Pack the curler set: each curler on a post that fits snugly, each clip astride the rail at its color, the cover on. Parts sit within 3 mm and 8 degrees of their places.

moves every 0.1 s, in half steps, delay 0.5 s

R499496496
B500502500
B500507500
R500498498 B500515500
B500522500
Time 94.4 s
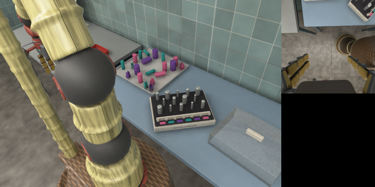C543 R399643432500600499572499430132e449518359

B500529500
B501536500
B501542500
B500546500
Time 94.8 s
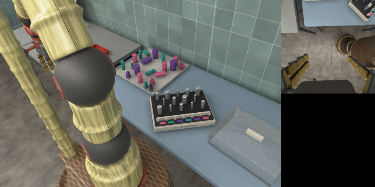C543 R398643433500600499572499430132e448518359

B500549500
B500552500
B501553500
B501554500
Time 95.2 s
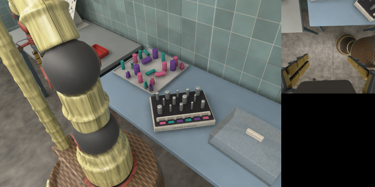C543 R388643443500600499572499430132e440518368

B501553500
B500552500
B500548500
B500544500
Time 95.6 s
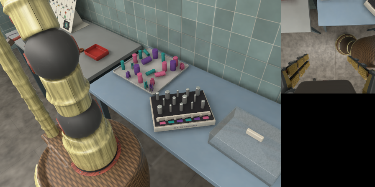C543 R374643457500600499572499430132e426518382

R501496496 B500539500
B500534500
B500527500
B501520500
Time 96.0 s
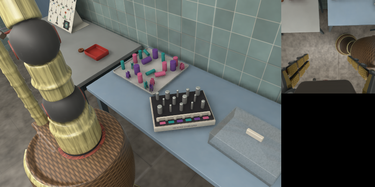C543 R359643473500600499572499430132e410518397

B501512500
hold
hold
hold
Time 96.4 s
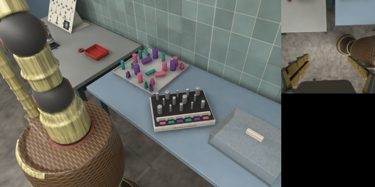C543 R347643483500600499572499430132e399518408

hold
hold
R509500504
R524502508
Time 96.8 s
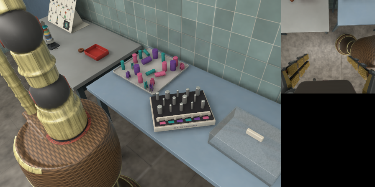C543 R345643487500600499572499430132e395518412

R548508517
R566512526500500500460
R587520538500500500460
R598526544502500498460
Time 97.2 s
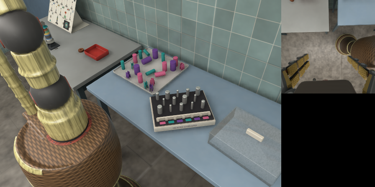C543 R345643487500600499572499430132e395518413

R605530547502500498500
R605532547502500498460
R605534547502500498460
R603536545502500498460
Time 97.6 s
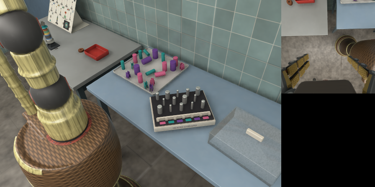C543 R355646491500600498572499430132e397518414

R603538545502500498460
R604538545504500497460
R604538545503500495460
R603536547501500496460
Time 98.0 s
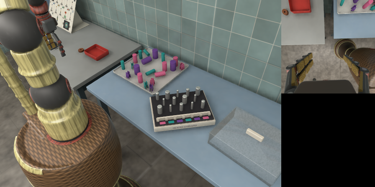C543 R376652502499600498572499430107e400520420

R603536547502500498468
R603536547
R603538545
R603540545
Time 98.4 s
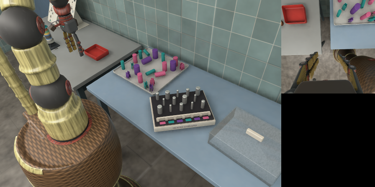C543 R398661512499600499571500430070e405524430

R601542546
R596544544
R587540540
R574534533
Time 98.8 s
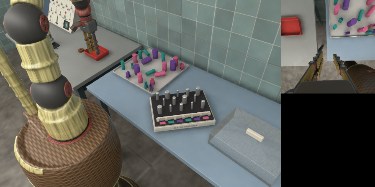C543 R419669522499600499571500430034e413530442

R549522523
R529512513
R511502504
R504498499502500498500
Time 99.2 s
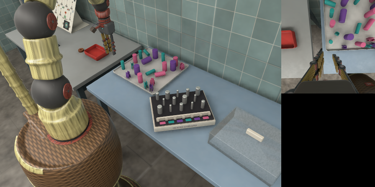C543 R439679532499600499571500430033e422538454

hold
hold
hold
hold
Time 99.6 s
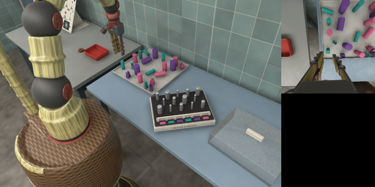C543 R448684537500600499571500430033e428544460

R499494496
R499492494
hold
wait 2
R509500506
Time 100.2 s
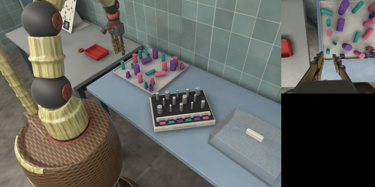C543 R449684537500600499571499430033e429544460

R523502516
R543510532
R560520545500500500507
R567532552
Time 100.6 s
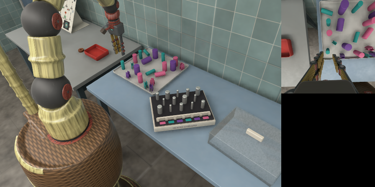C543 R448683537500600500571499430033e428544460

R564534549
R545528534
R526516519502500500500
R509504506
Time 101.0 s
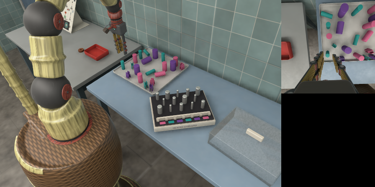C543 R453684540500600499571499430033e431547463

R502498500
hold
hold
R502506498
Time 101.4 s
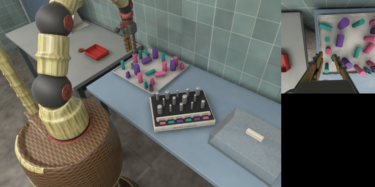C543 R465692551500600498571499430040e438558471

R502516498
R502530498
R500534498
R499528496
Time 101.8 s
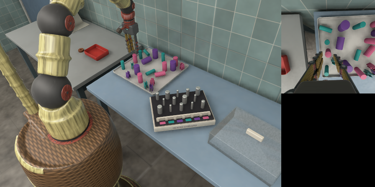C543 R467693552500600499571499430040e439559472

R499516496
R500504498
hold
R500496498
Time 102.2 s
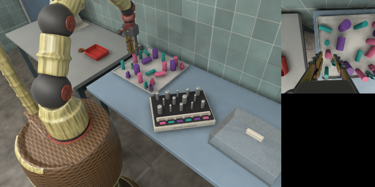C543 R467697552500600499571499430040e440562474

R499496496500500500460
hold
hold
hold
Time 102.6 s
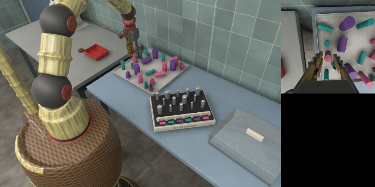C543 R467702552500600499571499430040e440564475

hold
hold
hold
hold
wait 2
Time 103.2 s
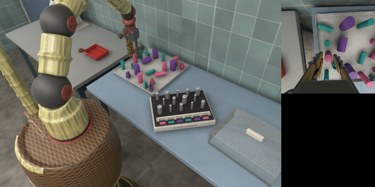C543 R467702552500600499571499430036e440564475

hold
hold
hold
R500486498
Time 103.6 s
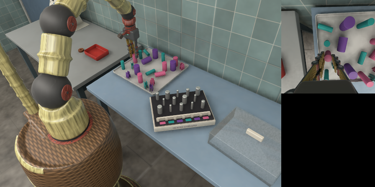C543 R467702552500600499571499430026e440564475

R501474496
R503452493
R505438485
R512432469
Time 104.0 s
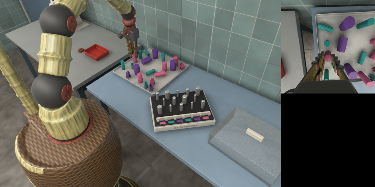C543 R467702552500600499571499430026e440564475

R524440446
R537454419
R546464401
R548474391498502500500
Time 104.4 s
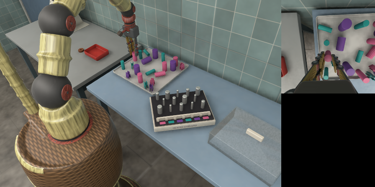C543 R467696551500600499572499430026e440562473

R550478390
R550482390
R550486390
R552486388
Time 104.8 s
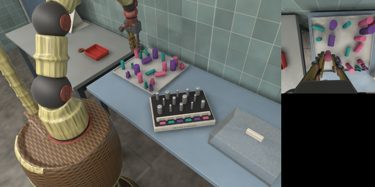C543 R473685540500600500571500430026e440551464

R551486386
R552484388
R552486388500502498500
R552488388
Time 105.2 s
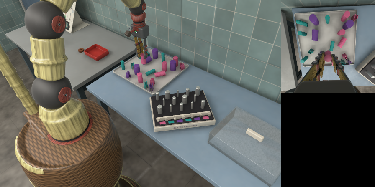C543 R483681518500600500571500430026e444542450

R552488388
R552486388
R552488388
R552492388
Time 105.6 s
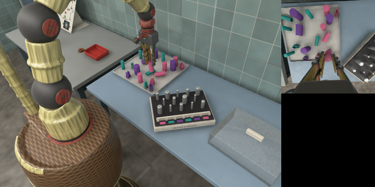C543 R494678495499600500571501429026e447536437

R552496388
R549498397496502499500
R541500408
R530500433
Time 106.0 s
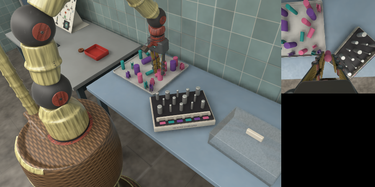C543 R505676473500600501570501429026e449531425

R518498458
R509498482
hold
hold
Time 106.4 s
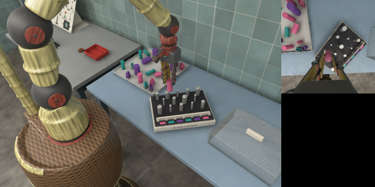C543 R515676451500600500570501428026e452530415

hold
hold
hold
R498496498
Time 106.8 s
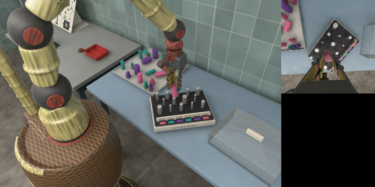C543 R519676444500600500570500428026e454530412

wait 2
R496504499
R494512501502500502500
R492520502
R496522501
R496524499
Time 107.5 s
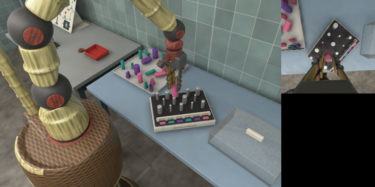C543 R519676444500600499570499428026e454530412

R496528499
R495534497
R495540497
R495542497
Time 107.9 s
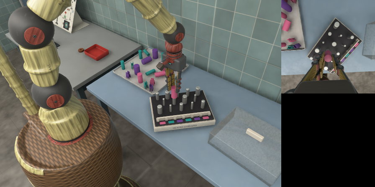C543 R518680444499600500570501428026e456531412

R495540497
R493532497
R493522495
R493520495
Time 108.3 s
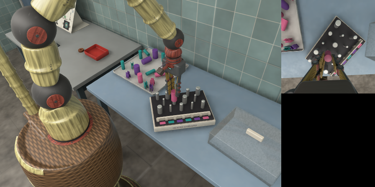C543 R518686444500600501570501428026e459534414

hold
hold
R493516495500498502510
R493512495500498502506
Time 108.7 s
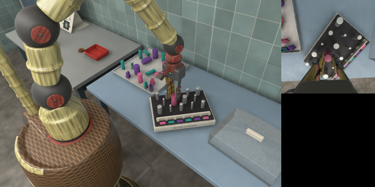C543 R518692445500600500570500428026e463537416

R495506497
R495498497
R500480498
R498466498
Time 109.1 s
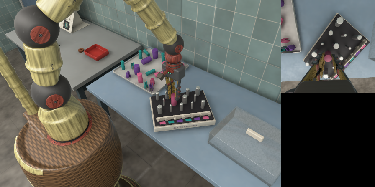C543 R518692445500600500570500428026e463537416

R496450501
R495436507
R489440527502502498500
R479456551502504498500
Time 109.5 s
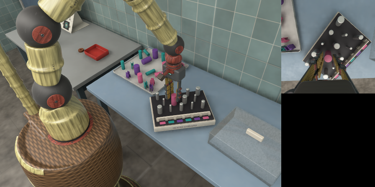C543 R518692444499600500570501429035e463538416

R469480581504504497500
R463498603503504495516
R457512612505504495500
R457516612506506497500
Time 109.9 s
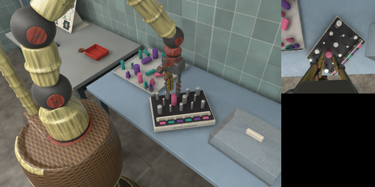C543 R517682445500600501570501429032e458533414

R459520612507506497500
R458522610507506495500
R458524610507504495500
R458522610507504497500
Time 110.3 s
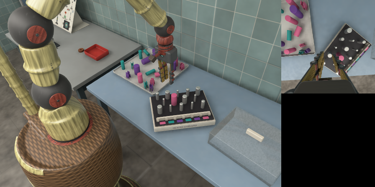C543 R511679463503600502568499427032e452531419

R458524610507504497500
R458524610507506495500
R458524610505506495500
R458522610505504495500
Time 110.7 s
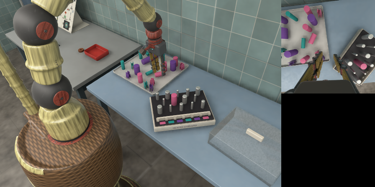C543 R502684486507600504565499424045e450535430

R460526608507504497500
R461530605507504497500
R463532603507504495500
R464530597507504495500
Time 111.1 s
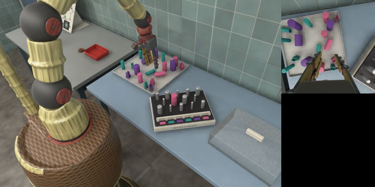C543 R493689509510599507562499421048e448541443

R471524573506504497500
R482516546
R494506520
R498500502502500500500
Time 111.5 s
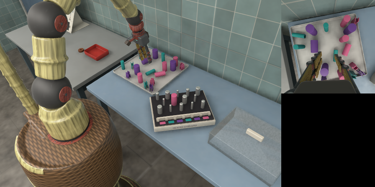C543 R485695531514599509559499419048e444549457

R502494498
hold
hold
hold
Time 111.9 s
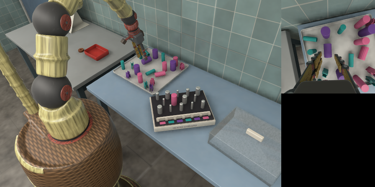C543 R480701545516598511557499418048e441558467

hold
R501496496
hold
R502496498
hold
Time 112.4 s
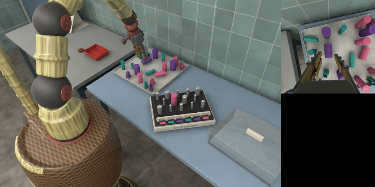C543 R480701545516598511557500418048e441558467

hold
R499506496
R499516496
R501530496
R502536498
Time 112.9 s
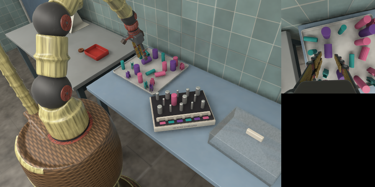C543 R480701545516598511557500418048e441558467

R499530496
R499516496
R499504496
hold
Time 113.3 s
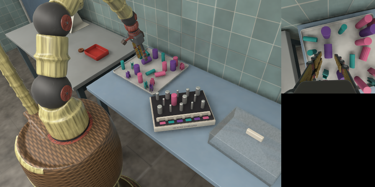C543 R480703545516598511557500418048e441559468

hold
R500496498502498500460
R500496498502498500460
R500496498500500500460
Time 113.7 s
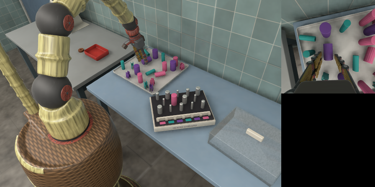C543 R480709545516598511557500418048e442563470

hold
R500496498500500500460
hold
hold
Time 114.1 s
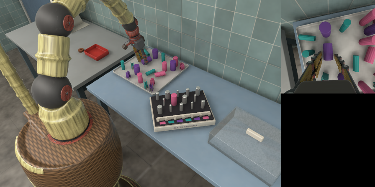C543 R480709545516598512558500418048e442563470

hold
hold
hold
R501494496
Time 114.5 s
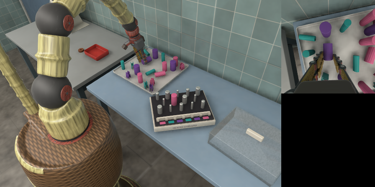C543 R480709545516598512558500418035e442563470

R502484487498498502500
R503470475495496507500
R507446454491490514500
R510426435483486520500
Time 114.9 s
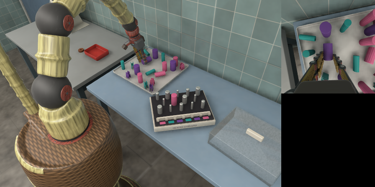C543 R480709545516598512558500419034e442563470

R512412424480484524500
R511410420478484525500
R512420416476482525500
R512432414474480525500
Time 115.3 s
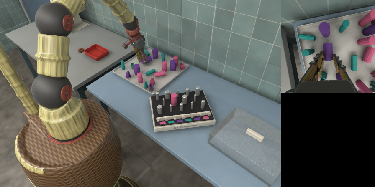C543 R480707543514598511559500419034e443561468

R513450412472480526500
R515464409470480524500
R514472406470480524500
R514474406470480522500
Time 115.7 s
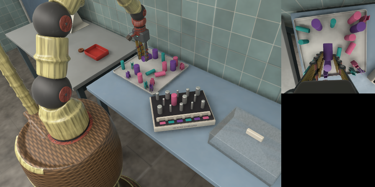C543 R483691529499600500567501426034e447551459

R514474406467480521500
R514472406467480521500
R514472406467480519500
R517472407467480519500
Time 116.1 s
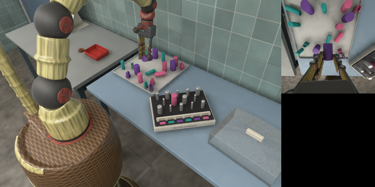C543 R486680512483597481577501436034e452548455

R515474408465480517500
R515474408464480515500
R516472405464478513500
R516472405464478513500
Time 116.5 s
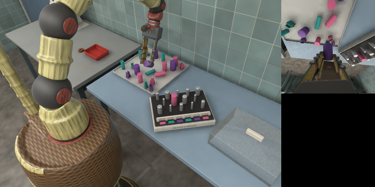C543 R489675494473587459585501447034e458550454

R517482407461480512500
R517496407461480512500
R517518409463478509500
R517534409463478507500
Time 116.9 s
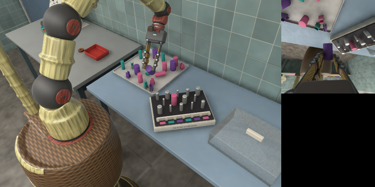C543 R492669473471569434592501461034e462553455

R515544411464480505500
R515546418466482505500
R513534438476486503500
R507522460484490501500
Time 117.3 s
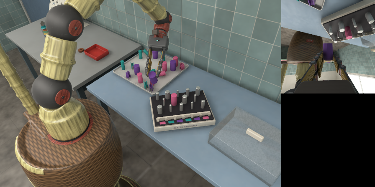C543 R495667457475551417596501472034e465557456

R502508481
R500502490
R501498496500498500500
hold
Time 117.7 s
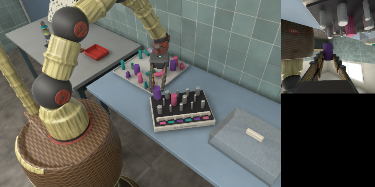C543 R499675440485528405599500485034e470568459

R500498498
R500500498
R500504498
R500510500
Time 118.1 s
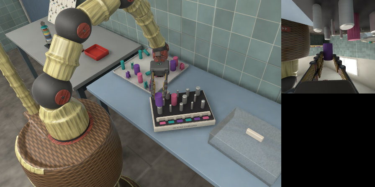C543 R500678435490521403599500489034e472573461

R500516500500502502500
R500522500
R500526498500500502500
R500528498
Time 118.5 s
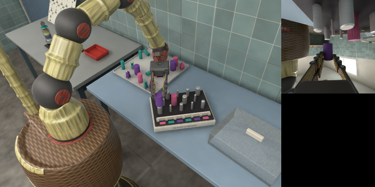C543 R500678435490521403600500490034e472573461

R500532498
R500538498
R497540496
R497538496
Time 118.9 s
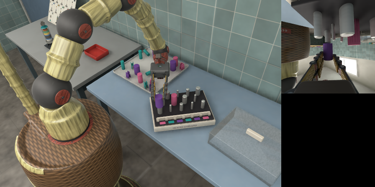C543 R500682435489521403599501489034e473576462

R497528496
R498518498
R497516496
hold
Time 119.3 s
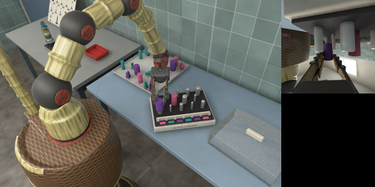C543 R500689435490520403599501490034e474582464

hold
R497514496504500499510
R497512496504500499505
R497508496
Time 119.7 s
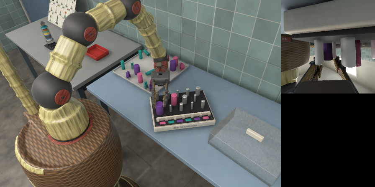C543 R500693435490519402599501490034e475587465

R497502496
R500482498
R499472496
R499460496
R498450500
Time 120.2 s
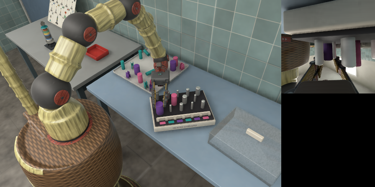C543 R500693435490519402599501490034e475587465

R491442516506502499500
R482446534514502499500
R471458559524504497500
R458476577530504498494
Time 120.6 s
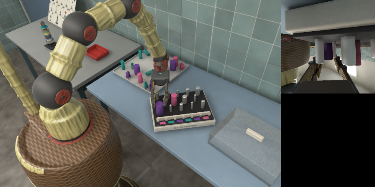C543 R500692436490520403599501490040e475585465

R451492595536504497500
R448502602540506496500
R447506604542506496500
R447510604542506496500
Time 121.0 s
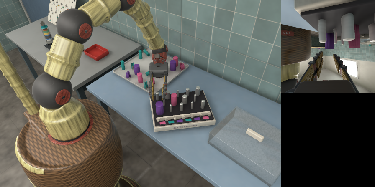C543 R498682439489525404599501489039e470574463

R447512604544506494500
R447512606544506494500
R447512606544506494500
R447512606542506494500
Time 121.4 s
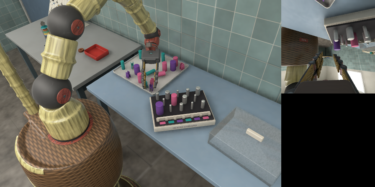C543 R488680457488547413599502487039e460564463

R447512606544506494500
R447512606543506492500
R447512606543506492500
R447514606543506492500
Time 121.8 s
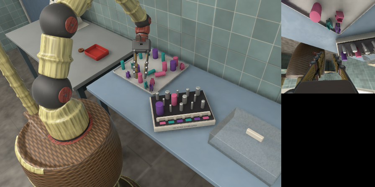C543 R477682479488571430599502484034e451556463

R447516606543506492500
R447520604541506490500
R453520595537506491500
R459518581533504494500
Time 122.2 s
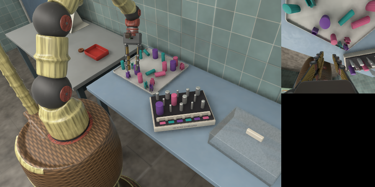C543 R466686501490588454598501481033e442551462

R472512556526504495500
R484506534518502497500
R492502514
hold
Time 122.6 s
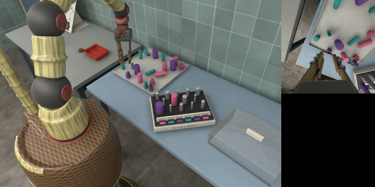C543 R455689523495598480597500478033e434549463

hold
hold
R500506498
R500516498
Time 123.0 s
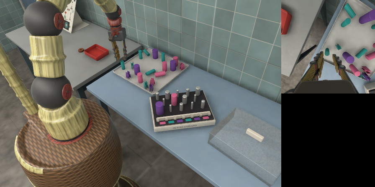C543 R449693536499600498597500475033e430550464

R500530498
R500536498
R499530496
R502516498
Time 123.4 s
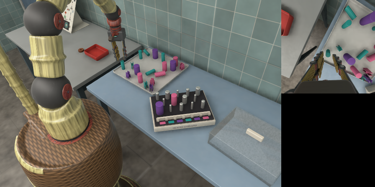C543 R448693537499600499597500475033e430550464

R501504496
hold
hold
R500496498500500500466
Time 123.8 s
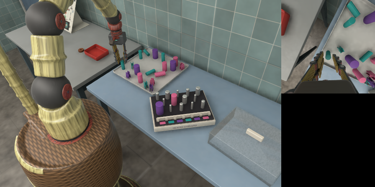C543 R448700537499600499597500475033e430553466

hold
hold
hold
hold
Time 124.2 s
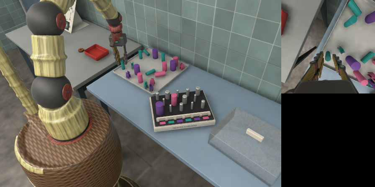C543 R448702537499600499597500475033e431555467

hold
hold
hold
hold
hold
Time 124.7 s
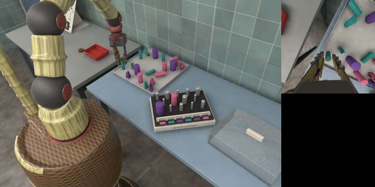C543 R448702537499600499597500475027e431555467

hold
R499488496
R501478496
R506460489
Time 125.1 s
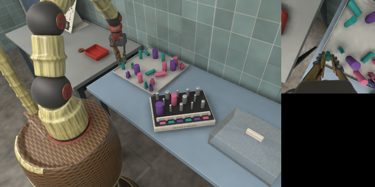C543 R448702537499600499597500475020e431555467

R512448477
R524442457
R536446434500502500500
R549456415
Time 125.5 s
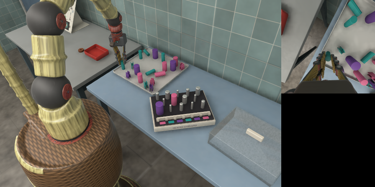C543 R448701537499600499597500475019e431554467

R557466403
R561474396
R561476396
R561478396
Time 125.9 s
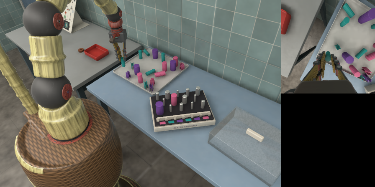C543 R451692533499600499597500475019e431548461

R561480394
R563482394498502498500
R563482394
R563480394
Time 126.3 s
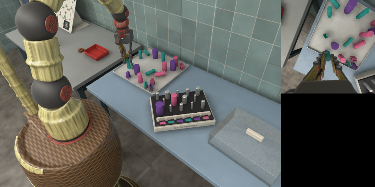C543 R462685514499600500597501474019e435539447

R563480394
R563482394
R563484394
R563486394498502498500
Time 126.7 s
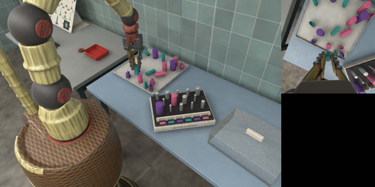C543 R475681493499600500597501474019e438533434

R563490396
R557494403
R549496417
R533498441
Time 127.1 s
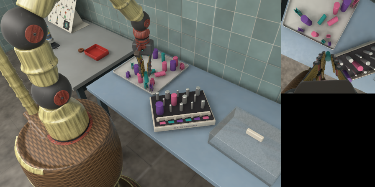C543 R487678472499600501596501474019e441529422

R521498463
R509498484
hold
hold
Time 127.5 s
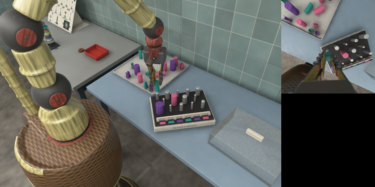C543 R500676452499600501596502473019e444527413

hold
hold
hold
hold
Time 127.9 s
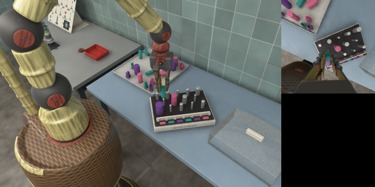C543 R505676443499600500596501473019e446527410

hold
R498504498
R498512500
R498520500
R500522498
R497526496
R498528498
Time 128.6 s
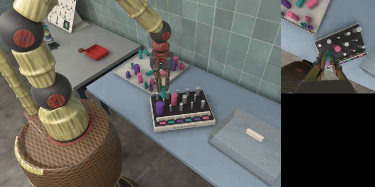C543 R505676444499600500596501473019e446527410

R495534497
R495540497
R495542497
R495538497
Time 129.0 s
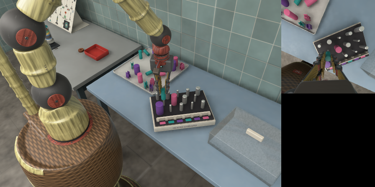C543 R505681444499600500596501473019e448529411

R495530497
R495522495
R493520495
hold
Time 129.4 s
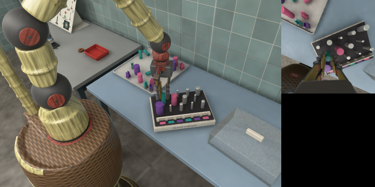C543 R505688444500600500596500473019e452532413

hold
R495518495500500502510
R495514495500500502506
R495508497
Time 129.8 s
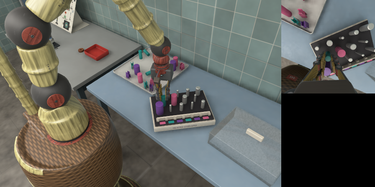C543 R505692444500600500596500473019e456535415

R495502497
R498488498
R500472498
R498456498
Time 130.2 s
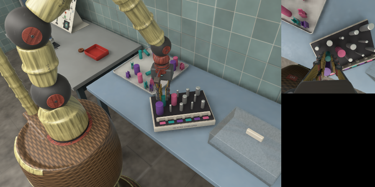C543 R505692444499600500596501473019e456535416

R496444503
R490438520
R479446541
R466468566
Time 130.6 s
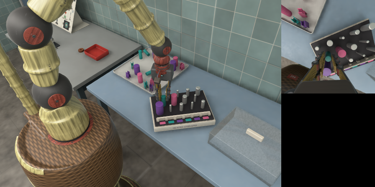C543 R505692444499600500596501473025e456535415

R456492586500498500515
R448510600
R445518604
R445522604
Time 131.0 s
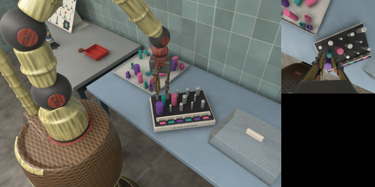C543 R504681446499600500596501473025e449530413

R444526602502498502500
R447528604
R448530602
R453532593
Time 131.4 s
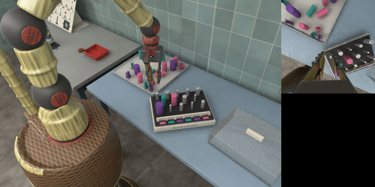C543 R495680464500600499596500473025e445529419

R458532579502498502500
R470526557
R482516534
R492506512
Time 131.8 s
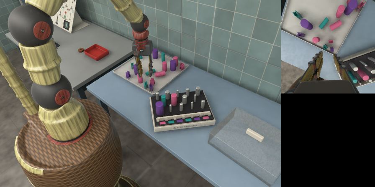C543 R483686486500600498597500474040e444534432

hold
hold
hold
R500498500
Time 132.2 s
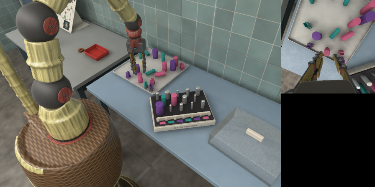C543 R476692501499600498597500475040e443540444

hold
hold
R502496498
hold
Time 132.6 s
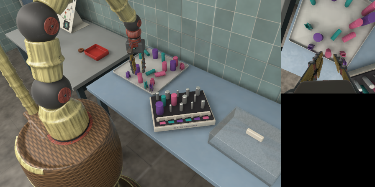C543 R475693502499600499597501475040e443541445

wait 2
R499506496
R499516496
R499530496
R502536498
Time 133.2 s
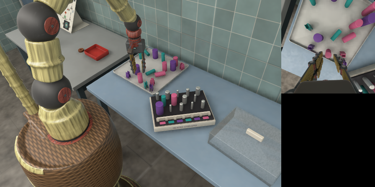C543 R475693502499600499597501475040e443541445

R502530498
R502516498
R499504496
hold
hold
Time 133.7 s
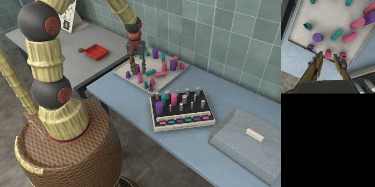C543 R475697502499600499597501475040e444543447

R499496496502500500460
hold
R500498498500500500500
R500498498
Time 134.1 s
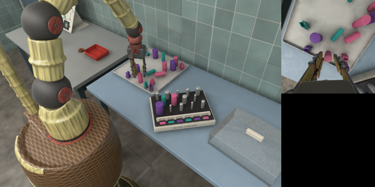C543 R475701502499600499597501475040e445546449

hold
hold
hold
hold
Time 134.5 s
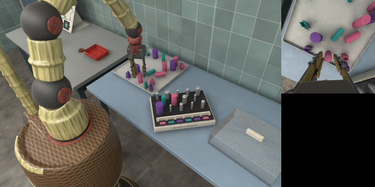C543 R475701502499600500597501475040e445546449

hold
hold
R500490498
R500478498
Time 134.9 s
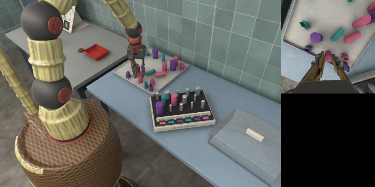C543 R475702502499600499597501475027e445546449

R502458491
R508438478
R520428457
R531432431
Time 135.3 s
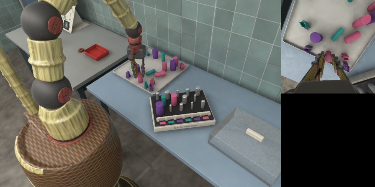C543 R475701502499600499597501475026e445546449

R542446410500502500500
R548456399
R549462395
R548464393498502498500
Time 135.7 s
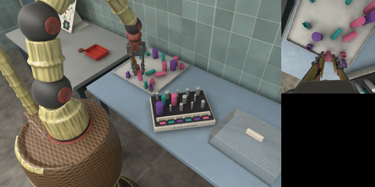C543 R476694501499600500597501475026e443542445

R548470393
R547476395
R540484411496502501500
R530492435
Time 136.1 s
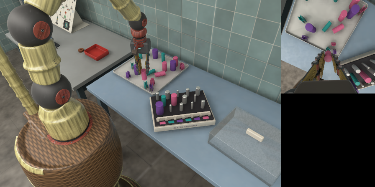C543 R484683485499600501597501474026e442533430

R517498462
hold
R499498496
hold
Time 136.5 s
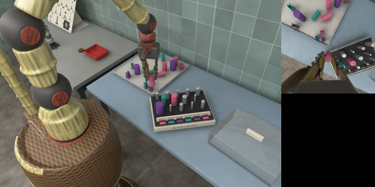C543 R494677464499600501596501473026e442528417

hold
hold
hold
R499498496
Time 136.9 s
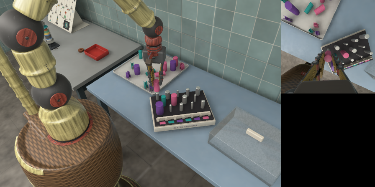C543 R498676455499600500596501473026e443527414

hold
R499496496
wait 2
R500504498
R500512498
R500520500
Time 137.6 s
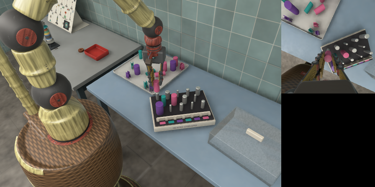C543 R498676454499600500596501473026e443527414

R500524500
R498526498e523512516
R497528496502500498500e523512516
R497534494
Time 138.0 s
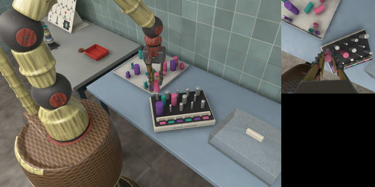C543 R498676454499600500596501473026e443527414

R497540494
R497542496
R497538496
R497530494
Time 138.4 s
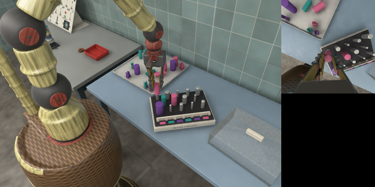C543 R498682455499600500596501473026e447529416

R497522494
hold
hold
R495516495498500500510
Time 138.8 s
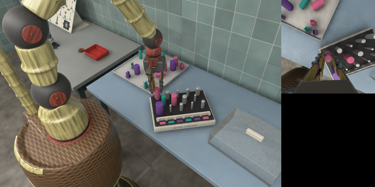C543 R498689455500600501596500472026e451533419

R497512494498500500506
R497506494500500500500
R497498494
R497490496
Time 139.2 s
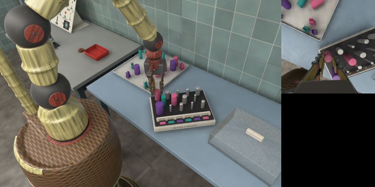C543 R498692455500600500596500472026e453534421

R498476498
R497454505
R491438516
R482436542500504500500
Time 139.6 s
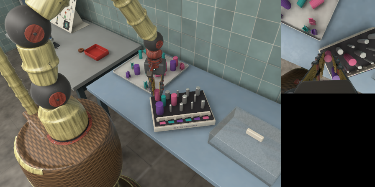C543 R498692455499600500596501472026e453534421

R471448571500508500516
R463470593500510500500
R457488606500510502500
R456504608500510502500
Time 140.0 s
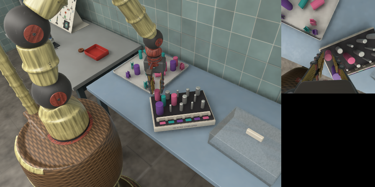C543 R498688455499600500596501472032e450532419

R456510610502510502500
R454514609502512502500
R454516609502512502500
R455522606502510502500
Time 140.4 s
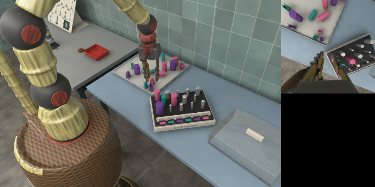C543 R492678468500600500595500468032e443528421

R459530604502510502500
R462540597502510500500
R466546588502510500500
R474540564
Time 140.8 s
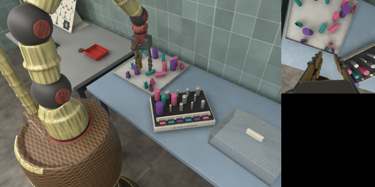C543 R483680491500600499592500461048e442532433

R483528540504504501500
R493512516
hold
hold
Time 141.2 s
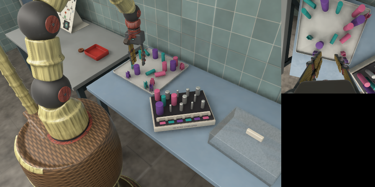C543 R474686512500600498589499454048e441540448

hold
R500506498
R500516498
R500530498
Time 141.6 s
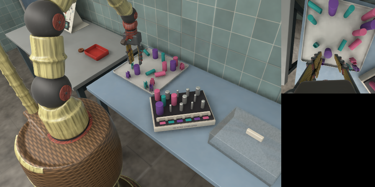C543 R470693522500600499587500451048e441546456

R502536498
R502530498
R500516498
R499504496
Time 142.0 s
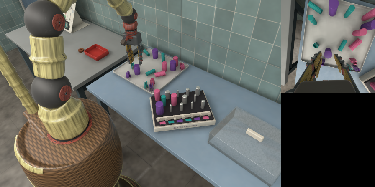C543 R470693522499600500587500451048e441547456

R499498496
hold
R500496498500500500460
R500498498500500500460
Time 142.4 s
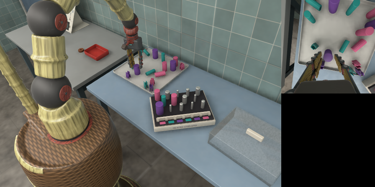C543 R470700522499600499587500451048e442551459

R500498498500500500460
hold
R500496498500500500460
R499496496500500500465
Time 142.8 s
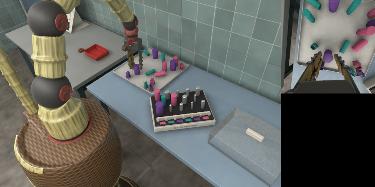C543 R470701522499600500587500451048e442551460

hold
hold
R502496498
hold
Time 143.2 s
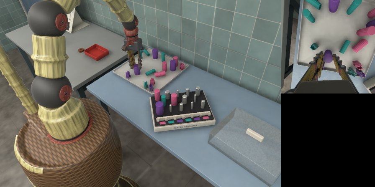C543 R470702522499600499587500451034e442552460

R502494498
R504488489
R508480480500504500500
R519466464502508500500
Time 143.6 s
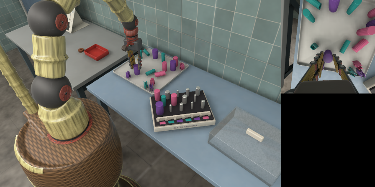C543 R470702522499600499587500451033e442552460

R531452447500510500500
R541442427500512500500
R549440415498516500500
R553444406498518500500
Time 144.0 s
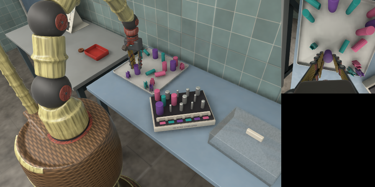C543 R471701521499600499587500451033e443551459

R556452401498518500500
R558458399498520500500
R560460399498520498500
R559460397498520498500
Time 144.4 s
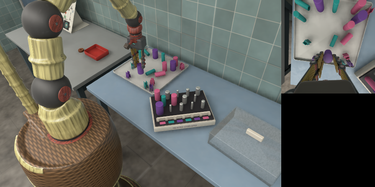C543 R478691510499600500583501444033e444544450

R557464397498520498500
R559472397498520500500
R560480399498518500500
R553492406498516500500
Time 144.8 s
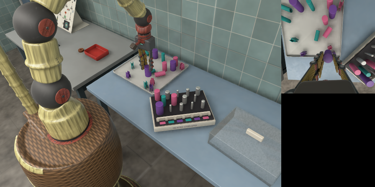C543 R489682491499600501574501433033e446535436

R544500422498514498500
R530504445498512498500
R518502466
R507500482
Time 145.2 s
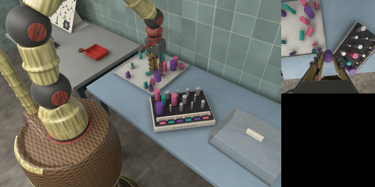C543 R502676470499600501564501423033e447530423

R501498494
hold
hold
R500496498500502500500
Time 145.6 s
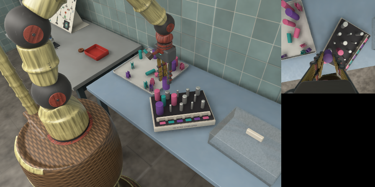C543 R510676457499600501557501418033e450529417

R500498498
R500506498
R498514498
R498520498
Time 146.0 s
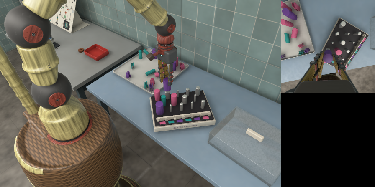C543 R511676455499600500557500418033e451529416

R500522498
R500524498
R498528498
R497534496
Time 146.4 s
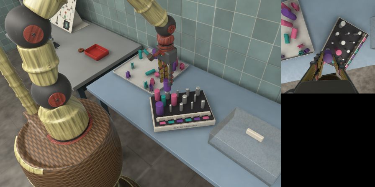C543 R511677455499600500556500417033e451530416

R497540496
R497544496
R495542495
R495534495
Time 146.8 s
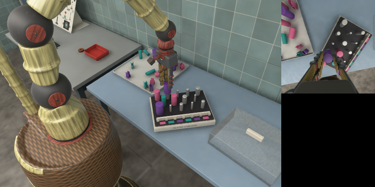C543 R511682455499600500556501417033e454532418

R495524495
hold
R495522495
hold
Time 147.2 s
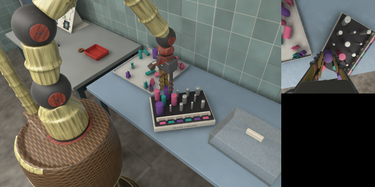C543 R511690455499600500556501417033e458536421

hold
R495518495500500500510
R497514494500500500506
R497506496
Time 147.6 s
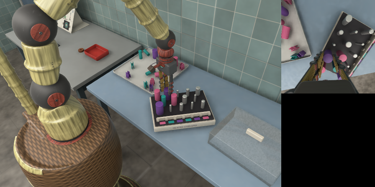C543 R511692456500600500556500417033e460537422

R499500496
R499488496
R498470498
R493452505
R489442516
R486442545
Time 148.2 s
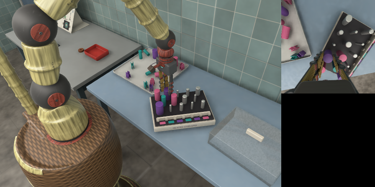C543 R511692456500600500556500417035e460538422

R476454574500502500494
R468466598
R464476609500502502500
R462490611
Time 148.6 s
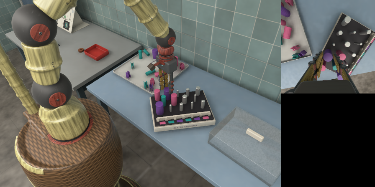C543 R510688456499600500556500417039e457535420

R462500611
R462506611502502500500
R462508611
R462510611502502502500
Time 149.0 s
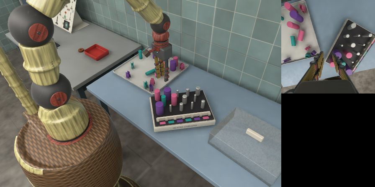C543 R506678469500600500555500417033e451532423

R463510613502502502500
R465510613
R462512611502502502500
R464512611
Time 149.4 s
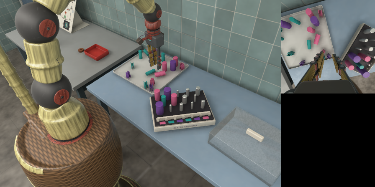C543 R498678493500600499554499416033e449535435

R464514611502502500500
R464520609502502500500
R466528606
R466536600
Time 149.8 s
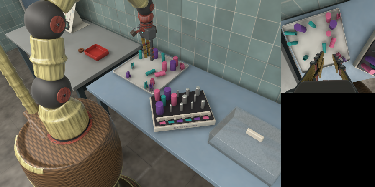C543 R491680516500600499553499415033e448542449

R471538591504502501500
R478530567
R486518541
R495506517502500500500
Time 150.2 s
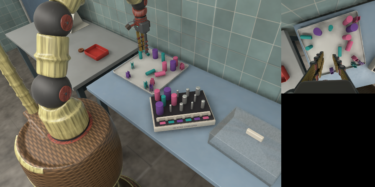C543 R483684540500600498552499415033e446552463

R498500502
hold
R500496498
R500498498
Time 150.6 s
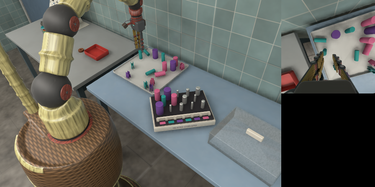C543 R477692559499600499551499414033e444566476

R500506498
R500516498
R500528498
R500534498
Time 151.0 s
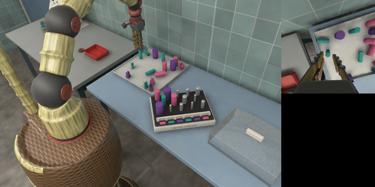C543 R476693562499600499551500414033e444568477

R500530498
R500516498
R499504496
hold
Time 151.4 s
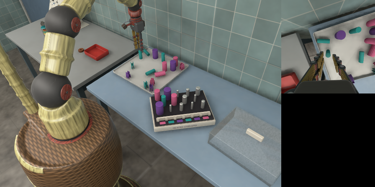C543 R476695562499600499551500414033e444569478

hold
R502496498502500500467
hold
hold
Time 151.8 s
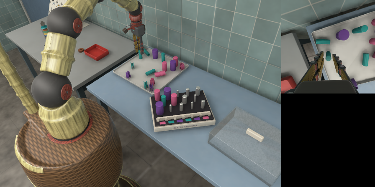C543 R476702562499600499551500414033e445573480

hold
hold
hold
hold
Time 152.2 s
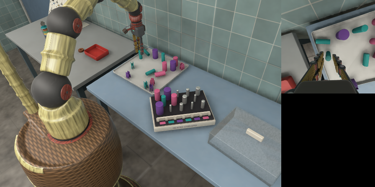C543 R476702562500600500551500414033e445573479

hold
hold
hold
R501494494
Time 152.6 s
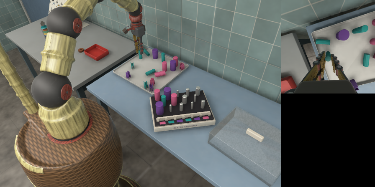C543 R476702562500600500551500414020e445573479

R505490483
R514484465
R527472438
R538464413
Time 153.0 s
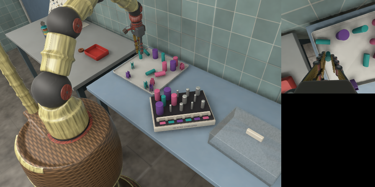C543 R476702562500600500551500414020e445573479

R545460397498498500500
R546462391498498500500
R546464391498498500500
R546468391498498500500
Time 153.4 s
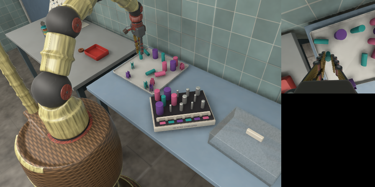C543 R477701559500600500551500414019e445570478

R548470391
R548472389498498500500
R548472389
R548472389498498498500
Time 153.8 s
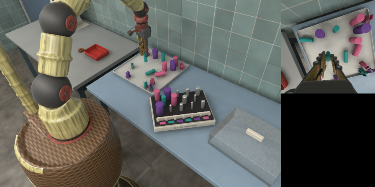C543 R486694540499600501552501415019e449558465

R548472389498498498500
R548470391
R548472389498498500500
R550472389
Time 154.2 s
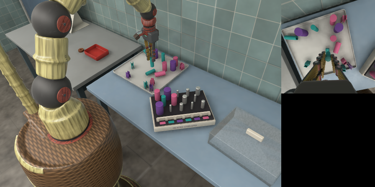C543 R495688518499600501553501415019e452547452

R550476389498498500500
R550478389498498498500
R548484391498498498500
R543486398
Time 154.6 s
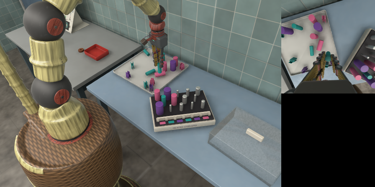C543 R505683496499600501554501416019e455540438

R534490422
R523490449
R512494475
R502496491498498500500
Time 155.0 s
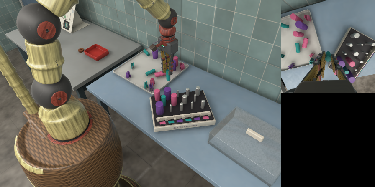C543 R515678473499600501555502416019e457535426

hold
hold
hold
hold
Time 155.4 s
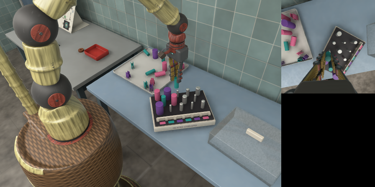C543 R523676457499600501555501417019e458533418

R500504500
R500514502
R500522502
R500522500500500498500
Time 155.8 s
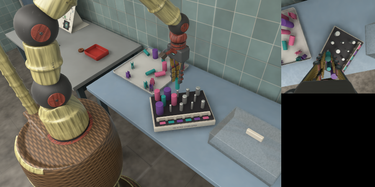C543 R523676456499600500556501417019e459533418

R498524498
R495528497
R495536497
R497540496
R497542496
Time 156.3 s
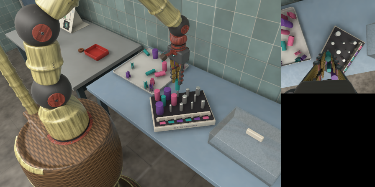C543 R524679457499600500556501417019e460535419

R497540496
R495534497
R495524495
hold
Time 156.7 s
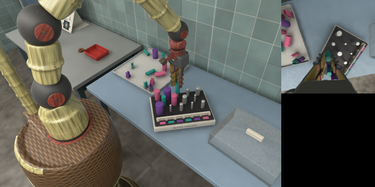C543 R523685457500600500556500417019e463537420

R495522495
hold
hold
R495518495500500500510
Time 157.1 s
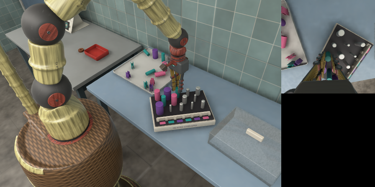C543 R524692457500600500556500417019e466541422

R495514497500500500507
R497508496
R497500496
R500490498
R500470498
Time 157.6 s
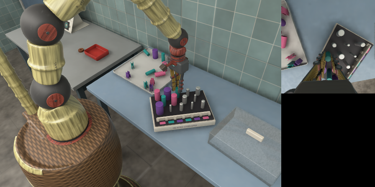C543 R524692457500600501556500417019e467542423

R495452497
R494438503
R492438524
R489448549
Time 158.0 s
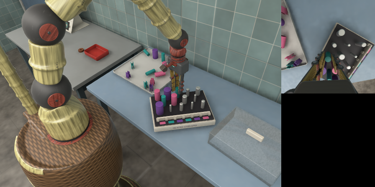C543 R524693457499600500556500417026e467542423

R483470581498502502500
R477488602500502502521
R471502614500502502500
R471504616500502500500
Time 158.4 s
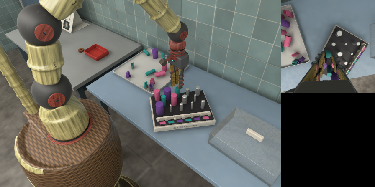C543 R523683457500600501556501417026e462537420

R471508616502502500500
R471512616502502500500
R471514614
R473514615502502500500
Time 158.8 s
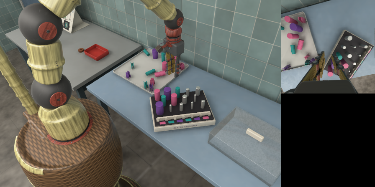C543 R520678475499600500555500417026e459536426

R475514615
R475514615504502499500
R473514613
R475512613502502502500
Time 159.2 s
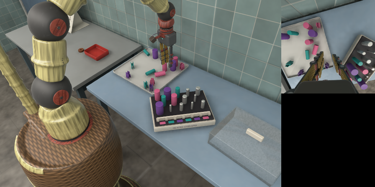C543 R514681499499600499554499416037e459542439

R475516611502502502500
R477520610
R475524605502502500500
R478524596
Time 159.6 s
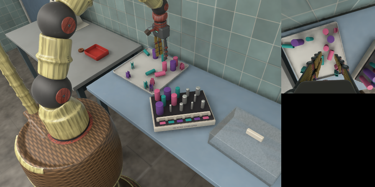C543 R508685523500600499553499415047e458551453

R483518571504502499500
R490510543
R497500515
hold
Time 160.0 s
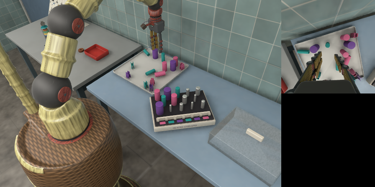C543 R503689547499600499552499415047e457563467

hold
hold
R500506500
R500516500
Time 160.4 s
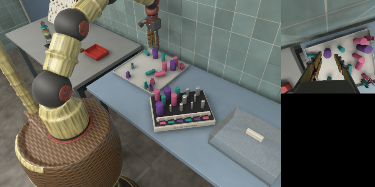C543 R500693560500600499551500414047e456574476

R500530498
R500534498500500500500
R499528496
R499516496
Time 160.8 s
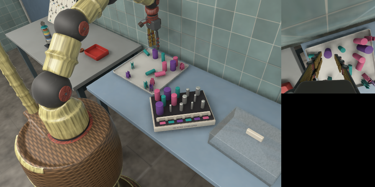C543 R500693560500600500551500414047e456574476

R499504496
hold
R499496496500500500460
R499496496500500500460
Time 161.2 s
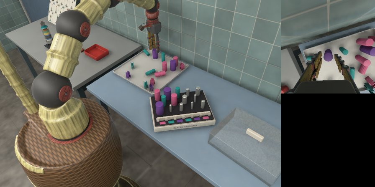C543 R500700561499600500551500414047e457578478

R502496498500500500460
hold
R499496496500500500460
R499496496500500500462
hold
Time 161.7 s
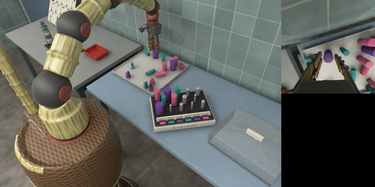C543 R500701561499600500551500414047e457580478

hold
hold
hold
hold
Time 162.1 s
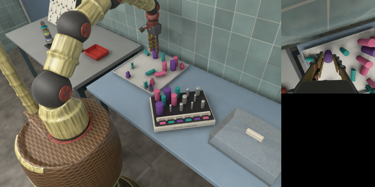C543 R500701561499600499551500414034e457580479

R499488496
R499474496
R499452496
R501436494
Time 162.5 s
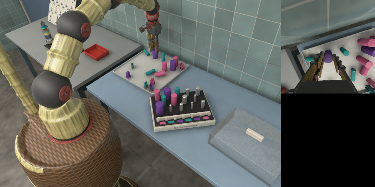C543 R500701561499600499551500414033e457580479

R505428483
R514428467
R525440440
R537454419500498500500
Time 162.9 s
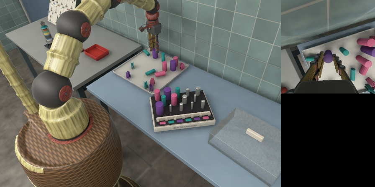C543 R500700561499600499551500414033e457579478

R546468401
R548476393500498500500
R550482389
R550486389498498500500
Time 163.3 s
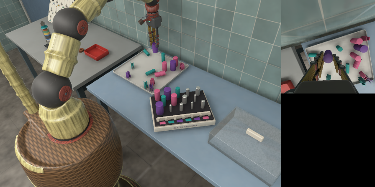C543 R501687558500600500551500414033e456569474

R552488388498498500500
R552488388498498500500
R552488388
R550488389498498500500
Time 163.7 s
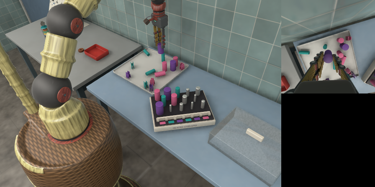C543 R510680539500600501552501415033e459558462

R550488389
R552488388498498498500
R552490388
R552490388500498500500
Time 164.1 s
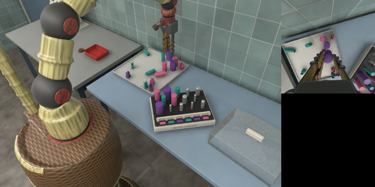C543 R521678517499600501553501415033e463550449

R550494390500498500500
R550498390
R544502402498498498500
R539502415
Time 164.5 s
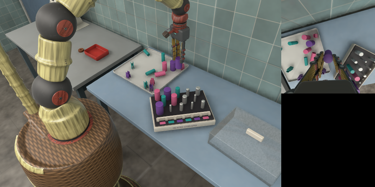C543 R531676495499600501554501416033e467545438

R525500440
R515500462
R505498483
hold
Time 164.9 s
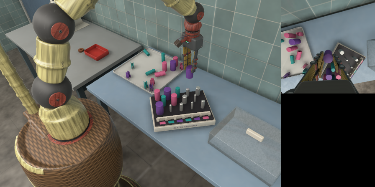C543 R543675469499600501555502417033e472542424

hold
hold
hold
hold
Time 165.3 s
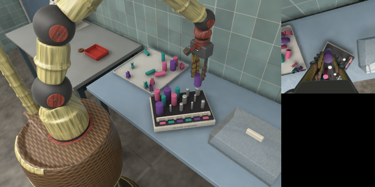C543 R549676459499600501556501417033e474543421

R494496501
hold
hold
R498494500
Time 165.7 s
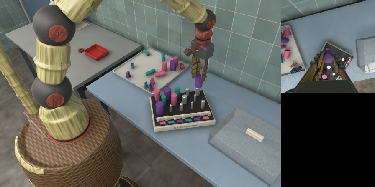C543 R549676458499600500556501417033e474543421

hold
R498496500
R498502500
R500508500
R500514500
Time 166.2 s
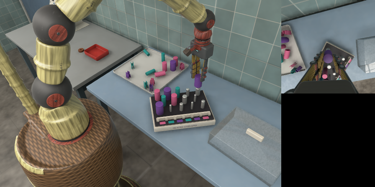C543 R548676458499600500556501417033e474542421

R500520500
R498522500
R496522501
R496524501
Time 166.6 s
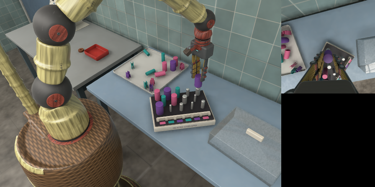C543 R549677459499600500556501417033e474543421

R496532499
R495538497
R495540497
R495538497
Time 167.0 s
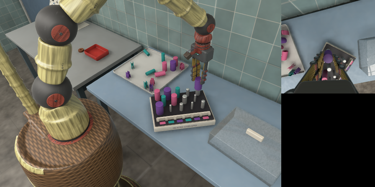C543 R549681459499600500556501417033e476545422

R495534497
R493526497
R493522497
R493524497
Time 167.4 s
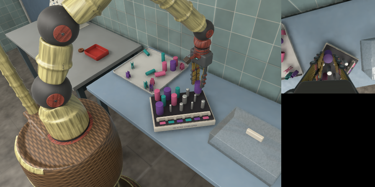C543 R549688459500600501556501417033e478548423

hold
hold
R493520497500500500510
R495516497500500500507
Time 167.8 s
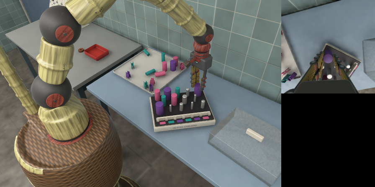C543 R549692459500600500556500417033e480551424

R496510499
R498502498
R498486498
R497468496
R495456497
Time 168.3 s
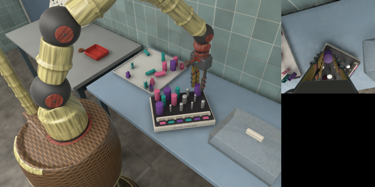C543 R549692459499600500556500417033e480551424

R496444503
R494438520
R487444539
R481462569
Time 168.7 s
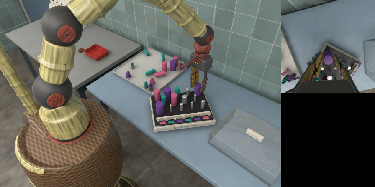C543 R549692459499600500556500417041e480551424

R476482594500502500500
R468504610
R470514616500502500500
R470518616
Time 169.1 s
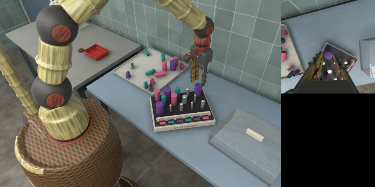C543 R549682460500600500556501417040e476546423

R469518614502504502500
R467520612
R469520612502504500500
R471522612
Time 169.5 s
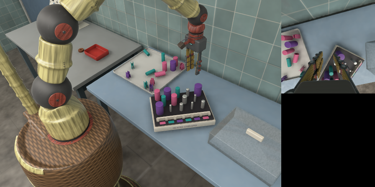C543 R544679478499600500555500416040e473546431

R470526610502502500500
R473528603
R475530592502502500500
R482522567
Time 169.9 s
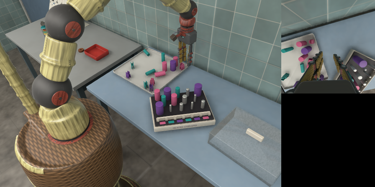C543 R538683502499600499553500415040e473554444

R490514541
R497502515
R498498500
hold
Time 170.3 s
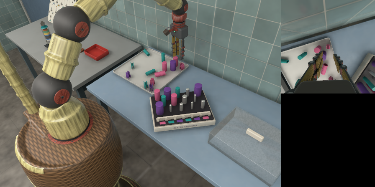C543 R532689525499600499552499414040e472564457

hold
hold
hold
R501496496
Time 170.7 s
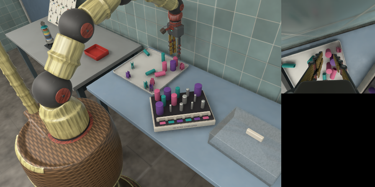C543 R529693535499600499551499414040e471571464

R503496495
hold
hold
hold
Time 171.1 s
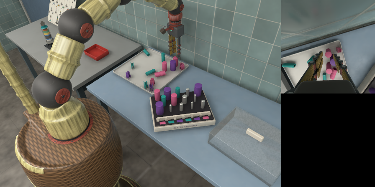C543 R529693535499600499551500414040e471571464

R499504496
R499514496
R499530496
R502536498
R499530496
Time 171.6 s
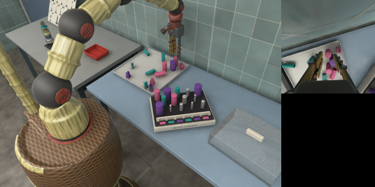C543 R530693535499600499551500414040e471571464

R499518496
hold
hold
R499496496502500500460
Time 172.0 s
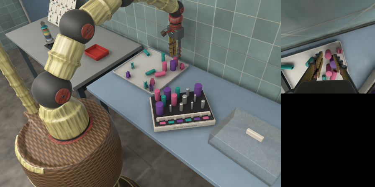C543 R530698535499600499551500414040e472573464

hold
hold
hold
R500496498
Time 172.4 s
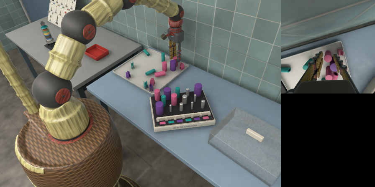C543 R530701535499600499551500414040e473576465

hold
hold
hold
hold
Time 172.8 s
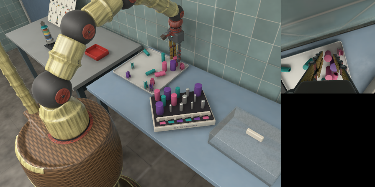C543 R530702535499600500551500414036e473575465

hold
R499494496
R499482496
R499468496
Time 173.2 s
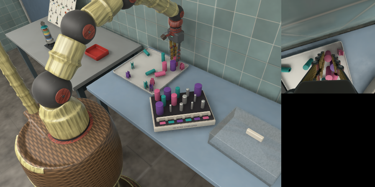C543 R530702535499600500551500414026e473576465

R499442496
R499422494
R500410480
R498414458
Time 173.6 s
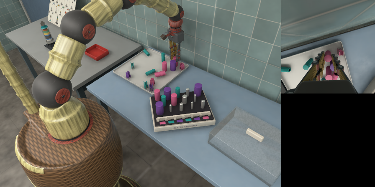C543 R529701535499600500551500414026e473575465

R496420429
R495426409
R494440395498498502500
R495452391
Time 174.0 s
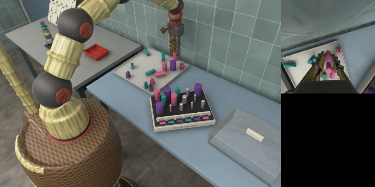C543 R529689534500600500551501414026e471569463

R494470385498498500500
R495482381498498500500
R494490377
R494490377498498500500
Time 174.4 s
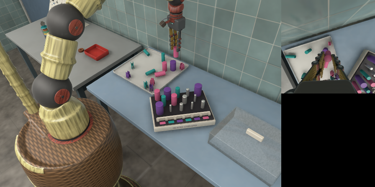C543 R529674520500600501551501414026e467554452

R494490375
R494488377498496500500
R492488377
R495492379
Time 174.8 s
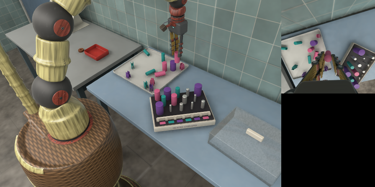C543 R528668496499600501553501415026e463542438

R493504381498498500500
R494520385
R495534391
R495544399498498498500
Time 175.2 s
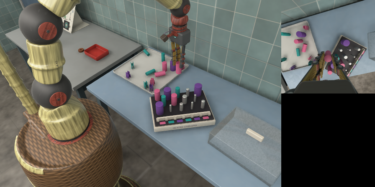C543 R527667471499600501554501416026e459534424

R495538423
R496526450
R497510476
hold
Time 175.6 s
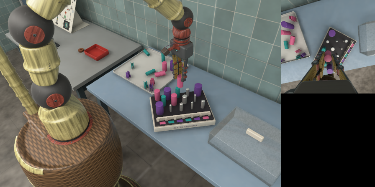C543 R526669448499600501555502417026e455530413

hold
hold
hold
hold
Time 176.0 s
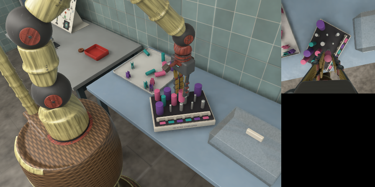C543 R525676433499600501556501417026e457531407

R496496501
hold
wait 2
R498504500
R498512500
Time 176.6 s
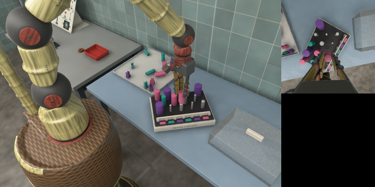C543 R525676433500600500556501417026e457531407

R498520500
R498524500
R496526499
R496528499
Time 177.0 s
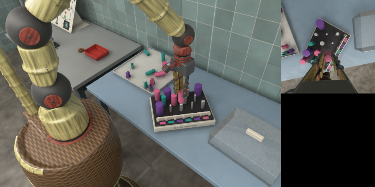C543 R525676433500600500556501417026e457531407

R496534499
R496540499
R496544499
R494542499
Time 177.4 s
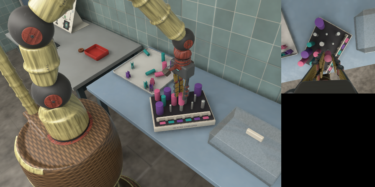C543 R525681434499600500556501417026e460533408

R493534497
R493522497
R493522497
hold
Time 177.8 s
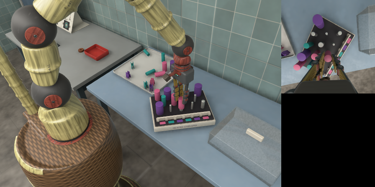C543 R525688434500600500556500417026e463536410

hold
R493520497500498502510
R493516497500498502506
R496510499
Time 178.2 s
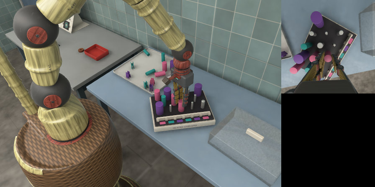C543 R525692434500600500556500417026e466538411

R496502499
R496494499
R498480500
R498456500
R496440503
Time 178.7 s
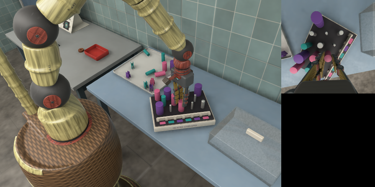C543 R525692434500600500556500417026e466539411

R496438521500502500500
R497446545
R498466576
R499486600498502500516
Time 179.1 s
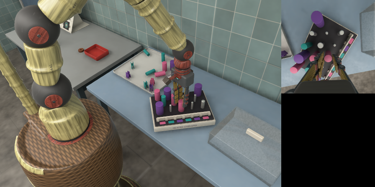C543 R525691434499600500556501417032e465538410

R498502615
R499508618502502500500
R496512617
R496514617502502500500
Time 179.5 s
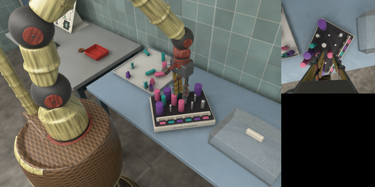C543 R525680438500600501556501417032e459533410

R499516618
R500518618502504502500
R500518618
R498518616
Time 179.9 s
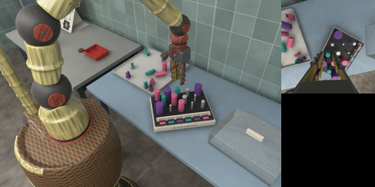C543 R525679461499600499555500416032e461536421

R498520616504502499500
R499524612
R500526604502502500500
R499526592502502500500
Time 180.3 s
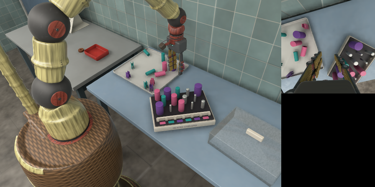C543 R525683485499600499553499415048e465544435

R501518567
R502510540
R501502514
hold
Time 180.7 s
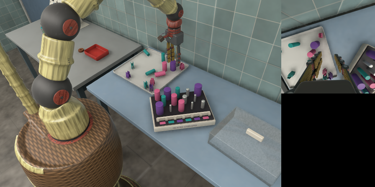C543 R524688509499600499552500415048e467554449

hold
hold
hold
hold
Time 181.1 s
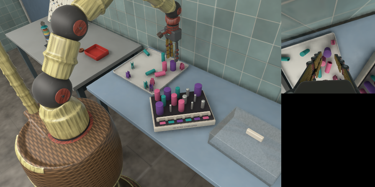C543 R524693525499600499551500414048e469563458

hold
R501496496
hold
R501498496
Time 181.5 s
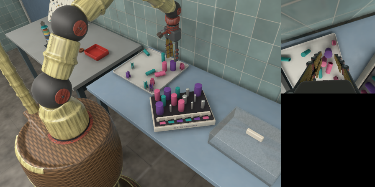C543 R524693525499600500551500414048e469563458

hold
hold
R499504496
R499514496
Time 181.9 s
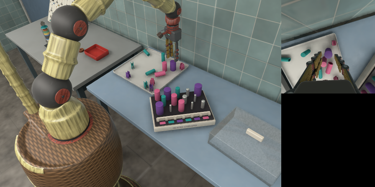C543 R524693525499600500551500414048e469563458

R499528496
R500536498
R500530498
R500518498
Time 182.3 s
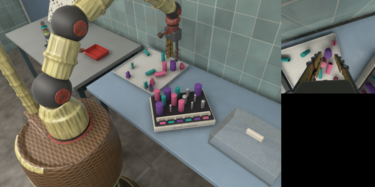C543 R525693525499600500551500414048e469564458

hold
hold
R500496498502500500460
R500496498500500500460
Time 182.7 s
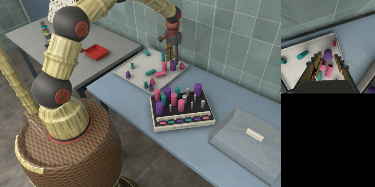C543 R524700525499600500551500414048e470567459

R502496498500500500460
hold
hold
R499496496500500500460
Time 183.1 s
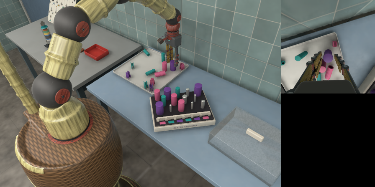C543 R524701525499600500551500414048e470568460

hold
hold
hold
hold
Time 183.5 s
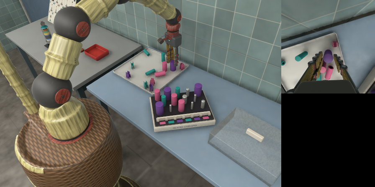C543 R525701525499600500551500414037e471568460

hold
R500486498
R499472496
R499452486
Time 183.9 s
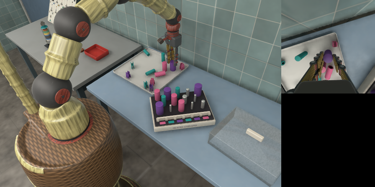C543 R525701525499600500551500414034e471568460

R500438469
R503434440
R506440415500498500500
R508450396
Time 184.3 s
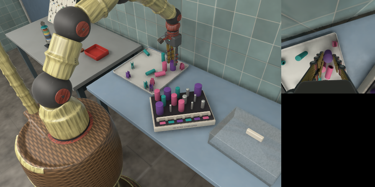C543 R525700525499600500551500414033e470568460

R507458387498498500500
R508464382498498500500
R507466380498498500500
R507468380498498500500
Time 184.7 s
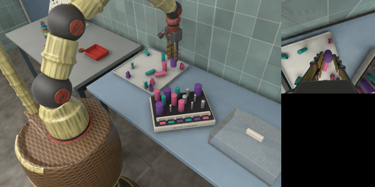C543 R525689517499600500551501414033e468559454

R507468380498498500500
R507470378498496500500
R509470380
R509476380498498500500
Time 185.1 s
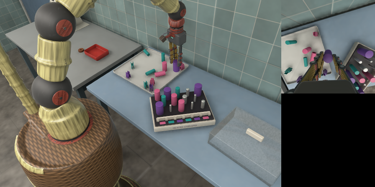C543 R527681495499600501553501415033e465547440

R508484384498498500500
R505500401
R504512426496498501500
R502520457
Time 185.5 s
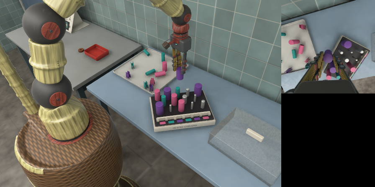C543 R528675471499600501555501416033e462538426

R501518482
R497510496
hold
R496496499
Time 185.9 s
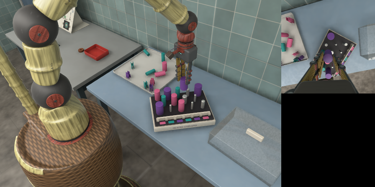C543 R530673449499600501556502417033e460533414

hold
hold
hold
R498496502
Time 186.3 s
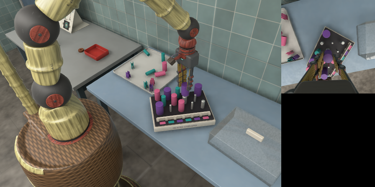C543 R531676445499600500556500417033e462534413

R496496503
hold
hold
hold
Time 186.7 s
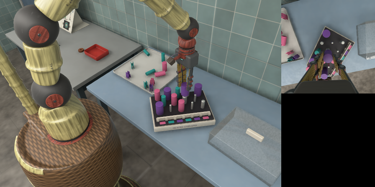C543 R531676445499600500556500417033e462534413

R498504498
R500512498
R500520498
R500522500
R496526499
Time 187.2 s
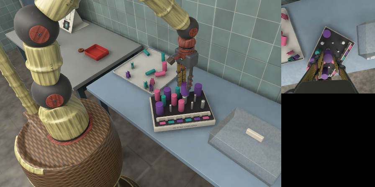C543 R530676446499600500556500417033e462534413

R496528499
R496534499
R496540499
R496542499
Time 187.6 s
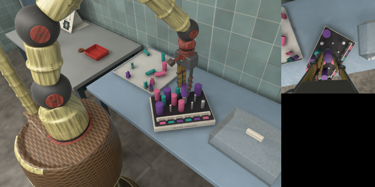C543 R531679445499600500556500417033e463535414

R495538497
R495530497
R493522497
R493524497500500500500
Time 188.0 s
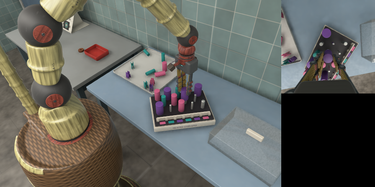C543 R530685446499600500556501417033e466538415

hold
hold
R493520497500500502510
R493516497500500502506
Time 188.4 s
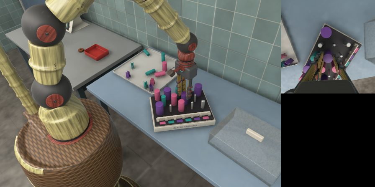C543 R531692446500600500556501417033e469542417

R496510499
R496502499
R498490498
R500470498
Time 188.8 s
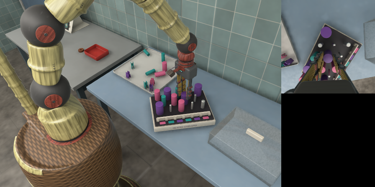C543 R531692446500600500556501417033e470542417

R495452497
R496440503
R494436522
R488448545
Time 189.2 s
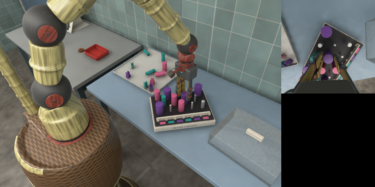C543 R530693446499600500556501417039e470543417

R486466576498502500500
R481484601500502500494
R477500614500502500500
R476504617
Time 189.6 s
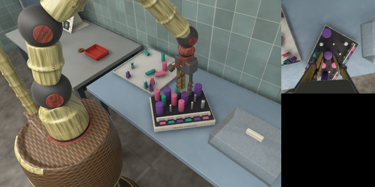C543 R530683446499600501556501417039e466538415

R476510617502502500500
R478512616
R478514616502502502500
R478514616
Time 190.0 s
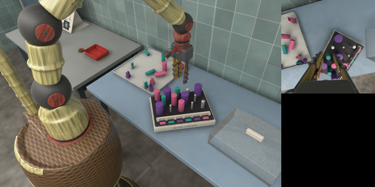C543 R527678466499600500555500417039e462537423

R478516616502502500500
R478516616
R478514616504502499500
R479514614
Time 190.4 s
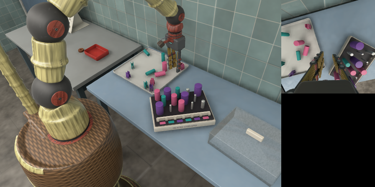C543 R523681487499600499554500416033e462541433

R479518612502502500500
R481522612502502500500
R482524605502502500500
R483524593502502502500
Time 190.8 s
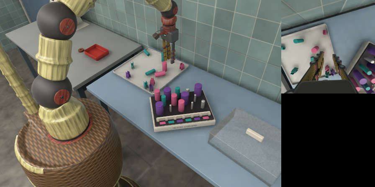C543 R518684512499600499553499415033e463550447

R487516568
R492510540504502499500
R497500517
hold
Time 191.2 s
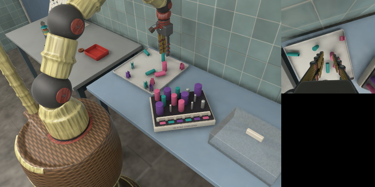C543 R514689536499600499552499415033e462561461

hold
hold
hold
hold
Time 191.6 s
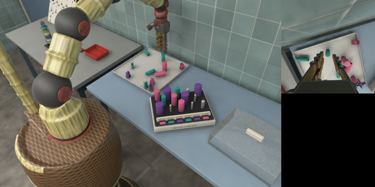C543 R511693549499600499551500414033e462571470

hold
R501496494
hold
hold
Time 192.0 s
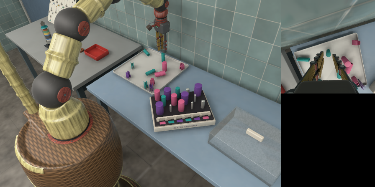C543 R511693549499600500551500414033e462571470

hold
R500504498
R500514498
R500528498
R500536498
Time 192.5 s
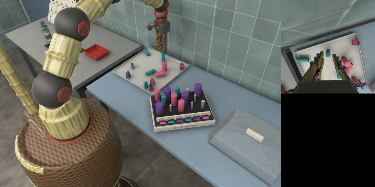C543 R511693549499600500551500414033e462571470

R499530496
R499518496
hold
R499498496
R499496496500500500467
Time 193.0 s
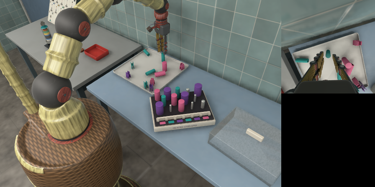C543 R512696549499600500551500414033e463573471

hold
hold
hold
hold
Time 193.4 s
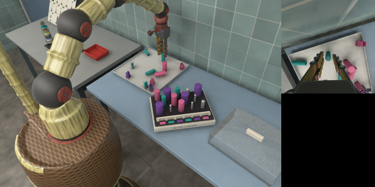C543 R511702549499600500551500414033e463576472

hold
hold
hold
hold
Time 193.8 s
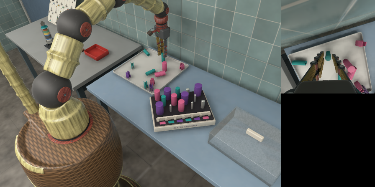C543 R511702549499600500551500414028e463576472

hold
R500494498
R500486498
R501476496
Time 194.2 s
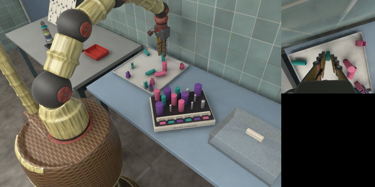C543 R511702549499600500551500414020e463576472

R504458487
R505446475
R511436453500498500500
R517434431
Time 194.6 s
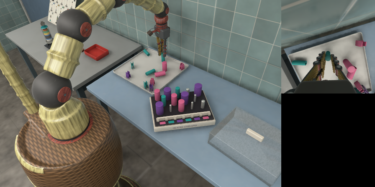C543 R511701549499600500551500414019e463576472

R526438412
R531448398498498502500
R534460390
R535468387498498500500
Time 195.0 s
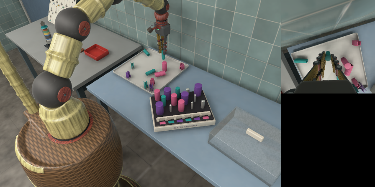C543 R512695547500600500551500414019e463571470

R534476383
R534480383498498500500
R534480381498498500500
R534480381
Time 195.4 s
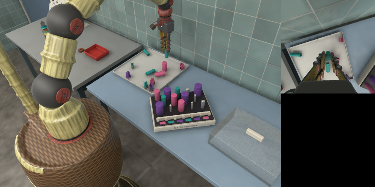C543 R517683531499600501552501415019e463557458

R534480383498498500500
R534482383498498500500
R534484383498498500500
R534486383498498498500
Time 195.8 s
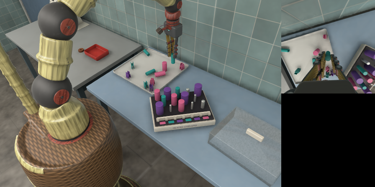C543 R524678508499600501553501415019e464548444

R534494383498498498500
R533504386
R529510397498498500500
R526514413
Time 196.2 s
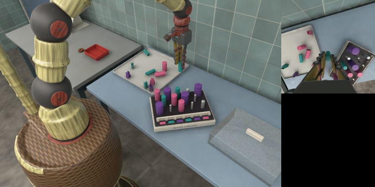C543 R531674484499600501554501416019e465541432

R519510439
R509506462
R501500484500498498500
hold
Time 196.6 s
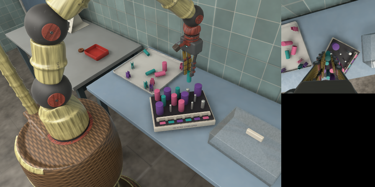C543 R539673461499600501555501417019e467538420

hold
R498496500
hold
hold
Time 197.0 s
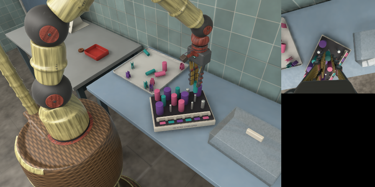C543 R543676447498600500556501417019e470539415

R496496501
hold
hold
hold
R498500500
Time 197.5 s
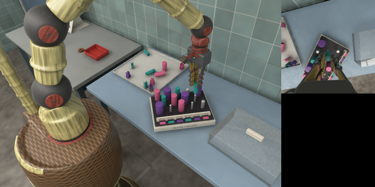C543 R543676446499600500556501417019e470539414

R498506500
R498514500
R498520500
R496524501
R496524499
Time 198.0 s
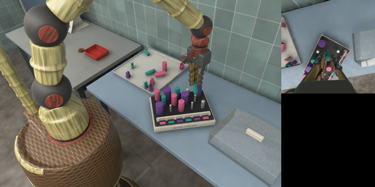C543 R543676446499600500556501417019e470539414

R496526499
R496532499
R496538499
R496540499
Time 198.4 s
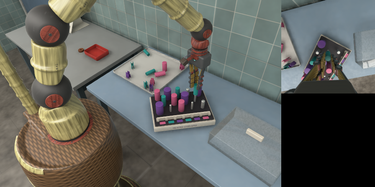C543 R543680447499600500556501417019e471540415

R494538499
R494534499
R493526497
R493524497
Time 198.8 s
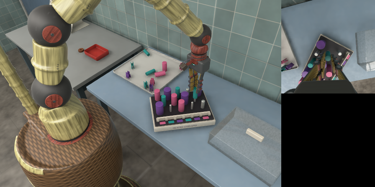C543 R543686447499600501556501417019e473543416

hold
hold
R493522497498500502510
R494518499498500502507
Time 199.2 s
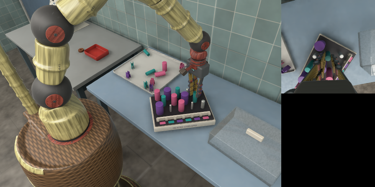C543 R543692447500600501556501417019e476546417

R496510499
R496502499
R496494499
R498476500
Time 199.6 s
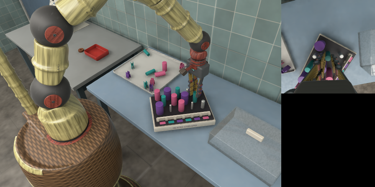C543 R543692447500600501556501417019e477547418

R494458501
R489448508
R484448532500502500500
R477458559
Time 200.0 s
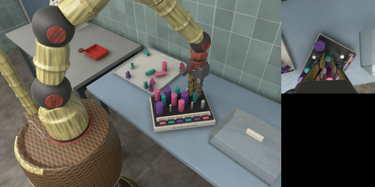C543 R543693447498600500556501417026e477547418

R466476586500502500500
R459492604500502500514
R452504611500502500500
R452510611502502500500
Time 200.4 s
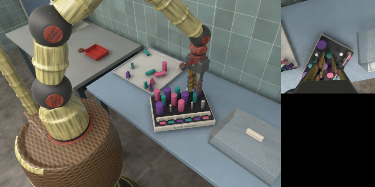C543 R542685448499600500556501417026e474543417

R452512609502502500500
R454512609
R454512611502502502500
R456514610502504502500
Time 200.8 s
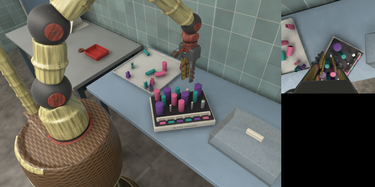C543 R536681466499600499555500416026e469542424

R456516610
R455520606502502500500
R458522600502502500500
R463522591
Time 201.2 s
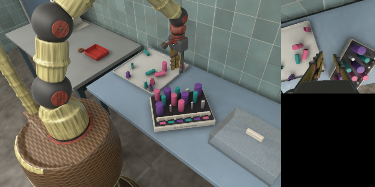C543 R526684489499600499554499416040e466545436

R474518566
R483512540502502502500
R495502515
hold
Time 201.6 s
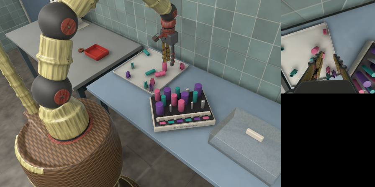C543 R517689512499600499552499415040e464552449

R499496496
hold
hold
hold
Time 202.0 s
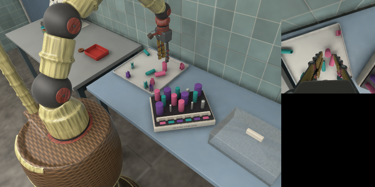C543 R512693525499600499551500414040e462558458

R501496496
R503496495
hold
hold
hold
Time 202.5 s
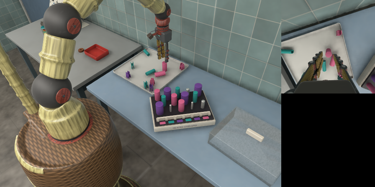C543 R511693525499600499551500414040e462558458

R499506496
R499516496
R499530496
R500536498
R499532496
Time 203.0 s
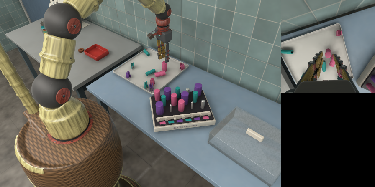C543 R512693525499600500551500414040e462558458

R500516498502500498500
R500502498
R499498496
hold
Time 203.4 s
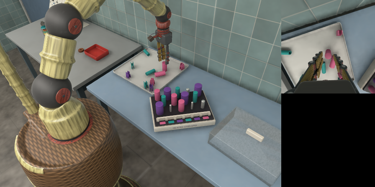C543 R512697525499600499551500414040e463560459

R502496498500500500460
hold
hold
hold
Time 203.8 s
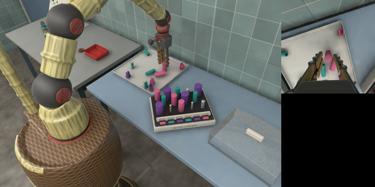C543 R512701524499600500551500414040e464563460

hold
hold
hold
hold
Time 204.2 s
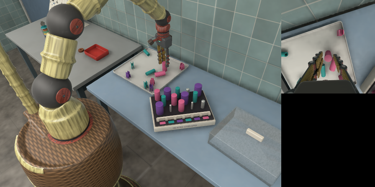C543 R512701525499600500551500414040e464563460

hold
hold
R499496496
R499486496
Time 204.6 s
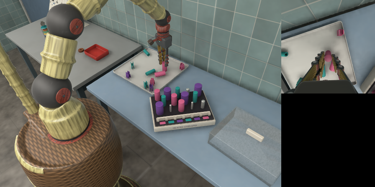C543 R512701524500600500551500414026e464563460

R502472491
R509450474
R517436452
R529430427500498502500
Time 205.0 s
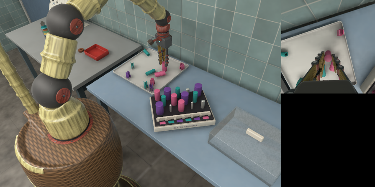C543 R512701525499600500551500414026e464563460

R537434409
R542444400498498500500
R543452396
R545460394498498500500
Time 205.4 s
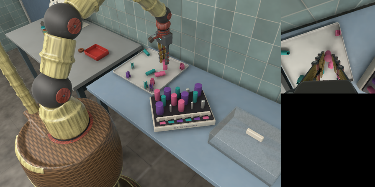C543 R513695522500600500551500414026e463559457

R546466391498498500500
R548468389498498500500
R545470387498498498500
R545468387
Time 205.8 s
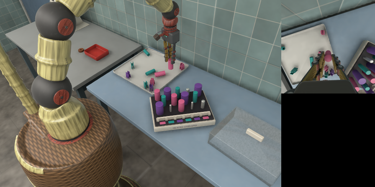C543 R521683504499600501552501415026e463549445

R544470390498498500500
R546470389498496500500
R546478389
R546488389
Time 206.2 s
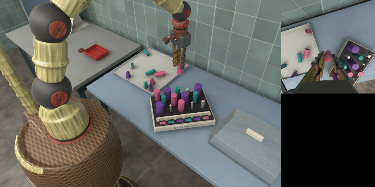C543 R530676482499600501553501415026e465542432

R544500392498498498500
R537514407
R529526427
R516528458
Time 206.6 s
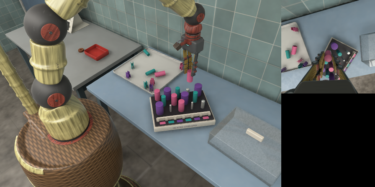C543 R540670459499600501555501417026e466537420

R505524483
hold
R496500501
hold
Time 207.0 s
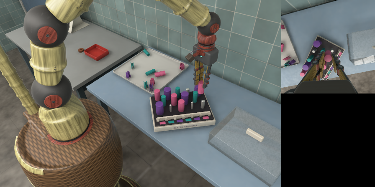C543 R549672439499600501556501417026e470537411

hold
hold
hold
hold
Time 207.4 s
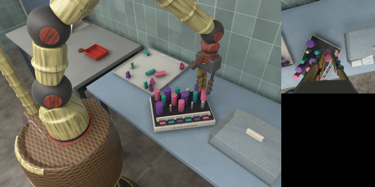C543 R551676435499600500556500417026e473540410

R496496503
hold
hold
hold
R496502501
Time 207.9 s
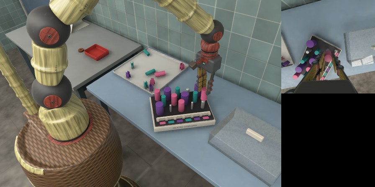C543 R551676435499600500556500417026e473540410

R496506501
R496514501502498500500
R498518500
R498524500
R498524500
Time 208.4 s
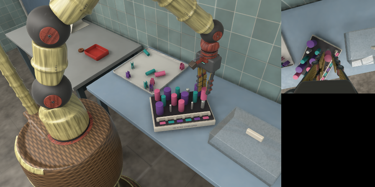C543 R551676436499600500556500417026e473540410

R496528499
R494530499
R494536499
R496536499
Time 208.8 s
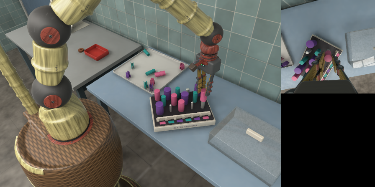C543 R550679436499600501557501418026e475541410

R496536499
R496532499
R494522499
R494524499
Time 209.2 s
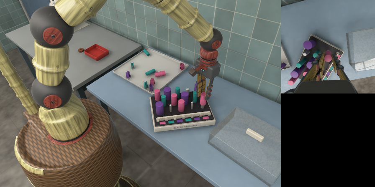C543 R550685436499600501557501418026e477544411

hold
hold
R494522499500500502510
R496516499500500502506
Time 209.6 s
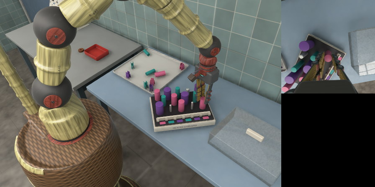C543 R550692436500600501557501418026e480547412

R496510499
R496502501500500500500
R498490500
R498468498
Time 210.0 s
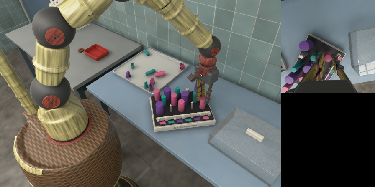C543 R550692436500600501557501418026e481548412

R493452497
R494438501500502500500
R490436520500508500500
R479446541502514498500
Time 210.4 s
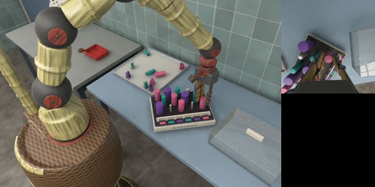C543 R550693436499600500557501418036e481549412

R467468570501522496500
R455488592503532495500
R448502608503536495500
R448506610503538493500
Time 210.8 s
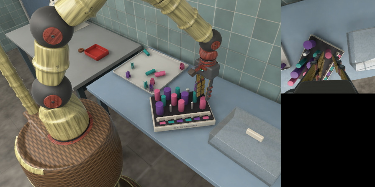C543 R550683436499600501556501417032e477544411

R448508610503538493500
R448510608505538493500
R448512608505538493500
R448512608503538493500
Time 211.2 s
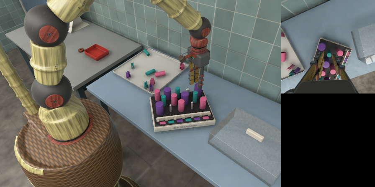C543 R543679451503600502539500408032e470539416

R450514608501538494500
R449516606501538494500
R449516606503538493500
R449516604503538493500
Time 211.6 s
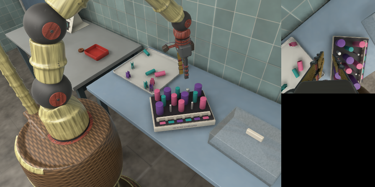C543 R532681474508600501514500401032e464540426

R449514606501538494500
R449514606499538494500
R451516605499538494500
R451516603499538494500
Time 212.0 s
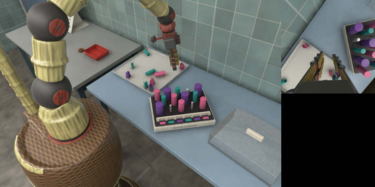C543 R522685496513599497486499401032e460544439

R449516604499538494500
R449514604499538494500
R448516602499538494500
R450518601499538496500
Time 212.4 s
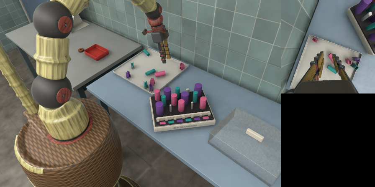C543 R511688519517598492460499408032e455552454

R452522601497536496500
R456524596497536496500
R461520581497530496500
R467514563498524498500
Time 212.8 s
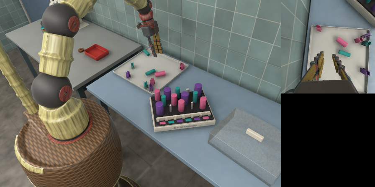C543 R501692541518597484437499423032e451564470

R472512554500520498500
R476510545500518498500
R480508534500514498500
R488504521500510500500
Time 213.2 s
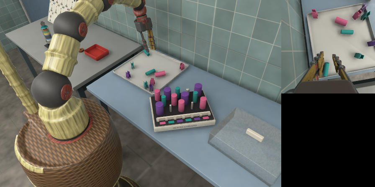C543 R491698562516596476419499442032e447584485

R493500505
hold
hold
hold
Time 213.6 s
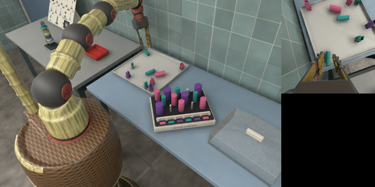C543 R485701574514595472411499454032e445605494

hold
R497506486
R499516484
R499528482500498500500
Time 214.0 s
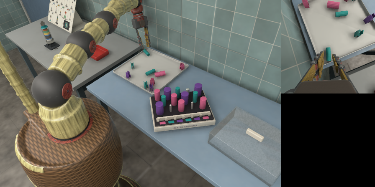C543 R484701577513595472410499457032e444617496

R499534486
R497532486
R498520490
hold
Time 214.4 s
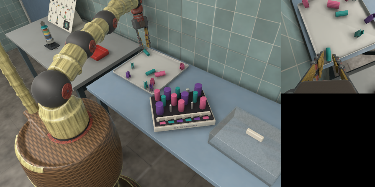C543 R484703576513595472410499457032e444617496

hold
hold
R496494489502500500468
hold
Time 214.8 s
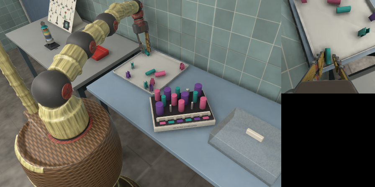C543 R484710575513595471410499456032e444619496

R498494490
hold
hold
hold
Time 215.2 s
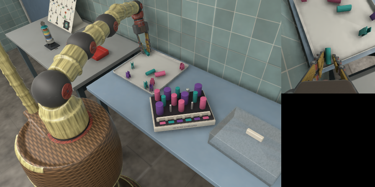C543 R484711575513595472410499456032e444621496

hold
hold
hold
hold
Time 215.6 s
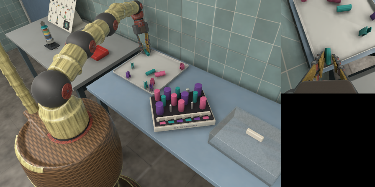C543 R484711575513595472410499456025e444619496

R498494490
R500490480502500502500
R504484467507500503500
R507474450513502506500
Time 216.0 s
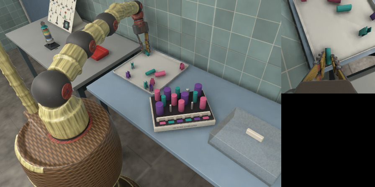C543 R484711575513595472410499456021e444619496

R509466439516502507500
R511462431518502509500
R513462422520502510500
R516460413523504512500
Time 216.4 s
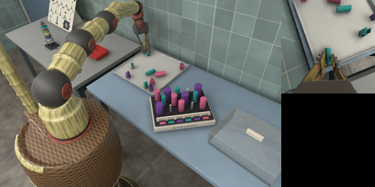C543 R485710574513595473410499456020e445616496

R518456403525504513500
R518456395527504513500
R521460388529506515500
R520466384529506515500
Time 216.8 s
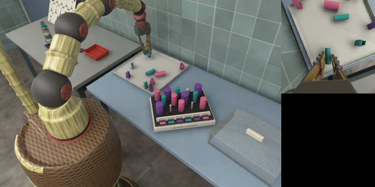C543 R487704561508598484410500457020e447589486

R522470384531504514500
R523472386531504514500
R522472384531504512500
R520474384531504512500
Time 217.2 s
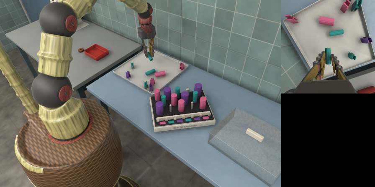C543 R490696542499600504409500460020e451565467

R520472384531504512500
R523472386531502512500
R522472384531502512500
R522474384531504512500
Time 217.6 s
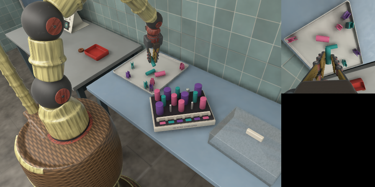C543 R495691518489596527407500463020e454551445

R520474384533504512500
R521474386533504512500
R520474384532502510500
R518478384531502510500
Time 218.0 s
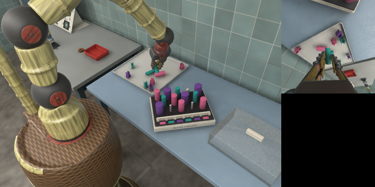C543 R500685495483586549406500466020e455546424

R520484384532502510500
R518490384533502512500
R520496384533502512500
R519502386532502510500
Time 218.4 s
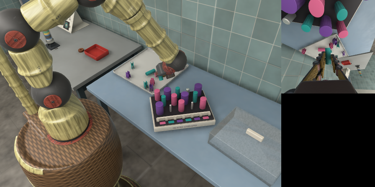C543 R505680471479570568405500470020e458547407

R515512401528502509500
R510520425522502506500
R503524455513500504500
R498522480
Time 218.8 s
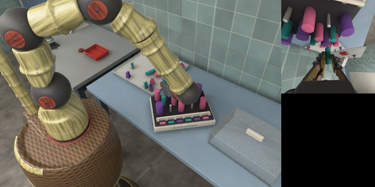C543 R510677447477550584404500473020e467553391

R497514496500498502500
hold
hold
R498498498
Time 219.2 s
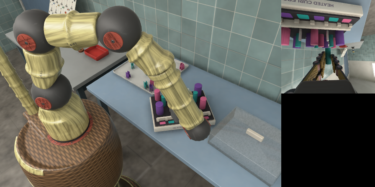C543 R514680428477531592403501476020e479567375

hold
hold
R496502503
R497506505
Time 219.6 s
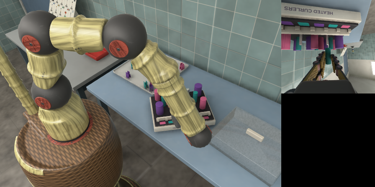C543 R514682427476530592403500475020e480569374

R495514507500502500500
R497520505
R494524503
R496526501
R496540499
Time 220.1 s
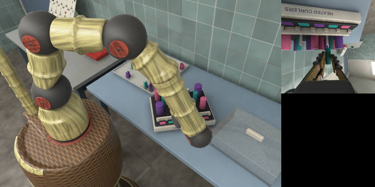C543 R514683427476531592403500475020e480569374

R496544499
R495540497
R495538497498500498500
R495528497
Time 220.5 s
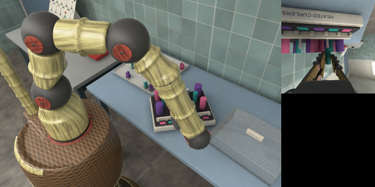C543 R514686429477529593403500476020e482573374

R495518495
R495514495
hold
hold
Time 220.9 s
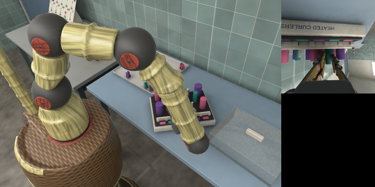C543 R514694429477530593403500476020e486579373

R495512497496500499510
R495508497496500499505
R495504497
R498494498
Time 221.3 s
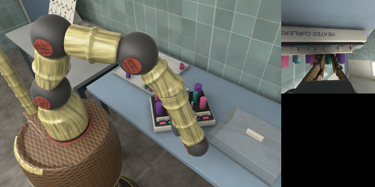C543 R514697429477529593403500476020e487582373

R500480500
R496472501
R496454501
R496434501
R496420503500498500500
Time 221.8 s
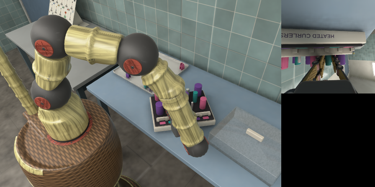C543 R513698429477530593403500476026e487582373

R495420507498496500500
R495436517493490497500
R494458532487482496500
R492482544480476494500
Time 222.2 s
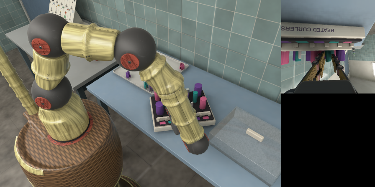C543 R514693429477531592403500476025e485577373

R492498554476472492500
R489504557475470488500
R489506557477470486515
R489508557477470486500
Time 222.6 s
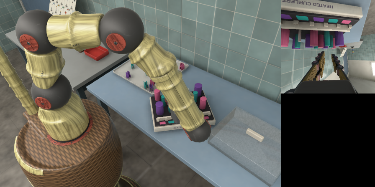C543 R513678430475533591404500473025e478565377

R489510557477470484500
R491514557479470484500
R491514557480470481500
R491516557480470481500
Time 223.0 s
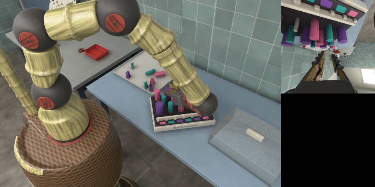C543 R512677441461549578411500455025e477559388

R491514557482470479500
R491514557481470477500
R489514557483470477500
R491514559485470476500
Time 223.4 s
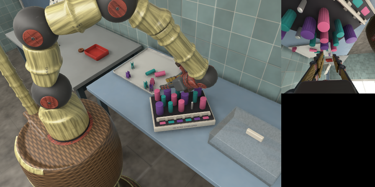C543 R510680453452565559422500437038e475556400

R491514559487470476500
R491514559487470476500
R493514556489470474500
R493514556491470473500
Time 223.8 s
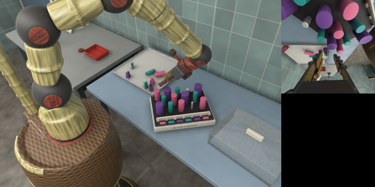C543 R508684464451578538438500421040e473555412

R493512556493470473500
R493512556493470473500
R493514558495470473500
R493518558497470472500
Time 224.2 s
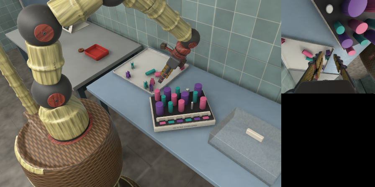C543 R507688477459589519457500410040e469555424

R493518558499470472500
R493520556501470473500
R495522556501470473500
R496522554503472473500
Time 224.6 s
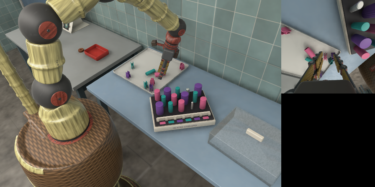C543 R506692488474596505478500402040e463555433

R495520550503474475500
R495514536504480481500
R496508521504486489500
R500502508
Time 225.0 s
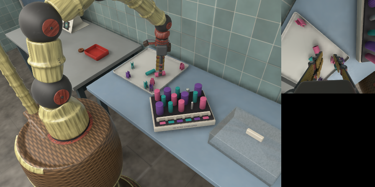C543 R504696501492600500500500400040e457557442

hold
hold
Re495514497
hold
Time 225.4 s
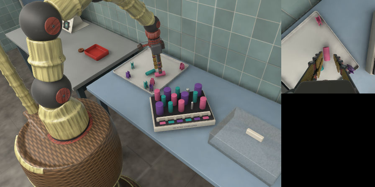C543 R503701512509600501518499402040e452560448

hold
R499504496500500498500
R499516496
R499530494500498500500
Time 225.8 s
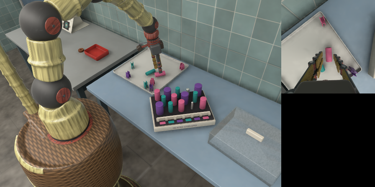C543 R503702513511599502521500402040e451560448

R501534494
R501528494
R500516498
hold
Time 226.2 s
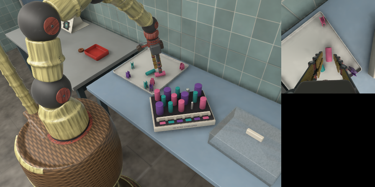C543 R503702513511599502521500402040e451561448

R500498498
hold
R502496498500500500460
hold
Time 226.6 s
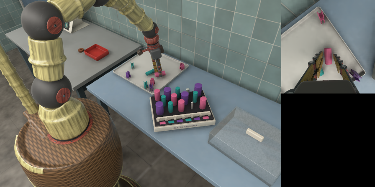C543 R503709512511599502521500402040e453565450

hold
hold
hold
hold
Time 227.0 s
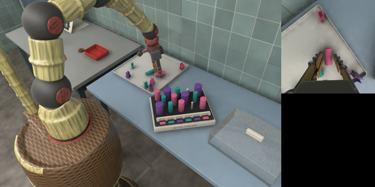C543 R503710512511599502522500402040e453565450

hold
hold
hold
hold
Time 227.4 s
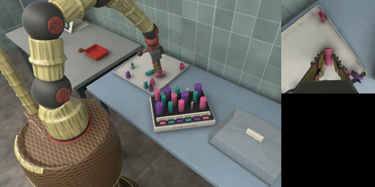C543 R503710512511599502521500402028e453566450

R499496496
R503490493500496500500
R506484487500490502500
R512470477501480504500
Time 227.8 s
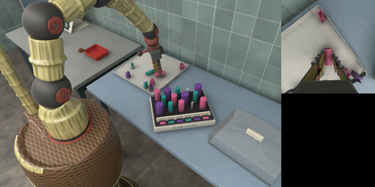C543 R503710512511599502521500402027e453566450

R518460466499470504500
R525450459497464507500
R524450457496462509500
R525458459494464513500
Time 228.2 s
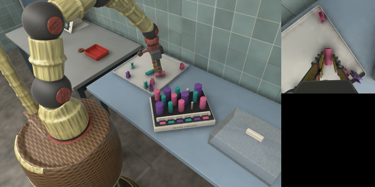C543 R503709512511599502523500403027e453565450

R523466461491466516500
R521476461487466519500
R521478463485466519500
R519480462481468520500
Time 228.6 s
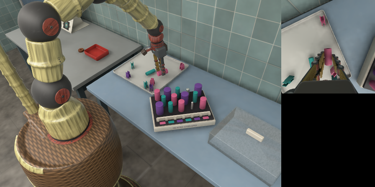C543 R507701505506600504544501410027e454560444

R519480462481468518500
R519480462481468516500
R521480461481468516500
R521480463478468514500
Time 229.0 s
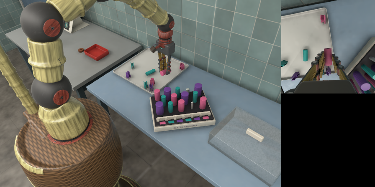C543 R512695498494600498565502424027e459557441

R521480461476468513500
R519480462476468511500
R519480464476468511500
R519480464475468509500
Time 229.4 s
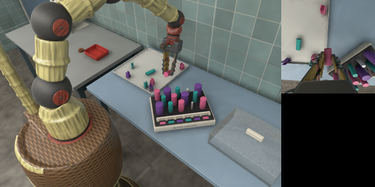C543 R516692491484597482580503440027e466561443

R521478463475468507500
R521480461475470507500
R521480463474470505500
R520484466472470503500
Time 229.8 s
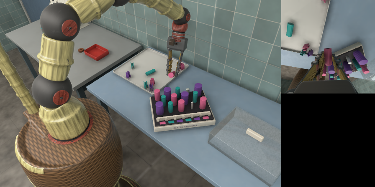C543 R521688483481591463592503460027e470565447

R518486468470472502500
R515492471465478501500
R512496475463480499500
R512500477463482499500
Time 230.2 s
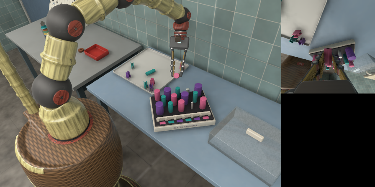C543 R525684476486582444598504480027e472569451

R512500479463482497500
R510500478462484495500
R510500478462484495500
R510500478462484493500
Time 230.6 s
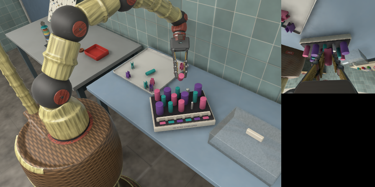C543 R529682470496567426600503498027e473574456

R512500477462484493500
R510500480466484492500
R511498484470486492500
R508498486478488494500
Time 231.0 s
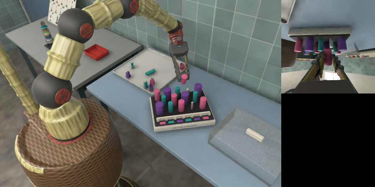C543 R532683466507546411600502509027e473584463

R504498489485492497500
Re500532502
R499498494498500498500
hold
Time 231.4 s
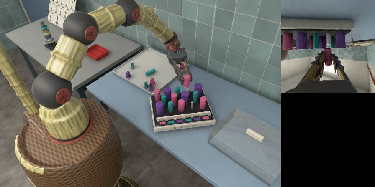C543 R534683463519522404598501520027e473594468

hold
hold
hold
R501498496
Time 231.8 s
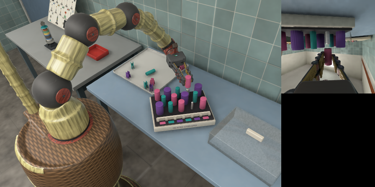C543 R535683461524512404597501524027e473599469

R503498493
hold
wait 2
R498502498
R498508500
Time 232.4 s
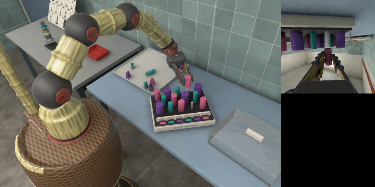C543 R535683461524512404597500524027e473600469

R500518500
R500522500
R499526496
R499528496
R499536496502498502500
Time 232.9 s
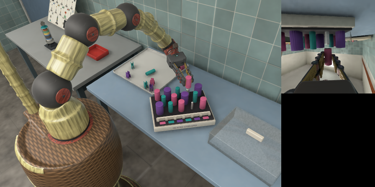C543 R535684461524512404597500524027e473600469

R500540498
R498540498
R498538498
R500528498
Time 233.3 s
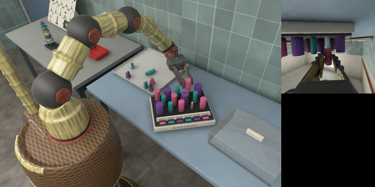C543 R535688461524511403597500524027e473604470

R498518498
hold
hold
R499514496502500500510
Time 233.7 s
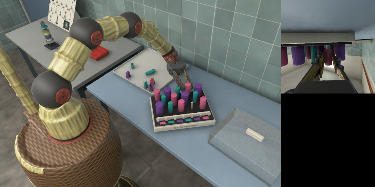C543 R535696461524512404597501524027e474611471

R499512496502500500505
R499508496
R500502498
R500494498
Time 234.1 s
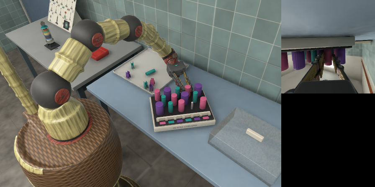C543 R535699461524511404597501524027e474614471

R499478496
R497460494
R495450495
R496444501506502501500
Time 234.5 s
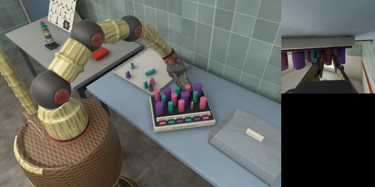C543 R535699461524511404597501524027e474614471

R495446505511504504500
R494456509520508506500
R490472512526510507500
R489486514532512508500
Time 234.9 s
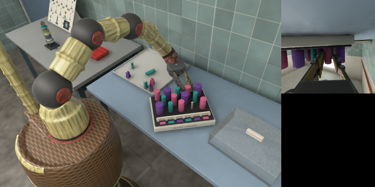C543 R535696461524512404597501525032e474610471

R485494519536514509500
R486498521538514509500
R484500521538514507500
R483500520540514505500
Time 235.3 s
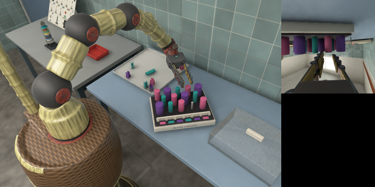C543 R534686463522520404597501522032e473598469

R484498521540514505500
R484498523538516505500
R481502528537518503500
R478504535535522501500
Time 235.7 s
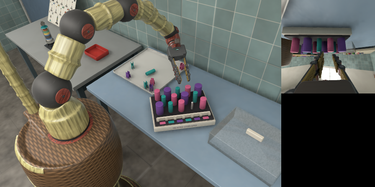C543 R531685467511543411599502514032e472587465

R473506540531526500500
R470508545528528499500
R467510549526530495500
R465510552526532495500
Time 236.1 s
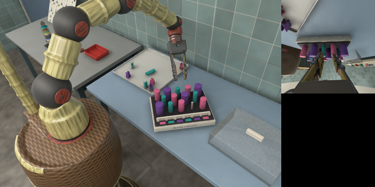C543 R528686472501566425600503505032e471577459

R465512552523534493500
R465512552523534493500
R465510552523534492500
R467510551524534489500
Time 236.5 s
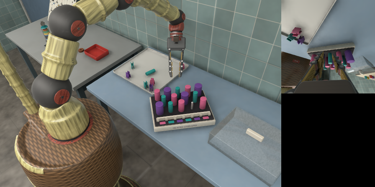C543 R523688481490581442599504488032e471572456

R465510552522534488500
R465510552520534488500
R465510552518532488500
R467514551513532491500
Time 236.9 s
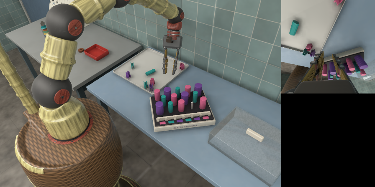C543 R516691492483590459594503466032e469569454

R468516553507534495500
R465520552500534500500
R465520550495534505500
R470518543492528510500
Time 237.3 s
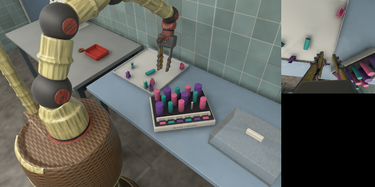C543 R509693503483596477583501444032e464565453

R476516533492524512500
R484508521496516509500
R490504510499510504500
R494498503500504502500
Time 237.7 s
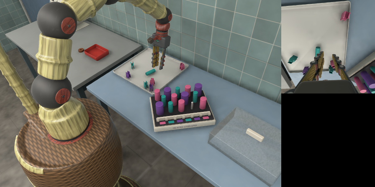C543 R502697514483597486568501426032e462567456

hold
hold
hold
R500506498
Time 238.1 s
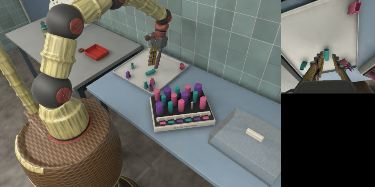C543 R496701522474595483554500416032e463574463

R500514498500502500500
R500528498
R500536498
R499532496
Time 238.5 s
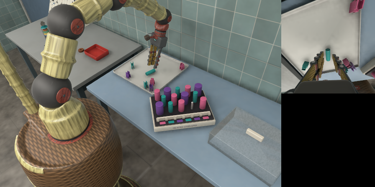C543 R496701523473595484552500415032e464575463

R500516498
R500504498
R499500496
hold
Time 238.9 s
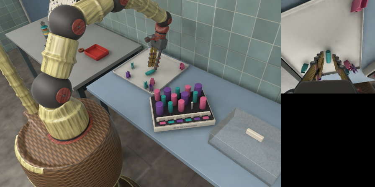C543 R496706523473595483552500414032e464577464

R501496496500500500468
Re497524496
R500496498
hold
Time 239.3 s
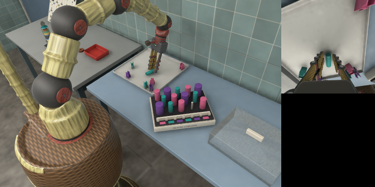C543 R496710523473595484552500414032e465580465

hold
Re500518500
hold
hold
hold
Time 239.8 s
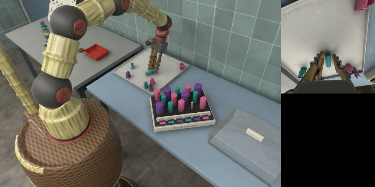C543 R496710523473595483552500414031e465581465

hold
R501496496502500500500
R504486487503496495500
R510474476506492491500
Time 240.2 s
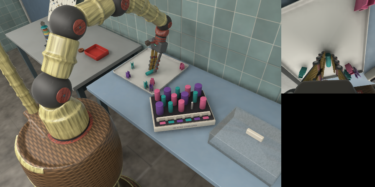C543 R496710523473595483552500414021e464582465

R518454456511488484500
R527436440516482479500
R531424429518478476500
R531426427519476474500
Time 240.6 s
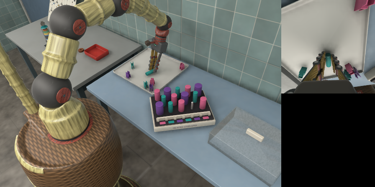C543 R496710523473595484552500414020e464582464

R531438429519476474500
R533450428522476475500
R533460428522478477500
R533466428524478477500
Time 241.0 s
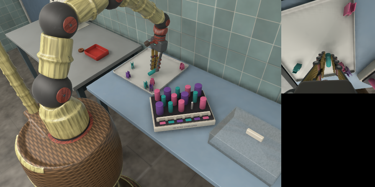C543 R499702516484598490559501419020e460569455

R533468428524476479500
R531470427525476481500
R531470429525478481500
R531472429525478481500
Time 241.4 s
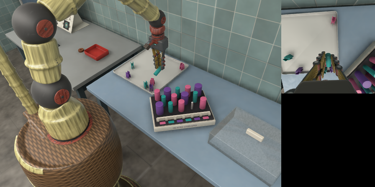C543 R506690501503600505572501431020e452552437

R531472427527476483500
R529472427528476484500
R529470429530476486500
R529470431530476486500e487534456
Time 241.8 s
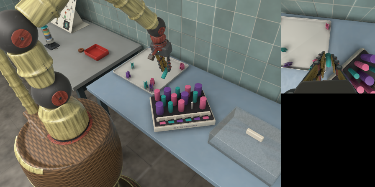C543 R513683487515596524582502443020e445544420

R531470431532476488500e516516468
R531472431530476488500e539510472
R531474429531476490500
R529476429533476492500
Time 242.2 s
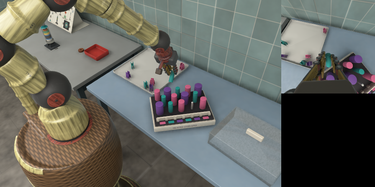C543 R519678472520587546590501457020e435549403

R527486428533476494500
R527500430533474494500
R527510430534474495500
R526518432532476498500
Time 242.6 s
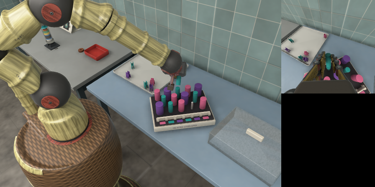C543 R526672459518572567596501473020e436554395

R521526439529480501500
R515532452523484502500
R505532473515490501500
R500524490506496499500
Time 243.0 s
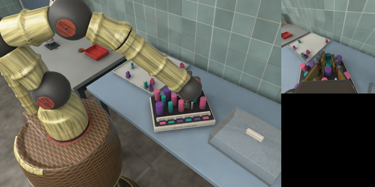C543 R532669444508553584600500490020e449563388

R496512499
Re539480492
R496498499500500500500
Re539478492
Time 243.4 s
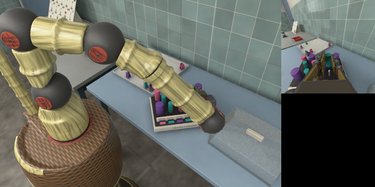C543 R538674431495534594600501505020e467577379

hold
hold
R498502502
R498508502500498500500
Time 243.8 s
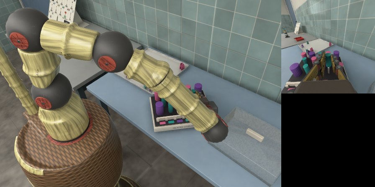C543 R538678430494531595600500507020e470581378

R498516502
R500520500
R498524500
R496528501
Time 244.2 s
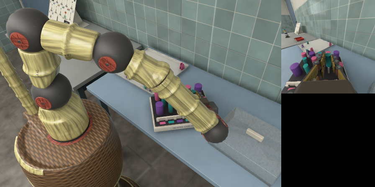C543 R538678430493531595600500507020e470582378

R498538500
R498538500
R498538498500502500500
R496536499
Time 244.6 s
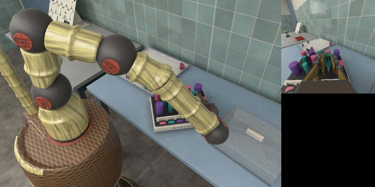C543 R539682430492531595600500508020e472584378

R496528499
R496516499
R496518499
hold
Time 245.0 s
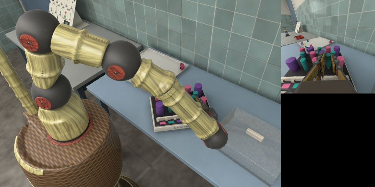C543 R539689430492530595600501508020e475589377

hold
R498514498494500499510
R498510498494500499506
R498504498
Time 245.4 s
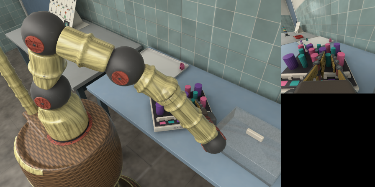C543 R538693430493529596600501507020e477593376

R498498498
R496490499
R496470499
R492452502496500499500
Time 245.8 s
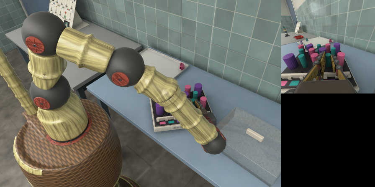C543 R538693430492528596600501508020e478594376

R489442506492502500500
R483448518484504499500
R474464525473506499500
R466476533465508499500
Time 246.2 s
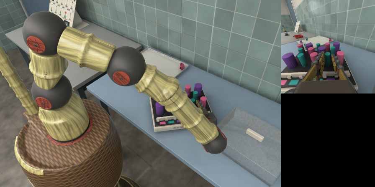C543 R539693430493530595600501507026e477592376

R464482535463510499500
R463486538461510499500
R464488535460508502504
R462488536460508502500
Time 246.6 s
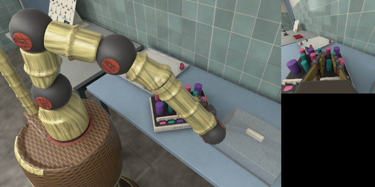C543 R537684431495536593600501506026e470582379

R461488540462510503500
R451490550464514503500
R440496560464516505500
R429502573466518505500
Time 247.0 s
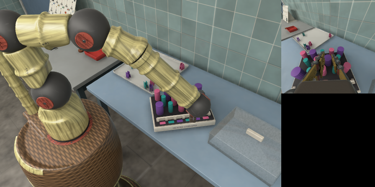C543 R530681439501559581600501498026e455567387

R422506582471520506500
R417510585473522507500
R418510583473524509500
R424508580473522509500
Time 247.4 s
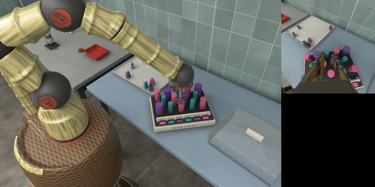C543 R522679447505579561600501490028e441555394

R427508575476520511500
R429508573478520512500
R426508571478522512500
R423508576478522512500
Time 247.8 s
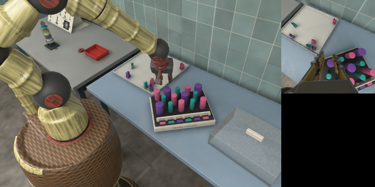C543 R507681463510591540597500476030e432545401

R420510579478522514500
R418516581480524514500
R420524581486524511500
R424532580493522507500
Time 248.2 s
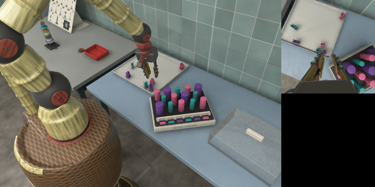C543 R490684481508598518592500460030e435538418

R427538575499522506500
R437534563503518504500
R454524546504514501500
R474512525504508501500
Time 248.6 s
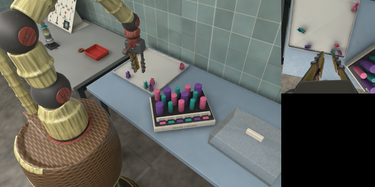C543 R475686496503600503586499448030e435541431

R491502508
hold
R501496496
hold
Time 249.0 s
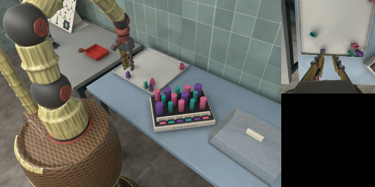C543 R460694511500600498577499437030e433548445

R500500498
R500508498
R499520496
R501534496
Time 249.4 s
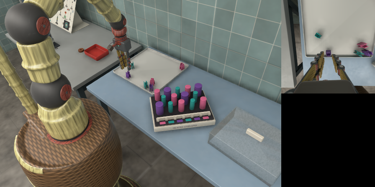C543 R457696515500600500575500434030e432549447

R501536496
R499526496
R500510498
R499502496
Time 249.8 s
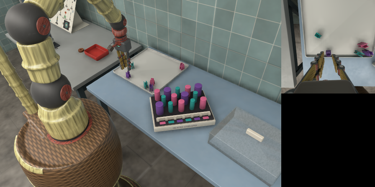C543 R457697515500600500575500434030e432550448

hold
hold
R500496498500500500478
hold
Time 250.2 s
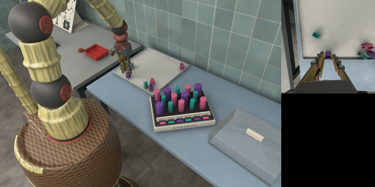C543 R457704515500600500575500434030e433554451

hold
hold
hold
hold
hold
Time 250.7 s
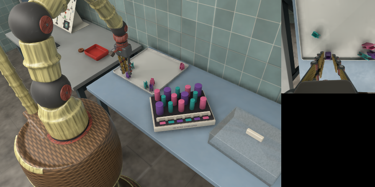C543 R457704515500600500575500434030e433554451

hold
hold
hold
R503492493
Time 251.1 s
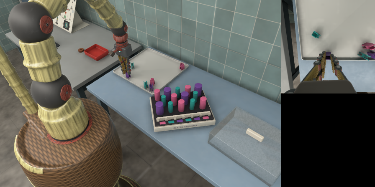C543 R457704515500600500575500434017e433554451

R508484486500498500500
R515468475500496500500
R525448461500492500500
R534428446500488500500
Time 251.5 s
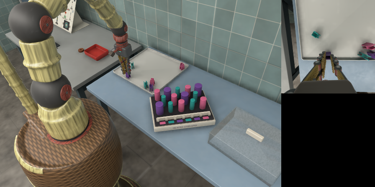C543 R457704515500600500575500434016e433554451

R542416435500484500500
R547416428498482500500
R552424421498482500500
R555438416498480498500
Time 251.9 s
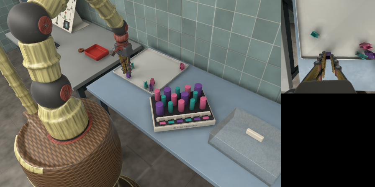C543 R458702513500600500576500435016e433552449

R562452409498478498500
R565464402498478498500
R566470400498476498500
R568472399498476498500
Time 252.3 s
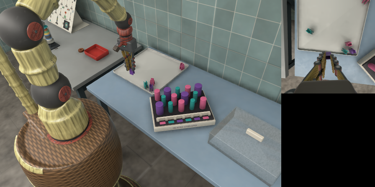C543 R466687501499600501582501443016e433541435

R568472399498476498500
R568474397498476498500
R568474397498476498500
R568476397496476499500
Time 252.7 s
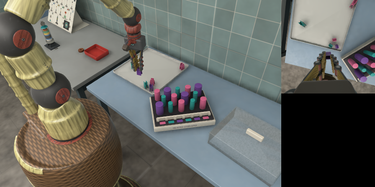C543 R480676481499600501591501458016e434533418

R568478399496476499500
R566490402498476498500e520506476
R563510404498478498500
R559534407498478498500
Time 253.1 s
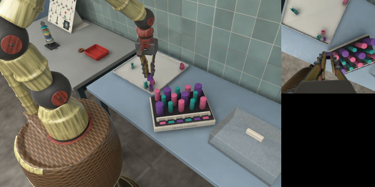C543 R492671463499600502596501472016e434531411

R557550416498480498500
R551562425498482498500
R540560441497486496500
R525550461497490496500
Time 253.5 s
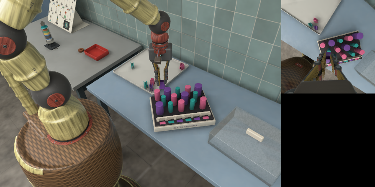C543 R506667443499600501599502488016e437530404

R510534480
R502520491500498498500
hold
hold
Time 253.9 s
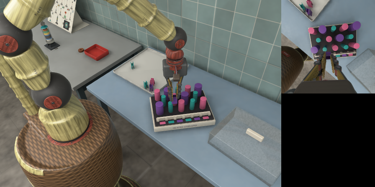C543 R518677427498600501600502502016e447535402

hold
hold
hold
R496498503
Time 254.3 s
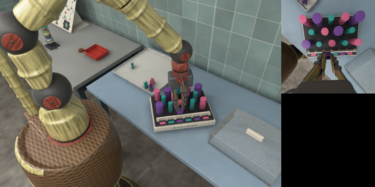C543 R521685421499600500600501507016e453538402

hold
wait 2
R496502501
R496508501
R496516501
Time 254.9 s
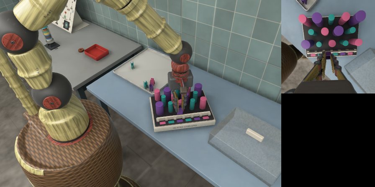C543 R521686421499600500600501507016e453539402

R496522499
R496526499
R498524498
R498522500
R496524501
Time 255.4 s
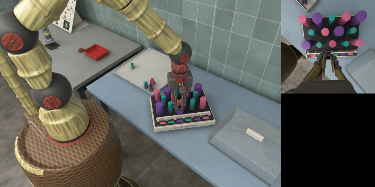C543 R521687422499600500600501507016e454539402

R496520499
R496514499
hold
hold
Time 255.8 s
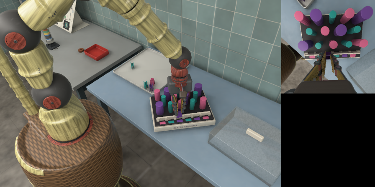C543 R521692421499600500600501507016e457541403

R498498500
hold
hold
hold
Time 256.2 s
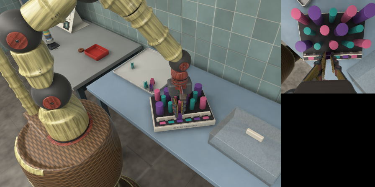C543 R521695421499600500600501507016e459543403

R498496498
hold
hold
hold
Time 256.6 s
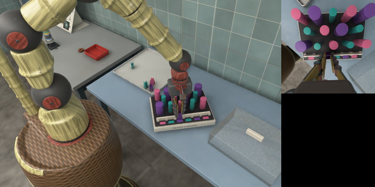C543 R521695422499600500600501507016e459543403

R498496498500500500510
R498496498500500500506
hold
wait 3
R496496501
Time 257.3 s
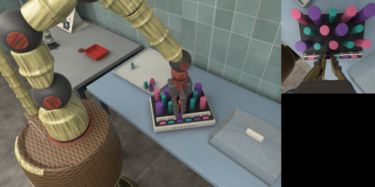C543 R521695421499600500600501507016e459543403

R496492501
R494480501
R494456503500498500500
R492434510500494500500
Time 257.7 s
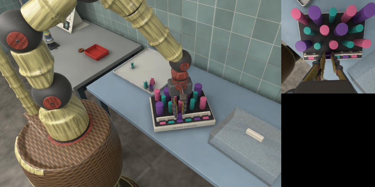C543 R521695421499600500600501507022e459543403

R487430525500486500500
R477442541500476500500
R471458559500466500500
R466470568500462500508
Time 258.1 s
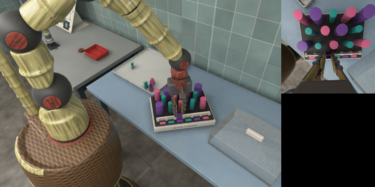C543 R520692422499600500600501507022e458542403

R463486572500460500500
R463496572500458502500
R463504572500458502500
R465506570502458500500
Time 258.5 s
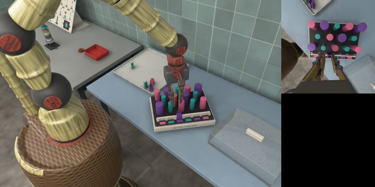C543 R517680428500600500598500520022e449536403

R465508570502458500500
R465506570502458500500
R465506572502460502500
R465508570502460502500
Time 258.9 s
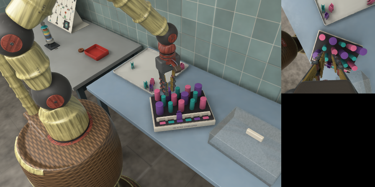C543 R510678443499600499588501547030e445534407

R465512570502458500500
R465518570502458500500
R465528570502460500500
R468538567502462502500
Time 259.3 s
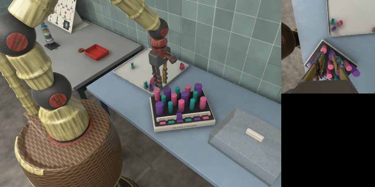C543 R503680457500600499570501571030e444535413

R472548556500466502500
R480550543502474500500
R488540523502486500500
R495526505502494500500
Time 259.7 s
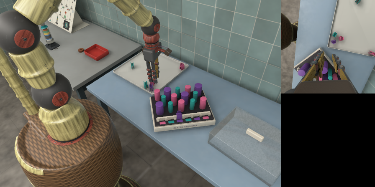C543 R495684474500600499543501590030e444538423

R500510498
hold
R502496498
hold
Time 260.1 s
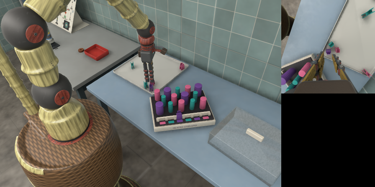C543 R491693483500600499526501596030e446543431

hold
hold
R501496496
hold
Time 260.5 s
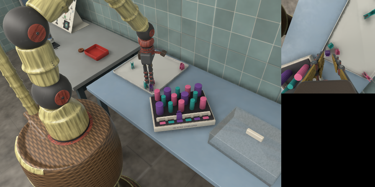C543 R490696484500600499525501597030e447545433

R501496496
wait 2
R500498498
R499506496
R499516496
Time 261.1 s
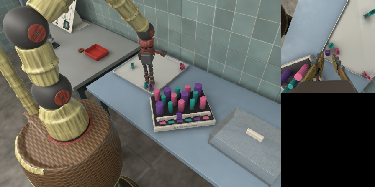C543 R491696484500600500525500597030e447545432

R499530496
R500536498
R500530498
R502516498
R499506496
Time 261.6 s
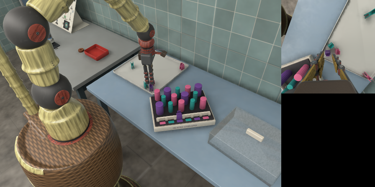C543 R491697483500600499525501597030e447546433

hold
hold
R502496498500500500478
hold
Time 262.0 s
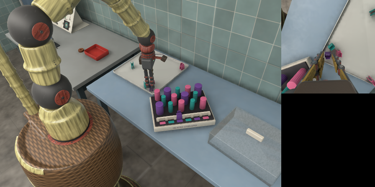C543 R491704484500600499525501597030e450549436

hold
hold
hold
hold
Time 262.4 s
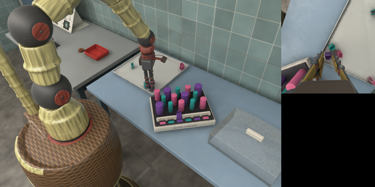C543 R490704483500600499525501597030e450550436

hold
hold
hold
hold
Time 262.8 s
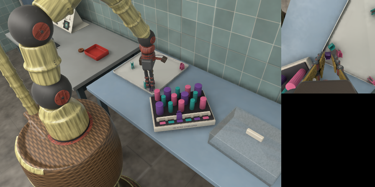C543 R491704483500600499525501597021e450550436

hold
R503488493502502502500
R508476486502506502500
R516454477500512500500
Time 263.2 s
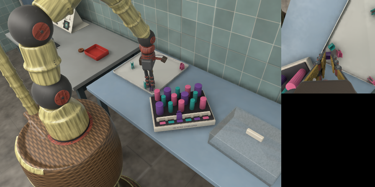C543 R491704483500600499525501597016e450550436

R524438467498518500500
R532420457500524500500
R539412448500528500500
R546414442498532500500
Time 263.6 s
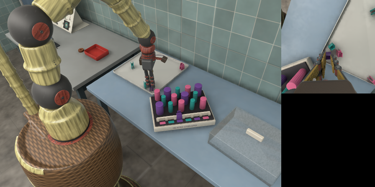C543 R491703483499600500526500597016e450550436

R549428438498534500500e494476458
R553446435498538500500e501486463
R556458430498540500500e508490468
R557464428498540500500e517492470
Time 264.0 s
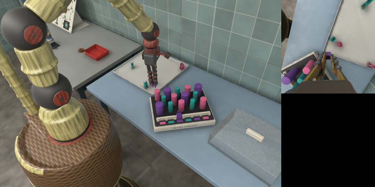C543 R496690476500600501539500592016e448543428

R557468428498540500500e517494472
R557472428498542498500e517496474
R557472428498542498500e520498476
R557474428500542498500e521500480
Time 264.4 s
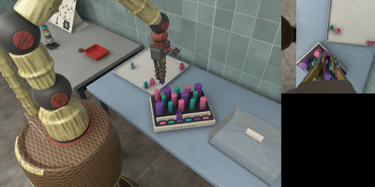C543 R507677464499600500561500579016e445536417

R555480428500540500500e524504479
R555496428498540500500
R554518430498540500500
R551544435498538498500
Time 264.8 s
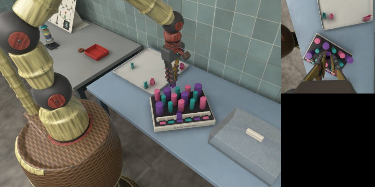C543 R519671449499600500581501558016e448535411

R546560442500534498500
R534564455500526498500
R524556467500518498500
R511538482498510498500
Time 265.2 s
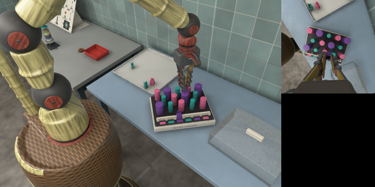C543 R531669435498600501595501532016e452535406

R501522494
R498508500500502498500
hold
hold
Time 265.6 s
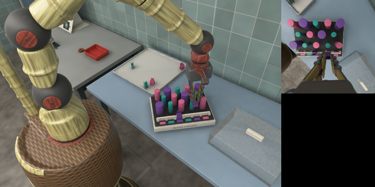C543 R540681424498600501599502511016e463541404

hold
hold
R496496501
R494496503
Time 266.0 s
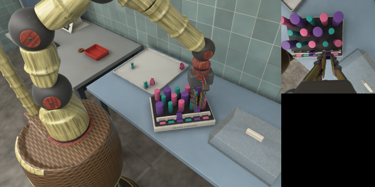C543 R541686423499600500600501507016e467544404

hold
R494496501
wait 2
R498502498
R498508500
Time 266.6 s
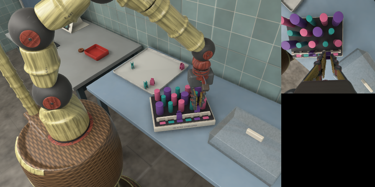C543 R541686423499600500600501507016e467544404

R498516500
R498522500
R498524498
R498524498
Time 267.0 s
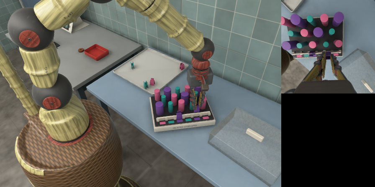C543 R540686423499600500600501507016e467544404

R496522499
R494524501
R494520501
R494514499
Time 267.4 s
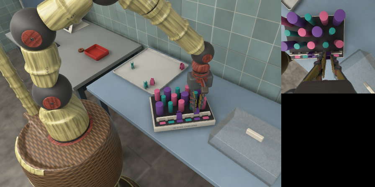C543 R540690423499600500600501507016e469546404

hold
hold
R498496500500500500500
hold
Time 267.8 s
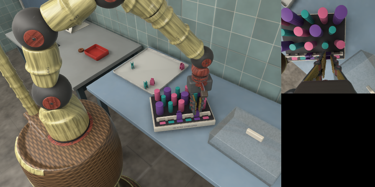C543 R541695423499600500600501507016e471548405

hold
hold
hold
hold
hold
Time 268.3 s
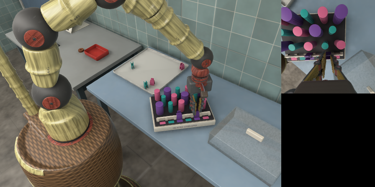C543 R541695423499600500600501507016e471549405

hold
R496496501500500500510
R496496501500500500506
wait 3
R498496498
hold
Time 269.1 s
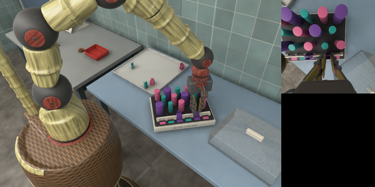C543 R541695423499600500600501507016e471549405

R496492499
R494484499
R496458499
R497436505
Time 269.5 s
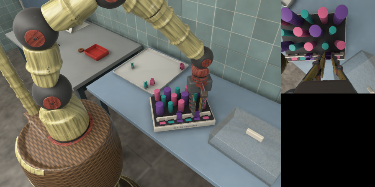C543 R541695423499600500600501507022e471549405

R498428519500498498500
R496440542500494500500
R496462572500490502500
R498482596500486500508
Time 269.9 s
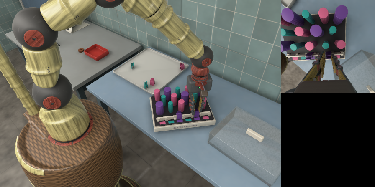C543 R540693423499600500600501507022e470548405

R495498613500486500500
R494506617500484500500
R495512619502484500500
R494514617502484500500
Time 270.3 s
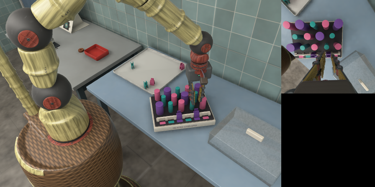C543 R540680429499600500600501510022e464542405

R494516617502484500500
R497516619502484500500
R497518619502484500500
R496518617502484500500
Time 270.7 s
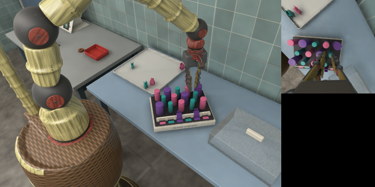C543 R540681452499600499598501521022e466544415

R496518617502484500500
R496518617504484499500
R496522617504484499500
R497524613502486500500
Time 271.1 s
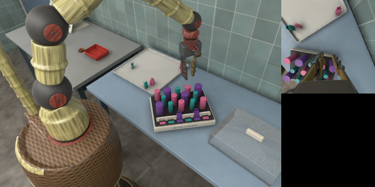C543 R539685476499600499595501531030e469551428

R498526604502486500500
R497524590502488500500
R498518564502492500500
R499508537504494499500
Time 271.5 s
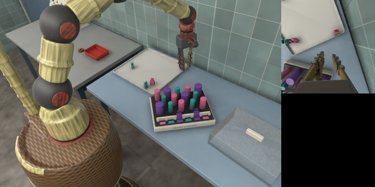C543 R538689501499600499591501542030e472560442

R500500512
hold
hold
hold
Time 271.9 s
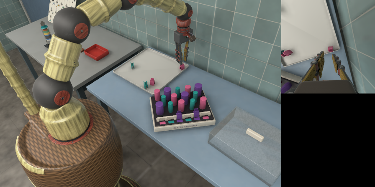C543 R537695522499600498586502550030e474572455

R500498498
hold
R501496496
hold
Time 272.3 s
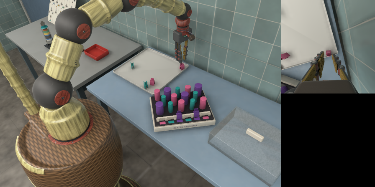C543 R537696525499600500585501552030e474575457

hold
hold
R502506498
R502516498
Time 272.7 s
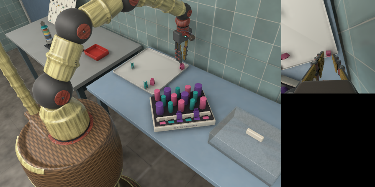C543 R537696525499600500585501552030e474575457

R502530498
R502534498500502498500
R499530496
R500516498500500500500
R499504496
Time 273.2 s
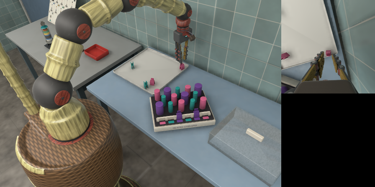C543 R538697525499600500585501552030e475575457

R499500496
hold
R500496498500500500478
R500496498
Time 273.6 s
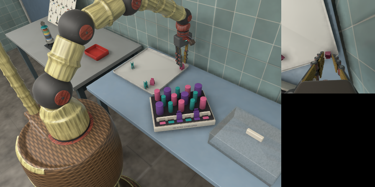C543 R538704525500600499586501551030e476579459

hold
hold
hold
hold
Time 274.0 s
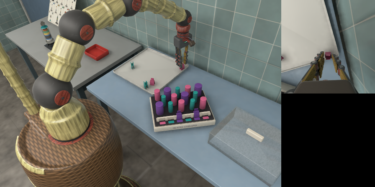C543 R538705525499600499586501552030e476580459

hold
hold
hold
hold
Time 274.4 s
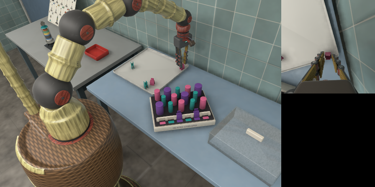C543 R538705525499600499586501552026e476580459

hold
hold
hold
R499488496
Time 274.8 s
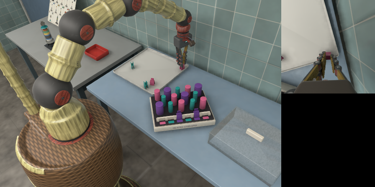C543 R538705525499600499586501552016e476580459

R499478494
R500460488500502500500
R502448477
R506434458502506500500
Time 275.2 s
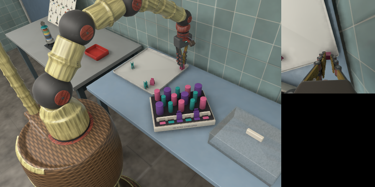C543 R538705525499600499586501552016e476580459

R506432438500508500500
R508434415500510500500
R511442398498512500500
R513454388498514502500
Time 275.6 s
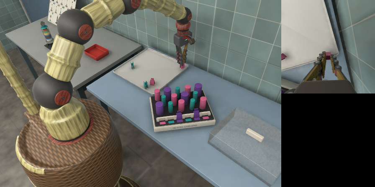C543 R538700524499600499586501551016e476578458

R514462385498516502500
R514470383498516500500
R514472381498516500500
R513474379498516500500
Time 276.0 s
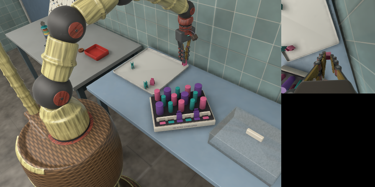C543 R540687510500600500589500546016e473565449

R513476379500516500500
R513476379498516500500
R511476380498516500500
R512480382498514500500
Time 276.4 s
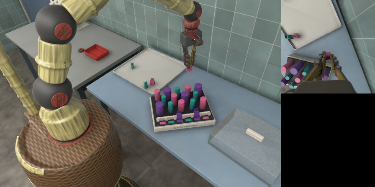C543 R543680487500600500593500536016e471554436

R512484382498514500500
R514494383498516500500
R513506388498516500500
R510524402498512500500
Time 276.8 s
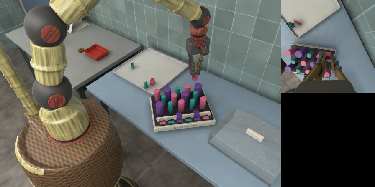C543 R546675462499600501597501525016e469547422

R508536423498510498500
R505542450498506498500
R501540473498504498500
R498532490
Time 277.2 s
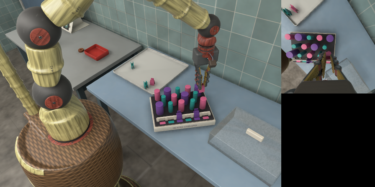C543 R549673438499600501599501514016e468542411

R498520498
hold
hold
R496496501
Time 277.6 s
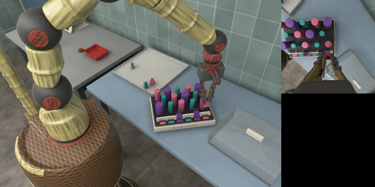C543 R551681424499600500600501508016e472545405

hold
hold
hold
hold
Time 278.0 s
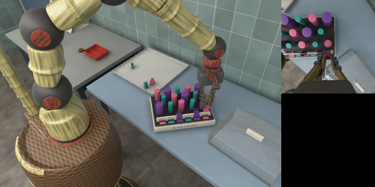C543 R551686423499600500600501507016e474547405

R496496501
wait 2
R496496501
hold
R498498500
R498504500
R498512500
R498520500
R498524500
R496526501
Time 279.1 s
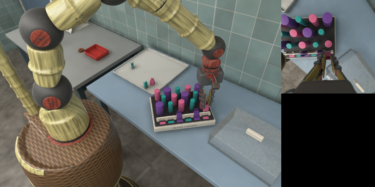C543 R550686424499600500600501507016e474547405

R496524501
R494522499
R494520499
R496516499
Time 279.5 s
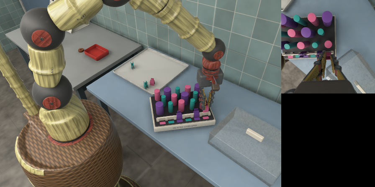C543 R551688424499600500600501507016e475548405

R496510499
hold
hold
R498496500
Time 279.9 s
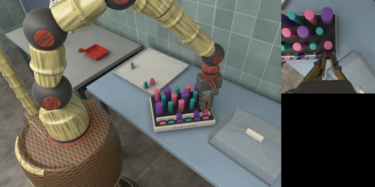C543 R550694424499600500600501507016e478551406

hold
hold
hold
R496496501
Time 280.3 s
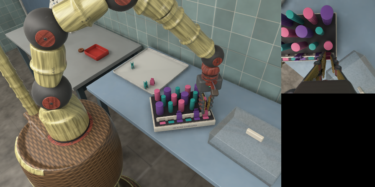C543 R551695424499600500600501507016e478552406

hold
hold
hold
R496496501500500500510
R496496501500500500506
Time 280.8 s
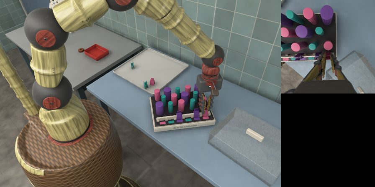C543 R551695424499600500600501507016e478552406

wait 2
R498496498
hold
R498496498
R496494499
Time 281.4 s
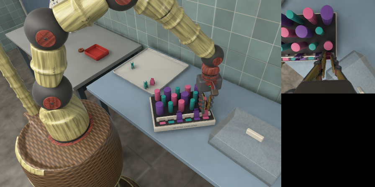C543 R551695424499600499600501507016e478552406

R494486501
R492466502
R489448506502504500500
R479436518502510500500
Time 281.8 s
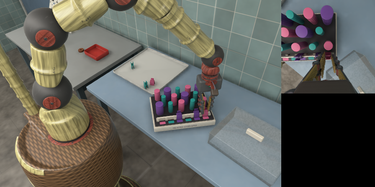C543 R551695424499600500600501507022e478552406

R462438534500518500500
R445452553500528500500
R431468566500534502508
R425482574500538502500
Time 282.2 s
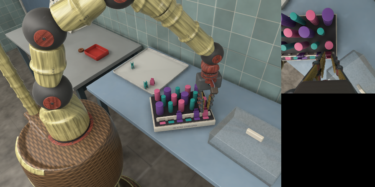C543 R550691424499600500600501507022e476550406

R423492576500540502500
R419504577500542502500
R419510577502542500500
R419514577502542500500
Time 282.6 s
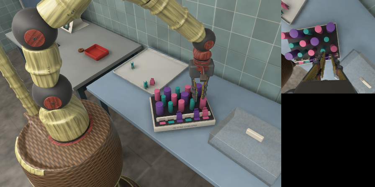C543 R541680432500600500600500492022e467542407

R419514577502542502500
R419514577502542502500
R421514576502540502500
R419516577502540502500
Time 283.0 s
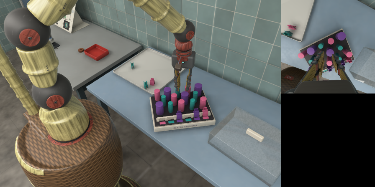C543 R526680448500600499593500464030e458538412

R419522575502542502500
R421530576502542502500
R427536573502538502500
R435538564502534502500
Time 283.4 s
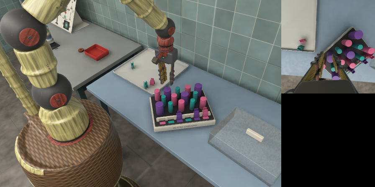C543 R510683464501600500578499438030e451538419

R445536551502528502500
R462528534502520502500
R477516519502512502500
R491504508502506502500
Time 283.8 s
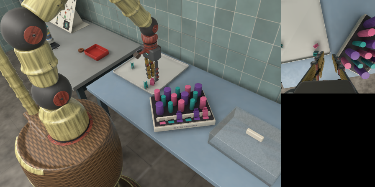C543 R493688479500600499557499418030e446539427

hold
hold
hold
R500498498
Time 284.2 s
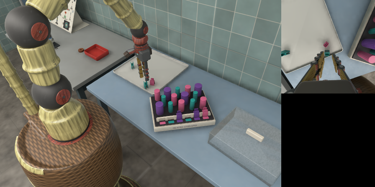C543 R483695489500600499541499409030e444543435

hold
R501498496
R503498495
hold
hold
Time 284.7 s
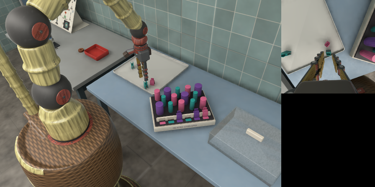C543 R482696490500600500540500408030e444544436

R500498498
R499506496
R499516496
R499528496500498500500
R500536498
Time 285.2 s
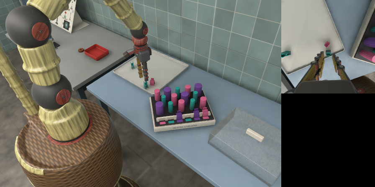C543 R483696489500600500540500408030e444544436

R499530496
R499518496
hold
hold
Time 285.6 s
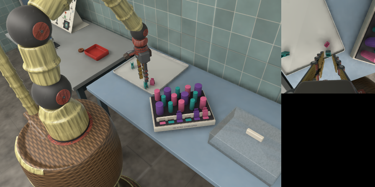C543 R483698489500600500540500408030e445545437

R500496498500500500478
hold
hold
hold
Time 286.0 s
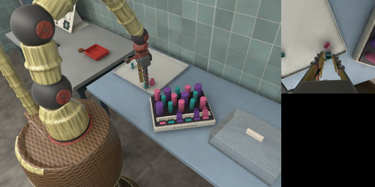C543 R483704489499600499541500409030e447549440

hold
hold
hold
hold
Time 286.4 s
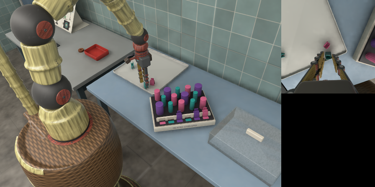C543 R483704489499600499541500409030e447549440

hold
hold
hold
R501486496
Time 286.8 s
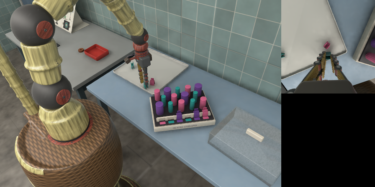C543 R483704489500600499541500409017e447549440

R503472493502498500500
R511448482502492500500
R520430466500484500500
R533416449498476500500
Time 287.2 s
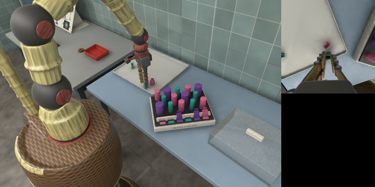C543 R483704489500600499541500409016e447549440

R542416435498468500500
R551426427498464500500
R554440422498462500500
R556456420498460498500
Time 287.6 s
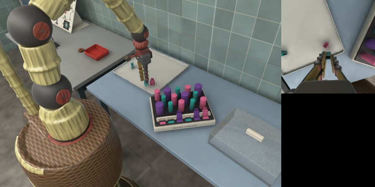C543 R484698487500600500544500410016e446546437

R555466418498458498500
R555470418498458498500
R557470418498458498500
R557472416498458498500
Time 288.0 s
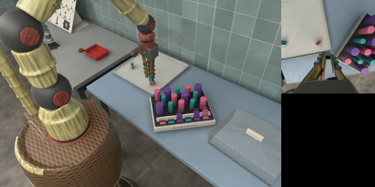C543 R493682475499600501563501422016e443536424

R555472416498458498500
R555474416498458498500e515502473
R555478416498458498500e519504474
R555492418498458500500e530510478
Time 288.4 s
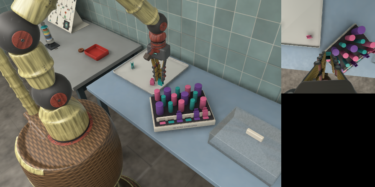C543 R505675459499600501583501444016e444532415

R556508420498458500500
R553530425496462499500
R546546434498466498500
R530556453498476498500
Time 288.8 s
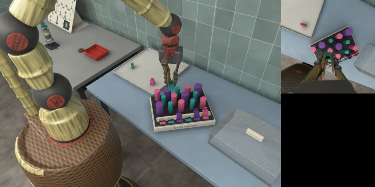C543 R516670442500600501596501470016e445531408

R515560473498486498500
R504548489
R499532496500496498500
R496512499
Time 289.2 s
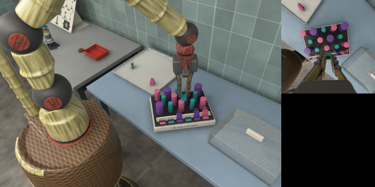C543 R528673427499600501600501498016e452533403

hold
R498496500
R498498500
hold
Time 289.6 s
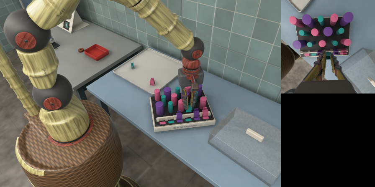C543 R531684422499600500600501507016e461539403

hold
R496496501
R494496501
hold
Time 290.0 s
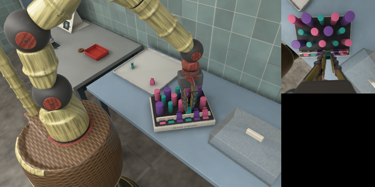C543 R531685422499600500600501508016e461540403

R496496501
hold
hold
R498502500
R498508500
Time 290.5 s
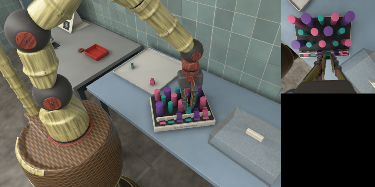C543 R531686422499600500600501508016e461540403

R496516501
R496522501
R496526501
R498526500
R496524499
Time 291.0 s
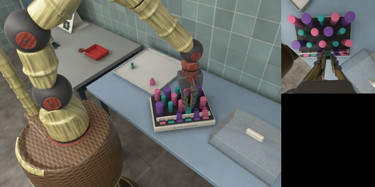C543 R531686422499600500600501508016e462540403

R496524499
R494522499
R494516499
R494510499
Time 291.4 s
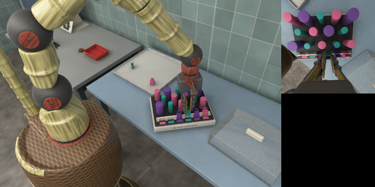C543 R531691422499600500600501508016e464542404

hold
hold
R498498500
hold
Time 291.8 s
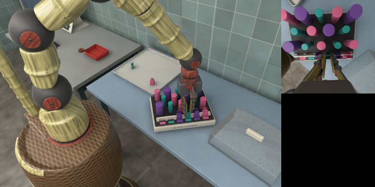C543 R531695422500600500600500508016e466544405

hold
hold
R498496498
hold
hold
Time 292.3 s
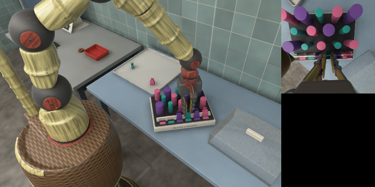C543 R531695422499600500600501508016e467544405

hold
R496496501500500500510
R496496501500500500506
hold
hold
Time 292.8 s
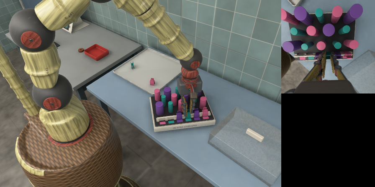C543 R531695422499600500600501508016e466544405

hold
R498490498
R496480499
R493456503
R488436512500502500500
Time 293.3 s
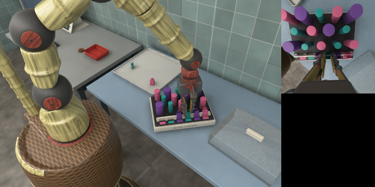C543 R531695422499600500600501508022e466544405

R480430534500506498500
R467442559500510500500
R455462584500512500500
R448482598500514502508
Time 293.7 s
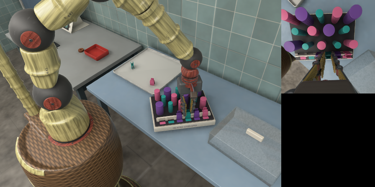C543 R531693422499600500600501508022e465543404

R443500605500516502500
R443508607502516502500
R443514605502516500500
R443516605502516500500
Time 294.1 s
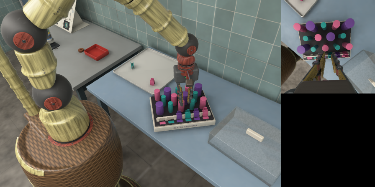C543 R527681429500600500600500504022e457537405

R443518605502516502500
R443522605502516502500
R446528602502516502500
R448536600502514502500
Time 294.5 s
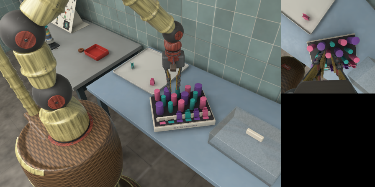C543 R516680450500600499600500493022e452536413

R452542591502514502500
R458546577502512502500
R468538555502508502500
R480524532504506499500
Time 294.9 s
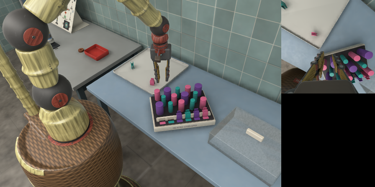C543 R504684471500600499598500482030e450538424

R492508514504502499500
hold
hold
hold
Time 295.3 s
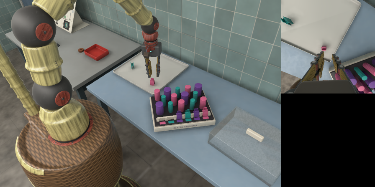C543 R494692490500600498596500472030e449545437

hold
hold
R501498496
R503498493
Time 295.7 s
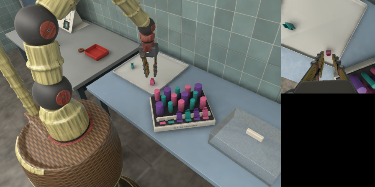C543 R492696495500600499595500470030e449547440

hold
hold
hold
R500504498
R500516498
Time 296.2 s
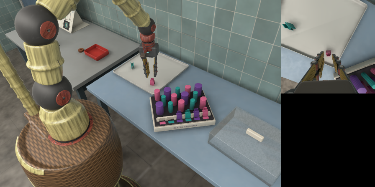C543 R492696495500600500595500470030e449547440

R500530498
R500536498
R502528498
R501516496
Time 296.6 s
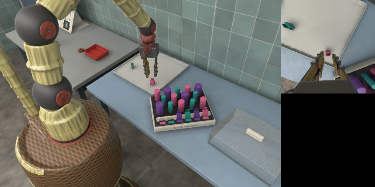C543 R492696494500600500595500470030e450547440

R500504498
hold
hold
R501498496500500500478
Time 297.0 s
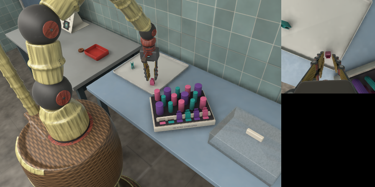C543 R492703495499600499595500470030e452551443

hold
hold
R500496498
hold
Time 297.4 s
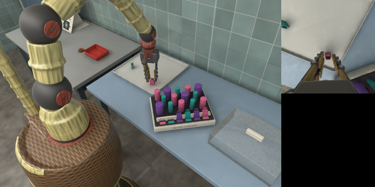C543 R492704495500600500595500470030e452552443

hold
hold
hold
hold
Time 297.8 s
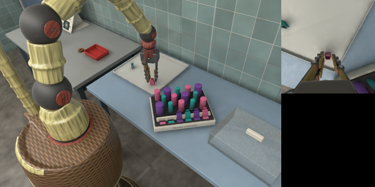C543 R492705494500600499595500470026e453552443

hold
R500494498
R499488496
R501478494
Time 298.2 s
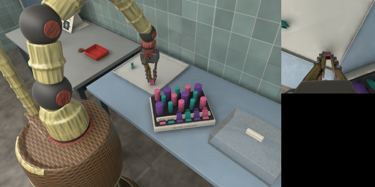C543 R492704494500600499595500470016e452552443

R501460484500498500500
R503442471500496500500
R505424452500494500500
R508416435500492500500
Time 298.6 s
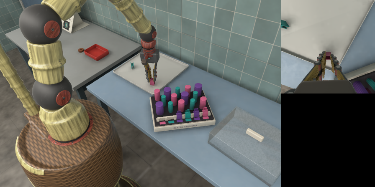C543 R492704494500600499595500470016e452552443

R509420419500488500500
R510430406498486500500
R510442396496486501500
R513452389496484501500
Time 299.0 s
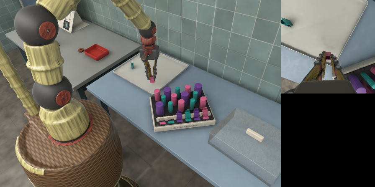C543 R493696491500600500596500472016e450547439

R512460384498484500500
R514462381498484500500
R513468379498484500500
R514474381498482500500
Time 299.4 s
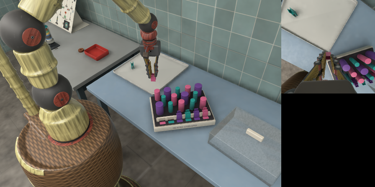C543 R495680474500600501598500480016e444536424

R512492386496482499500
R512510392496484499500
R509534409496488501500
R510550427498490500500
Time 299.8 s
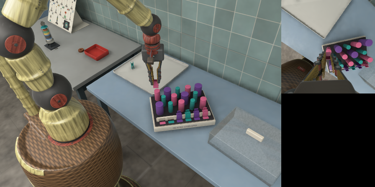C543 R497672451500600501600501491016e437529409

R505558450498492498500
R501552471
R498538488e524522506
R497522496
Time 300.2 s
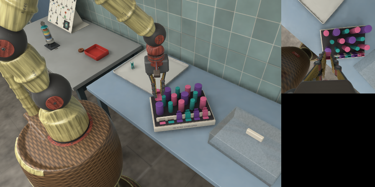C543 R500672429499600501600501503016e434527400

R498510498
R500500498
hold
hold
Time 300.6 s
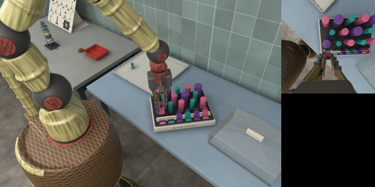C543 R501683420499600500600501507016e440530399

hold
hold
hold
R496496501
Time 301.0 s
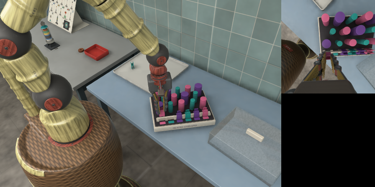C543 R501685420500600500600500507016e442532400

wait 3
R498504498e522494506
R498510500e525496512
R500518500e526504509
R498526500e522516506
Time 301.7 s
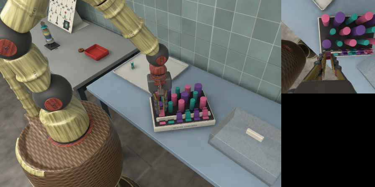C543 R501685420500600500600500507016e441532400

R496524499e522516506
R498522498e522514506
R498522498e520514508
R496524499
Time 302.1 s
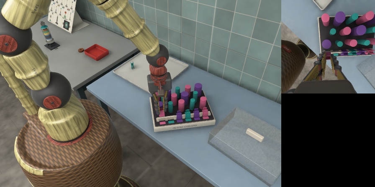C543 R501687420500600500600500507016e444531401

R496520499
R496512499
hold
R496508499
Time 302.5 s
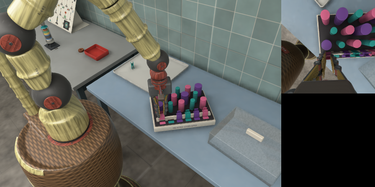C543 R501692420500600500600500507016e448534402

hold
hold
R500498500
hold
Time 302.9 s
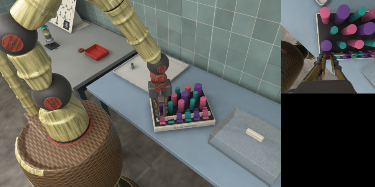C543 R501695420500600500600500507016e450535403

hold
R498498498
R498496498500500500500
hold
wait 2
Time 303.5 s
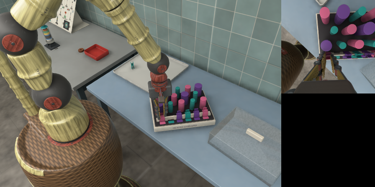C543 R501695420500600500600501507016e450535403

R498496498500500500510
R498496498500500500506
hold
hold
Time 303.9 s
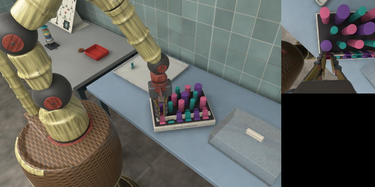C543 R501695420500600500600500507016e450535403

hold
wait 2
R498490500
R496478501
R494454503
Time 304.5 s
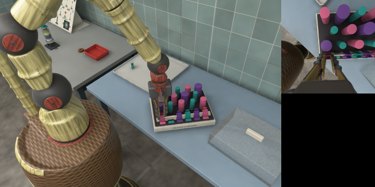C543 R501695420500600500600501507019e450535403

R491438514500504500500
R483444540500514500500
R477462570500526500508
R470482596500534502500
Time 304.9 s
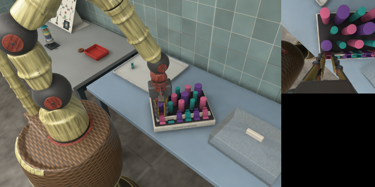C543 R501693420499600500600501507022e449534402

R466494610502538502500
R463502615502540502500
R459506614502542502500
R459510614502542502500
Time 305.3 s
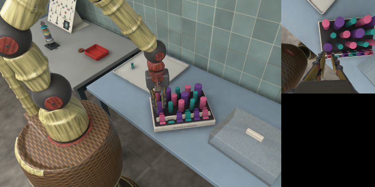C543 R499683426500600500600500500022e442530402

R461512614504540499500
R463512615504540499500
R461512614504542501500
R461512614502542502500
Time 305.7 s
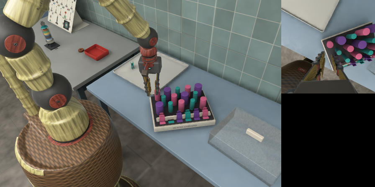C543 R492682448500600499596500473027e439530409

R463512613502542502500
R463510615504540501500
R463512613504540501500
R463512613502542502500
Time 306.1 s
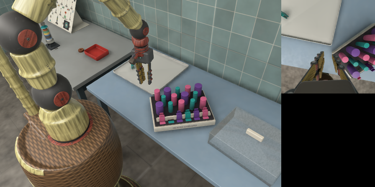C543 R484685471501600499585499447030e440533421

R465514613502542502500
R465516613504540501500
R464520609502540502500
R466520606502538502500
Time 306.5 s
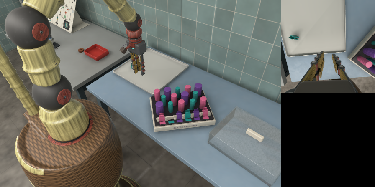C543 R476688495500600499566499425030e440538435

R468522598502536502500
R477516572504526501500
R486510543504518499500
R493502518
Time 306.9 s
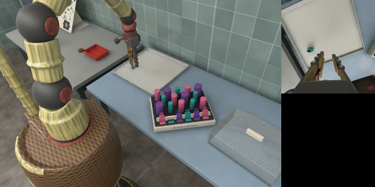C543 R469691518500600499542499409030e438546449

hold
hold
hold
hold
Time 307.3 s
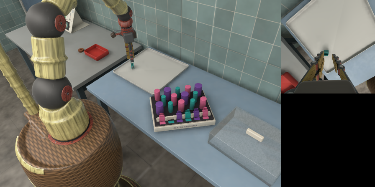C543 R463696536499600499521499402030e437555462

hold
R502496498
hold
hold
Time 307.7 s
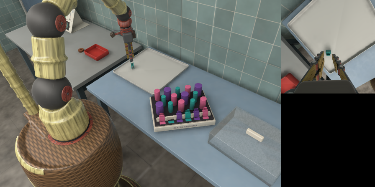C543 R462696538500600500518500402030e436556463

R501496496
R501504496
R501514496
R499528496
R500536498
R499530496
R499516496500502500500
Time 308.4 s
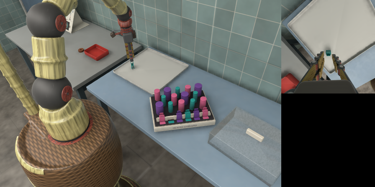C543 R463696538500600500518500402030e437556463

R499504496
hold
hold
R500496498500500500478
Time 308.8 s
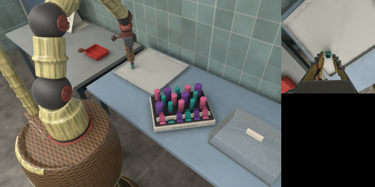C543 R463703538500600499518499402030e437559466

hold
hold
hold
hold
hold
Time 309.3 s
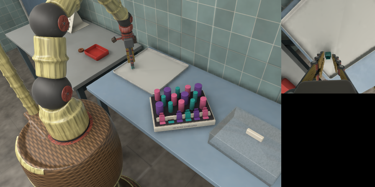C543 R463704538500600499518499402030e438561467

hold
hold
hold
hold
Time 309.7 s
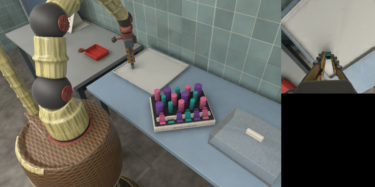C543 R463704538500600499518499402017e438561467

R501496496500498500500
R504490487500496500500
R510480476500492500500
R518462456500486500500
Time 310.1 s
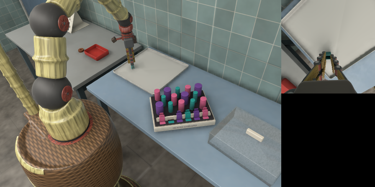C543 R463704538500600499518499402016e438561467

R524448436500478500500
R531436419500472500500
R535434408500470500500
R538438403498466500500
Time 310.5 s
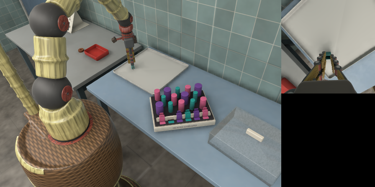C543 R463704537500600499520499402016e438560466

R539446399498464500500
R543456396498464498500
R544464392498462498500
R546468389498460498500
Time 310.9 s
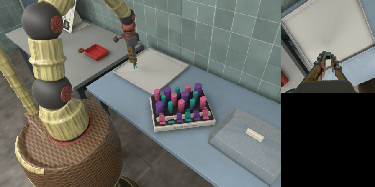C543 R469693523500600500535500406016e439551456

R545470387498460500500
R545470387498460498500
R545472387496460499500
R545470387496462499500
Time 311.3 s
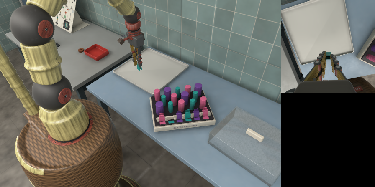C543 R477683503500600501557501418016e439540440

R545470387498462498500
R547470385498460498500
R545474385498460498500
R545480387496460499500
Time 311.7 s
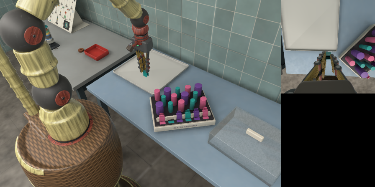C543 R486678481500600501578501438016e439533425

R546490389496460499500
R546504389496460499500
R546516391498462498500
R540530403498466498500
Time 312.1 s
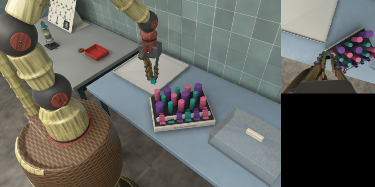C543 R495672458499600501592501462016e438528413

R533540418498472498500
R522548445498482498500
R512550469498490498500
R504540487
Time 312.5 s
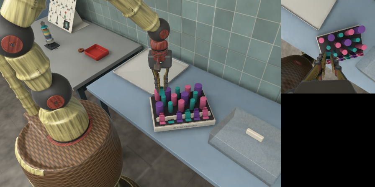C543 R505672436499600501599501489016e439527404

R499526496
R498508500
R498500498500498500500
hold
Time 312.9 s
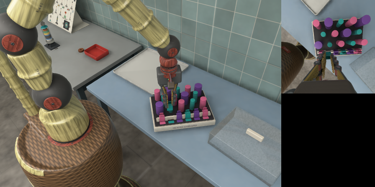C543 R511680421499600501600501506016e446530401

hold
R498498500
hold
R496498501
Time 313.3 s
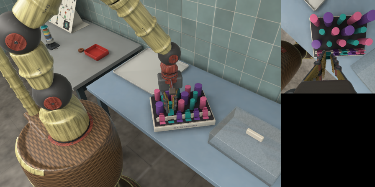C543 R511685421500600500600500507016e450533402

R496496501
R496496501
hold
hold
R498498500
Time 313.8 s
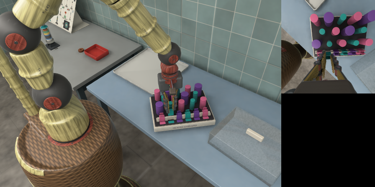C543 R511686421499600500600501508016e451533402

R498500500
R498504500
R498512498
R498520498
R498526498
R498526498
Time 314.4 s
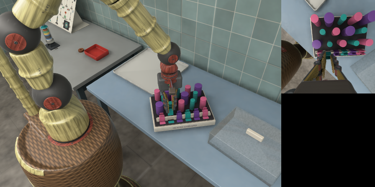C543 R511685421499600500600501508016e450533402

R498524498
R496522499
R496522499
R496516499
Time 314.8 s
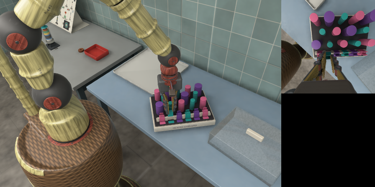C543 R511688421499600500600501508016e453534403

R496510499
hold
hold
R500498500
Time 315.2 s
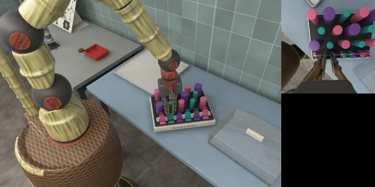C543 R511693421499600500600501508016e456537403

hold
hold
hold
R498496498500500500500
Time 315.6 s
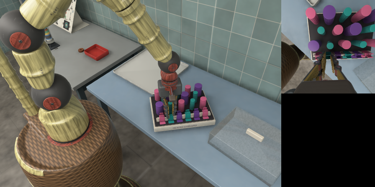C543 R511694421500600500600500508016e457537404

hold
hold
hold
R498496498500500500510
R498496498500500500506
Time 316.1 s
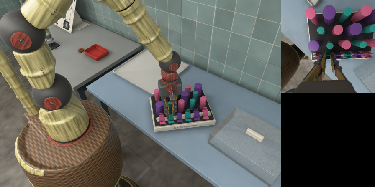C543 R511694421499600500600501508016e457537404

hold
hold
hold
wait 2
R496494501
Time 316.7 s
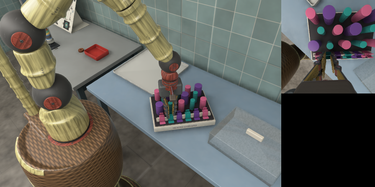C543 R511694421499600500600501508016e457537404

R496486499
R505466495502498498500
R524450487502494498500
R550448474500488500500
R574460463498482500511
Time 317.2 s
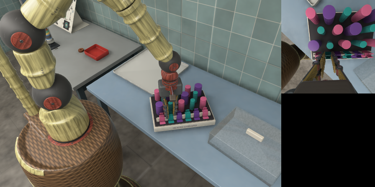C543 R511694421499600500600501508022e457537404

R595474455500478500500
R604482449500476500500
R606488447500474500500
R606492447498474498500
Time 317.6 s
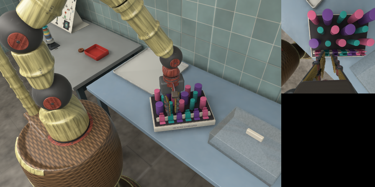C543 R514687419500600501599500510022e454534402

R606492447500474498500
R606492447500474498500
R606492449500474498500
R606494449497474496500
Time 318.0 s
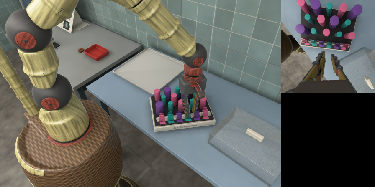C543 R534683410499600501597501526022e462536398

R604498449499474496500
R603502452500474498500
R595506453500476498500
R584506459499480496500
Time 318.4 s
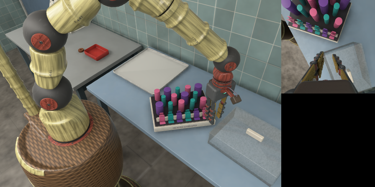C543 R557682399498600501590501544033e476543394

R557504471499486496500
R534500485499490496500
R511498494
hold
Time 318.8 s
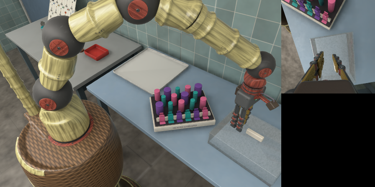C543 R579682389498600501580501560033e490554389

hold
hold
R498506500
R498516500
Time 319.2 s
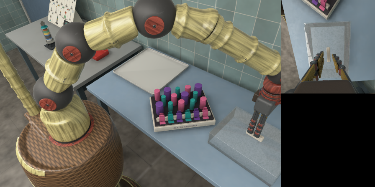C543 R590684384499600501574500567033e498563386

R496528501
R496534501
R496530501
R496518501
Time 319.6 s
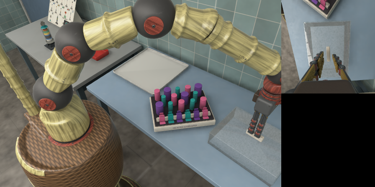C543 R590684384499600501574500567033e498563386

hold
R496498501
hold
R498496498500500500467
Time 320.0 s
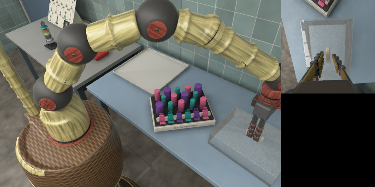C543 R590691384499600501574500567033e500566386

R498496498
hold
R496496501
hold
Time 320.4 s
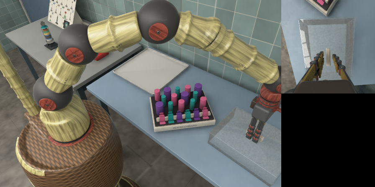C543 R590693384499600501574500567033e501567386

hold
hold
hold
hold
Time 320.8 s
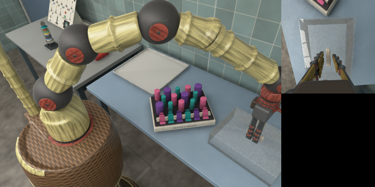C543 R590693384499600501574500567031e501567386

hold
hold
hold
R498494500
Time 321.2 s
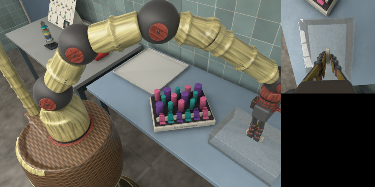C543 R590693384499600501574500567015e501567386

R496486501
R494470503
R487444509500496500500
R479420516500492500500
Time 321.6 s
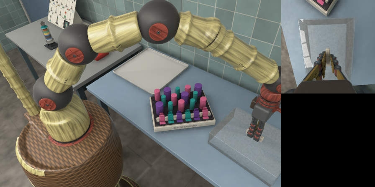C543 R590693384499600501574500567015e501567386

R465402527500488500500
R456400535500484500500
R451404540500482500500
R447414543500480500500
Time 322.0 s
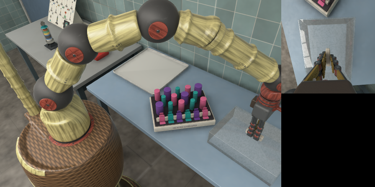C543 R590690384499600501574500567014e500566386

R442426548500478500500
R435438555500474500500
R426452561500472502500
R421460566500470502500
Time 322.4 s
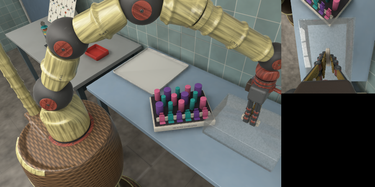C543 R583673390500600500567500574014e491554389

R420464569500470502500
R420464569500470500500
R419464567500470500500
R417466567500470502500
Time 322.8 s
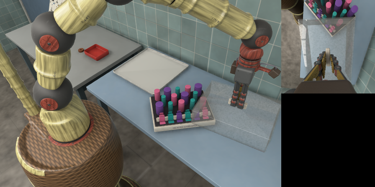C543 R571660400500600500553500585014e479542393

R419472567500470502500
R423482566500470502500
R429506563502472502500
R432528558502474502500
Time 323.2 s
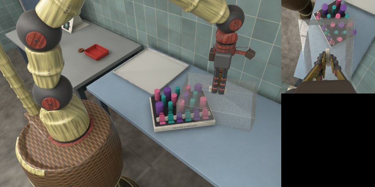C543 R555653414500600500533500594014e465533398

R437546551500476502500
R444550546500478500500
R457538533500484500500
R473522519
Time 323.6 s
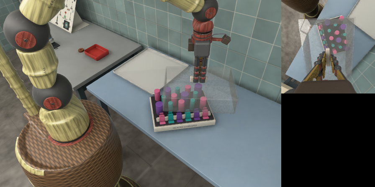C543 R539650427500600499512501599014e453528401

R487504509502496502500
hold
R498494498500500500500
hold
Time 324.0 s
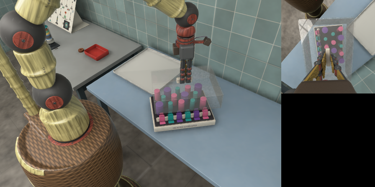C543 R527660437500600500495500600014e449528405

hold
R498500500
R500510498
R498528498
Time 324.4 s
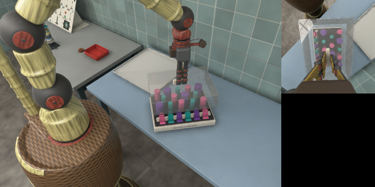C543 R525663439499600500493499600014e449528406

R498540498
R498546498
R500544498
R498540498
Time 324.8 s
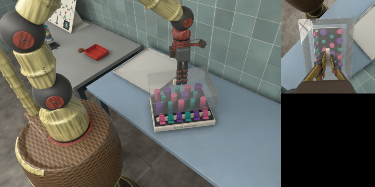C543 R525664439499600500493500600014e449529406

R496536499
R498526500
R496518499
R496512501
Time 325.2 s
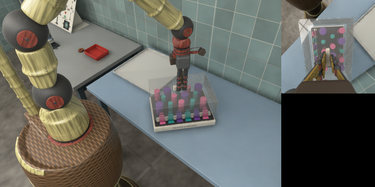C543 R525673439499600500493500600014e453532408

R496510499
R498506498
R498504498
hold
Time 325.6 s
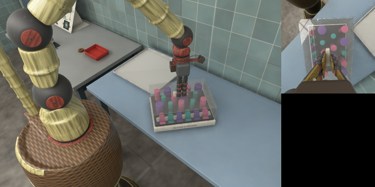C543 R525682439500600500493500600014e458535410

hold
R500494500500500500500
hold
hold
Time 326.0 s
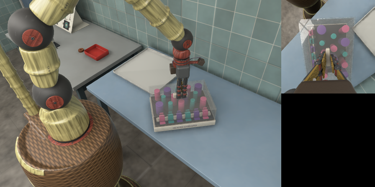C543 R525684439499600500493500600014e460537411

hold
hold
R498492498
hold
hold
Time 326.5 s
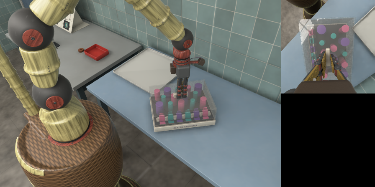C543 R525684439499600500493500600014e460537411

hold
R498496500500500500535
hold
hold
hold
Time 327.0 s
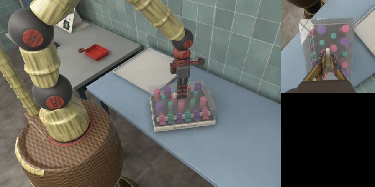C543 R525684439499600500493500600014e460537411

hold
R496498499
hold
hold
hold
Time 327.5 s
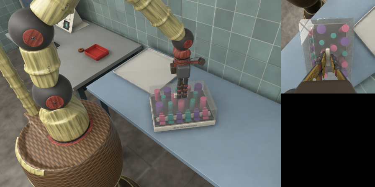C543 R525683439499600500493500600018e460537411

hold
hold
R496494499
R495486497500500498500
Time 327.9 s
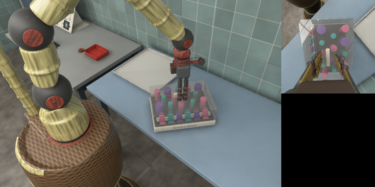C543 R525684439499600500493500600050e460537411

R495464497
R496438499
R498416500
R498406498
R498410498
R498420498
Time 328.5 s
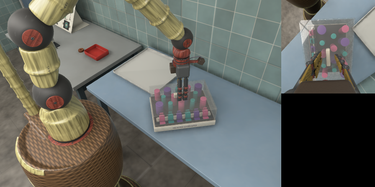C543 R525682439499600500493500600050e459536410

R498442500
R500462500
R498482498
hold
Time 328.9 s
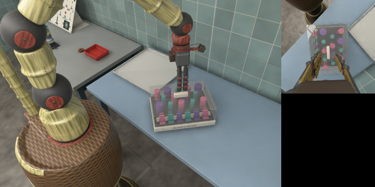C543 R524665439500600500493500600050e451530407

hold
hold
hold
hold
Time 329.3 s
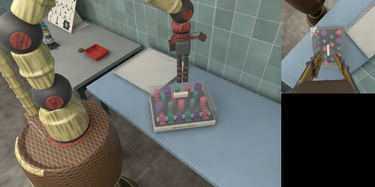C543 R524655439500600500493500600050e445526405

hold
hold
hold
hold
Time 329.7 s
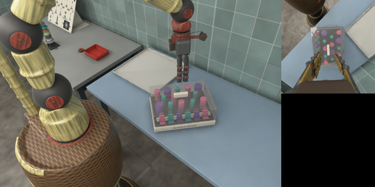C543 R524655439500600500493500600050e445526404

hold
hold
hold
hold
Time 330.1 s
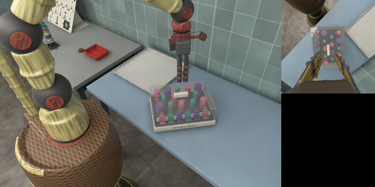C543 R524655439500600500493500600050e445526404

done
